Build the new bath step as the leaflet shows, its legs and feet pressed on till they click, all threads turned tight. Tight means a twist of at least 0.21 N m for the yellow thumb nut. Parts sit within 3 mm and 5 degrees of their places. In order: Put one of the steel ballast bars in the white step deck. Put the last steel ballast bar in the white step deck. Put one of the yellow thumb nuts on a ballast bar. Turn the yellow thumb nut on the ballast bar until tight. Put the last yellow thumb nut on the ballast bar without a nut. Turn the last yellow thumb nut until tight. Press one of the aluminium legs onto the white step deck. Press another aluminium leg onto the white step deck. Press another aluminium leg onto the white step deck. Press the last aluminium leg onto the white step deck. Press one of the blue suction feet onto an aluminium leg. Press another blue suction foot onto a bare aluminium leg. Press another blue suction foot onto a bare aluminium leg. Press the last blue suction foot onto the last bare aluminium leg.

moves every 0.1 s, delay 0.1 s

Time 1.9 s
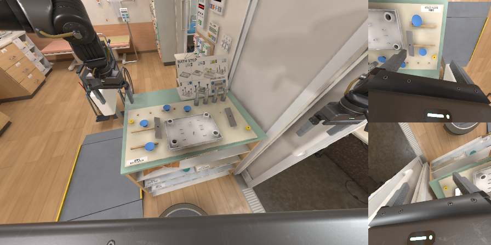C549 R624596318500600500400500497110e645507263 L429586354500600500400500497110e391505307 E498550

hold
R500497500 L500497500
R500490500e500491500 L500490500e500491500
R500481500e500482500 L500481500e500482500
R500474499e500475500 L500474500e500475499
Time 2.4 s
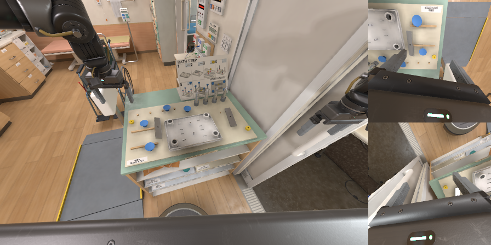C549 R624595318500600500400500497110e645508263 L429586354500600500400500497110e391505307 E498550

R500472499e499474499 L499472499e500474499
R500473499e499475499 L500473499e500475499
R500479500e500478501 L500479500e500478500
R500488500e501484502 L500488500e499484502
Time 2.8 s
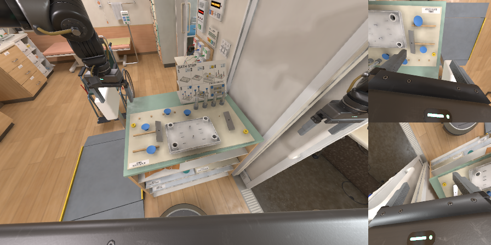C549 R624594318500600500400500497110e645508263 L429585354500600500400500497110e391505307 E498550

hold
hold
hold
hold
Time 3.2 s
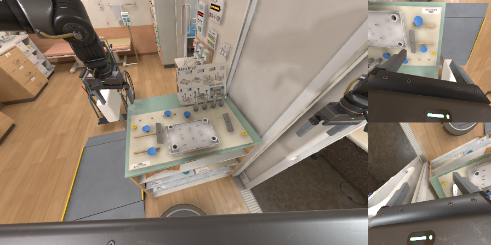C549 R624596318500600500400500497110e645507263 L429587354500600500400500497110e391505307 E498550

hold
B500500502
L500500500 B500500509
B500500521
R498500501 B500500536
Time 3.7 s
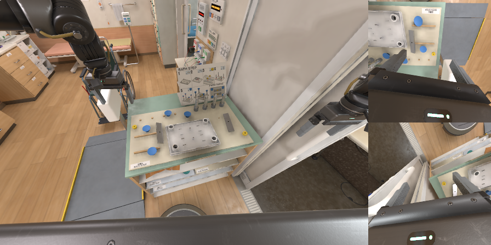C549 R624596318500600500400500497110e645507263 L429586354500600500400500497110e390505307 E498550

L497500500 B500500549
B500500560
L496501499 B500500568
R499499500 B500500575
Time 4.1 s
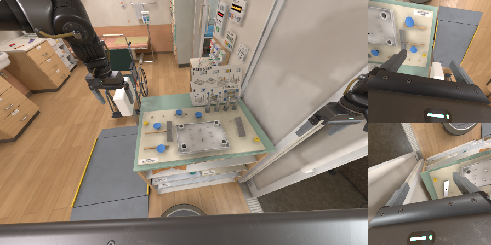C549 R624596318500600500400500497110e645507264 L429586354500600500400500497110e390505307 E498550

B500500578
R500500500 B500500580
B500500577
B500500573
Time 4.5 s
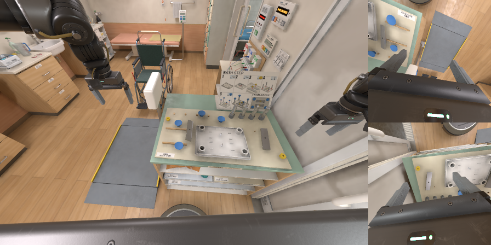C549 R624596318500600500400500497110e645507264 L428587354500600500400500497110e390505307 E498550

B500500567
B500500557
B500500546
L502499500 B500500534
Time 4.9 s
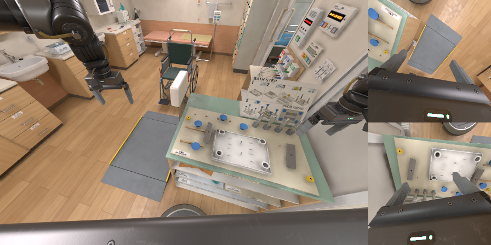C549 R624596318500600500400500497110e645507264 L428587354500600500400500497110e390505307 E498550

R502500499 B500500520
B503500510
R502500498 L502499500 B514500513
B529501527
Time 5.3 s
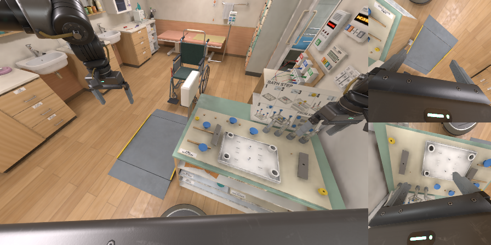C549 R624596318500600500400500497110e645507264 L429587354500600500400500497110e391505307 E498550

R499501504 L499502504 B540501540
R496502510 B541502540
B532501530
B517500516
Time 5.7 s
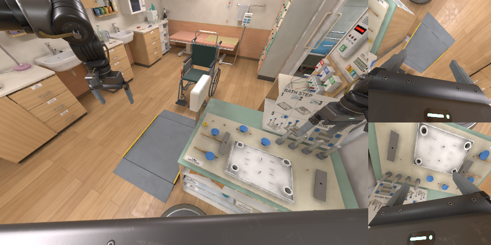C549 R624596318500600500400500497110e645507263 L429587354500600500400500497110e390505306 E498550

R502497489 L503495491
hold
L505492483
hold
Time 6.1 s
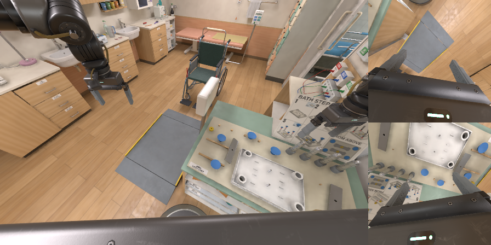C550 R624596314500600499400500497110e647508255 L429588351500600499400500497110e390504300 E498550

hold
hold
hold
hold
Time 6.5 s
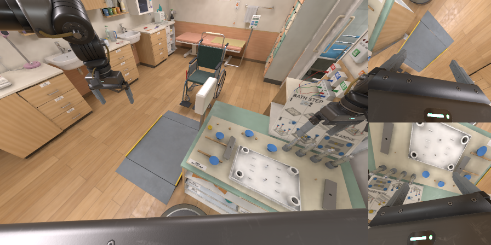C549 R624596318500600500400500497110e646507264 L429586354500600500400500497110e391505308 E498550

hold
L501495491
E498500
E484501
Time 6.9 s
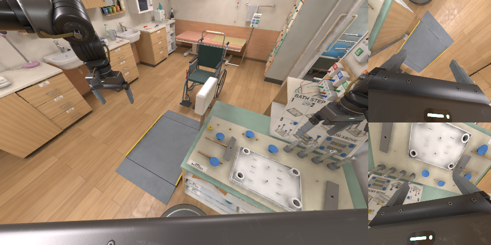C549 R624596318500600500400500497110e645507265 L429586354500600500400500497110e390505308 E498550

E456502
E421503
E389504
E366505
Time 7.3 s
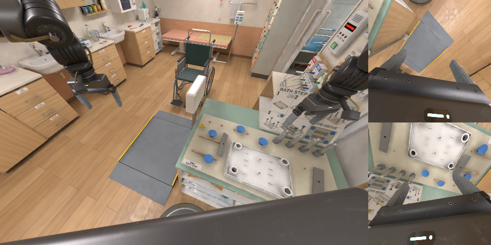C550 R611596334500600499401500483110e640507282 L413587343500600500401500483110e382505290 E490550

E356505
E361505
E380504
E412503
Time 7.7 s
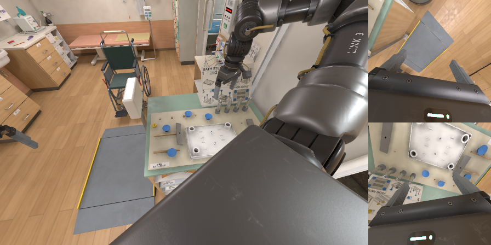C551 R539596379500600500426500433110e590507351 L367586280500600500426500433110e368504220 E458552

E448502
hold
hold
hold
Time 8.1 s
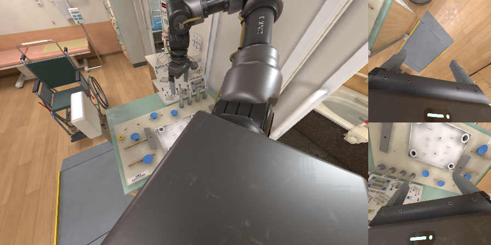C551 R494595384500600500449500414110e551507373 L359586239500600500449500414110e378504181 E440552

hold
hold
R500500500
hold
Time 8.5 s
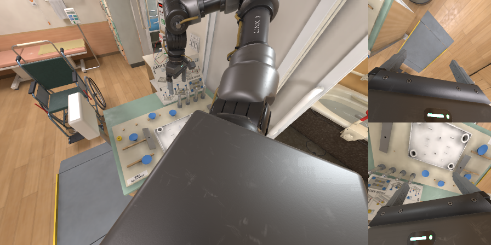C551 R493595384500600500450500414110e550507373 L359586238500600500450500414110e379504180 E440552

R501500501500499500500
R503499503501498500500
R505498506501496500500
R508498509501494500500e508498497
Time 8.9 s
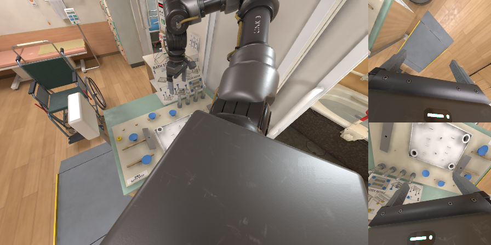C551 R493595385500600501451501413110e550507374 L359586238500600500450500414110e379504180 E440552

R511497512502492501500e510499496
R514497515503490501500e513500496
R517497517503488501500e515502496
R521497519503486500500e517501495
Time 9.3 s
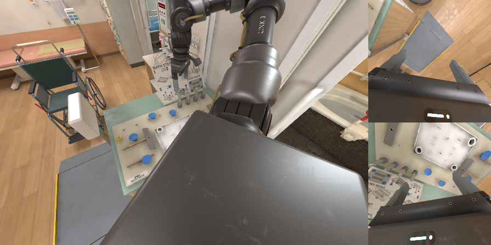C551 R497594390499600503462502408110e554507372 L359586238500600500450500414110e379504180 E440552

R523498520503484500500e519502494
R526498521504482499500e520503493
R529500521504480499500e521505493
R531501521504479499500
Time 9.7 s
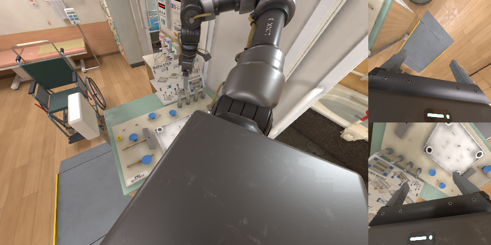C551 R507594398498600507483507402110e561508370 L359586238500600500450500414110e379504180 E440552

R533503520503477499500
R534506519503476498500e523510493
R535508517503474497500e523513493
R535511515502473497500e522515494
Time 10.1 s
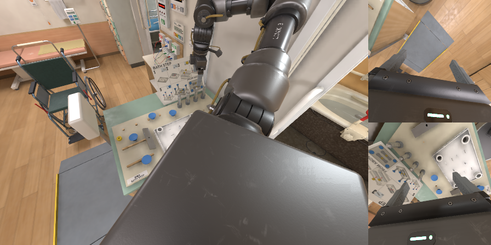C551 R519595405497599510514510401110e571511367 L359586238500600500450500414110e379504180 E440552

R536513514502472497500e521516494
R535516512501472497500e520518495
R534519509501471496500e519520495
R532521507500470496500e517521496
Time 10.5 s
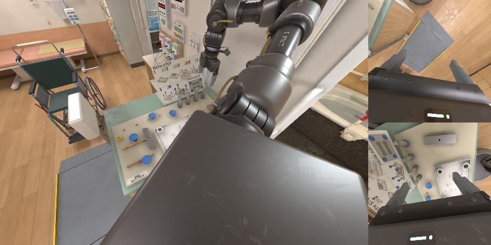C551 R533601410496599510549511414110e579517364 L359586238500600500450500414110e379504180 E440552

R529522505500469496500e515522497
R526523503499469497500e514522497
R524524502499469497500e511522498
R522524501499470497500e509522499
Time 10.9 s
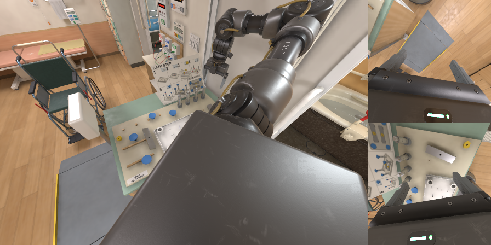C551 R544610412497600508580507441110e585526363 L359586238500600500450500414110e379504180 E440552

R519524500499471497500e507521500
R516523499499472497500e506519500
R513522498498473497500e505519500
R511521498498474498500e504517500
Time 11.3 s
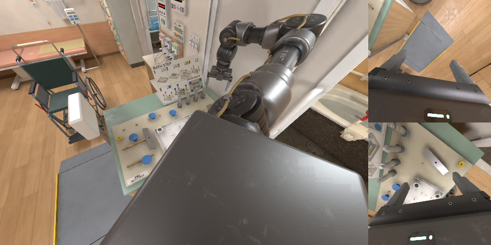C551 R551619412498600505597503475110e589534363 L359586238500600500450500414110e378504180 E440552

R509519498498476498500e502515501
R508517498499478498500e501513501
R506515498499480499500e499512502
R505512498499483499500e500510501
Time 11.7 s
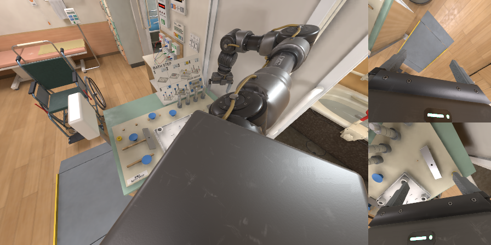C551 R555626411499600502600501507110e589540363 L359586238500600500450500414110e379504180 E440552

R504510498499486499500e500509501
R503508498499489499500e499505501
R502506499499492500500e499504501
R501503499499495500500e499503501
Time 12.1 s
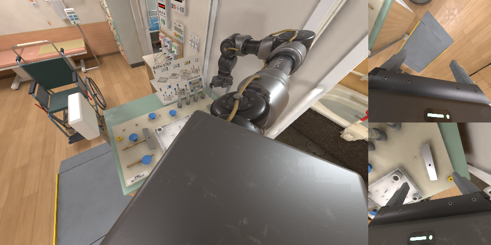C551 R556630411500600500597500525110e589543363 L359586238500600500450500414110e379504180 E440552

R500501500
hold
hold
hold
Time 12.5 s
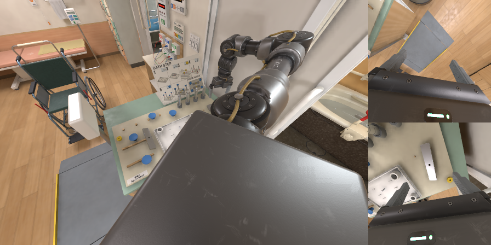C551 R556631411500600500596500528110e589544364 L359586238500600500450500414110e379504180 E440552

hold
hold
R499499500
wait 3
R500509499500500500460
R500521499500500500460e496497503
R499536499500500500460
R499546498500500500460
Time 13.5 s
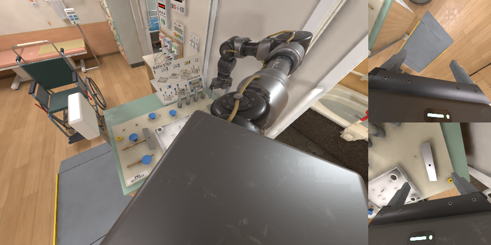C551 R556634411500600500596500528097e588544364 L359586238500600500450500414110e379504180 E440552

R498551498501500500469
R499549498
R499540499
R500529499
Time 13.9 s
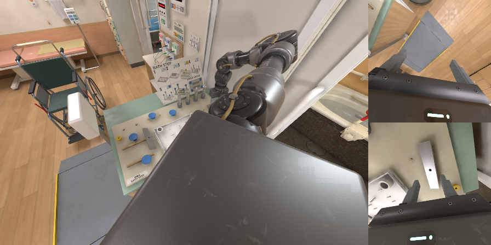C551 R556652410500600500596500528052e583546368 L359586238500600500450500414110e379504180 E440552

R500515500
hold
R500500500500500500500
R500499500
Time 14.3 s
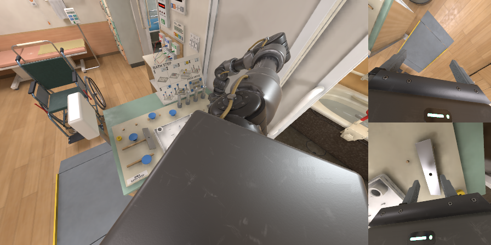C551 R556660410500600500596500528052e580549371 L359586238500600500450500414110e379504180 E440552

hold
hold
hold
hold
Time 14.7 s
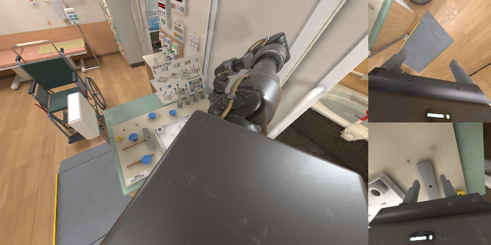C551 R556660410500600500596500528052e580549371 L359586238500600500450500414110e379504180 E440552

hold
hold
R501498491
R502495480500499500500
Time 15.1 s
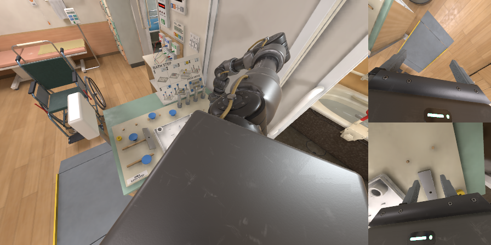C551 R555660410500600500596500528052e580549371 L359586238500600500450500414110e379504180 E440552

R503493468500498500500
R503494462
R503503469500498500500
R502511482e505502497
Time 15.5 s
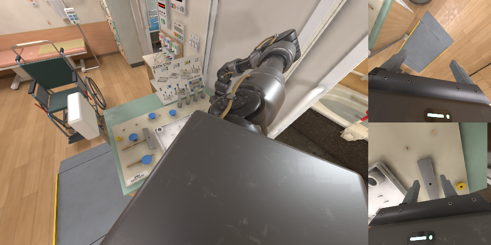C551 R556658400500600500596500530052e585545367 L359586238500600500450500414110e379504180 E440552

R500512494
hold
hold
hold
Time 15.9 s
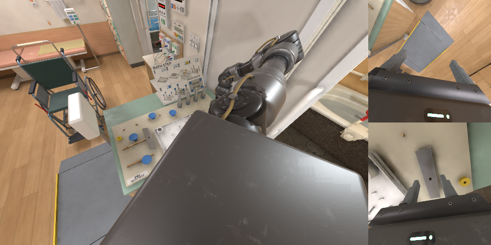C551 R557662395500600500595500531052e586546366 L359586238500600500450500414110e379504180 E440552

hold
hold
R501505493
R503512487
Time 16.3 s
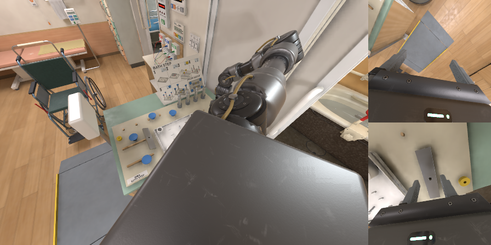C551 R557662395500600500595500531052e586546367 L359586238500600500450500414110e379504181 E440552

R503518487
R502521493
R500523498
R500521500
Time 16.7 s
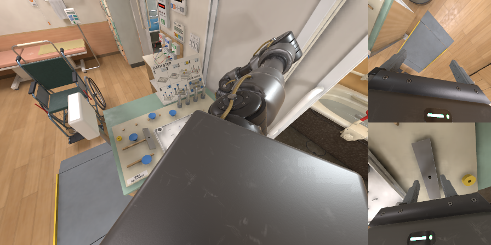C551 R557668391500600500595500531052e584547368 L359586238500600500450500414110e378504180 E440552

R499513501
hold
R501500499
hold
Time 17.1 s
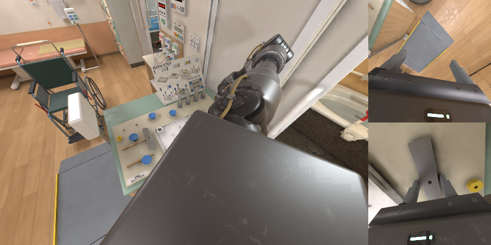C551 R557674391500600500595500531052e581550370 L359586237500600500450500414110e379504180 E440552

hold
R500500500500500500460
R499500501500500500460
R500500500500500500460
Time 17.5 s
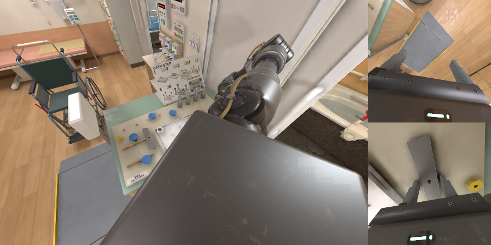C551 R558674391500600500595500531052e581550370 L359586238500600500450500414110e379504180 E440552

R500500500500500500460
R500500499500500500490
R500500499500500500490
R500493499500501500490
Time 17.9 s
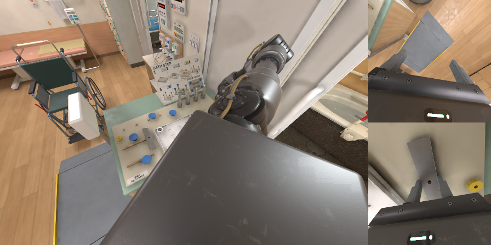C551 R557674391500600500595500531040e581550370 L359586238500600500450500414110e379504180 E440552

R499481499
R490468498500506500500
R477458493500514500500
R461460488500522501500
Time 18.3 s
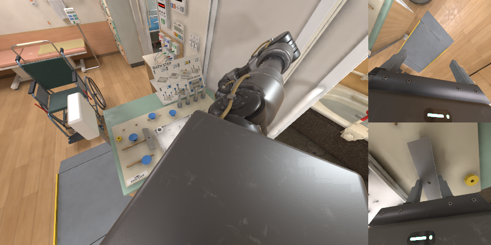C551 R555666390500600500597500526040e584547367 L359586237500600500450500414110e378504180 E440552

R450466485500529500500
R443476483500533500500
R440481483500535500500
R441485483500535500500
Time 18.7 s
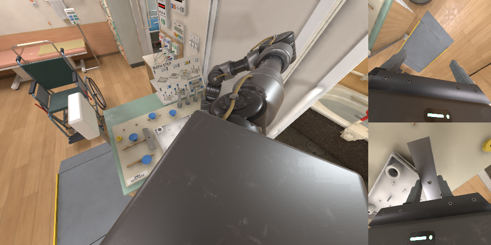C551 R537654385500600500599500487040e583547368 L359586238500600500450500414110e379504180 E440552

R441485482500535500500
R442485481500535501500
R441484481500536501500
R442486482500535500500
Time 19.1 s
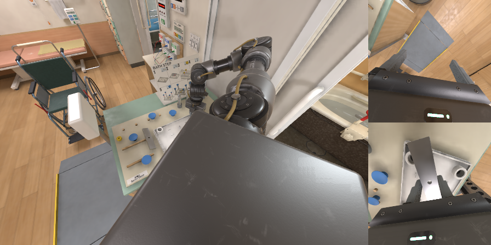C551 R514649378500600500582500443040e570552376 L359586237500600500450500414110e379504180 E440552

R444487484499533500500e447509518
R455495486499527500500e455507513
R471503491500518500500e470504508
R487509494500509500500
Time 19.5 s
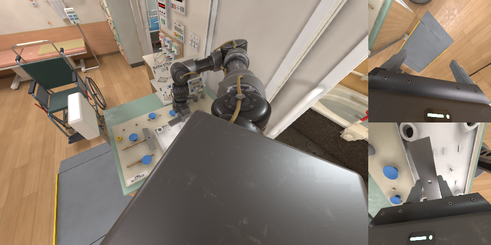C551 R495646373500600500553500415040e552556383 L359586237500600500450500414110e379504180 E440552

R496506498
R500502499
R501500500
hold
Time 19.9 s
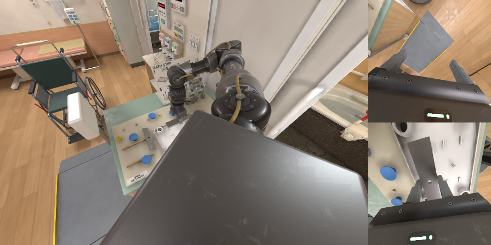C551 R492649372500600500549500413040e546558384 L359585237500600500450500414110e379504180 E440552

R500498499500501500500
hold
hold
hold
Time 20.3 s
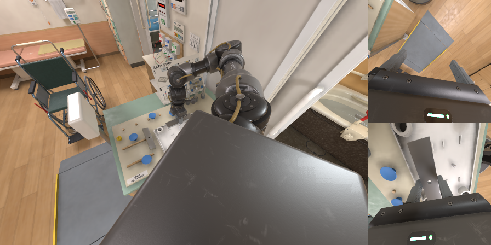C551 R493649372500600500548500412040e547558384 L359586238500600500450500414110e379504180 E440552

hold
R500506499500499500500
R500514498
R500521498
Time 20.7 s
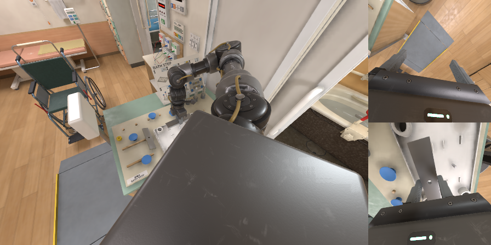C551 R492651372500600500549500413040e547558384 L359586238500600500450500414110e379504180 E440552

R500521499
R501520500
R501516500
R500513499
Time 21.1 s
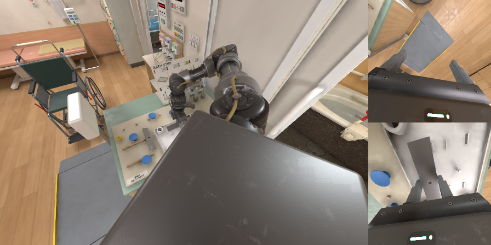C551 R492660372500600500549500413040e545562384 L359586237500600500450500414110e379504180 E440552

R500509499
R501505499
hold
hold
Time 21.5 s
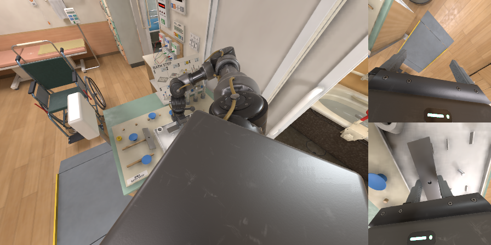C551 R493664372500600500549500413040e544564384 L359586237500600500450500414110e379504180 E440552

hold
R500502500
R500508500
R500512499
R500511499
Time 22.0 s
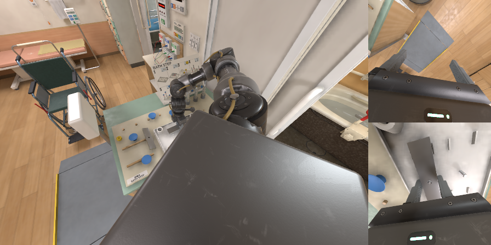C551 R493667372500600500549500413040e543565384 L359586238500600500450500414110e379504180 E440552

hold
hold
R500499499
hold
hold
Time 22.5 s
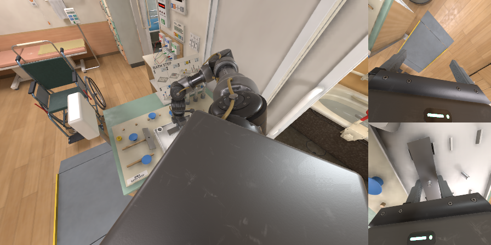C551 R492669372500600500549500413040e542566384 L359586238500600500450500414110e379504180 E440552

R500501499500500500512
hold
hold
hold
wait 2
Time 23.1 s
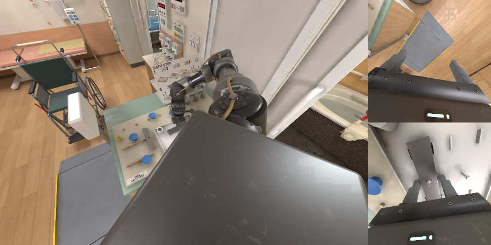C551 R492669372500600500549500413052e542567384 L359586238500600500450500414110e379504180 E440552

R500493500
R500480500
R493470497500494500500
R482469491501483500500
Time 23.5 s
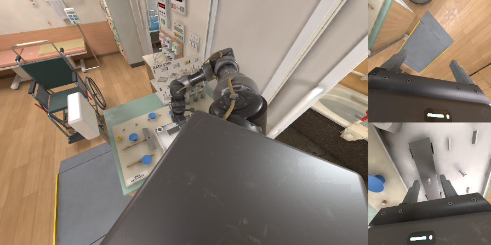C551 R492665372500600500549500413052e543565384 L359586238500600500450500414110e379504180 E440552

R468476484500470500500e470493505
R456485479500460500500e454499504
R448492476500453500500
R446497474500451500500e438502498
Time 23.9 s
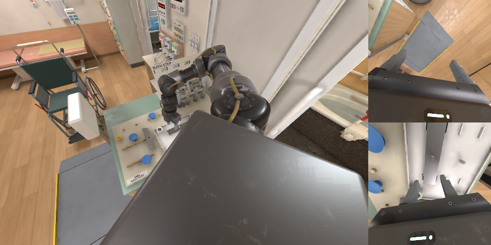C551 R479656366500600500581500441052e533563386 L359586238500600500450500414110e379504180 E440552

R445498473500450500500e433497494
R447498474501450500500e436495491
R450499475500453500500
R454500477500457500500
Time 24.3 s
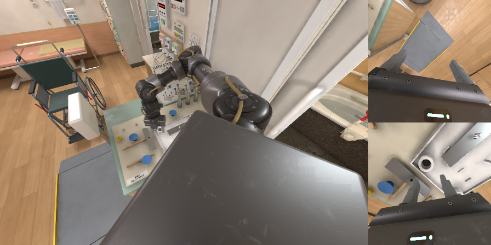C551 R458656356500600500600500504052e509563384 L359586238500600500450500414110e379504180 E440552

R463505482500466500500
R477513489500478501500
R490515495500489501500
R497509499
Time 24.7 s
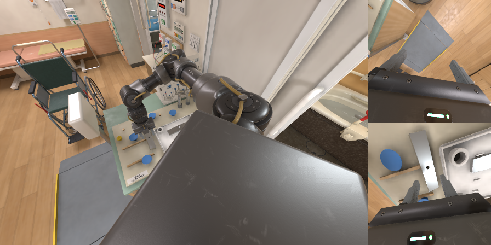C551 R446659350500600500590500543052e493564379 L359586238500600500450500414110e379504180 E440552

hold
hold
hold
R504506501496500507496
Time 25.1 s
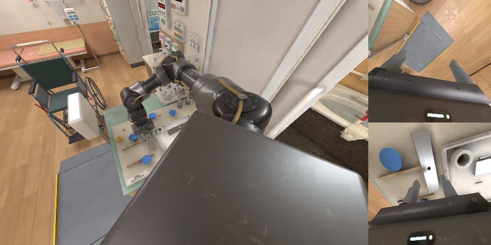C551 R445660350500600500589500545052e492566378 L359586238500600500450500414110e379504180 E440552

R507513503492500514500
R507519503490500519500
R502520501490500520500
R498520499494500514500
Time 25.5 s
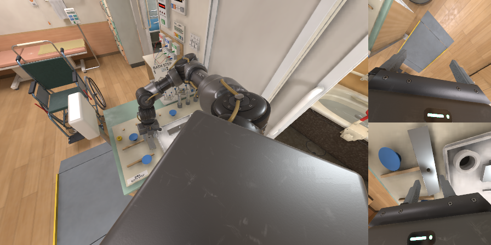C551 R447665350482598490587520544048e505569382 L359586238500600500450500414110e379504180 E440552

R495518498
R495512498
hold
R499500500
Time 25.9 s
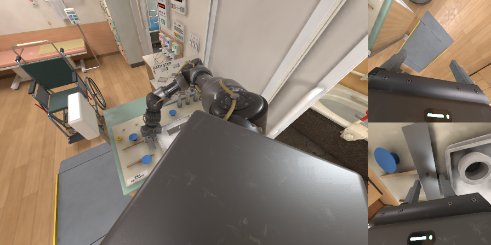C551 R446672350474596487585529544048e513575382 L359586238500600500450500414110e379504180 E440552

hold
hold
hold
R500500499500500500460
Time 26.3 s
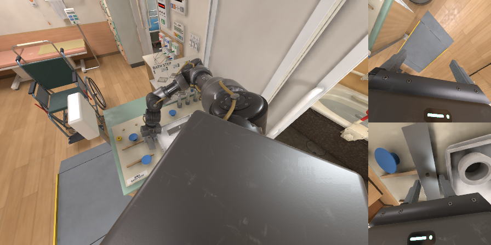C551 R445671349474596487585529543048e512575382 L359586237500600500450500414110e378504180 E440552

R500500500500500500460
R500500500500500500460
R500500500500500500460
R501498500500500499500
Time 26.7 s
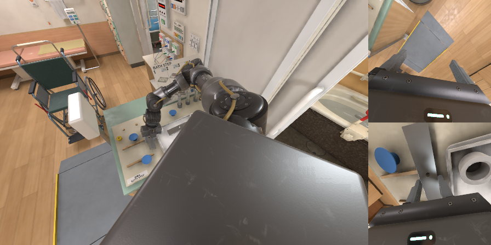C551 R445672350474596487585529543041e513575382 L359586238500600500450500414110e379504180 E440552

R503489501504500492500
R507477502508498484500e463478497
R517466504512489482500
R530464505512478484500
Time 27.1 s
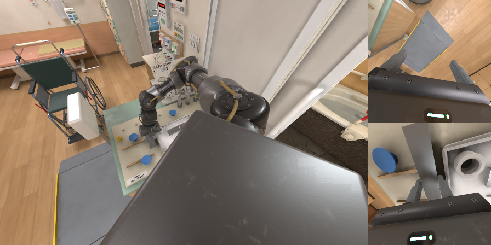C552 R447669349484598491587519545041e506572381 L359586237500600500450500414110e379504180 E440552

R541471506508471490500
R545477506504467496500
R547485507501466499500
R545490506500466500500
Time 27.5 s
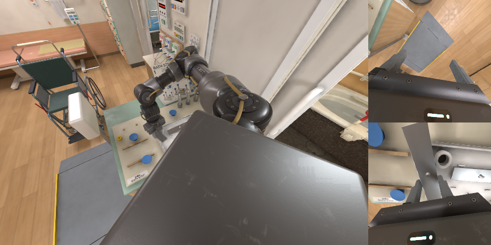C551 R463657352500600500564500577041e506563383 L359586238500600500450500414110e379504180 E440552

R543493505500466500500
R542494504500467500500
R542494504500467500500
R543494504500467500500e544493501
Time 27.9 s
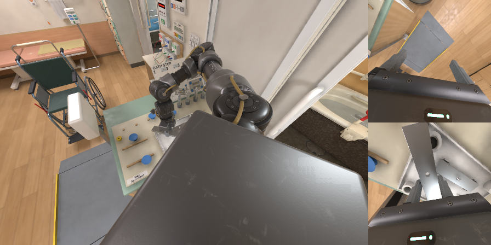C551 R477655354500600500528500596041e522560386 L359586237500600500450500414110e379504180 E440552

R544494505500466500500e546492499
R544495506500466501500e549493496
R543497505500467500500e550494494 Le500500501
R539499504500469500500e545495492
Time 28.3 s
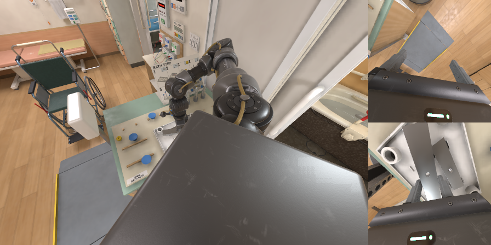C551 R496652356500600500478500597041e539556385 L359585237500600500450500414110e379503180 E440552

R529504503501477500500
R518511501500486501500
R506509500500495501500
R501505500
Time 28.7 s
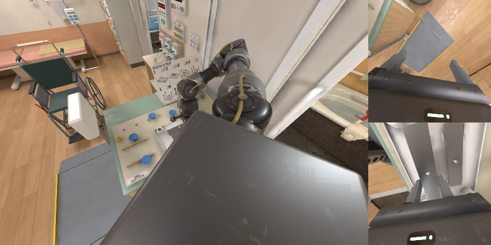C551 R506657357500600500452500588041e552557383 L359586238500600500450500414110e378504180 E440552

hold
R500499499
hold
hold
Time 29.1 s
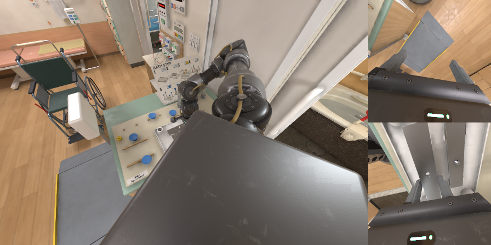C551 R506658357500600500452500588041e553558383 L359586237500600500450500414110e379504180 E440552

hold
hold
R500499499503499503500
R501500499507499505500
R503502499508499505500
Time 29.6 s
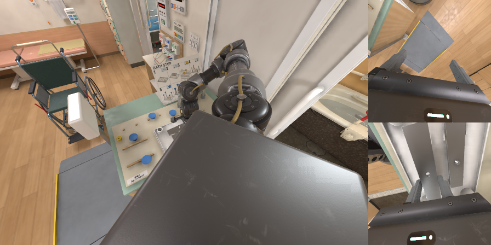C551 R506658357499600501452498588041e553558383 L359586237500600500450500414110e379504180 E440552

R502503499506500503500
R501506499
R499509499501500501500
R499510500
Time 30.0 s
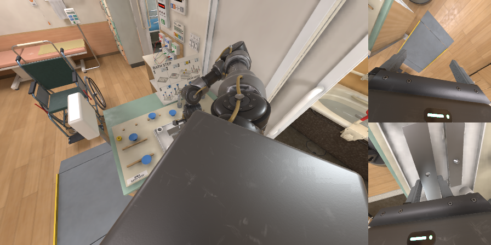C551 R507660357495599510452489587041e553559382 L359586238500600500450500414110e378504180 E440552

R500508500
R501503499
hold
R500498499
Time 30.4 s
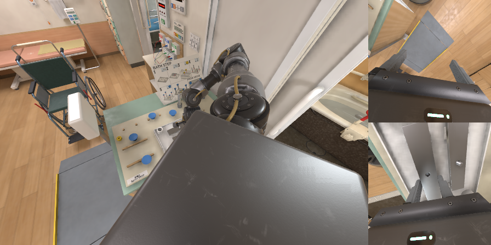C551 R507664357495599510451489587041e553561382 L359586237500600500450500414110e379504180 E440552

hold
hold
R500503499
R500508499
R500511499
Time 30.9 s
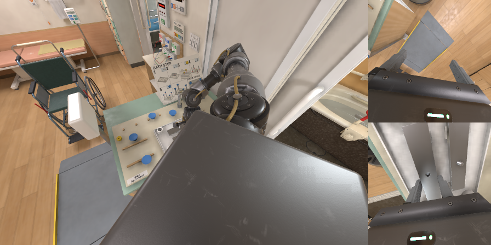C551 R507665357494599510451489587041e553561382 L359586237500600500450500414110e379504180 E440552

R500510500
R500506500
hold
hold
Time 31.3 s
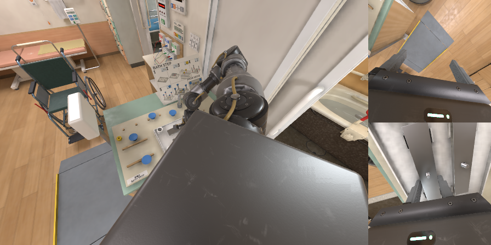C551 R507669357494599510451488587041e551563382 L359586237500600500450500414110e379504180 E440552

R500500499500500500510
R500500499500500500507
hold
hold
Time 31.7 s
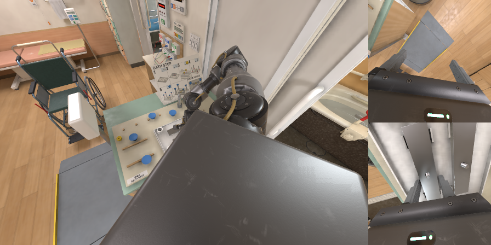C551 R507669357494599511452488587050e551563383 L359586238500600500450500414110e379504180 E440552

R500498499499500499500
R500489499496500498500
R503478499493500496500
R514471504493501496500
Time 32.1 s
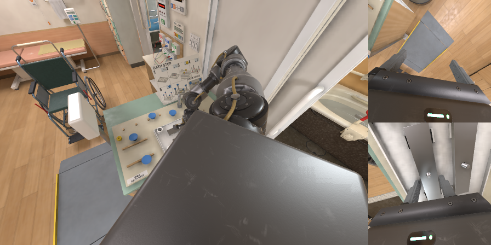C551 R507668357495600508451490587048e551563383 L359586238500600500450500414110e379504180 E440552

R527470510494501496500
R543479518496502498500
R553490524498503499500
R559498527500504500500
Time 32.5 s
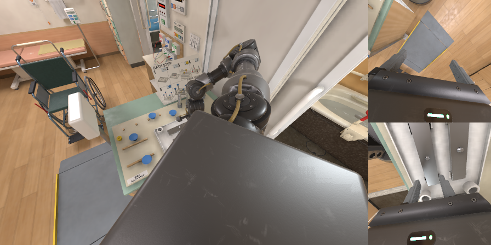C551 R516657360500600500452500588048e565556379 L359586238500600500450500414110e379504180 E440552

R560500528500504500500e557484465
R560500528500504500500e551487465
R559500528500503500500e542490467
R560500528501503500500
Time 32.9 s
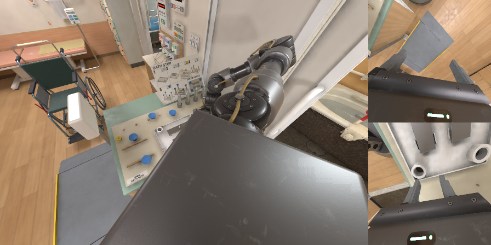C551 R539657371500600499457500590048e587549366 L359586238500600500450500414110e379504180 E440552

R560500528501503500500
R560500527500504500500
R560500528500504499500e516494482
R558502527500504499500e510497488
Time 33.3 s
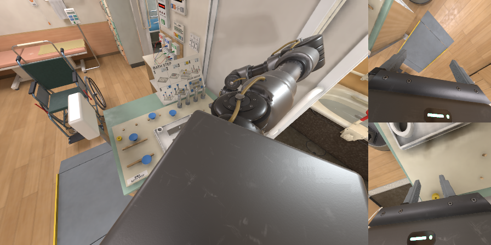C551 R562657381499600500461500592048e598545355 L359586238500600500450500414110e378504180 E440552

R553504525501503500500e506498493
R538510518501502500500e498500502
R522515511e492499509
R508513504
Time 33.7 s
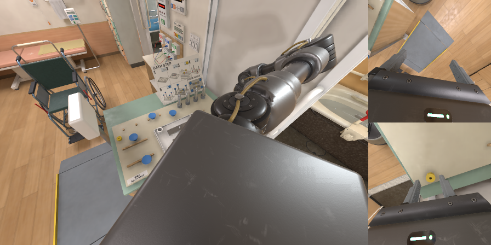C551 R582659391499600500465500594048e601544352 L359586238500600500450500414110e378504180 E440552

R502505501
hold
hold
hold
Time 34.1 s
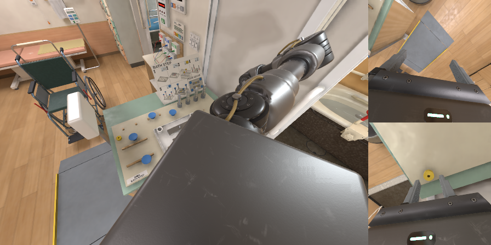C551 R585661392500600500465500594048e599543354 L359585237500600500450500414110e379503180 E440552

R501507499500501500497e494499506
R502514499e490502511
R502520498e486504515
R500520500e484503516
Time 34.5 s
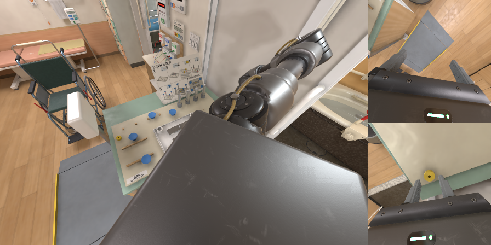C551 R585662392500600500466500594045e596543357 L359584238500600500450500414110e379503180 E440552

R500520499e481504518
R500517499e484506515
R500510499
hold
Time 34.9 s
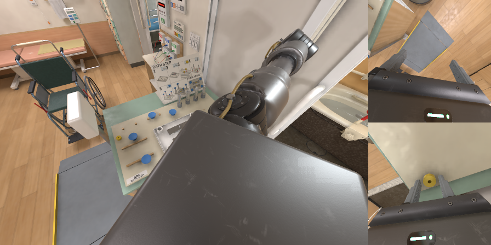C551 R585671391500600500466500594045e590545363 L359584238500600500450500414110e379503180 E440552

hold
hold
R500500500500500500494
hold
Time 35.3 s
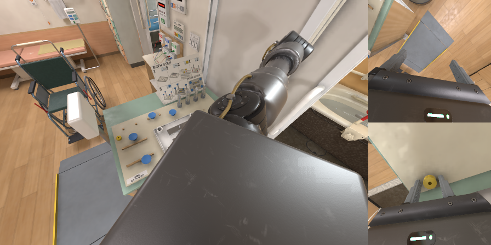C551 R585672391500600500466500594045e589545364 L359585238500600500450500414110e379503180 E440552

hold
R500500500500500500494
R500499500500500500494
R500499500500500500494
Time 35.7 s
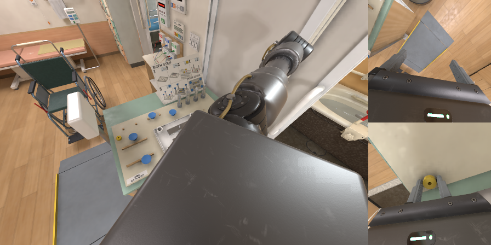C551 R585672391500600500466500594036e589546364 L359585238500600500450500414110e379503180 E440552

R500499500500500500494
hold
R500500500
R500500499500500500494
R500494499
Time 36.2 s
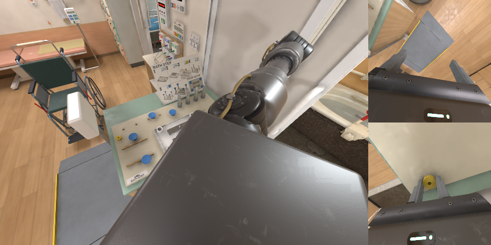C551 R585672391500600500466500594031e589546364 L359585238500600500450500414110e379503180 E440552

R500482499e504484495
R490473495500497500500e507479492
R473471487500491500500e507478491
R455477480500485500500e504485494
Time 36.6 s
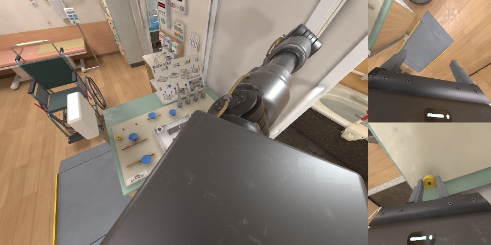C551 R583665390500600500464500593031e591541362 L359585238500600500450500414110e379504180 E440552

R445485475500481500500e499495500
R440491473499480500500
R437494473499479500500
R439495473499479500500
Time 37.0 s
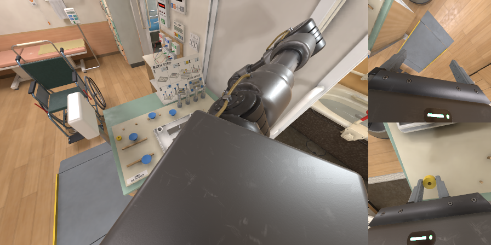C551 R562660381500600500442500581031e591538361 L359585238500600500450500414110e379504180 E440552

R437495472500479500500
R438494472500479500500
R437494471500479500500
R438494472500479500500
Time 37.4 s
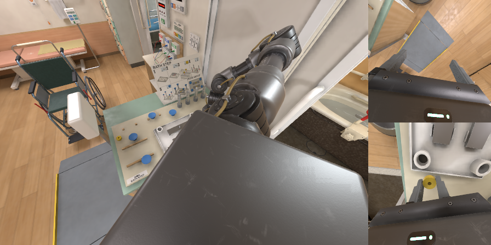C551 R538657370500600500421500562031e583544368 L359585238500600500450500414110e379504180 E440552

R437495472500479500500
R438496472499480500500
R441497473499480500500e441531523
R452502478500484500500
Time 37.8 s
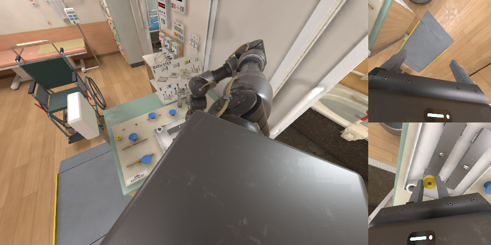C551 R514656360500600500407500538031e567556378 L359585238500600500450500414110e379504180 E440552

R469509486501489500500
R486513493
R497510498
R500504500
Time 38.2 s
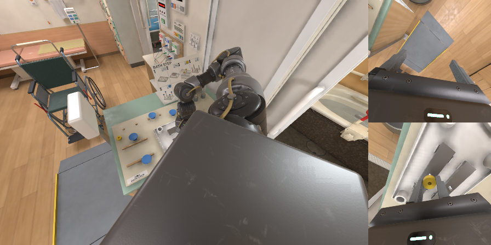C551 R503659355500600500403500525031e551564383 L359585238500600500450500414110e379503180 E440552

R501502500
hold
hold
hold
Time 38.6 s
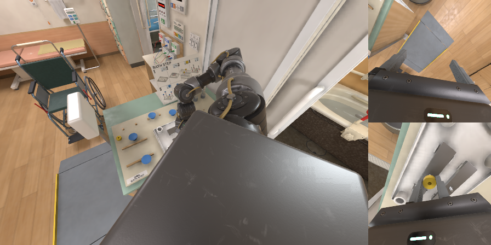C551 R503659355500600500403500526031e550565383 L359585238500600500450500414110e379503180 E440552

hold
hold
hold
R500505500
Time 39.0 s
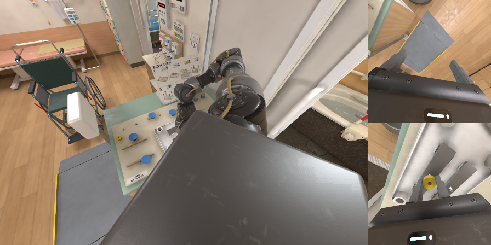C551 R503659355500600500403500526031e550565383 L359585238500600500450500414110e379503180 E440552

R500510500
R500513499
R500511500500501500500
R500508500500511500500
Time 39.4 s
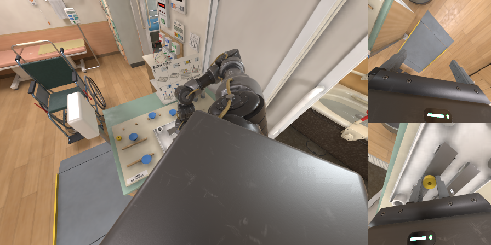C551 R503663355500600500403500526031e550566383 L359585238500600500450500414110e379503180 E440552

R501503500500525500500
R501502500500542500500
R501502500499555500500
R501502500500563500500
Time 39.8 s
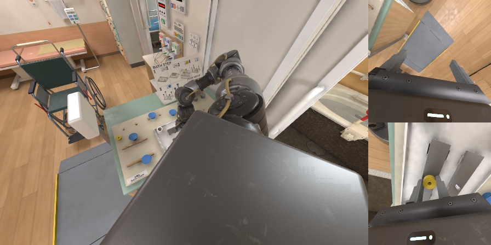C551 R502664355500600500420500560031e549567383 L359585238500600500450500414110e379504180 E440552

R501502500500565500500
R501502500500565500500
R501502500500566500500e498500500
R501502500500566500500
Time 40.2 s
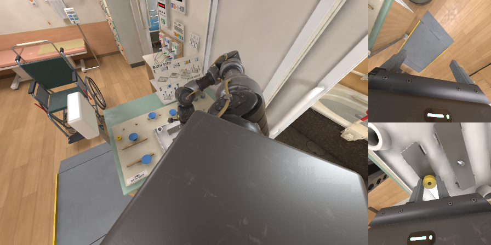C551 R502664355500600500492500600031e550567383 L359585238500600500450500414110e379504180 E440552

R501502500500566500500
R501502500500565500500
R501502500500565500500
R501502500500566500500
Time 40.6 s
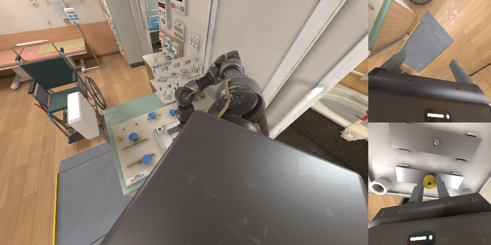C551 R503664355500600500570500571031e550567383 L359585238500600500450500414110e379503180 E440552

R501502500500566500500e499498501
R501502500500565500500
R501502500500565500500
R501502500500566500500
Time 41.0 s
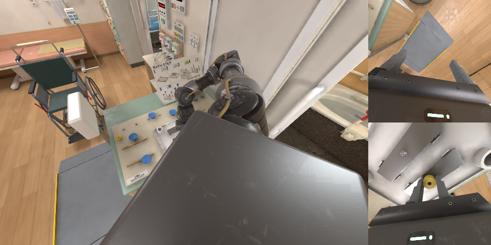C551 R502664355500600500600500492031e549567383 L359585238500600500450500414110e379504180 E440552

R501502500500565501500
R501502500500566501500
R501502500500566500500
R501502500500565500500
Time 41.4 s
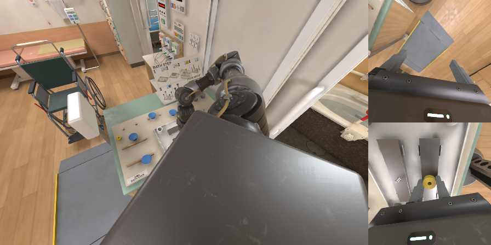C551 R502664355500600500559500419031e550568382 L359585238500600500450500414110e379504180 E440552

R501502500500565500500
R501502500500565500500e499498501
R501502500500566500500
R501502500500566500500
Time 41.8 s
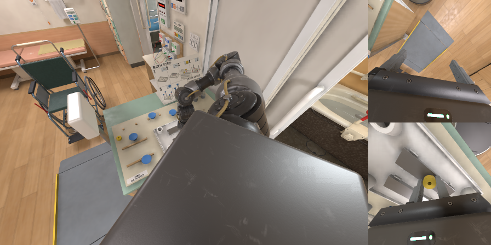C551 R502664355500600500488500401031e550568382 L359585238500600500450500414110e379504180 E440552

R501502500500562500500
R501502500500542500500
R501502500500519500500
hold
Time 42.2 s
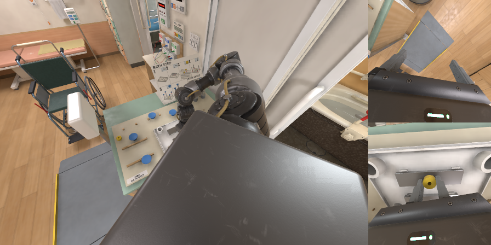C551 R502664355500600500421500439031e550568382 L359585238500600500450500414110e379504180 E440552

hold
R501502500500497500510
R501502500500491500500
R501501500500471500500
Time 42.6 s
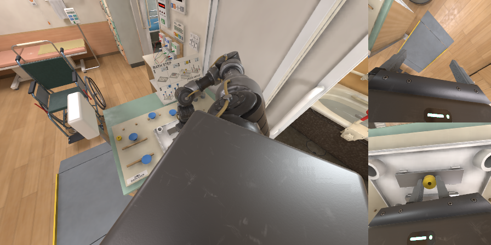C551 R502664355500600500422500438031e550568382 L359585238500600500450500414110e379504180 E440552

R500500500500450500500
R500498500500437500500
R500498499500433500500
R500499500500432500500e499497501
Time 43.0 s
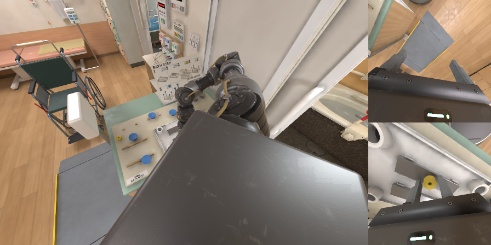C551 R503664355500600500475500403041e550568382 L359585238500600500450500414110e379504180 E440552

R500499500500432500500
R500499500500433500500
R501499500500433500500
R500500500500433500500
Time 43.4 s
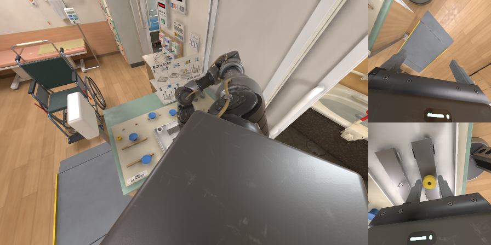C551 R503664355500600500561500420041e550567382 L359585238500600500450500414110e379504180 E440552

R500500500500432500500
R500500499500432500500
R500500500500433500500e499498501
R500500500500433500500
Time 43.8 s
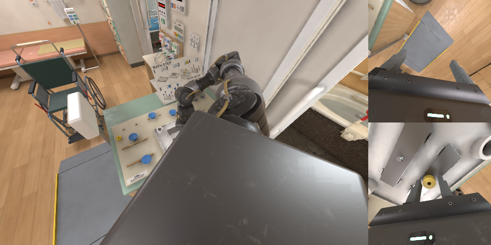C551 R503664355500600500599500487041e550568382 L359585238500600500450500414110e379504180 E440552

R500500500500433501500
R500500500500432500500
R500500500500433500500
R500500500500432500500
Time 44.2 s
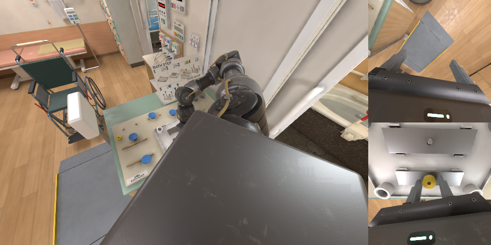C551 R503664355500600500564500577041e550567382 L359585238500600500450500414110e379503180 E440552

R500500500500433500500e499497501
R500500500500433500500
R500500500500433500500
R501500499500434500500
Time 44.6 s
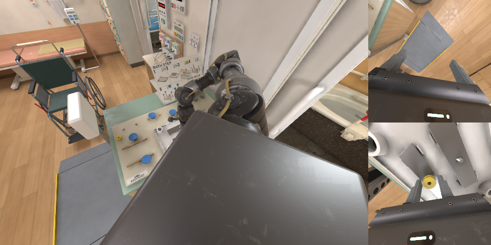C551 R502664355500600500480500598041e549567383 L359585238500600500450500414110e379504180 E440552

R501500500500433500500
R500499500500433500500
R500500500500437500500
R500500500500458500500
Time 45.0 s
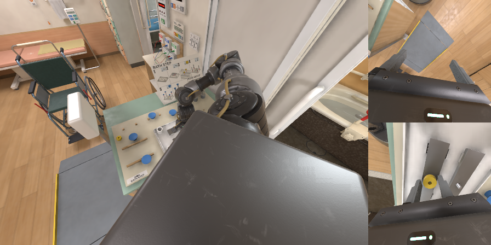C551 R503664355500600500411500546041e549567382 L359585238500600500450500414110e379504180 E440552

R500500500500480500500
hold
hold
hold
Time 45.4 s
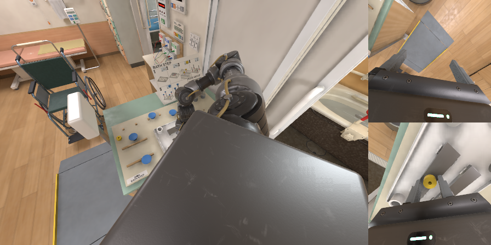C551 R503664355500600500402500520041e550567382 L359585238500600500450500414110e379504180 E440552

R500500499500501500494
R500500500500502500500
R500500500500504500500
R500500500500510500494
R500500499500529500500e498498501
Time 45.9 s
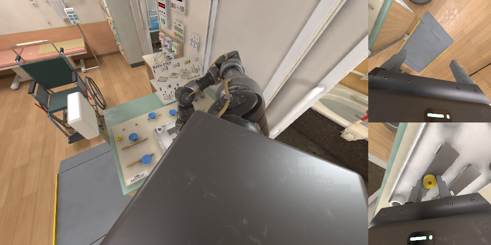C551 R502664355500600500403500524031e550567382 L359585238500600500450500414110e379504180 E440552

R501500499500550500494
R501500499500564500500
R500500499500567500500
R500500500500567500500
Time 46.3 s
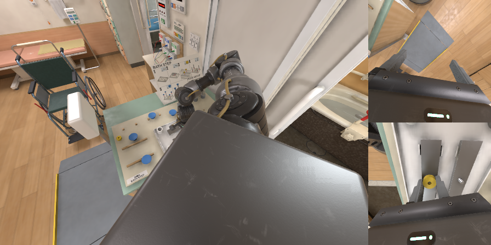C551 R503664355500600500438500579030e549567382 L359585238500600500450500414110e379504180 E440552

R500500500500567500500
R500500500500567500500e499498501
R500500500500567500500
R500500500500567501500
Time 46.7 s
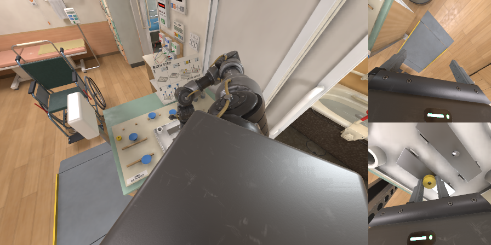C551 R502664355500600500522500598030e549568383 L359585238500600500450500414110e379504180 E440552

R500500500500568501500
R500500500500567500500
R500500500500567500500
R501500500500567500500
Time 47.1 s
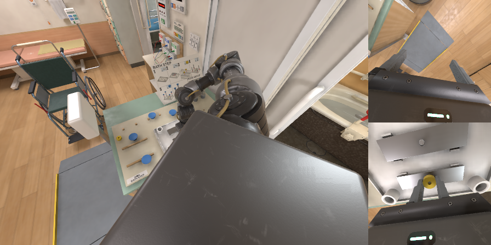C551 R502664355500600500585500553030e549568382 L359585238500600500450500414110e379504180 E440552

R501500500500567500500e501498501
R501500500500567500500
R501500500500567500500
R501500500500568500500
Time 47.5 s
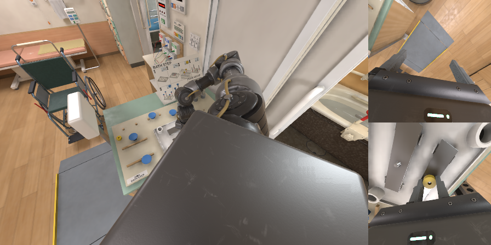C551 R503664355500600500590500457030e550567382 L359585238500600500450500414110e379504180 E440552

R501500500500567500500
R501500500500567501500
R501500500500567500500e500497501
R501500500500567500500
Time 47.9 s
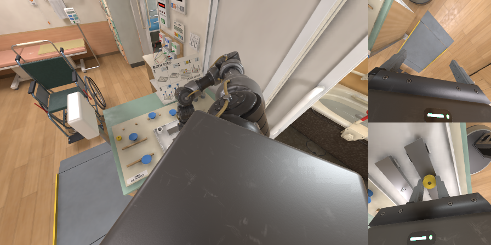C551 R502664355500600500523500403030e550568382 L359585238500600500450500414110e379503180 E440552

R501500500500567500500
R501500500500567500500
R501500500500563500500
R501500500500542500500
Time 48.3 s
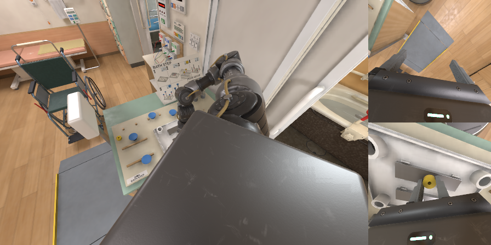C551 R502664355500600500439500421030e550568382 L359585238500600500450500414110e379503180 E440552

R501500500500519500500
hold
hold
R501500500500497499510
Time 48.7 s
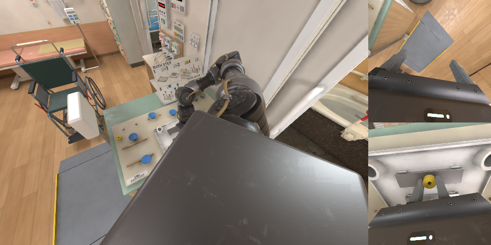C551 R502664355499600500420499440030e550568382 L359585238500600500450500414110e379503180 E440552

R501500500500491499500
R501500500501470500500
R501500500501449500500
R501500500501436500500
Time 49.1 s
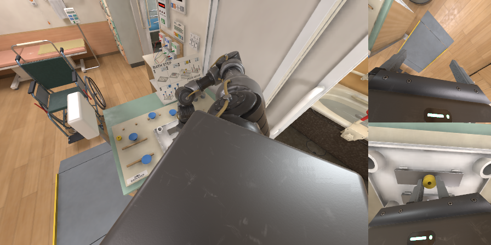C551 R502664355499600500437500423030e550568382 L359585238500600500450500414110e379503180 E440552

R501500500500432499500e497499501
R500500500500433500500
R499500500500432500500
R500500500501432500500
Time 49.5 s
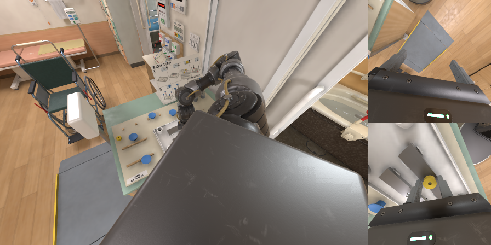C551 R503664355500600500520500402040e550568382 L359585238500600500450500414110e379504180 E440552

R500499500501432500500
R500499499500433500500e498498501
R500500499500433500500
R500500500500433500500
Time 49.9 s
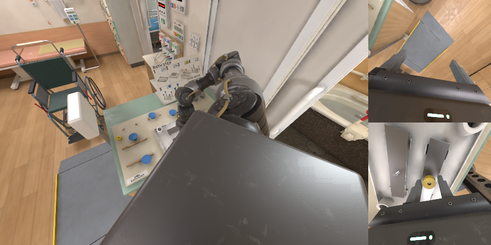C551 R503664355500600500589500455040e550568382 L359585238500600500450500414110e379503180 E440552

R500500500500433500500
R500500500500433500500
R500500500500433500500
R500500500500433500500e499498501
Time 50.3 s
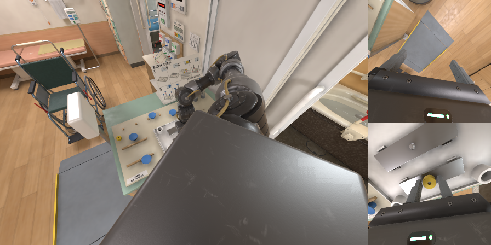C551 R503664355500600500591500542040e550568382 L359585238500600500450500414110e379503180 E440552

R500500500500433500500
R500500500500433500500
R500500500500434500500
R500499500500434500500
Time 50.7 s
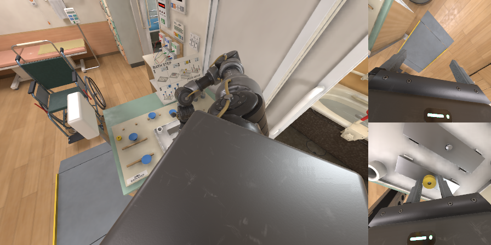C551 R503664355500600500524500597040e549567382 L359585238500600500450500414110e379503180 E440552

R500500500500433501500
R500500500500433500500e500498501
R501500500500433500500
R500499500500433500500
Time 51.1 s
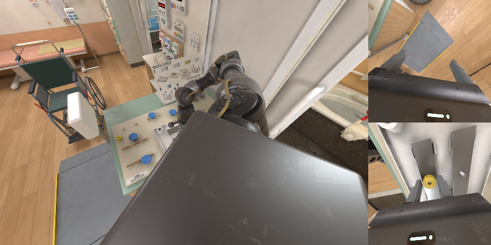C551 R503664355500600500449500586040e550567382 L359585238500600500450500414110e379504180 E440552

R500500500500437500500
R500500499500457500500
R500500500500481500500
hold
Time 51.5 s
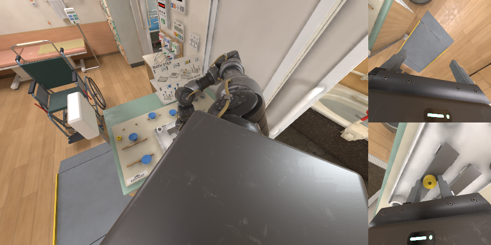C551 R503664355500600500402500522040e550567382 L359585238500600500450500414110e379504180 E440552

R500500500
hold
R500500499500501500494
hold
R500500500500502500500
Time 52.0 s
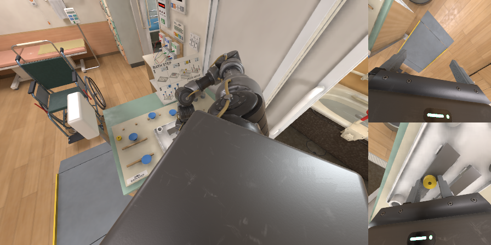C551 R503664355500600500402500521034e550567382 L359585238500600500450500414110e379504180 E440552

R500500500500505500494
R500500500500519500500
R501500500500541500494
R501500500500558500500e499497501
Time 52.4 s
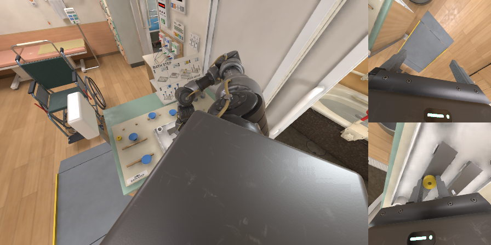C551 R502664355500600500407500537031e550567382 L359585238500600500450500414110e379504180 E440552

R501500500500566500500
R501500500500567500500
R501500500500567500500
R501500500500567500500
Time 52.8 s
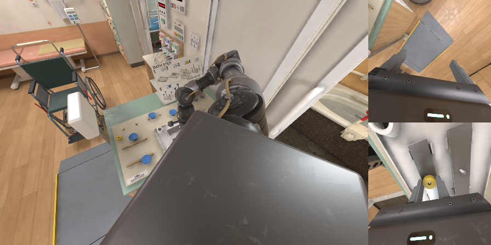C551 R503664355500600500467500594031e549567383 L359585238500600500450500414110e379504180 E440552

R501500500500567500500
R501500500500567500500
R501500500500568500500
R501500500500567500500e500498501
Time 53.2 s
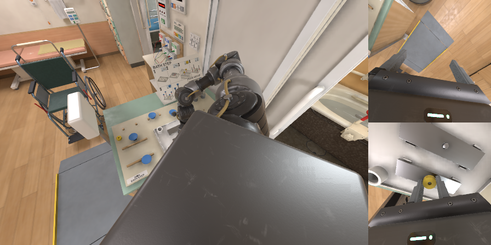C551 R503664355500600500553500585031e550568382 L359585238500600500450500414110e379504180 E440552

R501500500500567500500
R501500500500567500500
R501500500500567500500
R501500500500567500500
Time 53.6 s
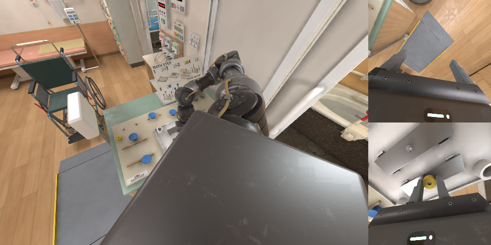C551 R503664355500600500599500512031e550567382 L359585238500600500450500414110e379503180 E440552

R501500500500568500500
R501500500500567500500
R501500500500567500500e499497501
R501500500500567500500
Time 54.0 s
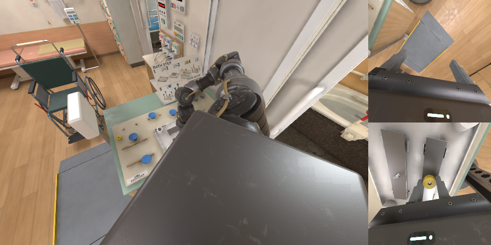C551 R503664355500600500571500430031e550568382 L359585238500600500450500414110e379503180 E440552

R501500500500567500500
R501500500500567500500
R501500500500567500500
R501500500500567500500
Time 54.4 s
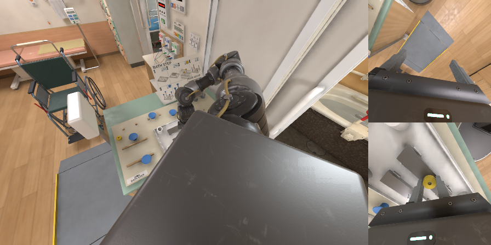C551 R503664355500600500490500401031e550568382 L359585238500600500450500414110e379503180 E440552

R501500500500567500500
R501500500500554500500
R501500500500531500500
hold
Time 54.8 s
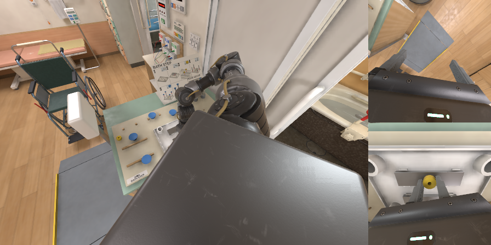C551 R503664355500600500426500433031e550568382 L359585238500600500450500414110e379503180 E440552

hold
hold
R501500500500497500510
R501500500500490500509
R500499500500470500500
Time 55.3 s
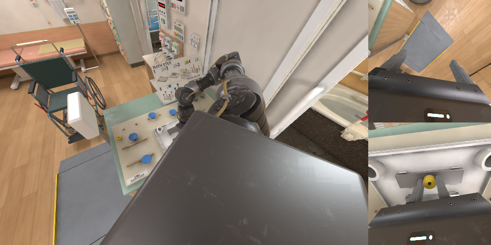C551 R503664355500600500420500440031e550568382 L359585238500600500450500414110e379503180 E440552

R499499500500449500500e496497501
R499500500500436500500
R499500500500433500500
R500500500500433500500
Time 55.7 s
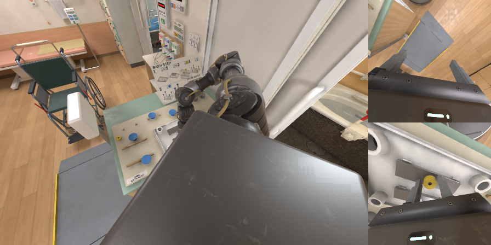C551 R502664355500600500465500406040e549568382 L359585238500600500450500414110e379504180 E440552

R501500500500433500500
R501500500500433500500
R500500500500432500500
R499500500500433500500
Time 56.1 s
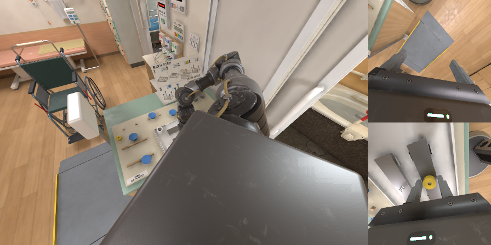C551 R503665355500600500552500414040e550568382 L359585238500600500450500414110e379504180 E440552

R500500499500433500500e500497502
R500500500500433501500
R500499500500433501500
R500499500500433500500
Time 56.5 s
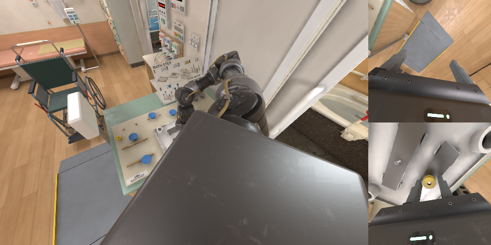C551 R503664355500600500599500487040e550567382 L359585238500600500450500414110e379504180 E440552

R500500499500433500500
R500500500500433500500
R500500500500433500500
R500500500501433500500e499497502
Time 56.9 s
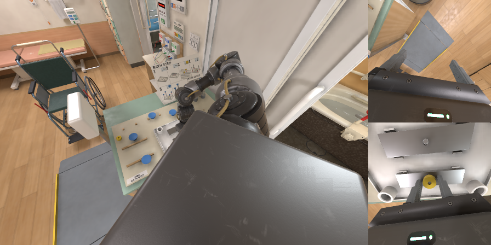C551 R502664355500600500572500569040e550568382 L359585238500600500450500414110e379504180 E440552

R500500500500433500500
R500500500500433500500
R501500500500433500500
R501500499500433500500
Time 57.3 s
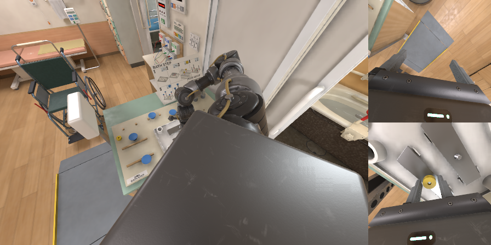C551 R502664355500600500491500600040e549567383 L359585238500600500450500414110e379504180 E440552

R501500500500433500500
R500500500500433500500
R500500500500437500500
R500499500500457500500
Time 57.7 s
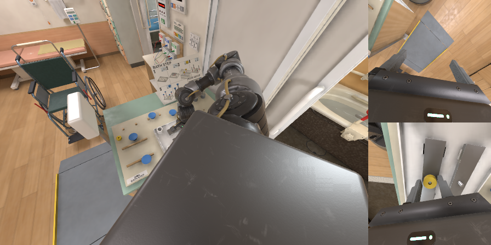C551 R503665355500600500417500556040e549568382 L359585238500600500450500414110e379503180 E440552

hold
R500500500
R500500500500500500500
hold
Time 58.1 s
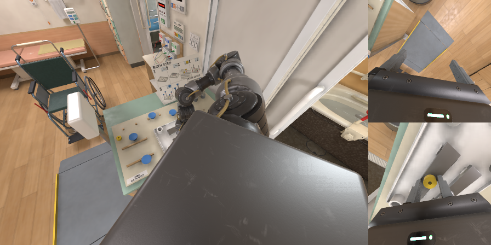C551 R503664355500600500402500521040e550568382 L359585238500600500450500414110e379503180 E440552

hold
R500500500500501500494
hold
R500500499500504500494
R500500499500510500494e498498501
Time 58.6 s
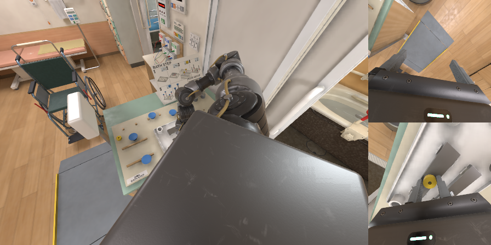C551 R503664355500600500402500522034e550568382 L359585238500600500450500414110e379503180 E440552

R500500500500529500500
R501500499500550500494
R501500499500563500500
R500500500499567500500
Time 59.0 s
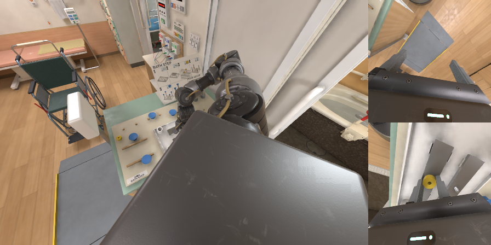C551 R503664355500600500410500545031e549567382 L359585238500600500450500414110e379503180 E440552

R500500500499568500500
R500500500500568500500e499498501
R500500500500567500500
R500500500500568500500
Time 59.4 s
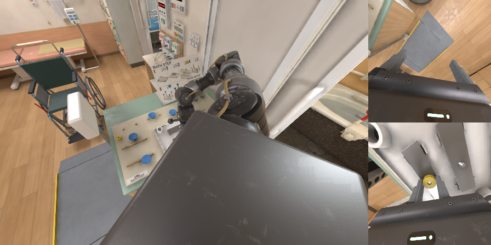C551 R502664355500600500489500599031e549568383 L359585238500600500450500414110e379503180 E440552

R500500500500567500500
R500500500500567500500
R500500500500566500500
R500500500500568500500
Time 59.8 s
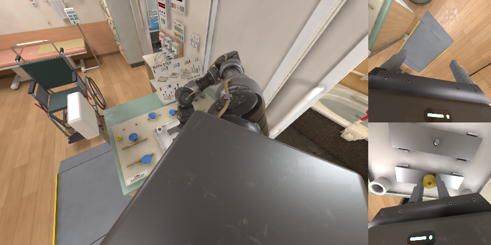C551 R503665355500600500570500571031e549568382 L359585238500600500450500414110e379504180 E440552

R501500500500567500500e500499500
R501500500500567500500
R501500500500567500500
R501500500500567500500
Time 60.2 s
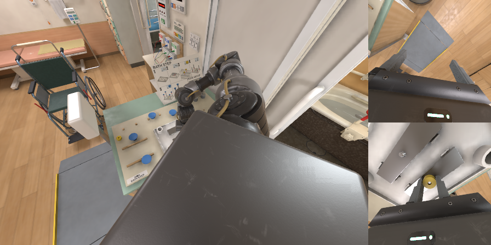C551 R503665355500600500599500489031e550568382 L359585238500600500450500414110e379504180 E440552

R501500500500567500500
R501500500500567500500e500498501
R501500500500567500500
R501500500500567500500
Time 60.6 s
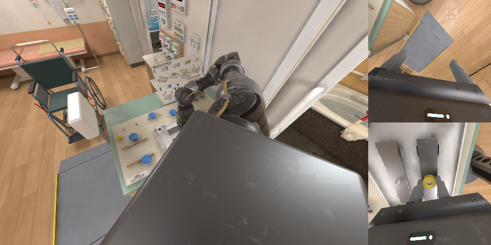C551 R502665355500600500554500416031e550568382 L359585238500600500450500414110e379504180 E440552

R501500500500567500500
R501500500500567500500
R501500500500567500500
R501500500500563500500
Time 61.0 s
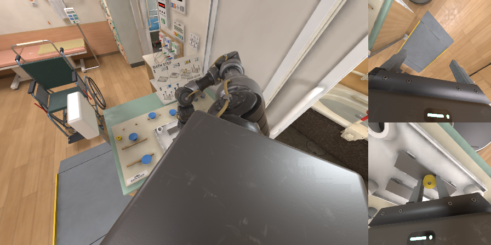C551 R502664355500600500468500405031e550568382 L359585238500600500450500414110e379503180 E440552

R501500500500543500500
hold
hold
hold
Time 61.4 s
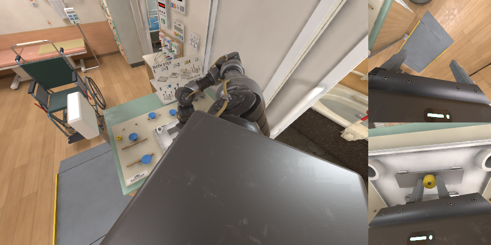C551 R502664355500600500420500440031e550568382 L359585238500600500450500414110e379503180 E440552

R501500500500497500510
R501500500500491500509e498498500
R501500500500471500500
R501500500500451500500
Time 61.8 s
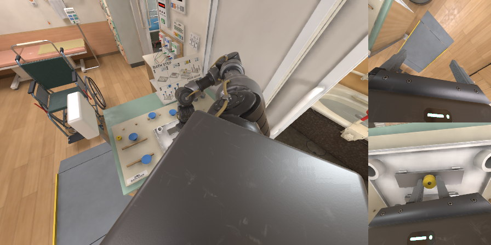C551 R503665355500600500422500437032e550568382 L359585238500600500450500414110e379503180 E440552

R500500499500440500500
R500500499500437500500
R499500499500436500500e498499501
R500500500500436500500
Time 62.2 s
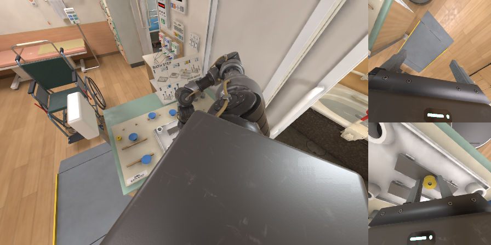C551 R503665355500600500483500402040e550568382 L359585238500600500450500414110e379504180 E440552

R500499500500437500500
R500499500500437500500
R500500500500437500500
R500500500500437501500
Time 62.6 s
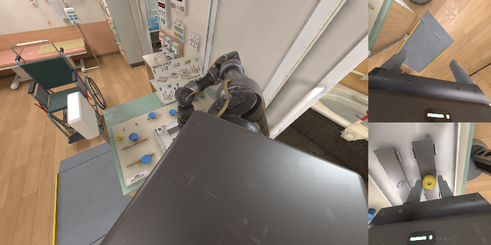C551 R503665355500600500554500416040e550568382 L359585238500600500450500414110e379504180 E440552

R500500500500437501500e499497500
R500500500500436500500
R500500500501436500500
R500500500500436500500
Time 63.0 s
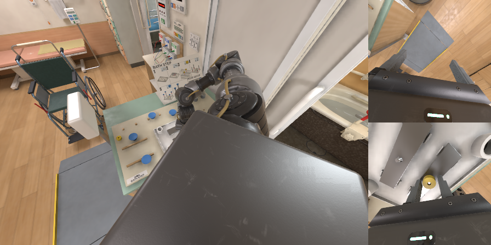C551 R503665355500600500600500495040e549567382 L359585238500600500450500414110e379503180 E440552

R500499500500437500500
R500500500500437500500
R500500500500437500500
R501500500500436500500
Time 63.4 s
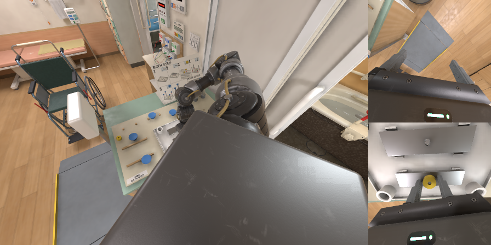C551 R502664355500600500570500571040e549568382 L359585238500600500450500414110e379503180 E440552

R500500500500436500500e499497501
R500500500500437500500
R500500500500436500500
R500500500500437500500
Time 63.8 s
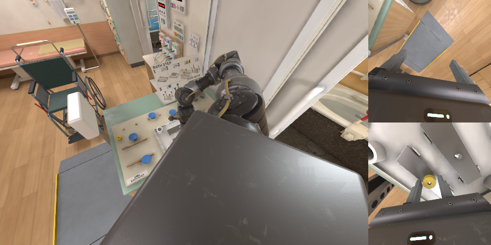C551 R502665355500600500492500600040e549567382 L359585238500600500450500414110e379504180 E440552

R500500500500437500500
R500499500500437500500
R500499500500436500500
R500500500500440500500e500498501
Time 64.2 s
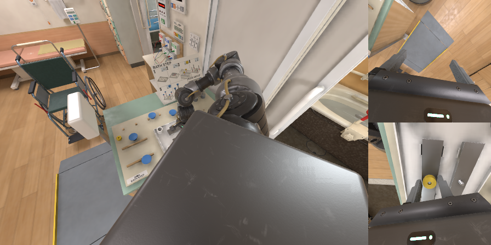C551 R502665355500600500420500560040e549568382 L359585238500600500450500414110e379504180 E440552

R500500500500460500500
R500500500
hold
R501500499500500500500
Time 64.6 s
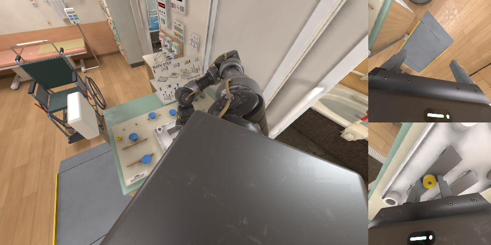C551 R502665355500600500400500508040e549567383 L359585238500600500450500414110e379503180 E440552

hold
R500500500500500500494
R500500500500501500500
R500500500500503500500
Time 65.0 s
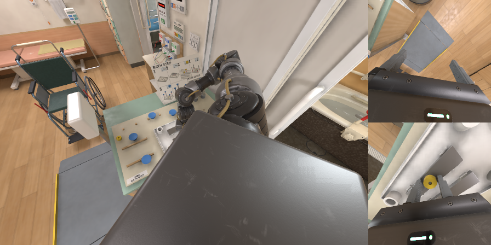C551 R503665355500600500400500508040e549567383 L359585238500600500450500414110e379503180 E440552

R500500500500505500494
R500500500500518500500
R501500500500539500494
R501500500500556500500
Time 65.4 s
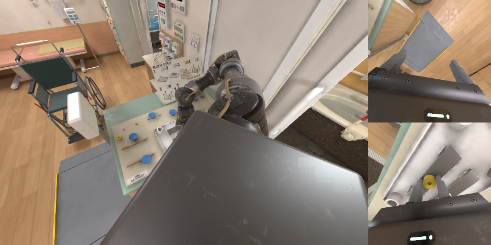C551 R503665355500600500401500513032e549567382 L359585238500600500450500414110e379503180 E440552

R501500500500563500500
R501500500500565500500
R501500500500564500500e500498501
R501500500500564500500
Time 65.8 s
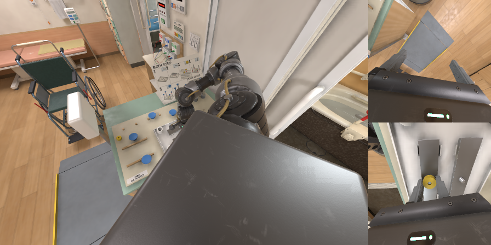C551 R503665355500600500443500582031e550568382 L359585238500600500450500414110e379503180 E440552

R501500500500564500500
R501500500500564500500
R501500500500564500500
R501500500500565500500
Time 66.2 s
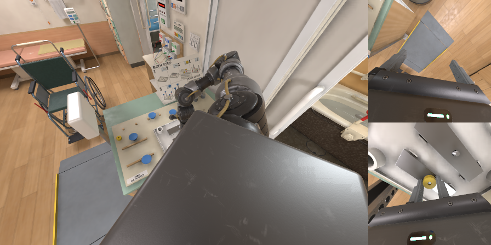C551 R503665355500600500524500597031e549568382 L359585238500600500450500414110e379503180 E440552

R501500500500564501500e501497500
R501500500500564501500
R501500500500564500500
R501500500500565500500
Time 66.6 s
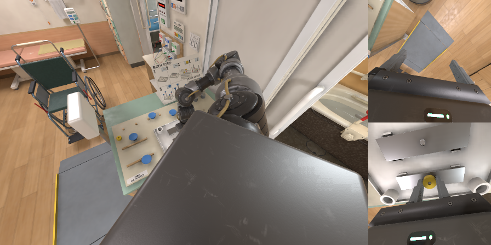C551 R503665355500600500584500555031e549567382 L359585238500600500450500414110e379503180 E440552

R501500500500565500500
R501500500500565500500
R501500500500564500500
R501500500500564500500
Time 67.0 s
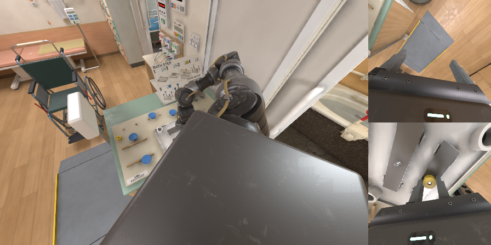C551 R503665355500600500592500462031e550568382 L359585238500600500450500414110e379504180 E440552

R501500500500564500500e500498501
R501500500500564500500
R501500500500565500500
R500500500500552500500
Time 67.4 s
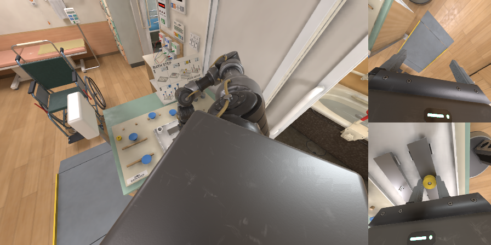C551 R503665355500600500533500406032e549568382 L359585238500600500450500414110e379504180 E440552

R500500500500529500500
hold
R499500500500503500494
hold
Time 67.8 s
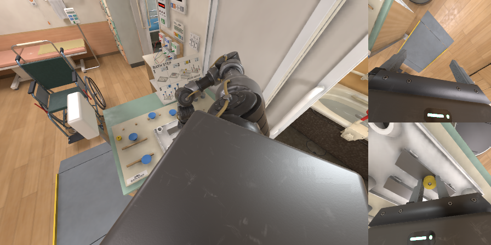C551 R503665355500600500487500401030e550568382 L359585238500600500450500414110e379503180 E440552

hold
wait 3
R499500500500513501500
R499500500500524501500
R499500500500522501500
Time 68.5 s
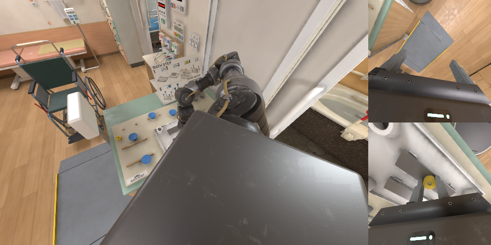C551 R503665355500600500483500401030e549568382 L359585238500600500450500414110e379503180 E440552

R500500500500512500500
R501500500500504500504
hold
hold
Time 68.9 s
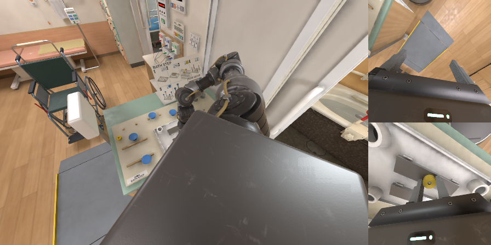C551 R502665355500600500465500406031e550568382 L359585238500600500450500414110e379503180 E440552

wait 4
R501500500500501500514
hold
hold
hold
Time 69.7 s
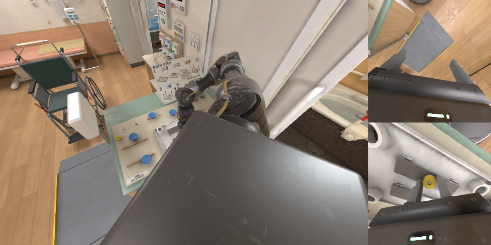C551 R503665355500600500464500407043e550568382 L359585238500600500450500414110e379503180 E440552

R500497500
R498487500500499500500
R494476499500496500500
R476474498500485500500
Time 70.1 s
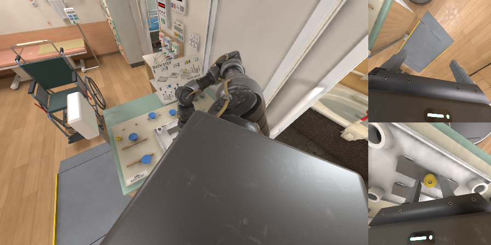C551 R502662355500600500465500406045e550567382 L359585238500600500450500414110e379503180 E440552

R458480498500472500500e456500507
R440489498500460499500e434498509
R431496499500454499500e424489507
R427500499500452500500e421485501
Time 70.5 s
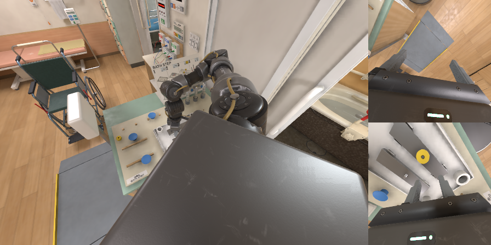C551 R485655354500600500503500400045e536566385 L359585238500600500450500414110e379504180 E440552

R427500499500451500500e424487495
R429499498501451500500e430494489
R429500497501451501500e434497484
R429500498500451501500
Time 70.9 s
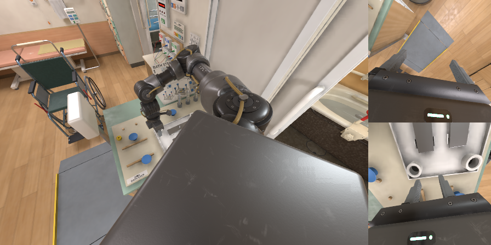C551 R458655354501600500564500423045e507562384 L359585238500600500450500414110e379504180 E440552

R429501498500451500500
R428500498500450500500
R428501498500450501500
R428501498500451501500
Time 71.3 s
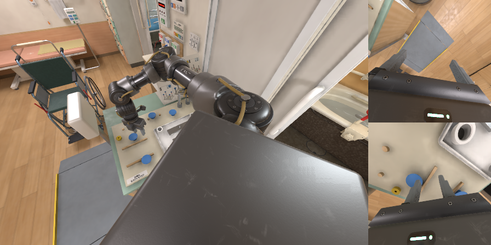C551 R430656354501600500598499478045e483561375 L359585238500600500450500414110e379503180 E440552

R429501498500451501500e440492453
R435502498501455501500e443497449
R443504499501460501500e451504447
R461511499501473501500
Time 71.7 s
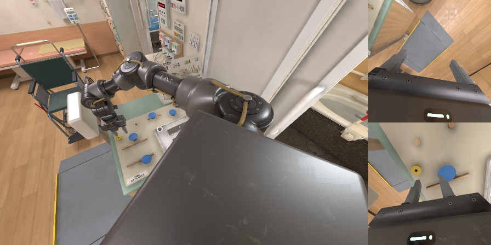C551 R403656353501600500592500539045e460559358 L359585238500600500450500414110e379504180 E440552

R477517500500484501500
R493514501500493500500
R499507501
hold
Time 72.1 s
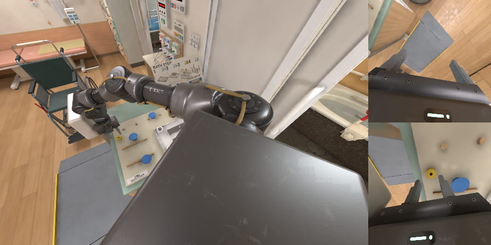C551 R395661353501600500582500558045e450564344 L359585238500600500450500414110e379503180 E440552

hold
hold
hold
R502508502
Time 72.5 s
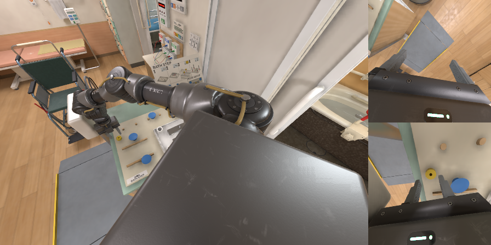C551 R395661353500600500582500558045e449564344 L359585238500600500450500414110e379503180 E440552

R503515503
R503521503500501500500
R500521501
R500520500
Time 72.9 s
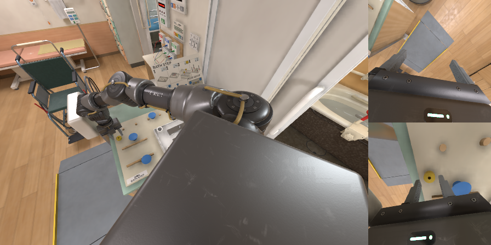C551 R395667354500600500582500557045e449567342 L359585238500600500450500414110e379503180 E440552

R500518500
R500511500
hold
hold
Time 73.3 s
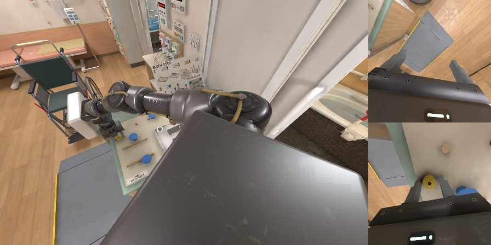C551 R396672354500600500582500557045e448573338 L359585238500600500450500414110e379503180 E440552

hold
R500500500500500500494
hold
hold
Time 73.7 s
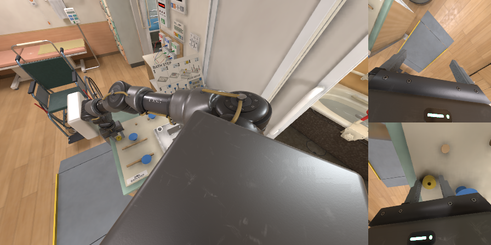C551 R395673354500600500582500557045e448573338 L359585238500600500450500414110e379503180 E440552

R500500499500500500494
hold
R500499500500500500494
hold
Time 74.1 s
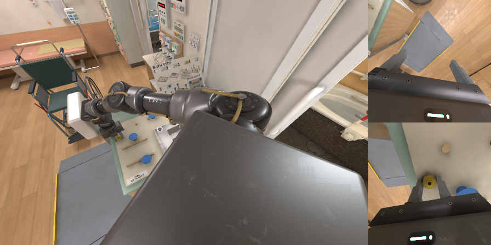C551 R395673354500600500582500557032e448574338 L359585238500600500450500414110e379503180 E440552

R500499500500500500494
hold
R501500500
R501494500
R501482500
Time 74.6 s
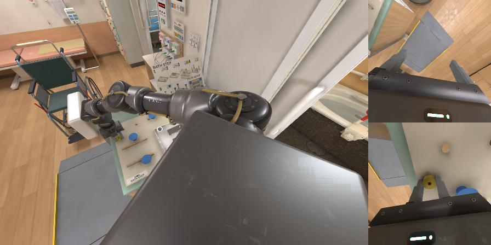C551 R396672354500600500582500557031e448573338 L359585238500600500450500414110e379503180 E440552

R510473503500493500500
R527472506500483500500
R545477510500472500500
R558484512500464500500
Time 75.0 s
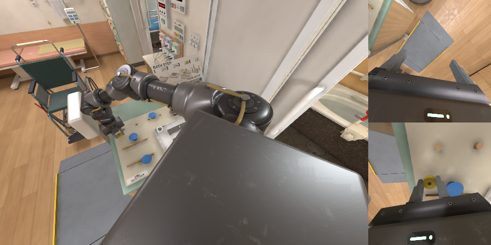C551 R402663355500600501573499568031e453565349 L359585238500600500450500414110e379504181 E440552

R565491513499459500500
R567495513499457500500
R566495512499458499500
R566495512500458499500e556494534
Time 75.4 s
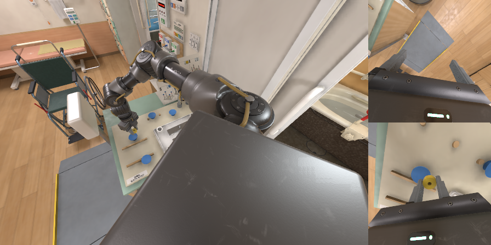C551 R423660359499600500534500594031e472554368 L359585238500600500450500414110e379503180 E440552

R567495513500458499500e562498532
R568495514500457500500e566503529
R568496514500457500500e565500523
R566494513500458500500e566500518
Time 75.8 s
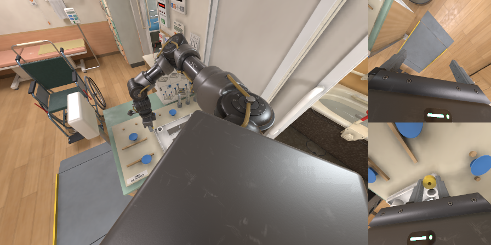C551 R452657365499600500472499596031e495552381 L359585237500600500450500414110e379503180 E440552

R566495513500458499500e567500513
R566495513500457499500
R562496512500459499500
R558498511500463499500e564504499
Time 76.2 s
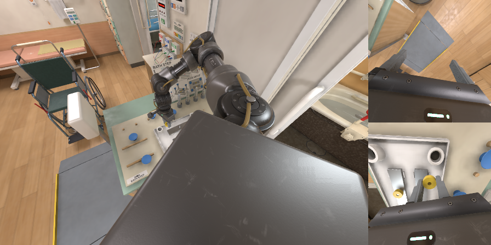C551 R477656370499600500425499566031e521552387 L359585238500600500450500414110e379504180 E440552

R544504508500472500500
R528510506500482500500
R512513503500491500500
R503509501
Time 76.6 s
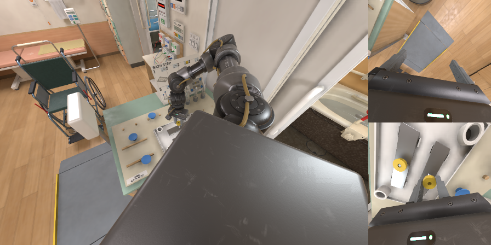C551 R492658372499600500407499537031e541554386 L359585238500600500450500414110e378504180 E440552

R500505500
hold
hold
hold
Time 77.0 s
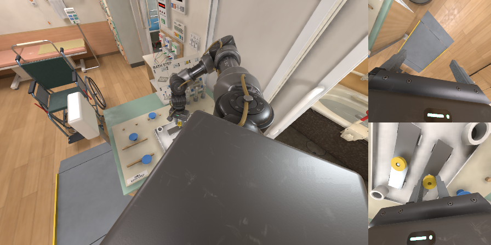C551 R493660373500600500407500536031e542555386 L359585238500600500450500414110e379504180 E440552

hold
hold
R499505499
R500510499
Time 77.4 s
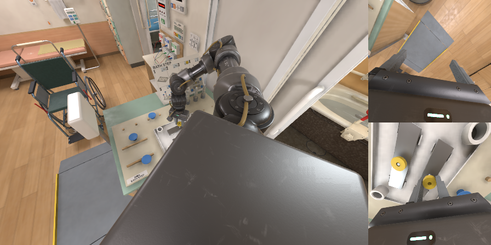C551 R493660373500600500407500536031e542555386 L359585238500600500450500414110e379504180 E440552

R501514499
R500512500500502500500
R500508500500511500500
R500503500500524500500
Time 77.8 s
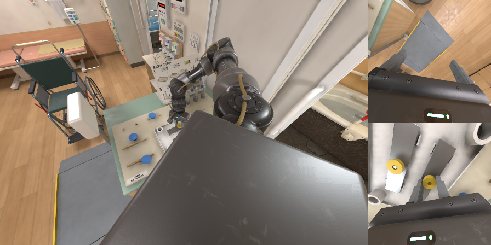C551 R493664372500600500407500537031e540557386 L359585238500600500450500414110e379504180 E440552

R500502500500542500500
R500502500500557500500
R500502500500565500500e500502500
R500502500500566500500
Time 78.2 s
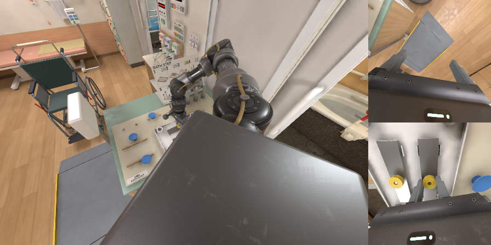C551 R493664373500600500443500582031e540558386 L359585238500600500450500414110e379504180 E440552

R500502500500565500500
R500502500500566500500
R500502500500567500500e501502500
R500502500500566500500
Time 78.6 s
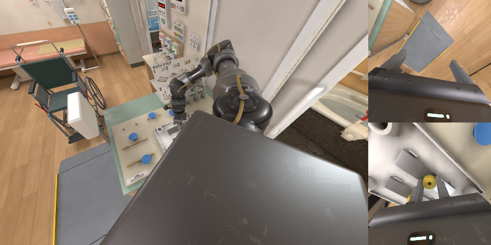C551 R493664372500600500526500596031e540559386 L359585238500600500450500414110e379504180 E440552

R500502500500566500500
R500502500500567500500e501502500
R500502500500566500500
R500502500500567500500
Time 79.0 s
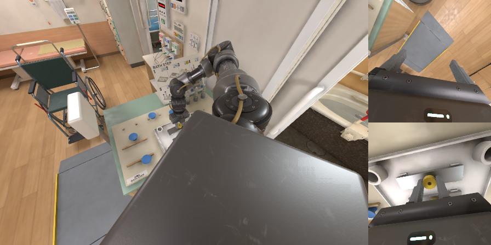C551 R493664372500600500591500541031e541560385 L359585238500600500450500414110e379504180 E440552

R500502500500567501500
R500502500500567501500e502500500
R500502500500566500500
R500502500500567500500
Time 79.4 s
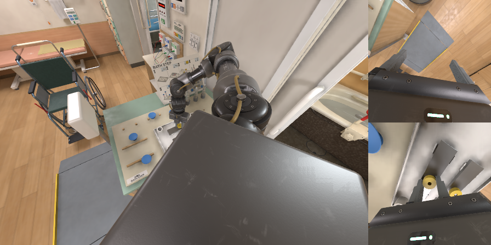C551 R493664372500600500590500457031e541560385 L359585238500600500450500414110e379504180 E440552

R500502500500567500500
R500502500500567500500
R500502500500566500500e501501500
R500502500500566501500
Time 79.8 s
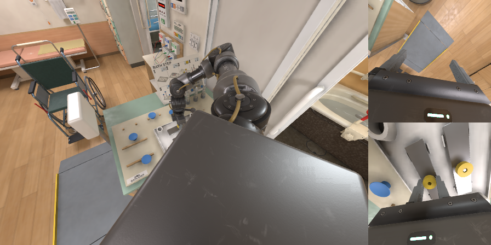C551 R493664372500600500524500403031e542561385 L359585238500600500450500414110e379503180 E440552

R500502500500566500500
R500502500500567500500
R500502500500566500500
R500502500500563500500e500501500
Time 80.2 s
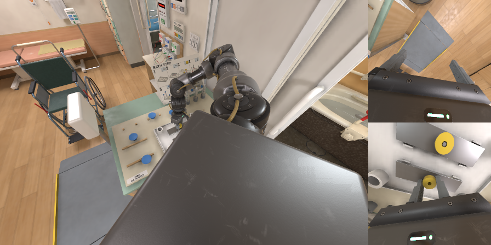C551 R493665373500600500441500419031e542562385 L359585238500600500450500414110e379504180 E440552

R500502500500542500500
R500502500500520500500
hold
hold
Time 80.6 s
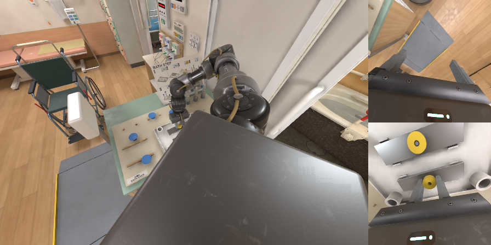C551 R493665373500600500410500456031e542562385 L359585238500600500450500414110e379504180 E440552

R500502500500497500510
R500502500500490500509
R500502500500470500500
R500499500500450500500
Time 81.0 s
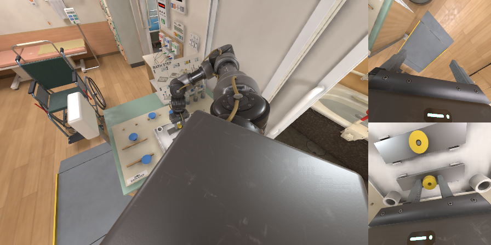C551 R493665372500600500414500448040e542562385 L359585238500600500450500414110e379504180 E440552

R500498499500436500500
R500498499500433500500e498496501
R500499500500433500500
R499499500500433500500
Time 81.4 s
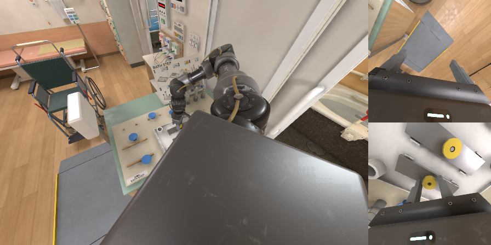C551 R493665372500600500469500405040e542562385 L359585238500600500450500414110e379504180 E440552

R500499500500433500500
R500499500500433500500e497495501
R501500500500433500500
R500500500500433500500
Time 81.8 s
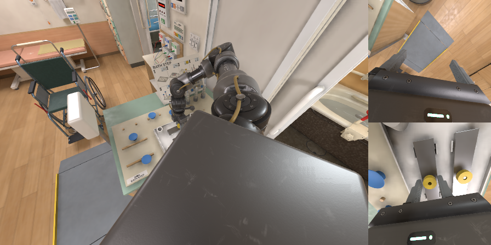C551 R493664372500600500564500423040e542561385 L359585238500600500450500414110e379503180 E440552

R500500500500434500500
R500500500500433500500
R500500500500433500500
R500500500500432500500e498496501
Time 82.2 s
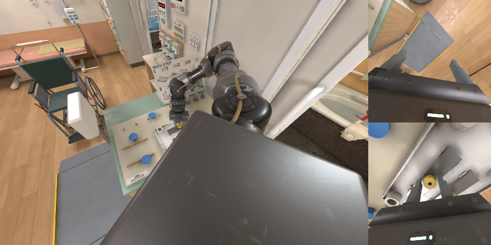C551 R493664372500600500600500501040e541560385 L359585238500600500450500414110e379504180 E440552

R500500500500433500500
R500499500500433501500
R501500499500433500500
R501500500500433500500e497495501
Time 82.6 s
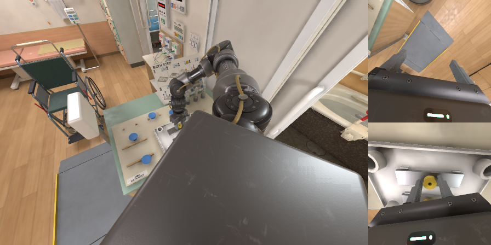C551 R493664372500600500561500579040e541559385 L359585238500600500450500414110e379504180 E440552

R500500500500433500500
R499499500500433501500
R500500499500433500500
R500500500500433500500
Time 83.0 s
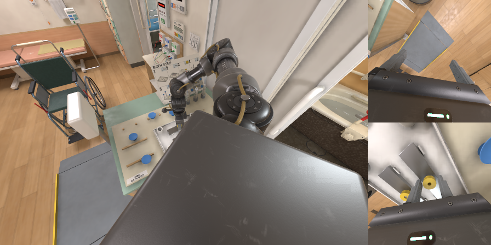C551 R493664372500600500477500597040e540558386 L359585238500600500450500414110e379503180 E440552

R500500500500433500500
R500500500500437500500e499496501
R501500500500458500500
R500500500500481500500
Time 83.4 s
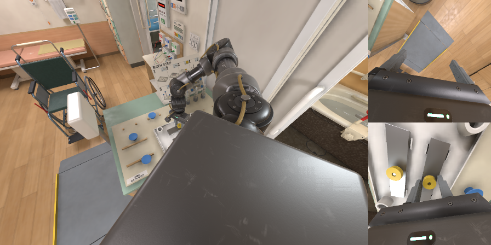C551 R493664372500600500411500546040e539558386 L359585238500600500450500414110e379504180 E440552

hold
hold
R500500500500501500494
hold
R500499500500504500500
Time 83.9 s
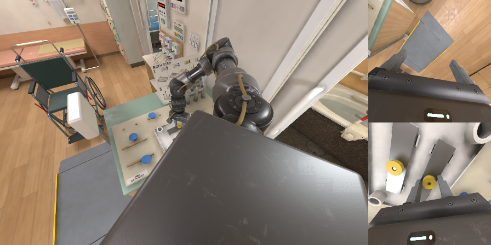C551 R493664372500600500408500539040e539557386 L359585238500600500450500414110e379504180 E440552

R500499500500510500494
R500500500500530500494
R499500500500550500500
R499500500500563500494
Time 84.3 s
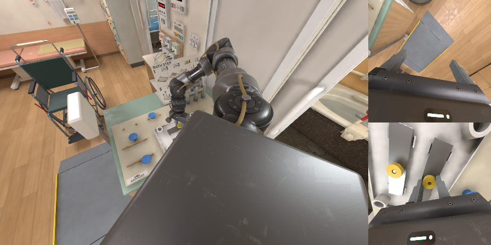C551 R493664372500600500412500547032e539557386 L359585238500600500450500414110e379504180 E440552

R499500500500567500500e501501500
R499500500500568500500
R499500500500567500500
R499500500500566500500
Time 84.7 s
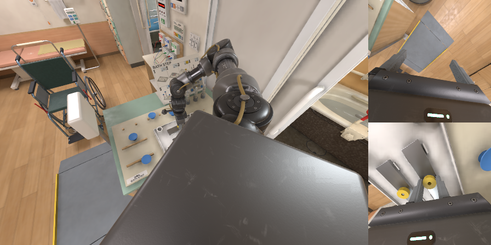C551 R493664372500600500486500599031e540558386 L359585238500600500450500414110e379503180 E440552

R499500500500567500500e500501500
R499500500500567500500
R499500500500567500500
R499500500500567500500
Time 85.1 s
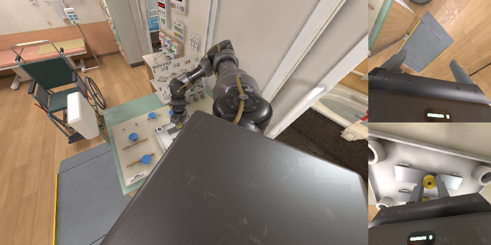C551 R493664372500600500568500573031e540559385 L359585238500600500450500414110e379503180 E440552

R499500500500568500500e501501500
R499500500500567500500
R500500500500568500500
R500500500500567500500
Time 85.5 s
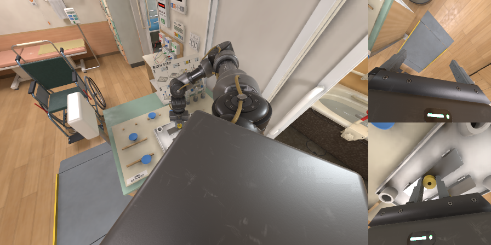C551 R493664372500600500600500493031e541560385 L359585238500600500450500414110e379504180 E440552

R500500500500567500500e502501500
R500500500500567500500
R500500500500567500500
R500500500500567500500e501501500
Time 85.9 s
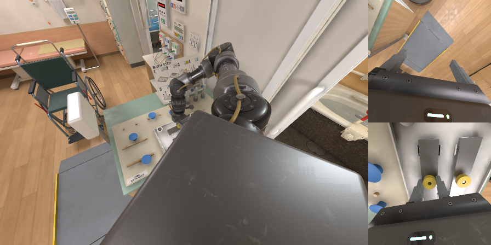C551 R493664372500600500566500425031e541561385 L359585238500600500450500414110e379504180 E440552

R500500500500567500500
R500500500500567500500
R500500500500567500500
R500500500500567500500e501500500
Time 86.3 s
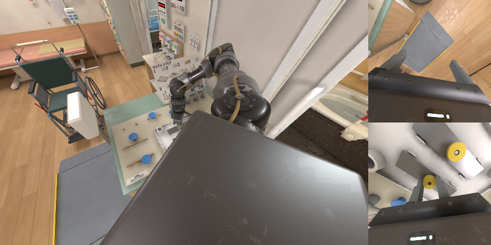C551 R493664372500600500471500404031e542561385 L359585238500600500450500414110e379503180 E440552

R500500500500563500500
R500500500500543500500
hold
R500500500500504500500
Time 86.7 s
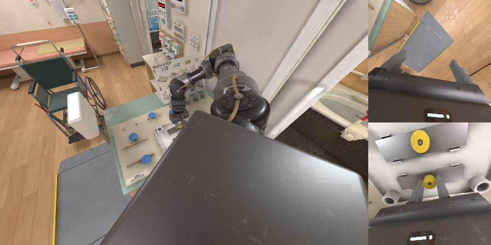C551 R493664372500600500412500452031e542562385 L359585238500600500450500414110e379503180 E440552

hold
hold
R500500500500497500510
R500500500500491500509
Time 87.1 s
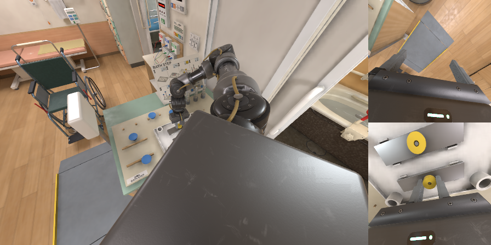C551 R493664372500600500410500456031e542562385 L359585238500600500450500414110e379503180 E440552

R500500500500470500500
R500500500500449500500
R500500499500436500500e497496501
R500499499500433500500
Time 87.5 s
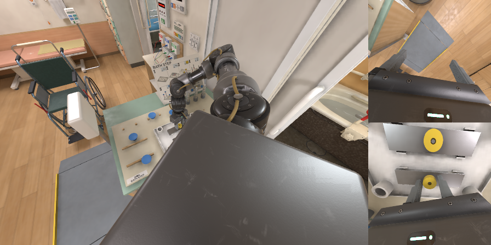C551 R493665372500600500431500428040e542562385 L359585238500600500450500414110e379503180 E440552

R499499500500433500500
R500500500500433500500
R500500500500433500500
R501500500500433500500
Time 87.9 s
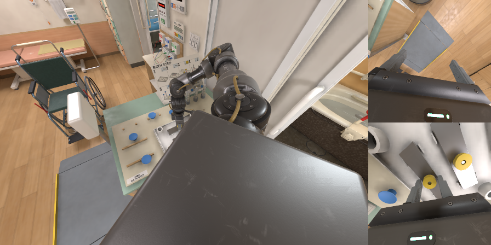C551 R493665372500600500524500403040e542561385 L359585238500600500450500414110e379504180 E440552

R500500500500433500500e498496501
R500500500500433500500
R500499500500433500500
R500500500500433500500
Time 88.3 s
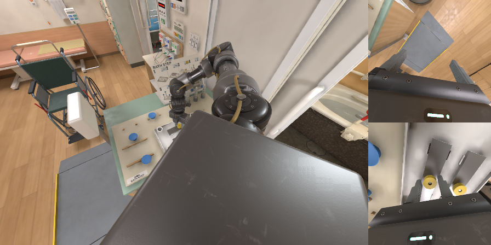C551 R492665372500600500591500458040e541560385 L359585238500600500450500414110e379504180 E440552

R500500500500433500500e500497501
R500500500500432500500
R500500500500433501500
R500500499500433500500e499496501
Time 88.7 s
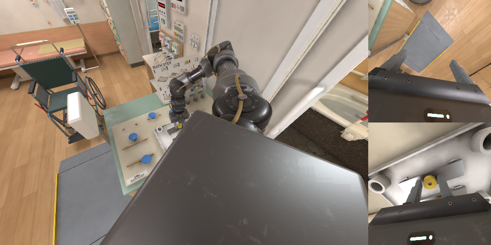C551 R492664372500600500589500545040e540560385 L359585238500600500450500414110e379503180 E440552

R501500500500434500500
R500499500500433500500
R500500500500433500500
R500500500500433500500e498496501
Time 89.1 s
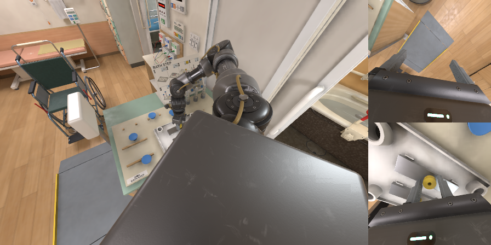C551 R493665372500600500521500598040e540559385 L359585238500600500450500414110e379504180 E440552

R500500500500433500500
R500499500500433500500
R500500499500432500500
R500500500500436500500e498496501
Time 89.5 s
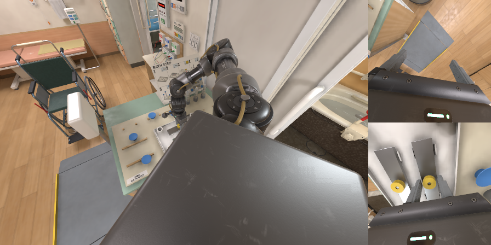C551 R493664372500600500437500578040e539558386 L359585238500600500450500414110e379504180 E440552

R500500500500457500500
hold
hold
R500500500500500500500
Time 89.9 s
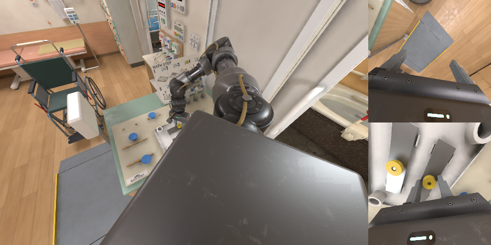C551 R493664372500600500408500538040e539557386 L359585238500600500450500414110e379503180 E440552

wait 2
R500500500500501500494
hold
R500500500500504500500
R500499499500510500494
R500499499500530500500
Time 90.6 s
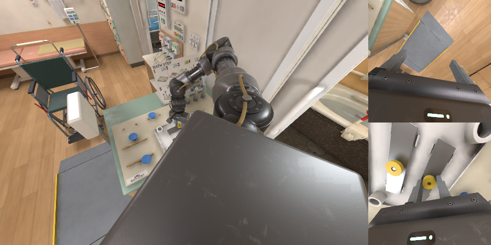C551 R493664372500600500408500540034e539557386 L359585238500600500450500414110e379503180 E440552

R499499500500550501494
R499499500500563501500
R499499500500567500500e503501500
R499500500500567500500
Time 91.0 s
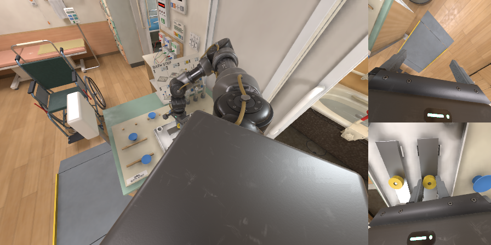C551 R493664372500600500444500583031e540558385 L359585238500600500450500414110e379503180 E440552

R499500500500567500500
R499499500500568500500e501500500
R499499500500568500500
R499499500500567500500
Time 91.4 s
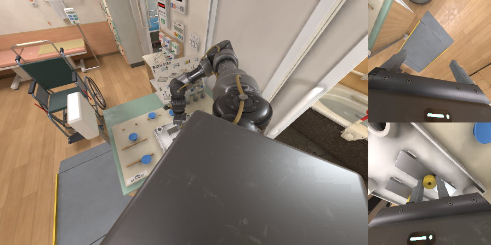C551 R493665372500600500519500598031e540559385 L359585238500600500450500414110e379504180 E440552

R499499500500567500500
R499499500500567500500
R500499500500567500500e501500500
R500499500500567500500
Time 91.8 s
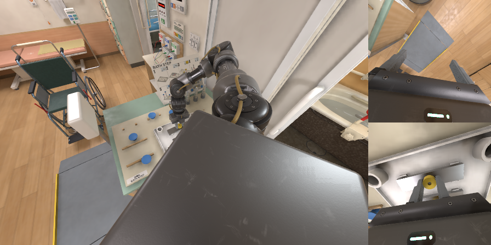C551 R493665372500600500588500547031e541560385 L359585238500600500450500414110e379504180 E440552

R500499500500568500500
R500499500500567500500
R500499500500568500500
R500499500500567500500e500500500
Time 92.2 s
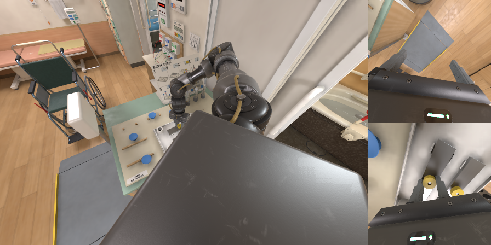C551 R493665372500600500592500460031e541561385 L359585238500600500450500414110e379503180 E440552

R500499500500567500500
R500499500500566500500
R500499500500567500500
R500499500500567500500
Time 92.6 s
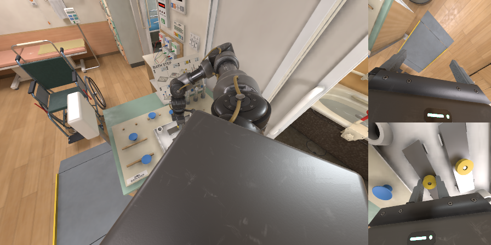C551 R493665372500600500516500401031e542561385 L359585238500600500450500414110e379503180 E440552

R500499500500568500500e500500500
R500499500500567500500
R500499500500563500500
R500499500500542500500
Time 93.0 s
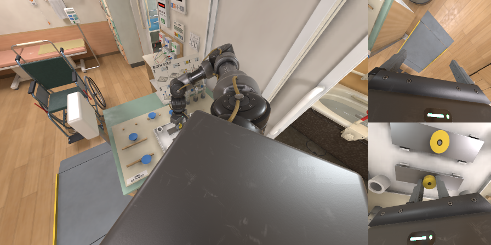C551 R493665372500600500433500426031e542562385 L359585238500600500450500414110e379503180 E440552

R500499500500519500500
R500499500500504500500
hold
hold
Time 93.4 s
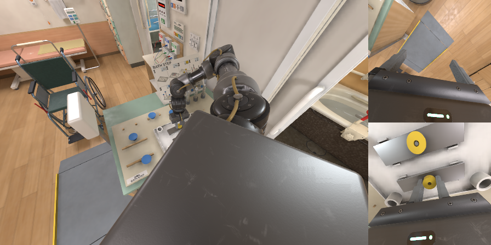C551 R493665372500600500410500456031e542562385 L359585238500600500450500414110e379503180 E440552

R500499500500497500510
R500499500500490500500
R500499500500470500500
R500500499500450500500e498496501
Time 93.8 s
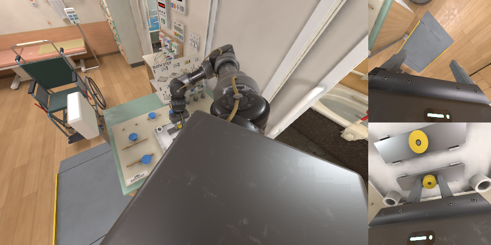C551 R493665372500600500415500448041e542562385 L359585238500600500450500414110e379503180 E440552

R500500499500437500500
R500500500500433500500
R501500500500432500500
R500500500500432500500
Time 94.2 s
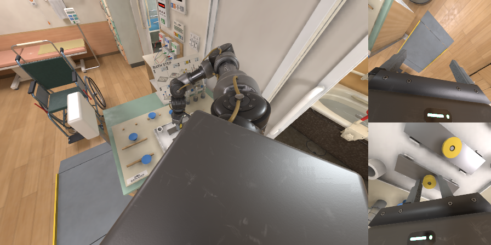C551 R493665372500600500480500402041e542561385 L359585238500600500450500414110e379503180 E440552

R500500500500433500500e497496501
R500500500500433500500
R500499500500433500500
R500500499501433500500
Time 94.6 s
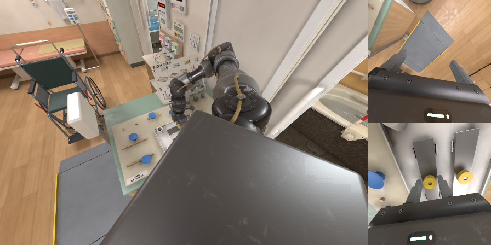C551 R493665372500600500564500423041e541560385 L359585238500600500450500414110e379503180 E440552

R500500499501433500500
R500500500500433500500e498496501
R500499500500433500500
R500500500500433500500
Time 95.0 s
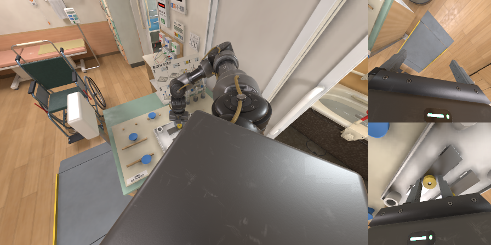C551 R493665372500600500600500490041e541560385 L359585238500600500450500414110e379503180 E440552

R500500500500433500500
R500500500500432500500
R500499500500432500500e497495501
R501500500500433500500
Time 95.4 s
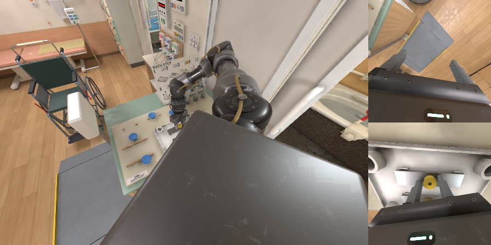C551 R493665372500600500561500579041e540560385 L359585238500600500450500414110e379504180 E440552

R500500500500433500500
R500500500500433500500
R500500500500433500500
R500500500500433500500e499496501
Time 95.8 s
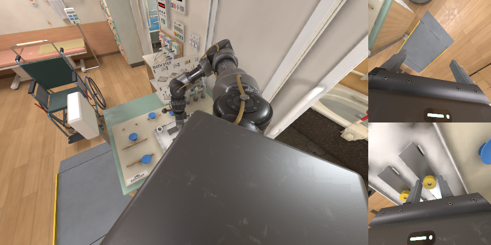C551 R493665372500600500487500599041e540558386 L359585238500600500450500414110e379503180 E440552

R500500500500433500500
R500499500500437500500
R500500500500458500500
R500500500500480500500
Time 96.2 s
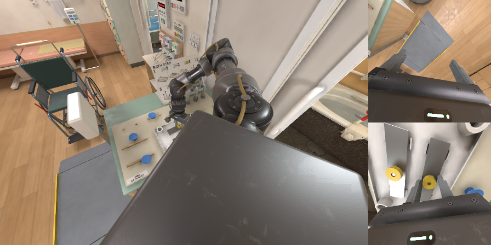C551 R493665372500600500411500546041e539558386 L359585238500600500450500414110e379504180 E440552

hold
hold
hold
R500499500500501500494
R500499500500502500500
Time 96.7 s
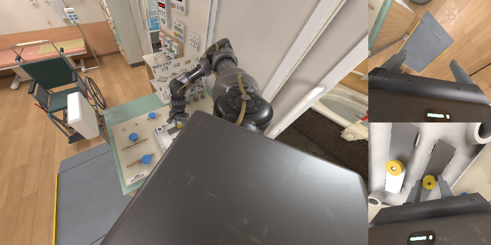C551 R493665372500600500408500538041e539558386 L359585238500600500450500414110e379504180 E440552

R500499500500504500500
R500500499500510500500
R500500499500529500494
R500500500500550500500e500500500
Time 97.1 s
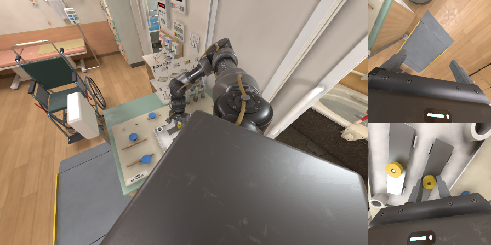C551 R493665372500600500412500547030e539558386 L359585238500600500450500414110e379504180 E440552

R500500500500563500494
R500500500500567500500
R500500500500567500500
R500500500500568500500e501501500
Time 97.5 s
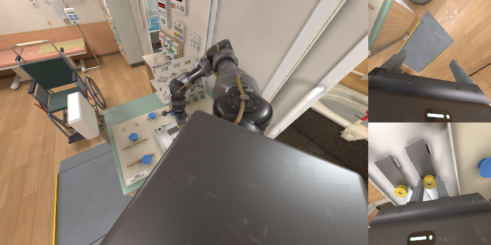C551 R493665372500600500474500597029e540558386 L359585238500600500450500414110e379504180 E440552

R500500500500567500500
R500500500500568500500
R500500500500568500500
R500500500500567500500e501500500
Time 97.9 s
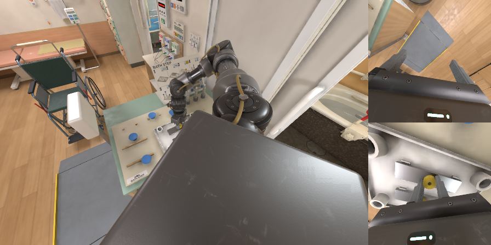C551 R493665372500600500560500580029e540559385 L359585238500600500450500414110e379503180 E440552

R500500500500567500500
R500500500500567500500
R500500500500567500500
R500500500500567500500
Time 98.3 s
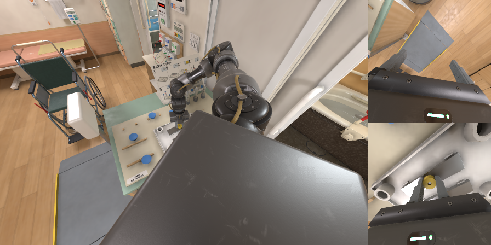C551 R493665372500600500599500515029e541560385 L359585238500600500450500414110e379504180 E440552

R500500500500568500500e499500500
R499500500500567500500
R499500500500567500500
R499500500500567500500
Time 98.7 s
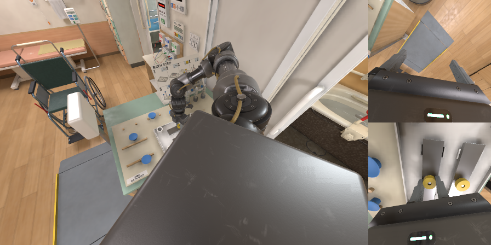C551 R493665372500600500566500425029e541560385 L359585238500600500450500414110e379504180 E440552

R499500500500567500500
R499500500500567500500
R499500500500568500500e501501500
R499500500500568500500
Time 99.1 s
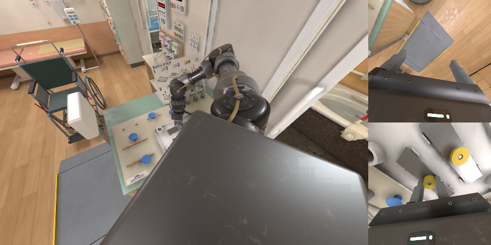C551 R493665372500600500494500400029e542562385 L359585238500600500450500414110e379504180 E440552

R499500500500568500500
R499500500500563500500
R499500500500542500500
hold
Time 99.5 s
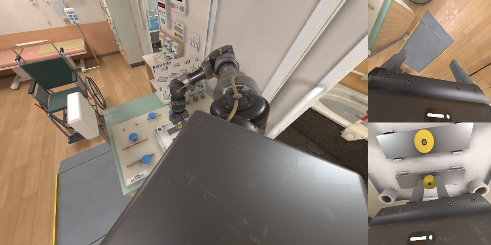C551 R493665372500600500414500448029e542563385 L359585238500600500450500414110e379504180 E440552

R500500500500504500500
Re499496501
hold
hold
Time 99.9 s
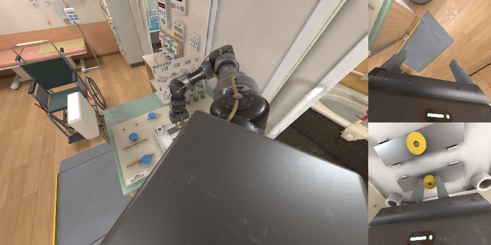C551 R493665372500600500410500456029e542563385 L359585238500600500450500414110e379504180 E440552

hold
R499500500500497500511
R499500500500491500500
R499500500500472500500
R500500500500452500500
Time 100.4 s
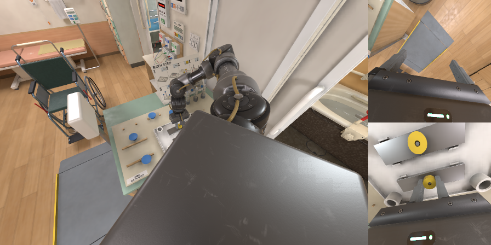C551 R493665372500600500412500452034e542562385 L359585238500600500450500414110e379504180 E440552

R500500500500440500500
R501500500500438500500
R501500500500438500500e498496501
R501500500500438500500
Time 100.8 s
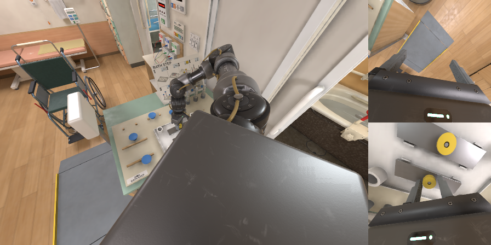C551 R493665372500600500465500406040e542562385 L359585238500600500450500414110e379504180 E440552

R499499500500437500500
R500500499500437500500
R500500500500437500500
R501500500500438500500e498498500
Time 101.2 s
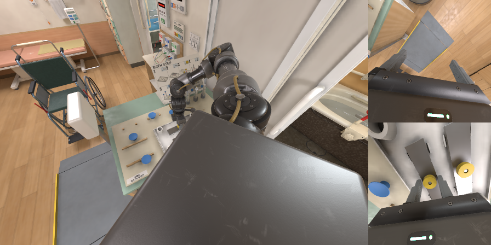C551 R493665372500600500545500411040e542561385 L359585238500600500450500414110e379503180 E440552

R500500500500437500500
R500500499500437500500
R500500500500437500500
R500499500500438500500e498496501
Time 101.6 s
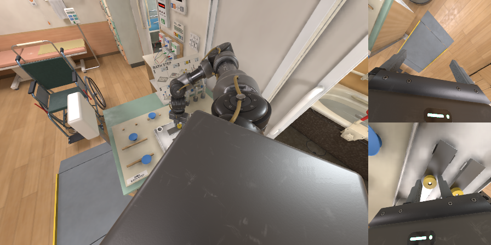C551 R492665372500600500593500464040e541561385 L359585238500600500450500414110e379504180 E440552

R500499500500438500500
R500500500500437501500
R500500500500437500500
R501500500501438500500e499496501
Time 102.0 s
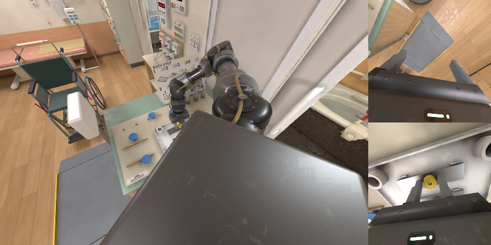C551 R493665372500600500584500554040e540560385 L359585238500600500450500414110e379503180 E440552

R500500500501437500500
R500500500500438500500
R500500500500437500500
R500500500500437500500
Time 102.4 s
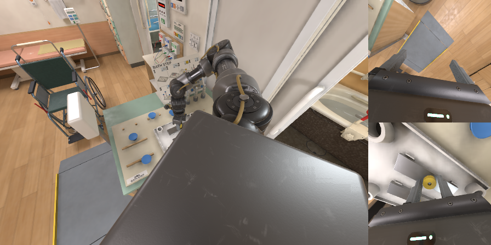C551 R493665372500600500517500599040e540559385 L359585238500600500450500414110e379503180 E440552

R500500500500438500500e498495501
R500500499500437500500
R500499500500438500500
R500500499500441500500
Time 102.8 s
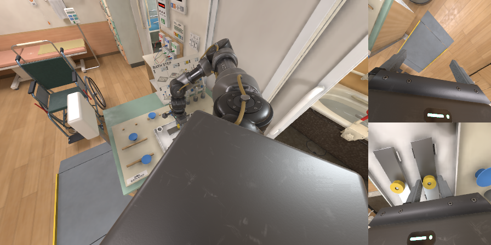C551 R492665372500600500438500579040e539558386 L359585238500600500450500414110e379504180 E440552

R500499500500461500500
R500500500500482500500
hold
hold
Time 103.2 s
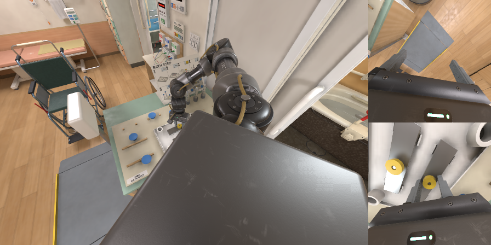C551 R493665372500600500406500533040e539558386 L359585238500600500450500414110e379504180 E440552

hold
R500500500500501500494
hold
R500500500500504500500
R500499500500509500500
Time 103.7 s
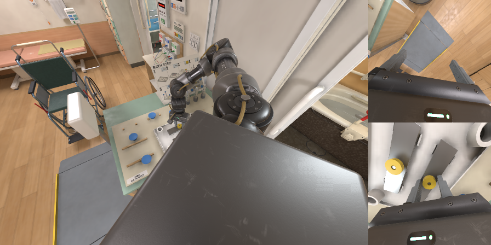C551 R493665372500600500406500534039e539558386 L359585238500600500450500414110e379504180 E440552

R500500500500528500494
R500500500500548500500e499500500
R500500500500560500494
R500500500500563500500
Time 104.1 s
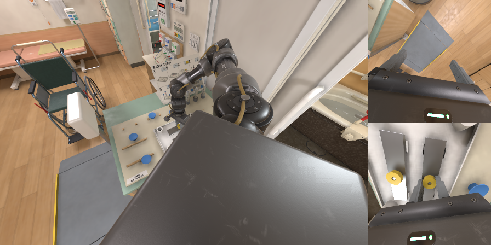C551 R493665372500600500423500563030e539558386 L359585238500600500450500414110e379504180 E440552

R500500500500563500500
R500500500500563500500
R500500500500563500500e500501500
R500500500500564500500
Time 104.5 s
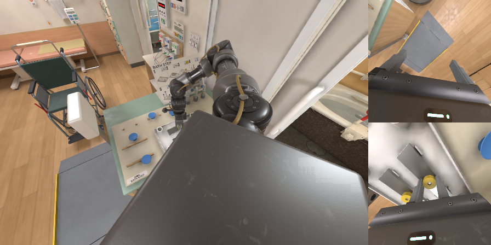C551 R493665372500600500505500600030e540559385 L359585238500600500450500414110e379504180 E440552

R500500500500564500500
R500500500500563500500
R500500500500563500500e502501500
R500500500500564500500
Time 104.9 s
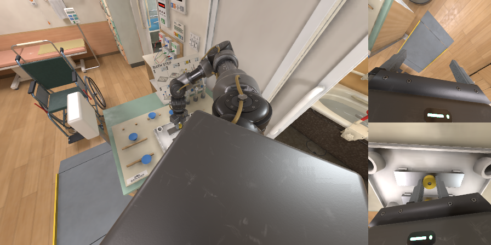C551 R493665372500600500578500562030e540560385 L359585238500600500450500414110e379503180 E440552

R500500500500563500500
R499500500500563500500
R500500500500563500500e501500500
R500500500500563500500
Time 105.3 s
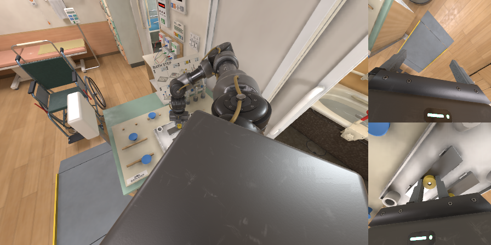C551 R493665372500600500600500493030e541561385 L359585238500600500450500414110e379503180 E440552

R500500500500563500500
R500500500500563500500
R500500500500564500500e500500500
R500500500500564500500
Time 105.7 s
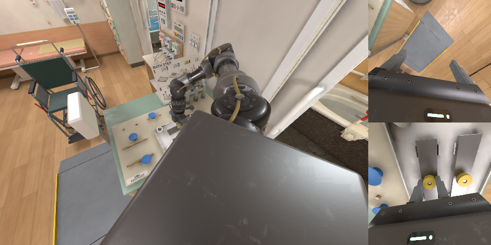C551 R493665372500600500553500415030e542561385 L359585238500600500450500414110e379504180 E440552

R500500500500564500500
R500500500500560500500
R500500500500542500494
hold
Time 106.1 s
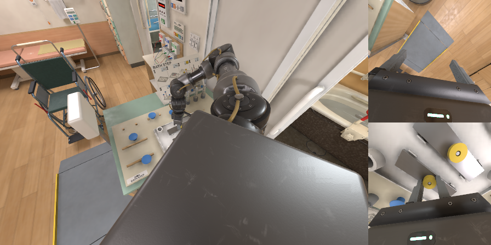C551 R493665372500600500477500403031e542562385 L359585238500600500450500414110e379504180 E440552

R500500500500505500494
hold
R500500500500500500504
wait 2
R500500500500517500500
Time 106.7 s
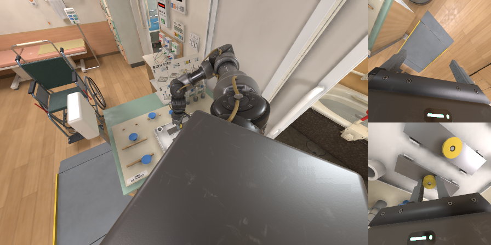C551 R493665372500600500468500405030e542562385 L359585238500600500450500414110e379504180 E440552

R500500500500531500500
R500500500500527500500
R500500500500514500500
hold
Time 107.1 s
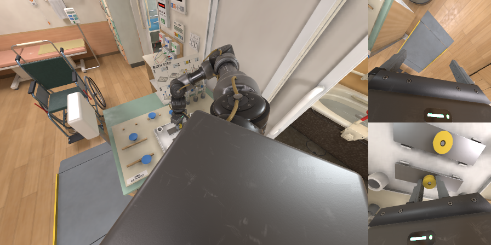C551 R493665372500600500445500417031e542563385 L359585238500600500450500414110e379504180 E440552

hold
hold
R500500500500501500514
hold
hold
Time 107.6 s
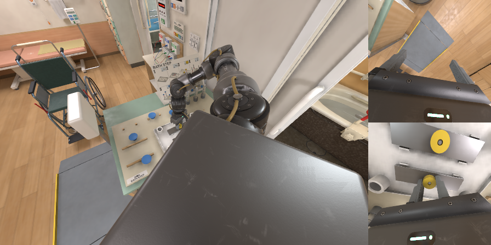C551 R493665372500600500442500419030e542563385 L359585238500600500450500414110e379504180 E440552

hold
hold
hold
R500494499
R500483500
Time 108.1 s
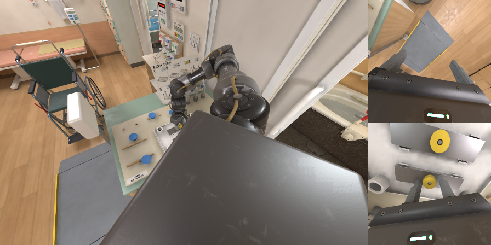C551 R493665372500600500441500419044e542563385 L359585238500600500450500414110e379504180 E440552

R501473510501503502500
R502469526503507504500
R503472543506512507500
R503478555508515509500
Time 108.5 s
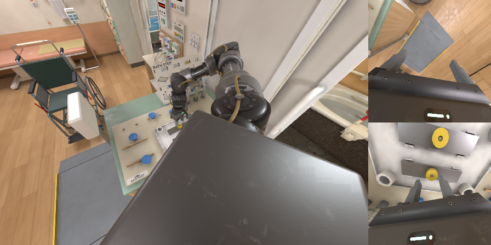C551 R493658375499600501440500420044e548559384 L359585238500600500450500414110e379504180 E440552

R504482562509516509500
R504484566510517509500
R504485564511516509500
R505488561511516508500
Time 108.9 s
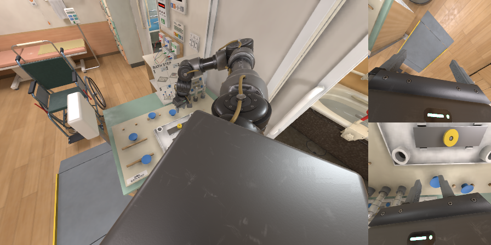C551 R494649399488598514423500436044e557555382 L359585238500600500450500414110e379504180 E440552

R504495550510513506500
R503506532506509503500
R501511515503504502500
R500508505
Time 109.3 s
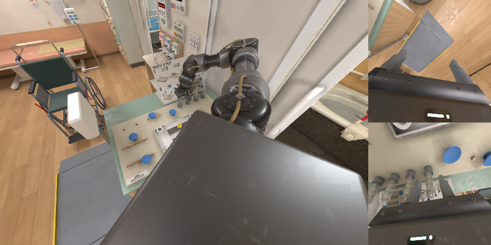C551 R496647419484594528413500450044e560555381 L359585238500600500450500414110e379504180 E440552

R500502501501500500500
hold
hold
R497505506e493499503
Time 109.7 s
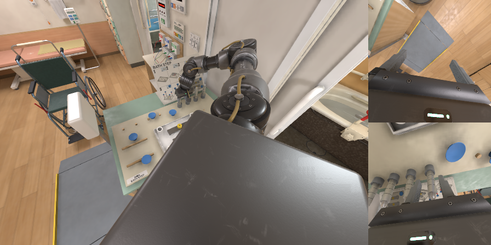C551 R496649420483594530413500451044e559555381 L359585238500600500450500414110e379504180 E440552

R494511512
R491515518
R490517519
R491517518
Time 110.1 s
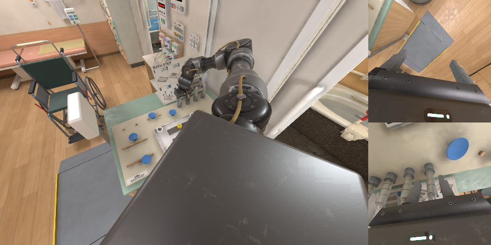C551 R494652424484594530413500451044e555556382 L359585238500600500450500414110e379504180 E440552

R493517515
R494516511
R495515508
R497510504
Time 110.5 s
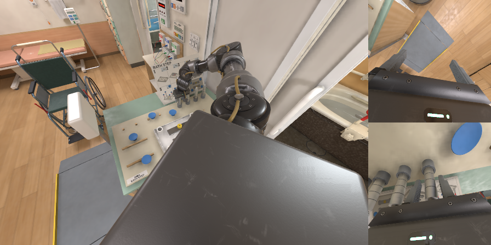C551 R491659430484594529413500451044e548560384 L359585238500600500450500414110e379504180 E440552

R499504502
hold
hold
hold
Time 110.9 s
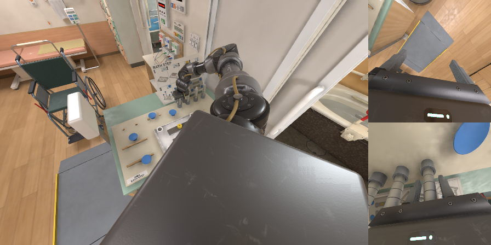C551 R490662431484594530413500451044e546561384 L359585238500600500450500414110e379504180 E440552

R500499500500500500460
R500500500500500500460
R500500500500500500460
R500500500500500500469
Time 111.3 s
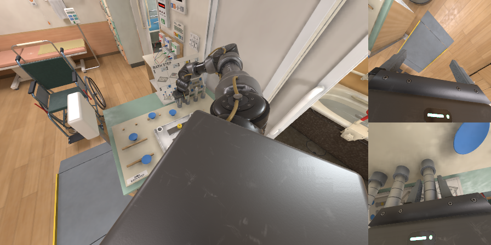C551 R490662431483594530413500451031e546561384 L359585238500600500450500414110e379504180 E440552

hold
hold
R500492500
R500480500
R501465498
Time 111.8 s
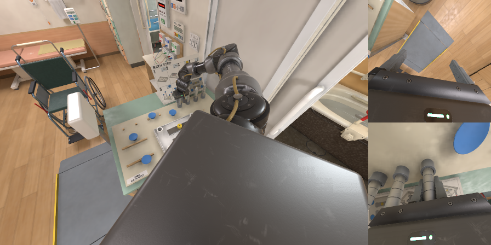C551 R490661431484594530413500451024e546561384 L359585238500600500450500414110e379504180 E440552

R502455496500499500500
R507454487500494500500
R516459474500487500500
R525470459500481500500
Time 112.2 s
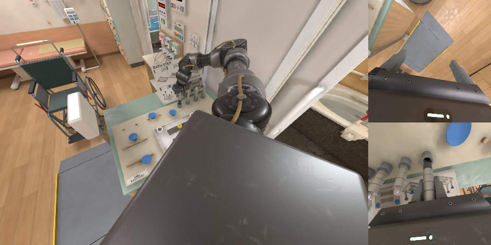C551 R491646430482594529414500449024e553555383 L359585238500600500450500414110e379504180 E440552

R531481450500477500500
R534491443499474500500e555493473
R536499440499471500500e554496470 Le500501500
R536503438499470500500e551497467
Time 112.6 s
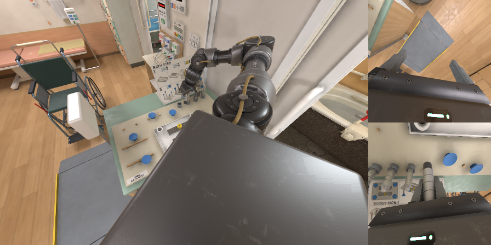C551 R502637412475594524432501427024e573551375 L359585238500600500450500414110e379504180 E440552

R537505436499470500500e549494465
R538506435499470500500e545493463
R539506435499470500500e542492461
R538506437500471500500e537492461
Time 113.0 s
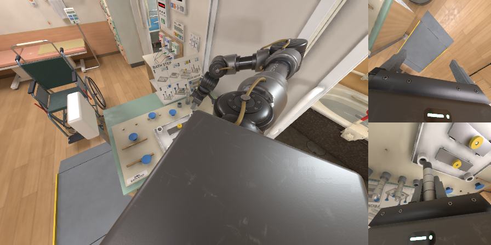C551 R516639388468594512465500406024e592549362 L359585238500600500450500414110e379504180 E440552

R536507440500472500500e532491463
R529511451499477500500e524495471
R520518468499485500500
R510518485499493500500
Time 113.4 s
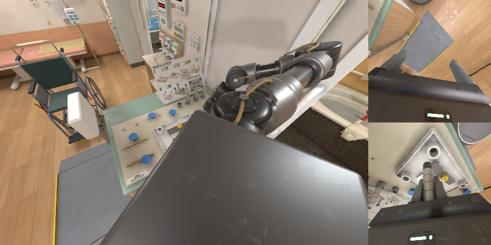C551 R529641366466594500501501400024e604546348 L359585238500600500450500414110e379504180 E440552

R503511495
hold
hold
hold
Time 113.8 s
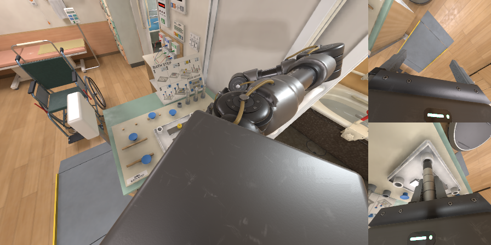C551 R532646361466594497507500400024e605547346 L359585237500600500450500414110e379504180 E440552

R499505499
R498512499
R498516499
R499515500
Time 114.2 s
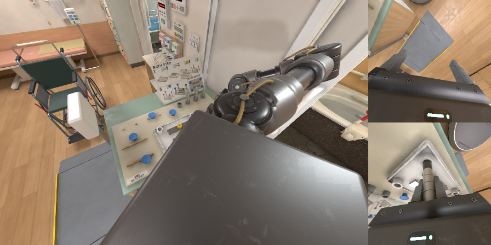C551 R531648361466594497507500400024e604548348 L359585238500600500450500414110e379504180 E440552

R499515500
R500516500
R500516499
R499516500e496509505
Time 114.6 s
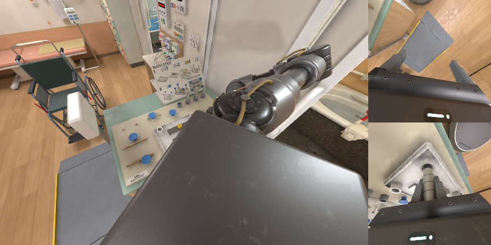C551 R531654361466594497507500400024e602550351 L359585238500600500450500414110e379504180 E440552

R499515500
R499515500
R499516500
hold
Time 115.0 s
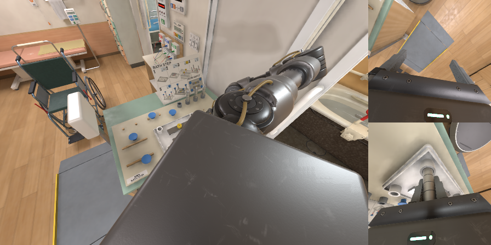C551 R531657363466594498507500400024e601552353 L359585238500600500450500414110e379504181 E440552

R499515500
hold
L500499503
R499512500
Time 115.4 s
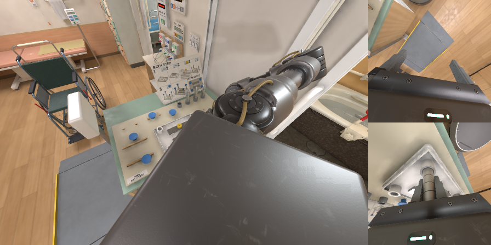C551 R531657362465594498507500400024e601552353 L359585238500600500450500414110e379504181 E440552

R500508500
R501504500
R501499500
R501497500 L500499502
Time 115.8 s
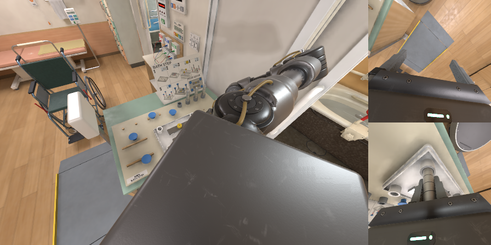C551 R531657362465594498507500400024e601552352 L359585237500600500450500414110e379503180 E440552

hold
hold
hold
L500501499
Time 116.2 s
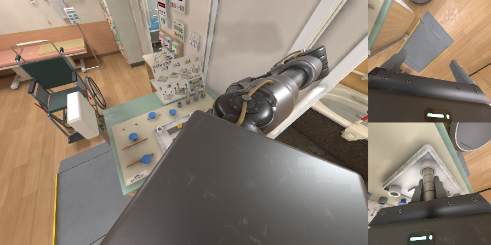C551 R531657361465594498507500400024e601551351 L359584238500600500450500414110e379503180 E440552

R501497500500499499520
hold
hold
hold
R500498499
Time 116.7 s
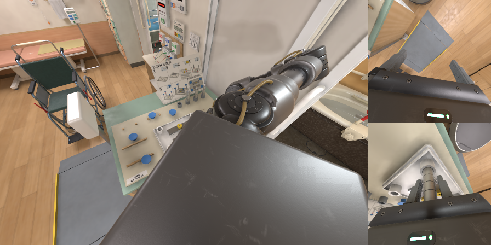C551 R531656361466594497507500400044e601551351 L359584238500600500450500414110e379503180 E440552

R499489500500500500500
R500477500
R500464499
R500457499500501500500e511485484
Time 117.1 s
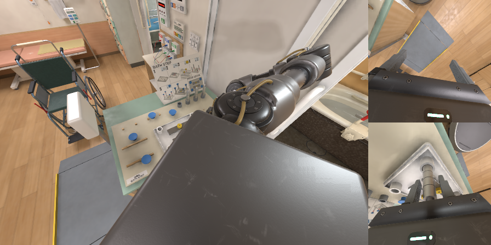C551 R531652361466594497507500400044e603549349 L359585237500600500450500414110e379503180 E440552

R498453503500502500500e511484485
R497453511500504500500e507486489
R494460525500508500500
R490469539500514500500
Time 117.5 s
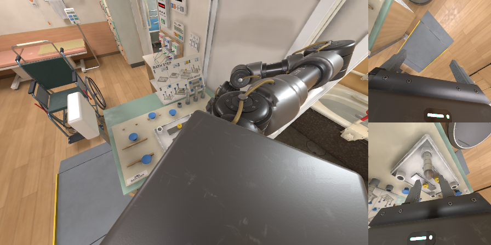C551 R531635363466594499505500400044e606544344 L359585238500600500450500414110e379504181 E440552

R486483551500518500500
R484496558500521500500
R484507562500522500500
R483513564500523500500
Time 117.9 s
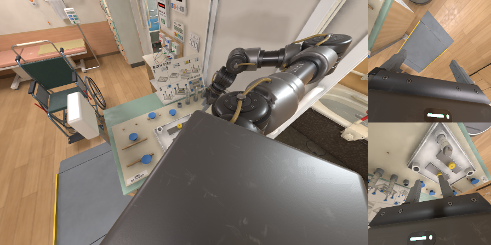C551 R526627380467594506483500401044e602542351 L359585238500600500450500414110e379504180 E440552

R484516564500523500500
R484517564500523500500
R485518563501523500500
R485520561501523500500
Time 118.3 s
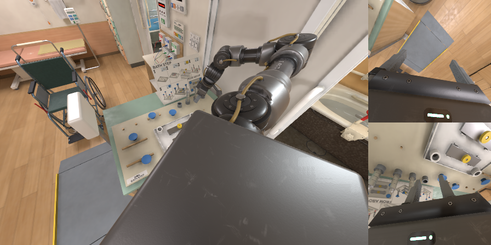C551 R520633405470594515455499411044e590546363 L359585238500600500450500414110e379504180 E440552

R487524555501521500500
R489528547501517500500
R493530532501511500500
R497527516501506499500
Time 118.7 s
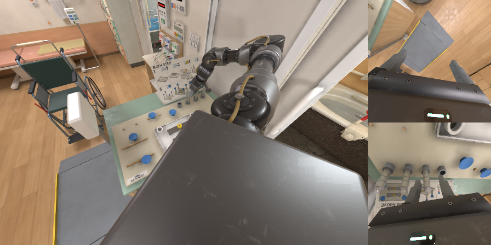C551 R515641426474594522432499427044e575550374 L359585238500600500450500414110e379504180 E440552

R500517505
R501507501
hold
hold
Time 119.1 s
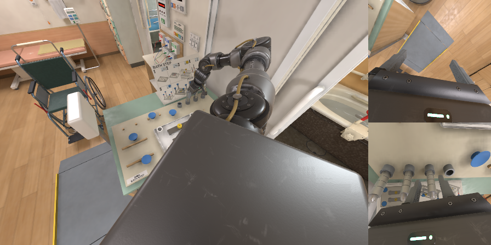C551 R514649431477594524428500430044e570553377 L359585238500600500450500414110e379504180 E440552

hold
R494507507
R488514514
R483521518
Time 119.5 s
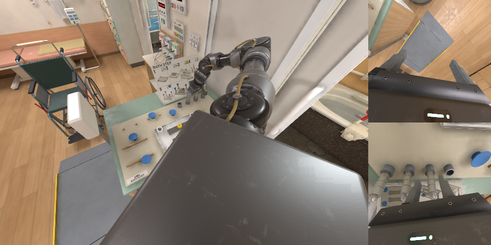C551 R514649432477594525428500431044e569553377 L359585238500600500450500414110e379504180 E440552

R484524518
R486523515
R490521511
R495512506
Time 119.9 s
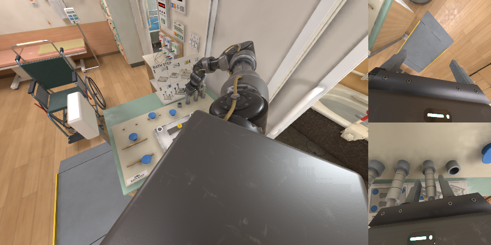C551 R508658438477594524428500430044e558559381 L359585238500600500450500414110e379504180 E440552

hold
R500500500
hold
hold
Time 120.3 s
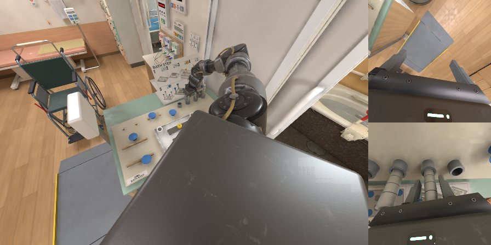C551 R507661440477594524428500430044e555561382 L359585238500600500450500414110e379504180 E440552

R500499500500500500460
R500499500500500500460
R500499500500500500460
R500500499
R500500499500500500472
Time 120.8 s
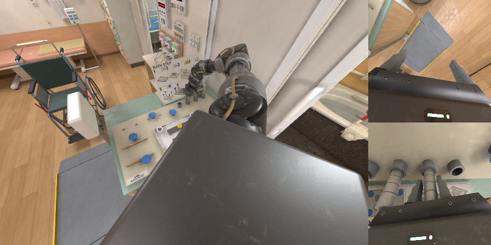C551 R507661440477594524428500430036e555561382 L359585238500600500450500414110e379504180 E440552

hold
R501493500
R501481500
R500466500
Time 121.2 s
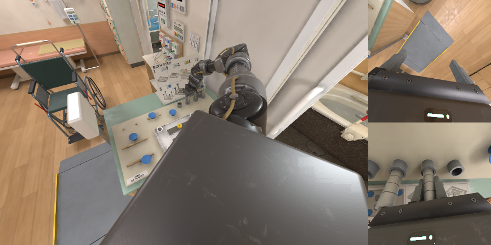C551 R507661440477594524428500430024e555560382 L359585238500600500450500414110e379504180 E440552

R500455498500499500500
R497451490500494500500
R494453477500487500500
R489465461500478500500
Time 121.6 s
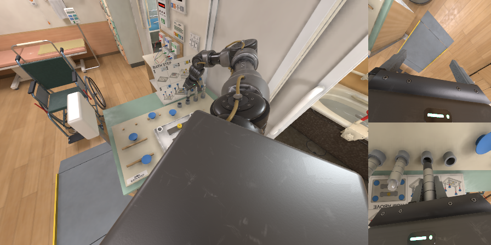C551 R506646439476594524430500429024e561555380 L359585238500600500450500414110e379504180 E440552

R485480446500470500500
R482493436499464500500
R482500432499461500500
R482503431499461500500
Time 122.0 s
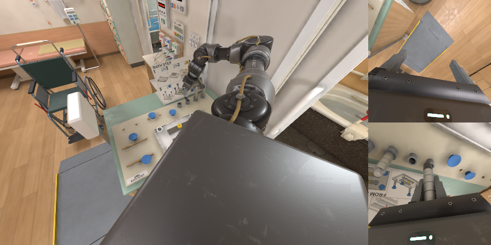C551 R501636421469594515459501409024e570551377 L359585238500600500450500414110e379504180 E440552

R482504431499461500500
R482504430499461500500
R483504430499461500500
R483504431499461501500
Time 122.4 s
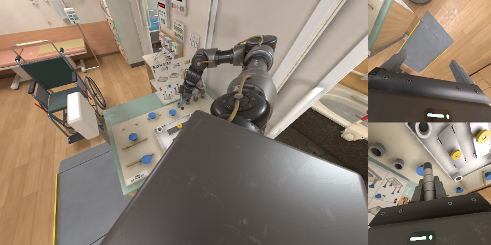C551 R494637394466594497510500400024e571551376 L359585238500600500450500414110e379504180 E440552

R483504431499461500500
R484504431499461500500e473505512 Le500500499
R484503432500462500500
R485503433500461500500
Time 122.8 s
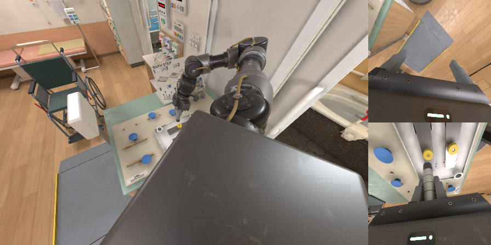C551 R488639368472594481557500418024e565553379 L359585238500600500450500414110e379504180 E440552

R486504432499461500500
R486504435499463500500
R487504439499465500500
R490509452500472500500
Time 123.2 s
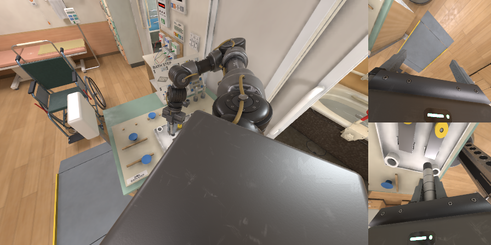C551 R482640343485594469590500457024e547556385 L359585238500600500450500414110e379504180 E440552

R494516470500483500500e462511502
R498517486500492500500
R500510495
hold
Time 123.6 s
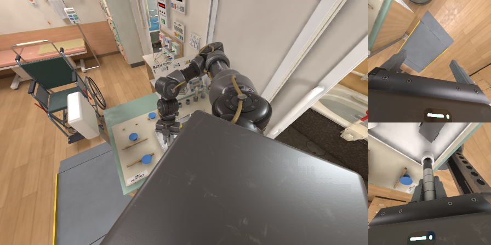C551 R479644329494594467598500482024e530561386 L359585238500600500450500414110e379504180 E440552

hold
hold
R500506500
R501513501
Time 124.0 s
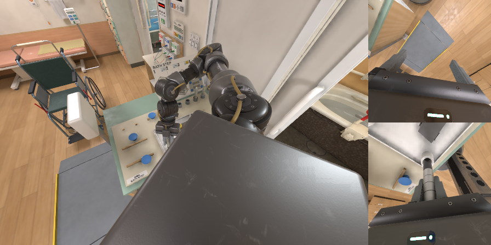C551 R479646329494594466599500484024e529561386 L359585238500600500450500414110e379504180 E440552

R502516501
R501515501
R501515500
R500517500
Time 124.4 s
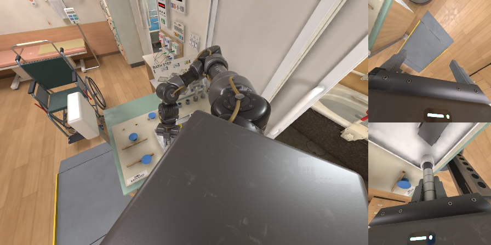C551 R479651329494594466599500484024e529564385 L359585238500600500450500414110e379504180 E440552

R500517499
R500516499
R500515498
R500516498
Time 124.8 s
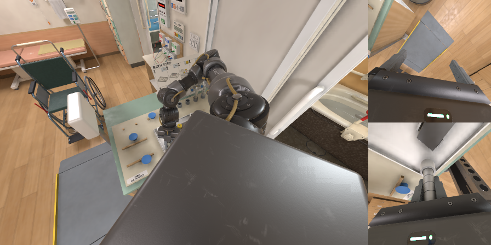C551 R479657329495594466599500484024e529567385 L359585238500600500450500414110e379504180 E440552

R500517498
hold
hold
hold
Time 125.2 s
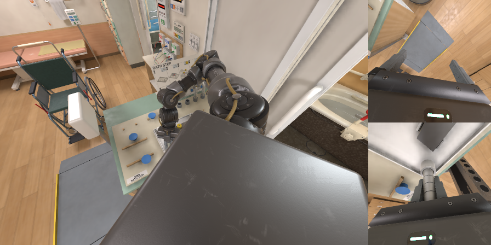C551 R479658330494594467599500484025e528568386 L359585238500600500450500414110e378504181 E440552

hold
R501510499
R501506499
R501502500
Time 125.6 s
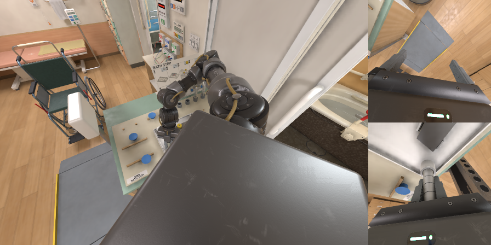C551 R479658330494594467599500484024e528568386 L359585238500600500450500414110e378504181 E440552

R501498500
hold
R500497500
hold
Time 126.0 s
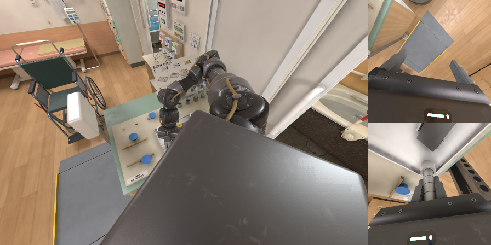C551 R480658329494594467599500484024e529568385 L359585238500600500450500414110e379504180 E440552

hold
R500497500500500500520
hold
hold
R501500500
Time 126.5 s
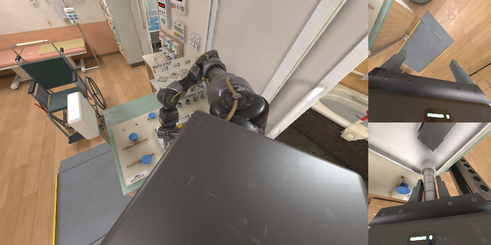C551 R479657329494594467599500484040e528568385 L359585238500600500450500414110e379504180 E440552

R501499500
R500489500
R500476500
R500464500e504477504
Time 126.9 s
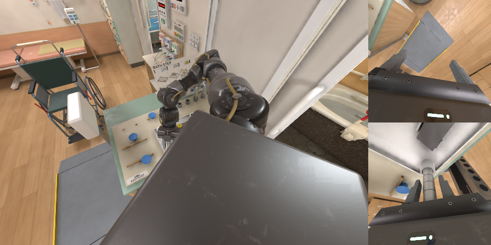C551 R480657329495594467599500484044e529567385 L359585238500600500450500414110e379504180 E440552

R501457501500501500500
R503455508500505500500
R508458518499512500500
R514469533499521500500
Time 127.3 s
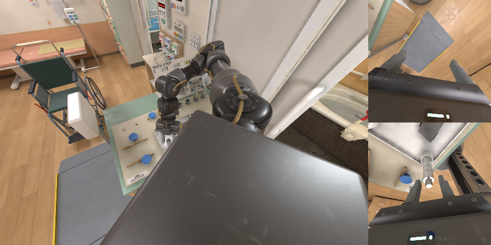C551 R480640330493594467598500481044e532558386 L359585238500600500450500414110e379504180 E440552

R519480545499529500500
R523491554500535499500
R524498557500538500500
R524504559500539500500
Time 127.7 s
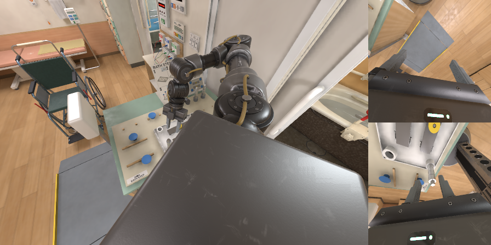C551 R486631345482594470586500448044e555552382 L359585238500600500450500414110e379504180 E440552

R525508562500540500500
R526509562500540499500
R527510563501540499500e532499482
R527510563501540500500e525500485
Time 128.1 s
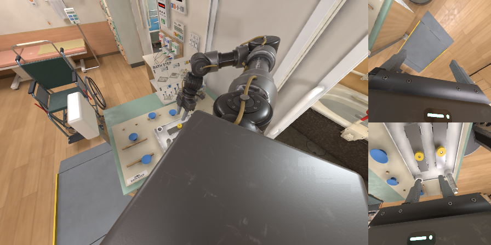C551 R496633369470594483547499412044e575550374 L359585238500600500450500414110e379504180 E440552

R528510564501541500500e519501488
R527509563501541500500e512500491
R528510563501540500500
R529510563501540500500
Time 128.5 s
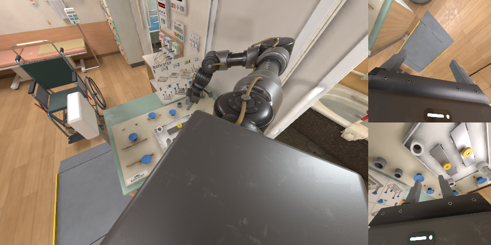C551 R507637393466594501495500400044e583550369 L359585238500600500450500414110e379504180 E440552

R529509563500541500500
R528509563500540500500
R528510562501540500500
R527511557501537499500
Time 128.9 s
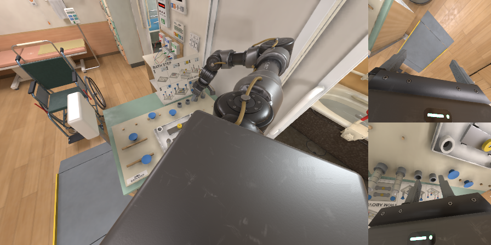C551 R518641418471594518444499417044e582550369 L359585238500600500450500414110e379504180 E440552

R523512548501532500500
R515515533500522500500
R508518518500512500500
R501513506
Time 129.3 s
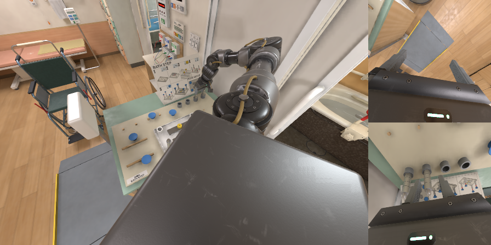C551 R528646437482594529415499448044e576552374 L359585238500600500450500414110e379504180 E440552

R500506501501501499500
hold
hold
hold
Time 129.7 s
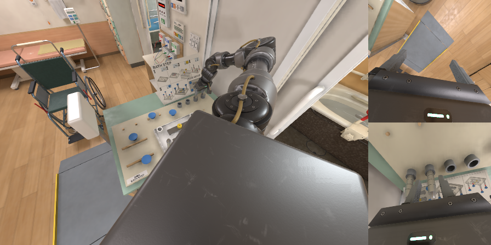C551 R529649438484594530413500451044e573552375 L359585238500600500450500414110e379504180 E440552

R496505506
R493510512
R491515517
R490517519
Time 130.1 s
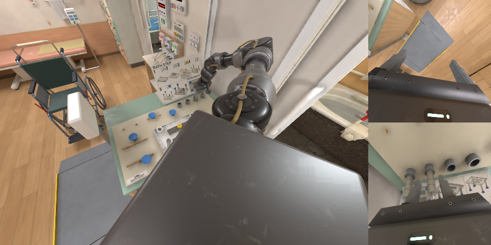C551 R528651441484594530413500451044e570553377 L359585238500600500450500414110e379504180 E440552

R491518517
R492518515
R494517511
R495515508
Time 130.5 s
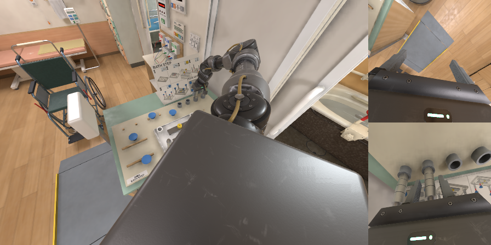C551 R525658447484594530413500451044e561557380 L359585238500600500450500414110e379504180 E440552

R497509505
hold
hold
hold
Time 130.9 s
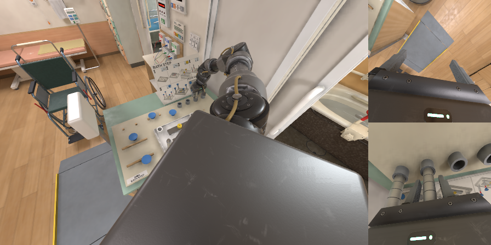C551 R523662449484594530413500451044e556560382 L359585238500600500450500414110e379504180 E440552

R500499499500500500460
R500500499500500500460
R500500500500500500460
R500500500500500500472
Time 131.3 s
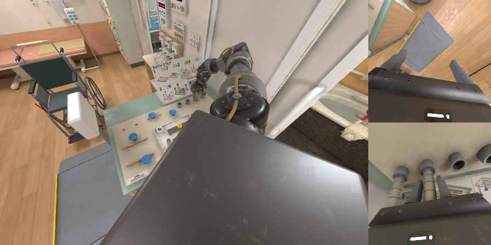C551 R523662449484594530413500451029e556560382 L359585238500600500450500414110e379504180 E440552

hold
hold
R500493500
R500480500
R500466499
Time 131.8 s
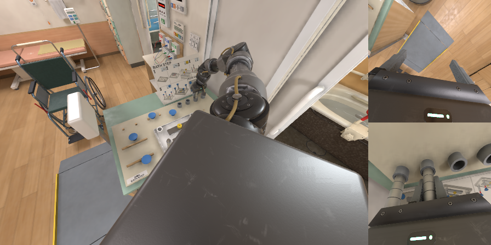C551 R523661449484594530413500451024e556559382 L359585238500600500450500414110e379504180 E440552

R500455497
R499453487500499500500
R496457473500498500500
R492469456500497500500
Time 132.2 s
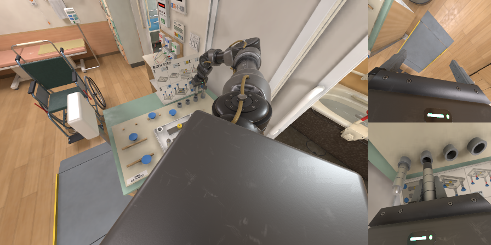C551 R523646448483594530413500451024e564554379 L359585238500600500450500414110e379504180 E440552

R490483443499496500500e536497482 Le500500501
R489495435499495500500
R487504430499495501500
R488508430499495500500
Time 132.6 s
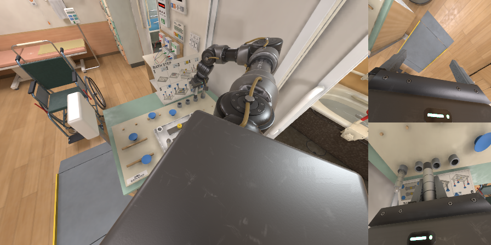C551 R519638428482594530415501447024e577552373 L359585238500600500450500414110e379504180 E440552

R488511430499495500500
R490514442499496500500
R493520461499497500500
R497519481
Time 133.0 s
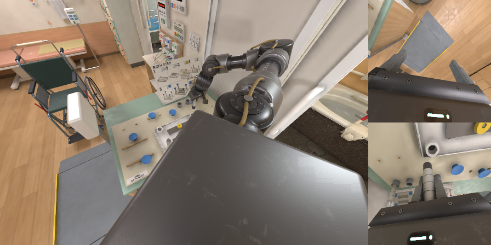C551 R515641403480594528419501442024e583551369 L359585238500600500450500414110e379504180 E440552

R499513492
hold
hold
hold
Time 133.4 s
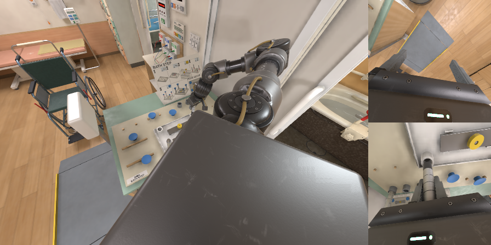C551 R514646398480594527420500441024e582552369 L359585238500600500450500414110e379504180 E440552

R500506499
R499512499
R499516499
R500515500
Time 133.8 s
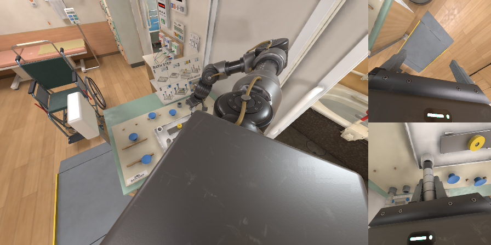C551 R514648398480594527420500441024e581552371 L359585238500600500450500414110e379504180 E440552

R500515500
R500517498
R500517499500500500500
R500517499
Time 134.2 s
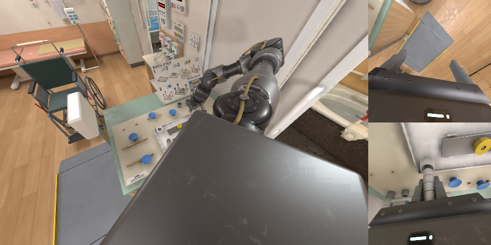C551 R513654398480594528419500441024e578552372 L359585238500600500450500414110e379504180 E440552

R499515500
R499515500
R499516500
R499516500
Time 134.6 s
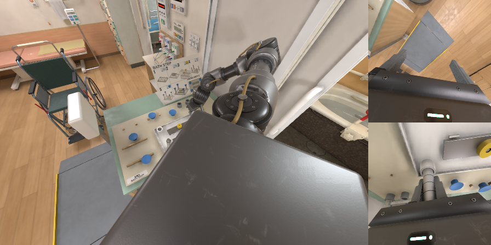C551 R513658399480594528419500441024e575553375 L359585238500600500450500414110e378504181 E440552

hold
L499500504
hold
R499513499
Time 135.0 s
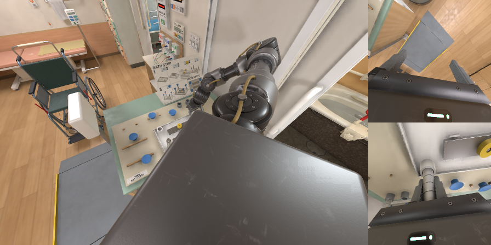C551 R513658400479594528419500441024e576553375 L359585238500600500450500414110e378504182 E440552

R499509499
R499504498
R500499498 L499499504
R500497498
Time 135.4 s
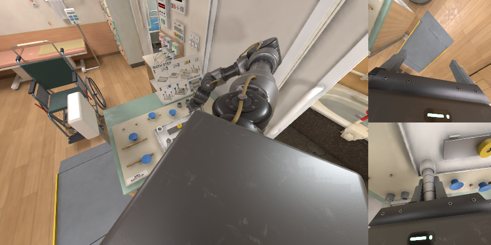C551 R513658399479594528419500441024e576553374 L359585237500600500450500414110e379504181 E440552

hold
R500497498 L500500498
hold
hold
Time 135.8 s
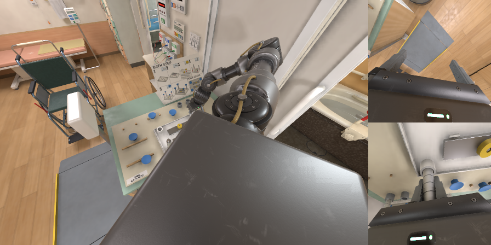C551 R514657398479594528419500441024e577553372 L359585237500600500450500414110e379503180 E440552

R500497498499499499520
hold
hold
hold
hold
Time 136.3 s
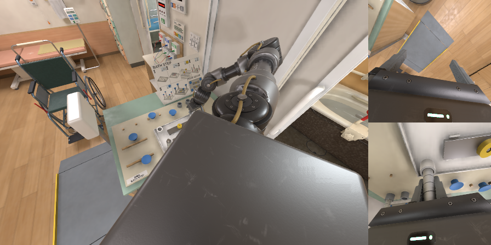C551 R514658398479594528419500441024e577553372 L359585237500600500450500414110e379504180 E440552

hold
hold
hold
R500499500500500500500
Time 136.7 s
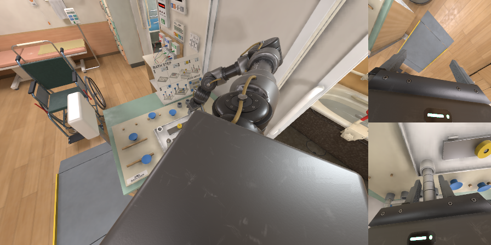C551 R514657398480594528420500440044e577553373 L359585238500600500450500414110e379504181 E440552

R500489500e508501494
R500475500e514501491
R500462499
R501455499
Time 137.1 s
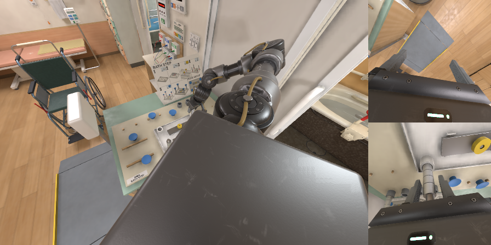C551 R514651398480594528420500441044e580553371 L359585237500600500450500414110e379504180 E440552

R503452504
R506453511500499500500
R514462523500497500500
R523473535500496500500
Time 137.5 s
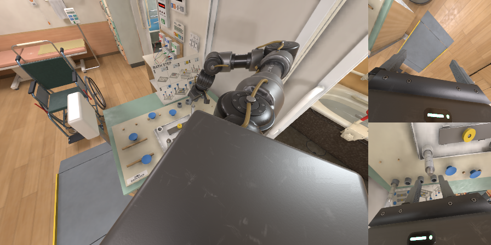C551 R515633400479594528420500440044e586552367 L359585238500600500450500414110e379504180 E440552

R530490545499495499500e508501493
R533505551500494499500e503503497
R534517553500494500500
R534521554501494500500
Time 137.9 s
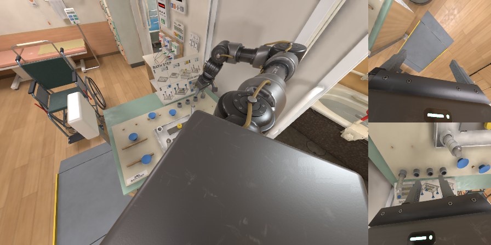C551 R526630417477594525425500434044e589552364 L359585238500600500450500414110e379504180 E440552

R535523553501494500500
R534524553501493500500
R533525551501494500500
R530526548501494499500
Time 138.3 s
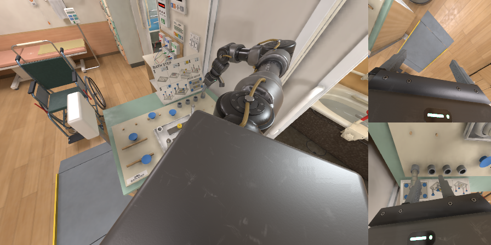C551 R540639437475594523431499428044e584551368 L359585238500600500450500414110e379504180 E440552

R522526535501496499500
R513524520
R505516507
hold
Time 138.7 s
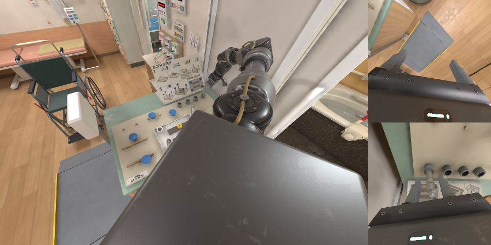C551 R548648449474594522434499425044e571553376 L359585237500600500450500414110e379504180 E440552

hold
R500500500
hold
hold
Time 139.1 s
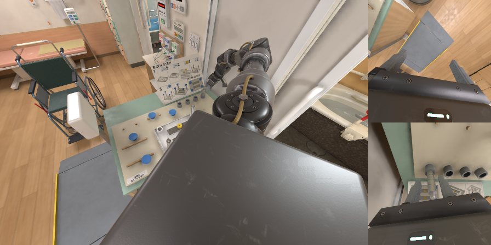C551 R548649450474594523434500425044e570554377 L359585238500600500450500414110e379504180 E440552

R493508506
R487515512500499500500
R481521516
R482523516
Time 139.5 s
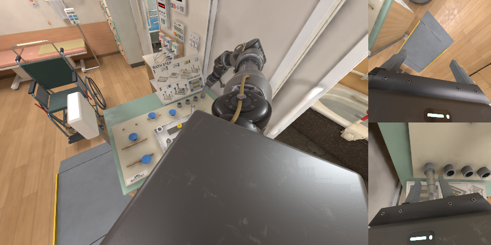C551 R545651452474594522434500424044e565556379 L359585238500600500450500414110e379504180 E440552

R484524514
R488522510
R494513505
hold
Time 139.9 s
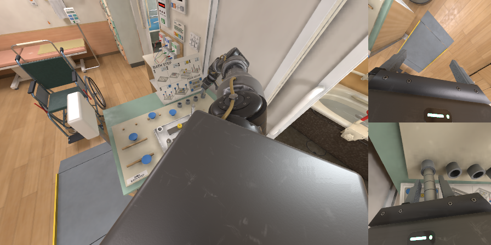C551 R540661457474594522435500424044e553565382 L359585237500600500450500414110e379504180 E440552

hold
hold
R500500500
R500501500500500500460
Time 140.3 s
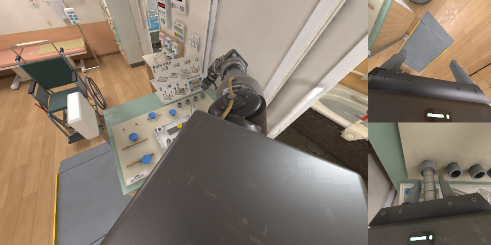C551 R539662458474594522435500424044e551566382 L359585238500600500450500414110e379504180 E440552

R500500500500500500460
R500500500500500500460
R500499500500500500473
hold
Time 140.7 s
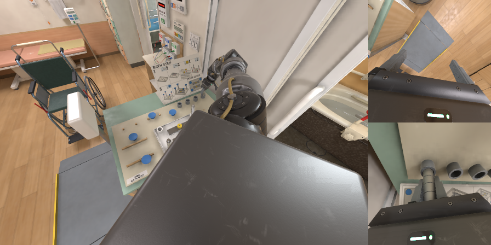C551 R539662458474594522435500424024e551566382 L359585238500600500450500414110e379504180 E440552

hold
R500493500
R500480500
R500465499
R499454498
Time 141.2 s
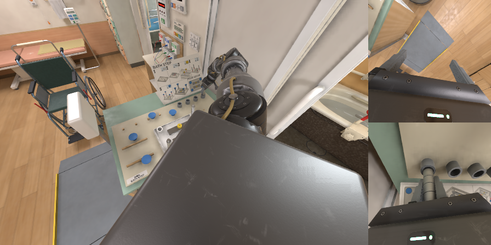C551 R539659458474594522435500424024e553564382 L359585237500600500450500414110e379504180 E440552

R494451492
R484452481
R472464467
R462479456
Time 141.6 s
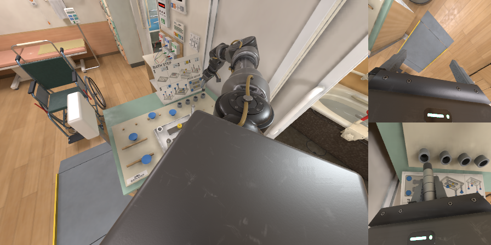C551 R536642455474594523434500424024e562553380 L359585238500600500450500414110e379504180 E440552

R456493449500498500500
R452499446
R451502445
R451503444499499500500
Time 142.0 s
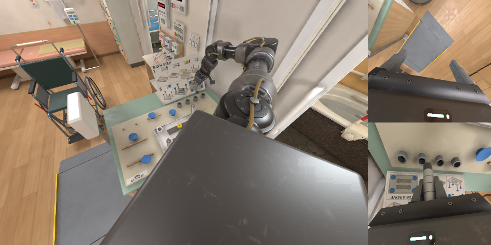C551 R520637437474594523436501423024e574552375 L359585238500600500450500414110e379504180 E440552

R452504444
R452503445499499501500
R452503445499499501500
R452503445
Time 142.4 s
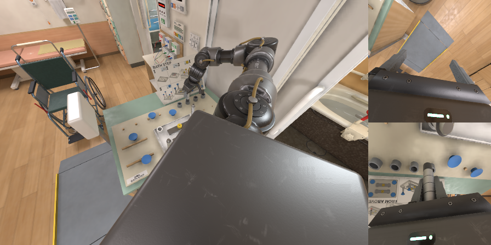C551 R502638416474594522436501423024e572552376 L359585238500600500450500414110e379504180 E440552

R452504445499498500500e463495516 Le500500499
R452503446e454493516
R453502447e446491517
R453503445500499500500
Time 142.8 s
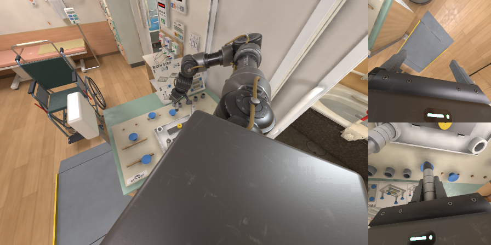C551 R483639395473594521438500422024e559550381 L359585238500600500450500414110e379504180 E440552

R453503446
R454504446
R461509455499499500500
R475517471
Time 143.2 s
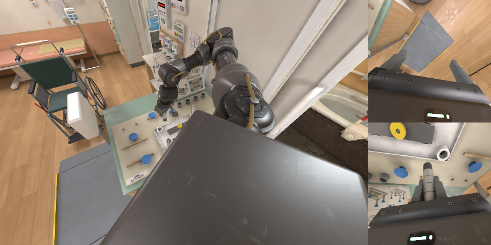C551 R465640375473594521438500421024e532548387 L359585238500600500450500414110e379504180 E440552

R489518486
R498511495
hold
hold
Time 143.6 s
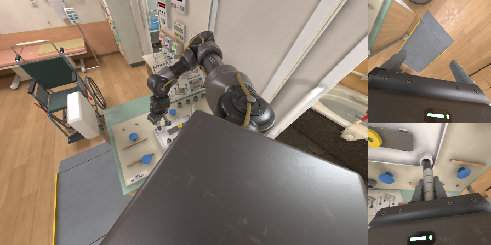C551 R459646367473594521439500421024e520552386 L359585238500600500450500414110e379504180 E440552

hold
hold
hold
R500506502e498500499
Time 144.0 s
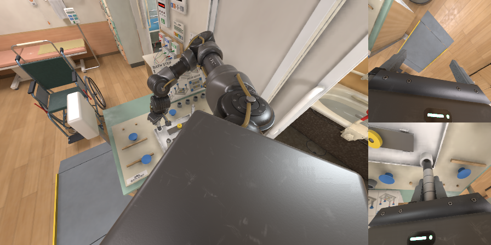C551 R459646367473594521439500421024e520552387 L359585238500600500450500414110e379504180 E440552

R501513503
R501516502
R500516500
R500515499
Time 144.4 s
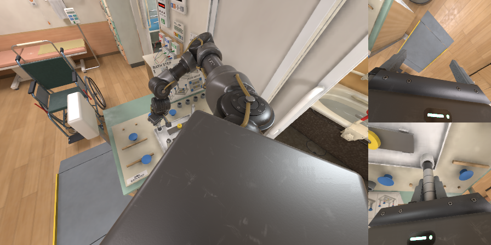C551 R459650367473594521439500421024e520553386 L359585238500600500450500414110e379504180 E440552

R500516499
R500517500
R499516501
R499515501
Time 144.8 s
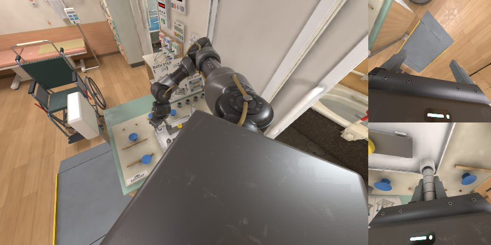C551 R459656367473594521439500421024e519557386 L359585238500600500450500414110e379504180 E440552

R499515501
R499516502
R498516502
L497502504
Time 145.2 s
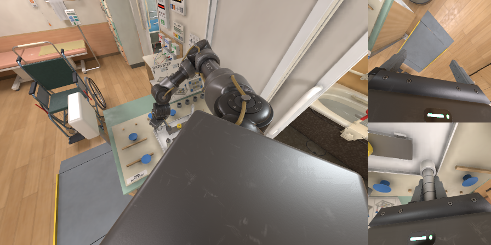C551 R457658369473594521439500421024e518559388 L359585238500600500450500414110e378504182 E440552

hold
hold
R499511501
R499506501
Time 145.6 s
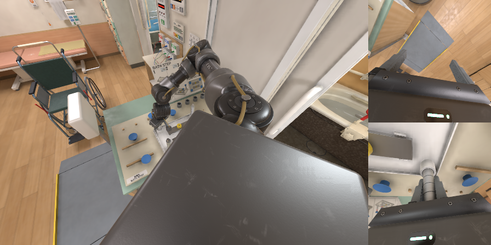C551 R457658369473594521439500421024e518559387 L359585238500600500450500414110e378504181 E440552

R499502500
R500498500 L499500503
R500497500
hold
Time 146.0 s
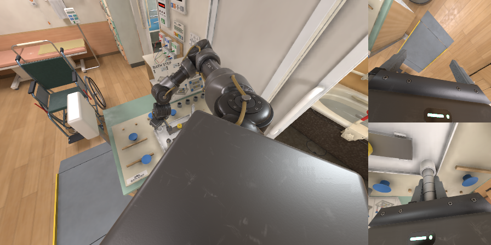C551 R458658367473594521439500421024e519558386 L359585237500600500450500414110e379504180 E440552

hold
R500497500500500500540
R500497500500500500540
R500497500500500500540
R501500499499500499533
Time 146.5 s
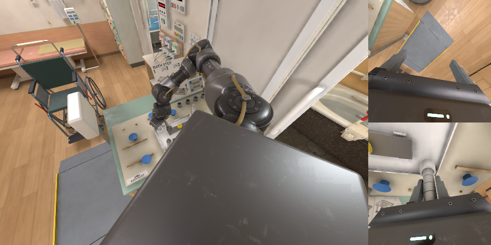C551 R458657367472594521439500421029e520558386 L359585237500600500450500414110e379504180 E440552

Re497497500 L500500500
hold
R500499500
R500489500
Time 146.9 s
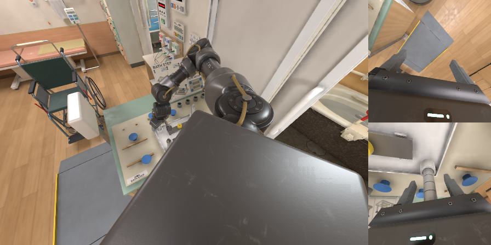C551 R459657367473594521439500421070e519558386 L359585238500600500450500414110e379504180 E440552

R500478500
R500466500
R499461501500499500500
R494467510498494497500
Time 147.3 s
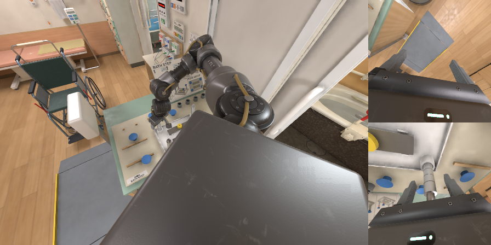C551 R459650367473594521439500421070e520554386 L359585238500600500450500414110e379504180 E440552

R487481521496487494500
R480500534495481490500e491491499
R476515542494476488500e475497498
R474523546495474486500e457501495
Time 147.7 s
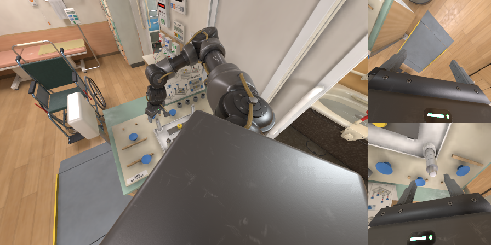C551 R454642375477596513451500413070e521548387 L359585238500600500450500414110e379504181 E440552

R475526546496473486500e446507491
R477525543498475487500e440509485
R481525537499479489500
R488524525500486492500
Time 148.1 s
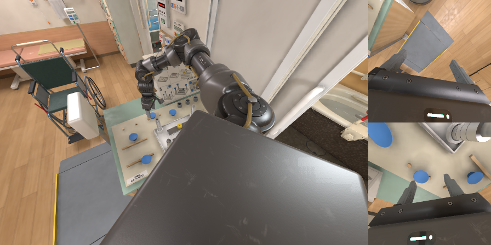C551 R446650390491600501480500402070e502550383 L359585238500600500450500414110e379504180 E440552

R494522514500492496500
R499515505
R501507501501499500500
hold
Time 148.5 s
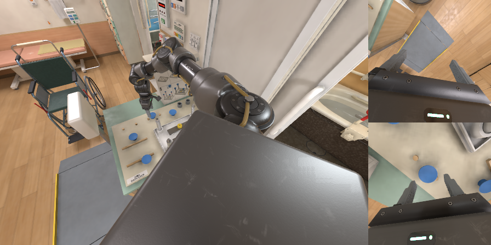C551 R442659399500600499498499400070e490555379 L359585238500600500450500414110e379504180 E440552

hold
hold
R500505502
R502512504
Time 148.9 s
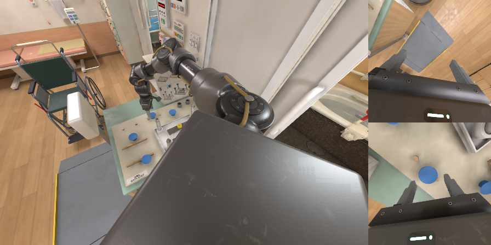C551 R442659399500600500498500400070e490555379 L359585238500600500450500414110e379504180 E440552

R502518504
R502519502
R500517500
R500515499
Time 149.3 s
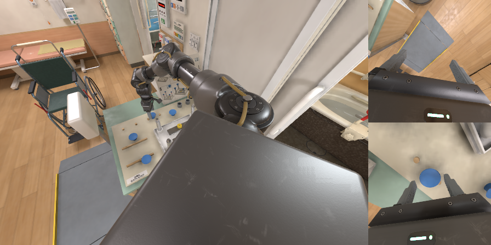C551 R442665400500600500498500400070e488560378 L359585238500600500450500414110e379504180 E440552

R500510499
hold
hold
hold
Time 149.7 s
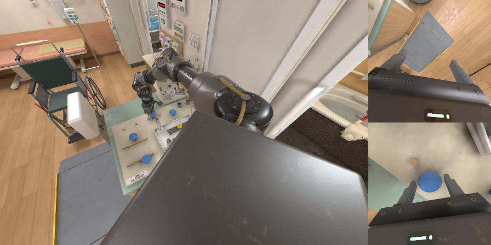C551 R442669400500600500498500400070e488563377 L359585238500600500450500414110e379504180 E440552

R500499500500500500460
R500499500500500500460
R500500500500500500460
R500500500500500500460
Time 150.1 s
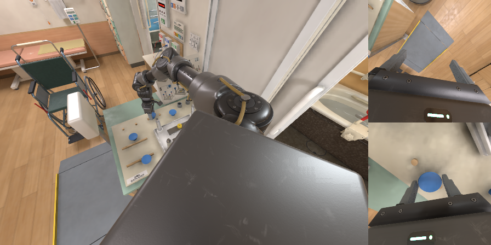C551 R442669400500600500498500400055e488563377 L359585238500600500450500414110e379504180 E440552

R500500500500500500490
R500500500500500500490
R500493500500500500490
R500480500
R502464496
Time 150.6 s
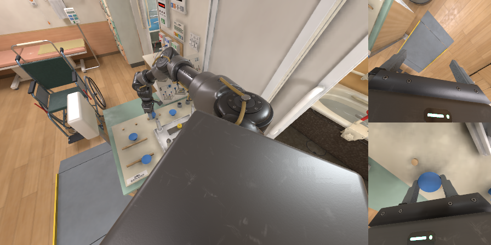C551 R442668400500600500498500400053e488562377 L359585238500600500450500414110e379504180 E440552

R506453490
R511448480
R517448470500499499500
R522452460499498499500
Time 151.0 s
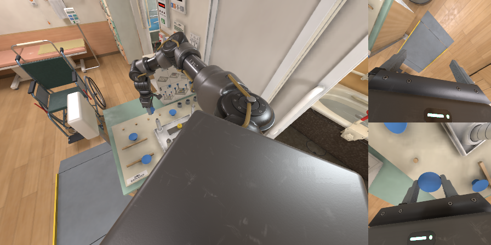C551 R445650395499600500498500400053e495551381 L359585238500600500450500414110e379504180 E440552

R526456453499497499500e534471508
R529460449499497500500e530475505
R530462447499497500500
R526473454499498499500
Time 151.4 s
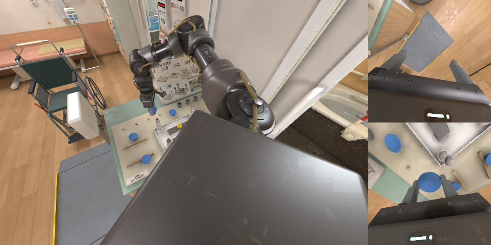C551 R453635380499600501501501400053e508540384 L359585238500600500450500414110e379504180 E440552

R518491468
R510505482499499499500
hold
hold
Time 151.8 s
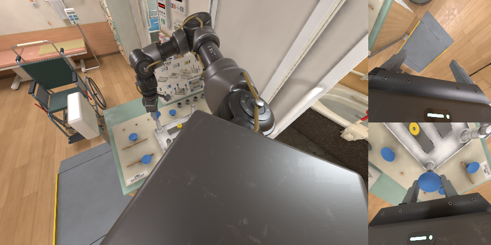C551 R461630366500600500503500400053e513537385 L359585238500600500450500414110e379504180 E440552

hold
hold
hold
hold
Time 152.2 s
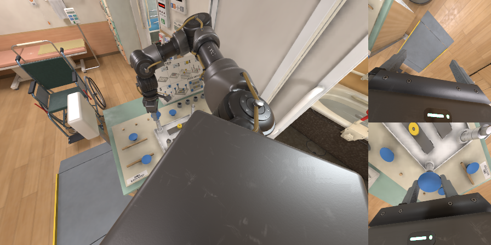C551 R461630366500600500504500400053e513538385 L359585238500600500450500414110e379504180 E440552

R500506500
R500511499
R501514499
R500514500
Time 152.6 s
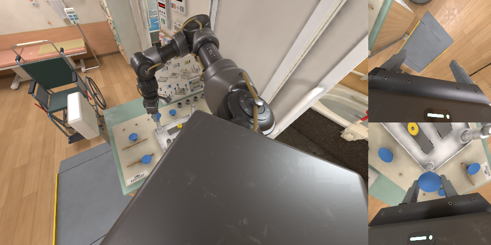C551 R461633365500600500503500400053e513539385 L359585238500600500450500414110e379504180 E440552

R500514500
R500514500
R500513500
R500516500
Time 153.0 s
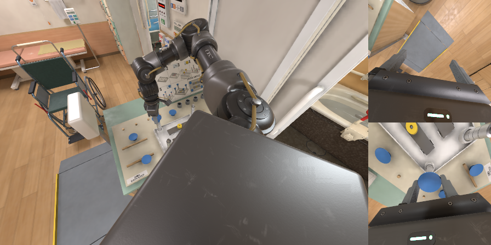C551 R461637366500600500503500400053e512542386 L359585238500600500450500414110e379504181 E440552

R500517500
hold
hold
L497501503
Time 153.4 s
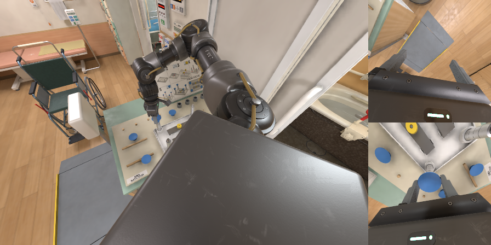C551 R460637367499600500503500400053e511542386 L359585238500600500450500414110e378504181 E440552

hold
R500515500
R500510500
R500505500e497498499
R501500500
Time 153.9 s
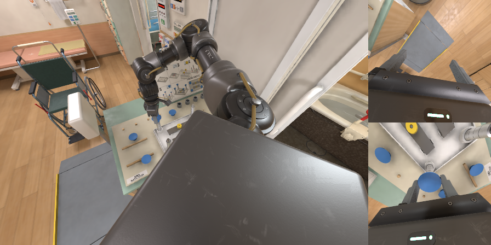C551 R460637366499600500503500400053e512542386 L359585238500600500450500414110e378504181 E440552

R501498500
hold
hold
hold
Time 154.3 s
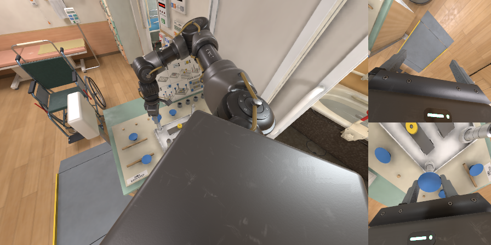C551 R461636366499600500503500400053e513541385 L359585237500600500450500414110e379504180 E440552

hold
R500498499500500499517
hold
hold
hold
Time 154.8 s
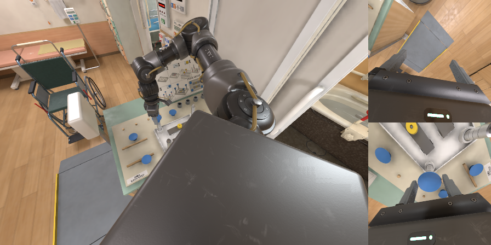C551 R461636365500600500503500400063e512541385 L359585237500600500450500414110e379504180 E440552

R500498501
R501488502
R502477506500499501500
R509477521500497506500
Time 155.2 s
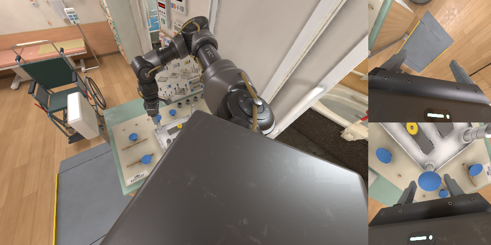C551 R461636366500600500503500400070e512540385 L359585237500600500450500414110e379504180 E440552

R517485540499495510500
R524497555499493513500
R526505561498492515500
R525514560498492515500
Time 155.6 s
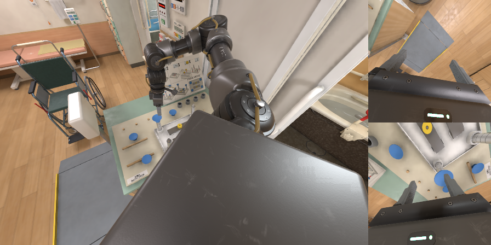C551 R466628379489599499509500400070e531540387 L359585238500600500450500414110e379504181 E440552

R523521556498493514500
R518531546499494511500
R514540535500495508500e509513498
R509548522500496506500e496512501
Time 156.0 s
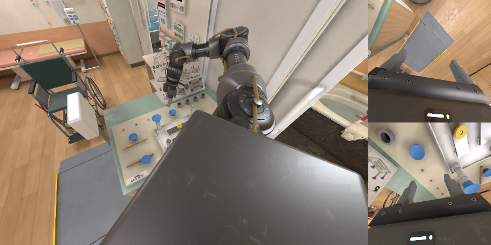C551 R475636400472596494519499402070e549548384 L359585237500600500450500414110e379504180 E440552

R504549513e488515502
R502545505e488519501
R500536500e489517501
R499521498
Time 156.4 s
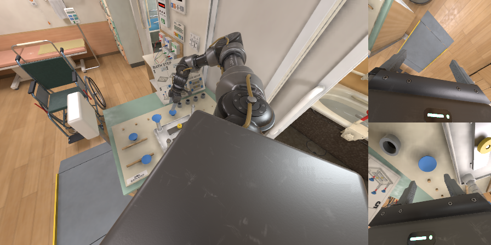C551 R478653407467594492522500403070e546553385 L359585237500600500450500414110e379504180 E440552

hold
hold
R500500499
hold
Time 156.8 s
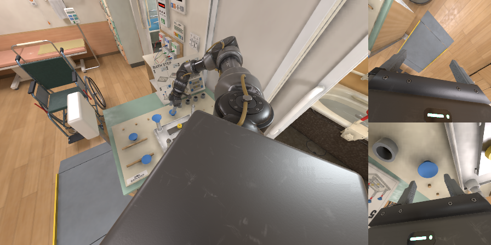C551 R478659406467594492522500403070e544556385 L359585238500600500450500414110e379504180 E440552

R501504500
R501509500
R501515500
R501518500
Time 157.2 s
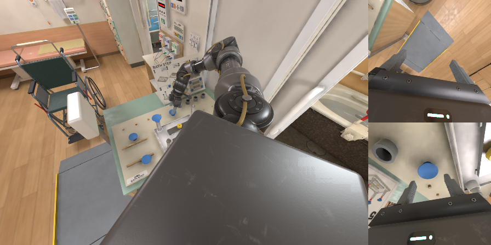C551 R478660406467594492522500403070e544556385 L359585237500600500450500414110e379504180 E440552

R501519501
R501518500
R500513500
hold
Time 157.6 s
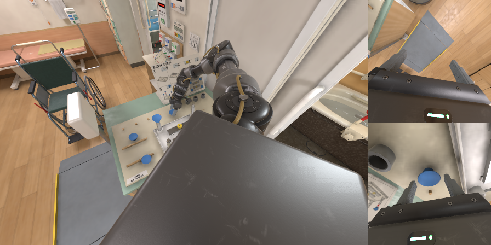C551 R478667407467594492522500403070e541560385 L359585237500600500450500414110e379504180 E440552

hold
hold
R500500500500500500460
R500500500500500500460
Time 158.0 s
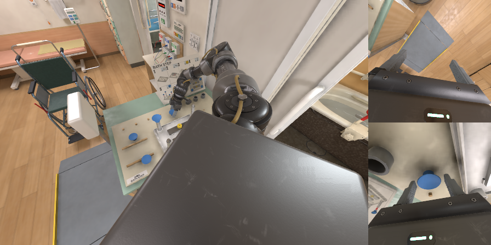C551 R478669407467594492522500403070e540561385 L359585238500600500450500414110e379504180 E440552

R500500500500500500460
R500500499500500500460
R500498500500500500490
R501487499500500500490
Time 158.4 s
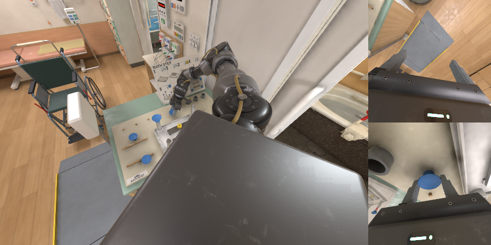C551 R478669406467594492522500403054e540561385 L359585237500600500450500414110e379504180 E440552

R504473499500500500490
R515460496500499500500
R526453492
R538449489500498500500
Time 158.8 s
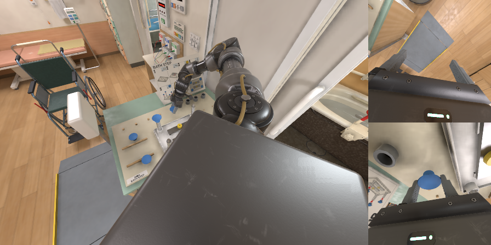C551 R482658406467594493523500403053e546556384 L359585237500600500450500414110e379504180 E440552

R544449487499498500500
R547449487499497500500
R547450486499497500500
R547453486
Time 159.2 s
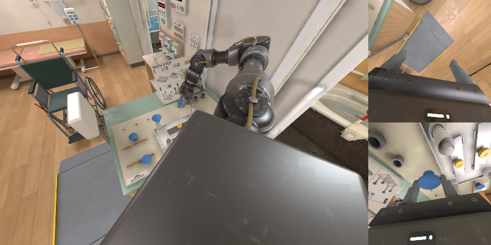C551 R498638401467594492526500403053e568552378 L359585237500600500450500414110e379504180 E440552

R545461486500498500500 L500500500
R535483490
R521506494
R508513498499499499500
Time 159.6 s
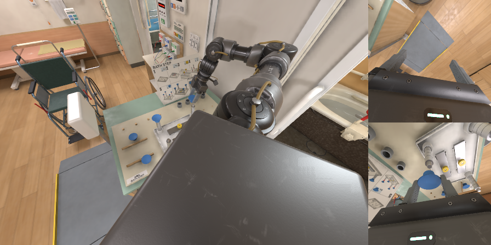C551 R513627396467594491528501404053e584553368 L359585238500600500450500414110e379504181 E440552

R502508500
hold
hold
hold
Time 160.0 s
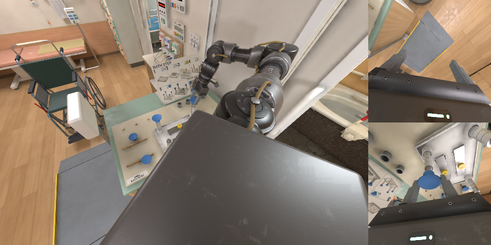C551 R515630396468594490528500404053e586553367 L359585238500600500450500414110e379504180 E440552

hold
R499507500
R498514499
R499519499
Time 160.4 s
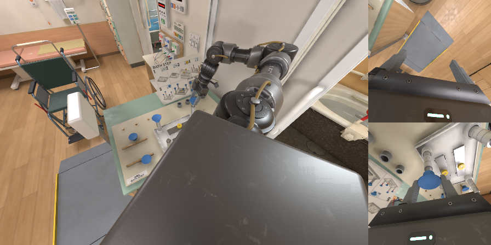C551 R514631396467594490528500404053e585553367 L359585238500600500450500414110e379504180 E440552

R500519499
R500518499
R499516499
R499516499
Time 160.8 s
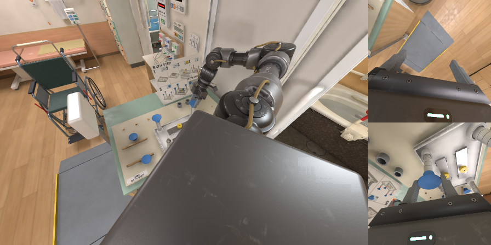C551 R514636396467594491528501404053e584553369 L359585238500600500450500414110e379504181 E440552

R498516500 L499501503
hold
hold
hold
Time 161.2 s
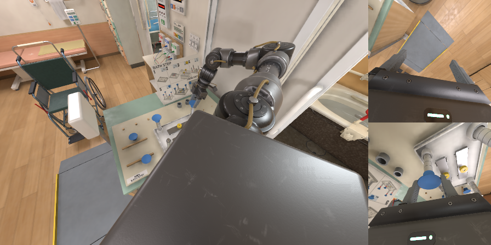C551 R514636397466594491528501404053e584553369 L359585238500600500450500414110e378504181 E440552

R499512500 L498500504
R499507500 L498500504
R500502500
R500498500
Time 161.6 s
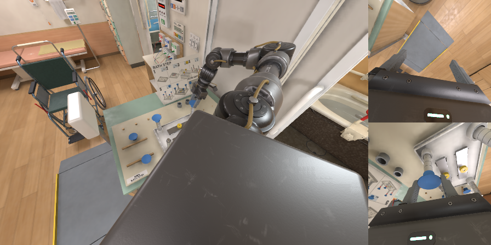C551 R514636396467594491528501404053e584553368 L359585238500600500450500414110e379504181 E440552

R501497500 L500500502
hold
hold
hold
R500497500500500500517 L500500499
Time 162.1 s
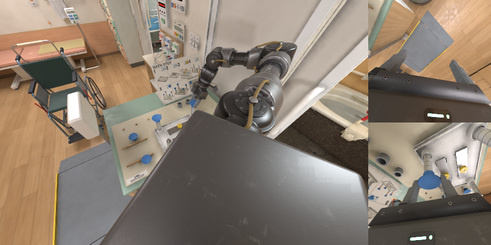C551 R515636395467594491528500404053e585553367 L359585238500600500450500414110e379504180 E440552

hold
hold
hold
R500494499
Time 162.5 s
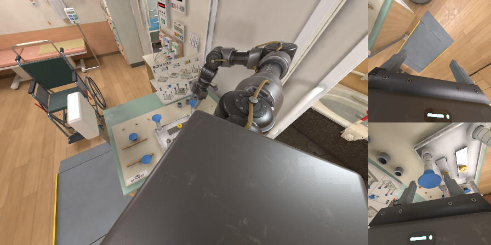C551 R514635396467594491528501404070e585553367 L359585238500600500450500414110e379504180 E440552

R499483499e502503498
R488475494500494500500
R471475486500486500500
R453482478500477499500
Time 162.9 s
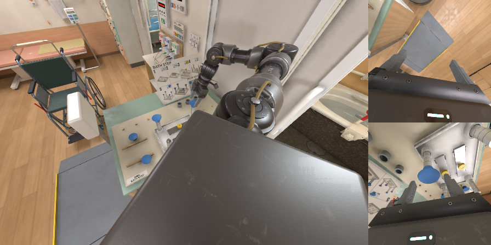C551 R513630395467594490530501405070e585553367 L359585238500600500450500414110e379504180 E440552

R443492473499473499500
R438498472499470500500
R438500471500470500500
R438500471500469500500
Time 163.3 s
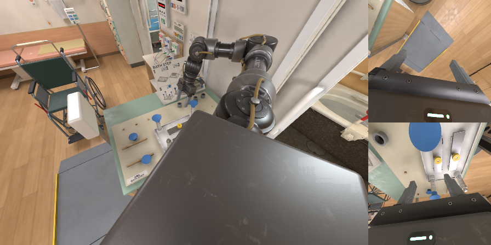C551 R494626386473594479560500420070e568550378 L359585238500600500450500414110e379504180 E440552

R440500471500470500500e426489518
R439500471500470501500
R439499472500470501500
R439501472500470500500
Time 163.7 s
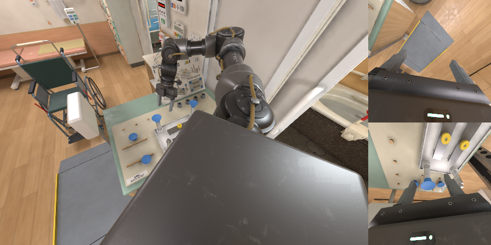C551 R470626375483594470587500450070e540546386 L359585238500600500450500414110e379504180 E440552

R441503473500471500500
R443507474500472500500
R444510474500472500500
R447516476500474500500e422499475
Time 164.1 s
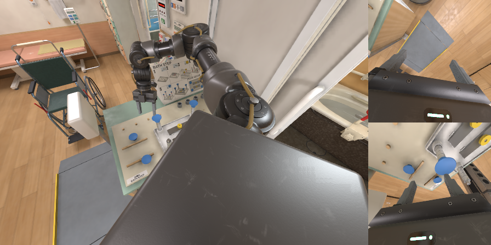C551 R447627365496594466599500488070e508545385 L359585238500600500450500414110e379504180 E440552

R451522478500475501500
R457529481501478501500
R464536484501482501500
R474542489500487500500
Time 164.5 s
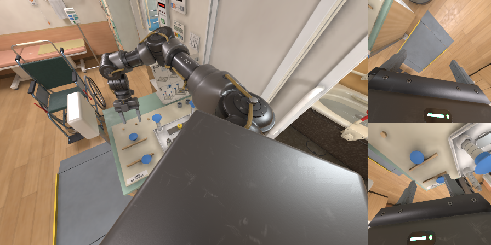C551 R427635356508594466598500522070e479546374 L359585238500600500450500414110e379504180 E440552

R484547493500492500500
R493545497
R498539499501499501500
R500527501
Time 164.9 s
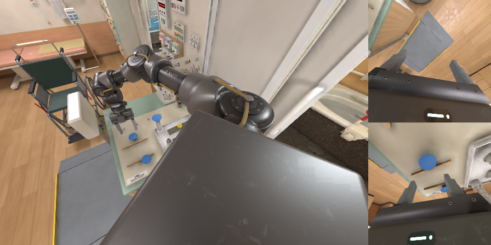C551 R419652353513594467594499535070e465557363 L359585238500600500450500414110e379504180 E440552

hold
R500504500
hold
R500500500
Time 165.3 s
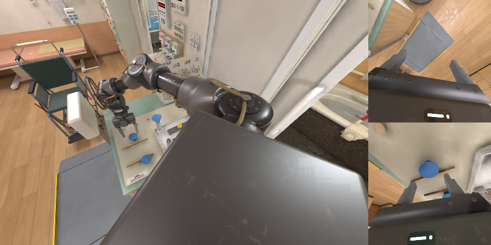C551 R419659353512594468594500535070e464562361 L359585238500600500450500414110e379504180 E440552

R500500501
R500505502
R501512503
R501517502
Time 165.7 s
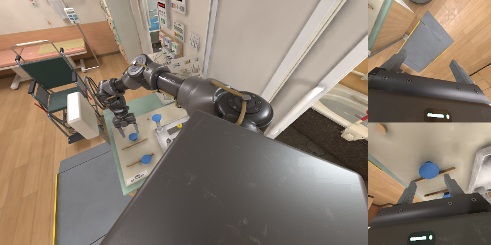C551 R419660353512594468594500535070e464562361 L359585238500600500450500414110e379504180 E440552

R500518501
R500518500
R500516500
R500510500
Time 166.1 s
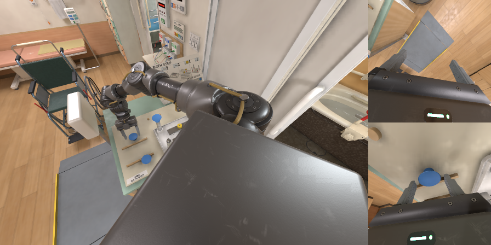C551 R419667354512594468594500535070e462567358 L359585238500600500450500414110e379504180 E440552

hold
R500500500
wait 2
R500499500500500500460
R500499500500500500460
R500500500500500500460
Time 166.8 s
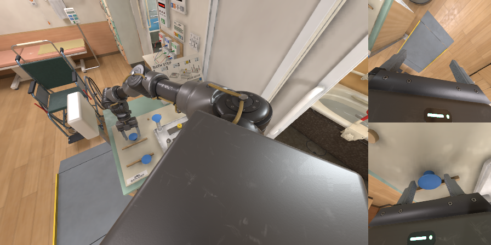C551 R419669354512594468594500535070e462569357 L359585238500600500450500414110e379504180 E440552

R500500500
R500500500500500500460
R500500500500500500490
R501494500500500500490
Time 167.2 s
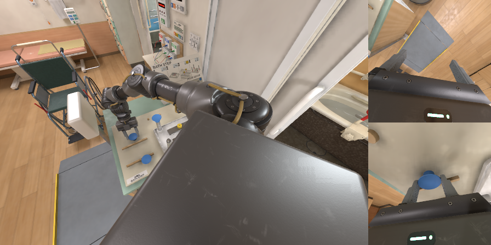C551 R419669354512594468594500535054e462569357 L359585238500600500450500414110e379504180 E440552

R502483499500500500490
R509472497500498500500
R522465492500496500500
R536463487499494500500
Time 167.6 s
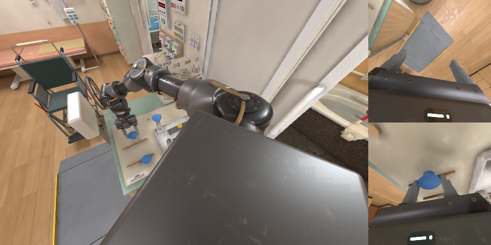C551 R421662353512594469593500536053e464565361 L359585238500600500450500414110e379504180 E440552

R547464483499493500500e544470535
R553467481499492499500
R554469480500491499500
R555469479500491499500
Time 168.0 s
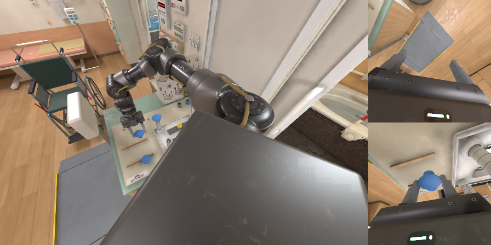C551 R439648346515594470589500545053e480554374 L359585238500600500450500414110e379504180 E440552

R554469479499491499500
R555469480499491499500
R555469480499491499500e535480512
R555470480499491499500e534482510
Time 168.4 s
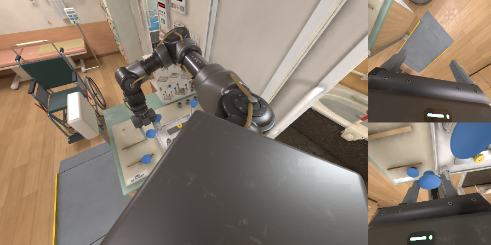C551 R459636339518594472583500555053e496547381 L359585238500600500450500414110e379504180 E440552

R553472480499491499500e531482508
R544482483500492499500e522485505
R529498489500495499500e510490502
R515508494
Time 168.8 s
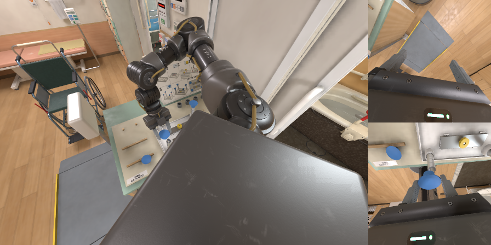C551 R478627332521594474577500564053e507540384 L359585238500600500450500414110e378504180 E440552

R505507498
hold
hold
hold
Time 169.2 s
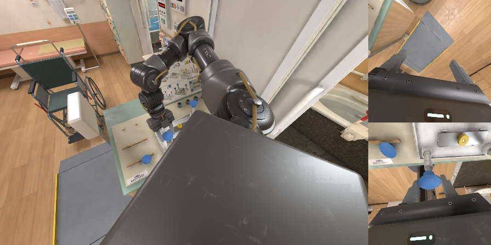C551 R480630331522594474576500565053e508540384 L359585238500600500450500414110e379504180 E440552

R501505500
R501511501
R501515501
R500514501
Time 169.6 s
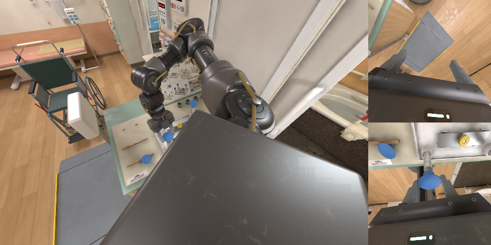C551 R480632331522594474576500565053e508541385 L359585238500600500450500414110e379504180 E440552

R501514500
R501514499
R501513499
R502517499
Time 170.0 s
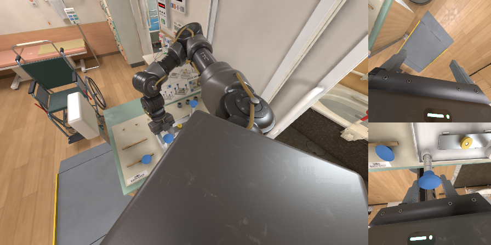C551 R480636331522594474576500565053e507545385 L359585238500600500450500414110e379504180 E440552

hold
R503518499
hold
hold
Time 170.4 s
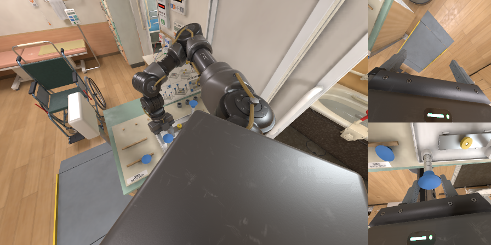C551 R480636332522594474576500565053e507545385 L359585238500600500450500414110e378504181 E440552

R499501502 L499500503
hold
R499501502500500500500
hold
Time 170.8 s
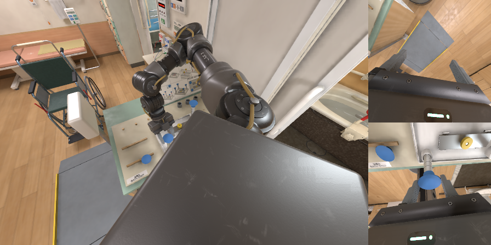C551 R480636331522594474576500565053e507545384 L359585238500600500450500414110e379504180 E440552

hold
R500500502
R500499502 L500501501
hold
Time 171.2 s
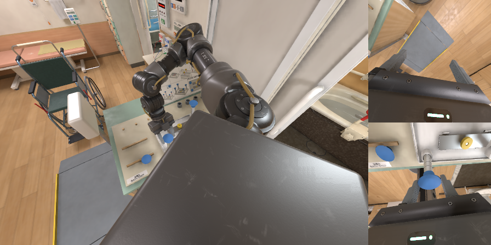C551 R480636331522594473576500565053e507545385 L359585238500600500450500414110e379504181 E440552

hold
hold
R499499501500500500517
hold
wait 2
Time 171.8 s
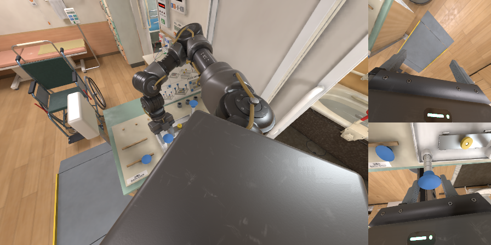C551 R480636331522594473576500565053e507545385 L359585238500600500450500414110e379504180 E440552

hold
hold
R501494500
R500484500
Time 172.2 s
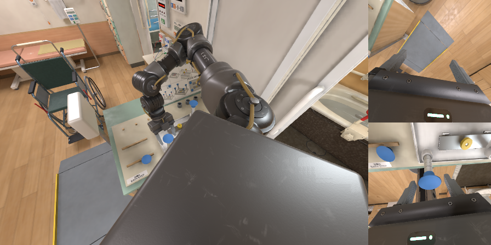C551 R480636331522594474576500565070e507545384 L359585238500600500450500414110e379504180 E440552

R491478495500501500500
R474480488501503500500
R458490479500505500500
R448500475500506500500e450498483
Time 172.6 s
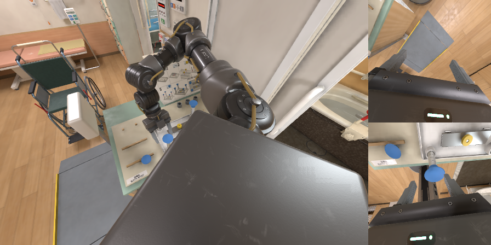C551 R474629329521594474578500563070e504541383 L359585238500600500450500414110e378504180 E440552

R446512474500506500500
R450522477500505500500
R460533481500504500500
R472541487500504501500
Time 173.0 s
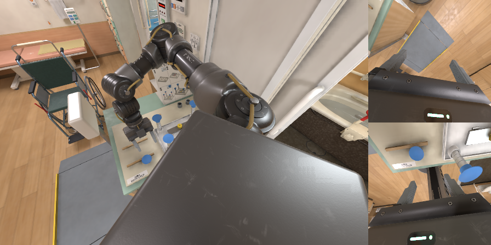C551 R455634320520594472582499557070e486543377 L359586238500600500450500414110e379504180 E440552

R483547492
R491548496
R496544498e491527492
R499536500
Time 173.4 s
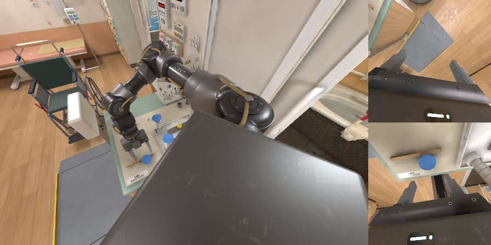C551 R448651316519594471584500554070e476555371 L359585238500600500450500414110e379504180 E440552

R500524500
hold
R500503500
hold
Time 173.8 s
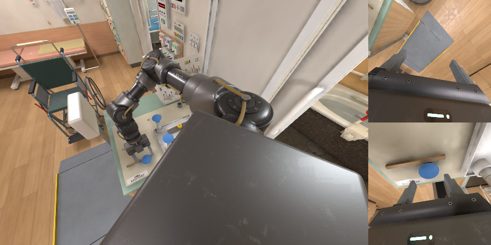C551 R447660316519594471584500555070e474562369 L359586238500600500450500414110e379504180 E440552

hold
hold
hold
R501499500
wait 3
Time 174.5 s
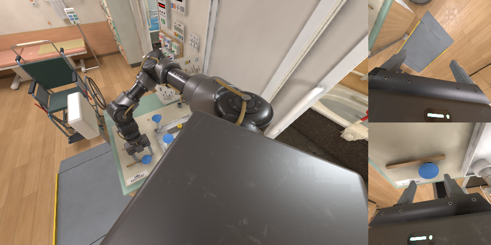C551 R448660316518594472584500554070e474561370 L359586238500600500450500414110e379504180 E440552

R501510500
R501520501500501500500
R501526501
R500523501
R500515500
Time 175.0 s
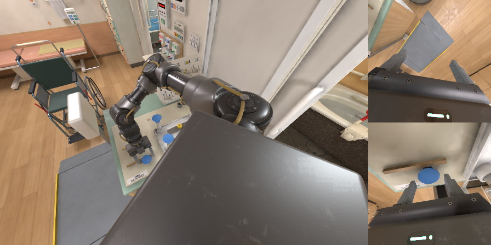C551 R448666317518594471584500554070e474566369 L359586238500600500450500414110e379504180 E440552

hold
hold
hold
R501500500500500500460
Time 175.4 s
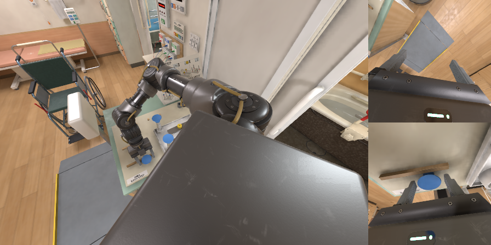C551 R448669317518594471584500554070e474568368 L359586238500600500450500414110e379504180 E440552

R500500500500500500460
R500500500500500500460
R500500500500500500460
R500500500500500500490
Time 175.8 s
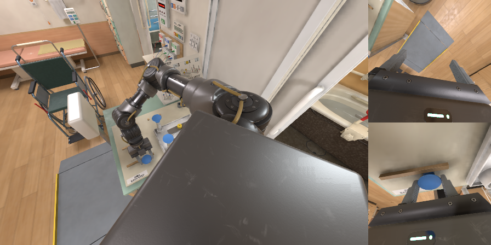C551 R448670317518594471584500554054e474568368 L359586238500600500450500414110e379504180 E440552

R500500500500500500490
R500493500500500500490
R501480500
R501466500
R502455500500501500500
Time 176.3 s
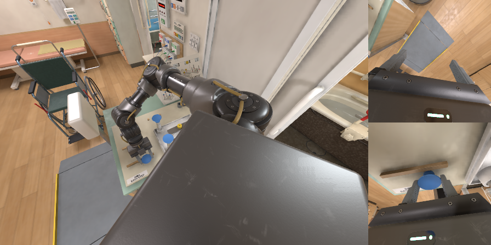C551 R448667317518594471584500554053e475567369 L359586238500600500450500414110e379504180 E440552

R506450502500502500500e509463511
R510447504500504499500e514462513
R515448507500505499500
R520449510499508499500
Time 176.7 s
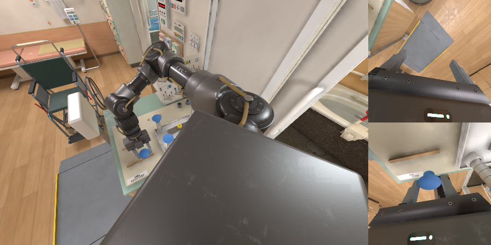C551 R450649318517594471586500551053e479554373 L359586238500600500450500414110e379504180 E440552

R528452515499510500500
R535457518500514500500
R543465522500516500500
R549473525500519499500
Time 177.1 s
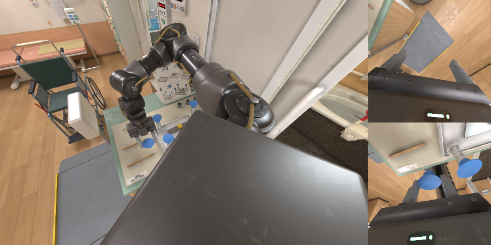C551 R460630322513594469592501539053e495543381 L359586238500600500450500414110e379504180 E440552

R553483528499521499500e586496514
R557491530500523499500e594502508
R559498531500523500500e599511498
R560501532500523500500e602519489
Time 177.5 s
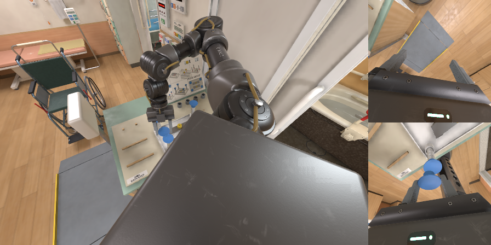C551 R479621333504594466599500513053e528540386 L359585238500600500450500414110e379504180 E440552

R561504533500524500500
R561505533500524499500
R560506532500524499500
R560506533500523499500e579520451
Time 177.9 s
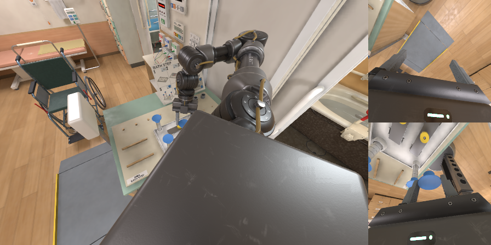C551 R503623345493594466598501481053e567549378 L359586238500600500450500414110e378504180 E440552

R559506533500523499500e567505451
R558507532501523499500e556487452
R548510527501519499500e539481462
R532517519501512499500e520482479
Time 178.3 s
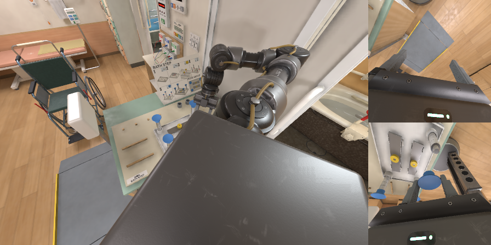C551 R525625357483594469587500451053e594553359 L359585238500600500450500414110e378504180 E440552

R515518510501505499500e505490493
R504510505e500494499
hold
hold
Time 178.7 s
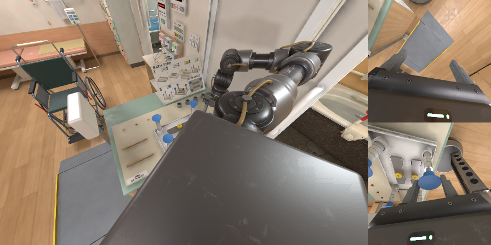C551 R534630362480594472582500442053e599548354 L359585238500600500450500414110e379504180 E440552

hold
hold
hold
R499505498
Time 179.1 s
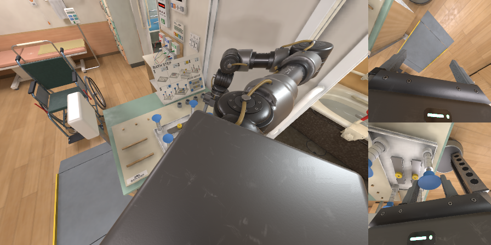C551 R534630362480594473582500442053e599547354 L359585238500600500450500414110e379504180 E440552

R498510496e498495503
R499513496e498494504
R500513498e496495504
R500514500
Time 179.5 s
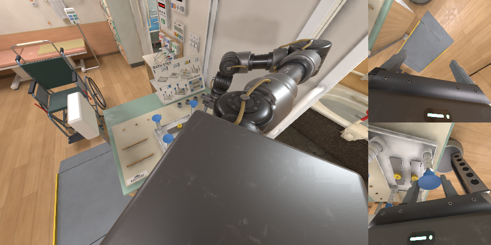C551 R534634361481594472582500442053e598546355 L359585238500600500450500414110e379504180 E440552

R500515500
R499514499
R499516498
R499517498
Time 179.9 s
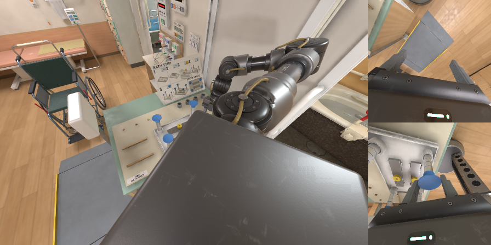C551 R534637362480594473582501442053e598546356 L359585238500600500450500414110e379504181 E440552

hold
hold
hold
hold
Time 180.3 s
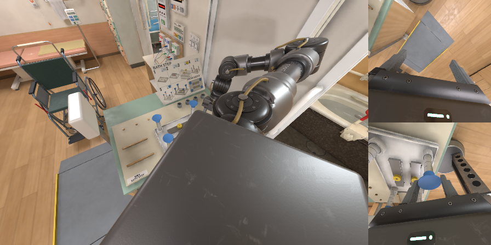C551 R534637362480594473582501442053e597546357 L359586238500600500450500414110e378504182 E440552

R500512499
R500507499
R500503500
R500499500
R500498500
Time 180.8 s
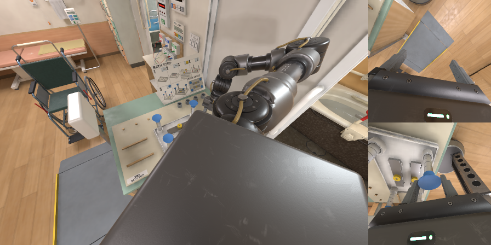C551 R534636361480594473582501442053e598546356 L359585238500600500450500414110e379504181 E440552

hold
hold
hold
R500498500500500499540
R500498500500500499540
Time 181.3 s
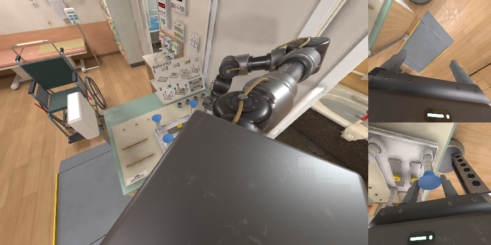C551 R534636361480594473582501442053e598546355 L359585238500600500450500414110e379504180 E440552

R500498500500500499540
R501498500500500499540
R501500499500500500540
hold
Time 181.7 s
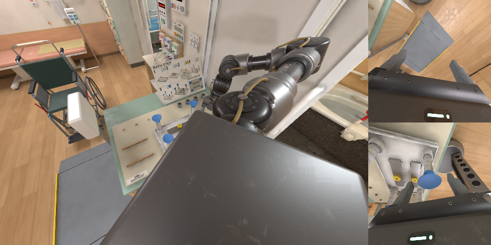C551 R534636361480594473582500442092e598546356 L359585238500600500450500414110e379504180 E440552

hold
R500500500
R500494500
R499483500
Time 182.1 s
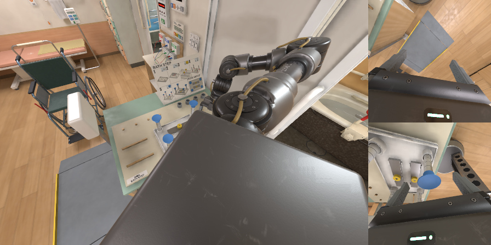C551 R534636361480594473582501442110e598545355 L359585238500600500450500414110e379504180 E440552

R500469500
R500457499e505479492
R500450499e502467492
R500448499e500458491
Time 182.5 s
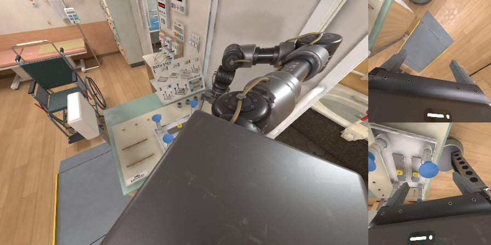C551 R534626361480594473581501442110e600542353 L359585238500600500450500414110e379504180 E440552

R499453499e500460490
R499462499e497465491
R500476500e498475493
R500489500499500500500
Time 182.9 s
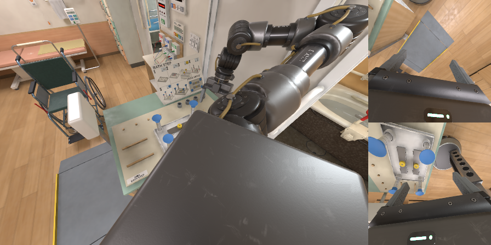C551 R534606361480594473581501442110e600527349 L359586238500600500450500414110e379504180 E440552

hold
hold
hold
hold
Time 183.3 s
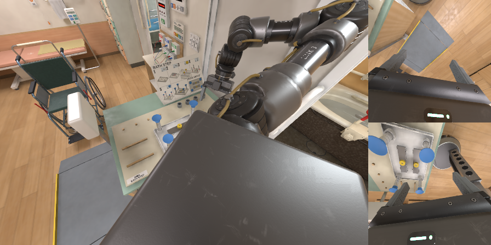C551 R534605361480594472581500442110e599524348 L359585238500600500450500414110e379504180 E440552

hold
hold
hold
hold
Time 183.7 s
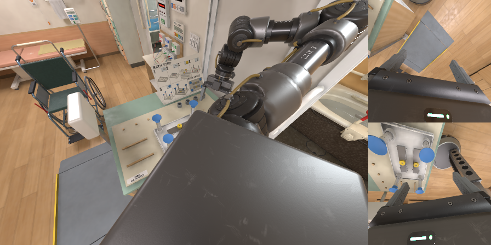C551 R534605361480594472581500442110e599524349 L359585238500600500450500414110e379504180 E440552

hold
hold
hold
hold
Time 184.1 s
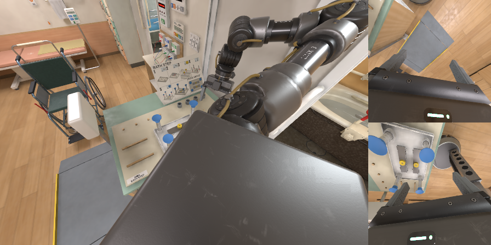C551 R534605361480594472581500442110e599524349 L359585238500600500450500414110e379504180 E440552

done
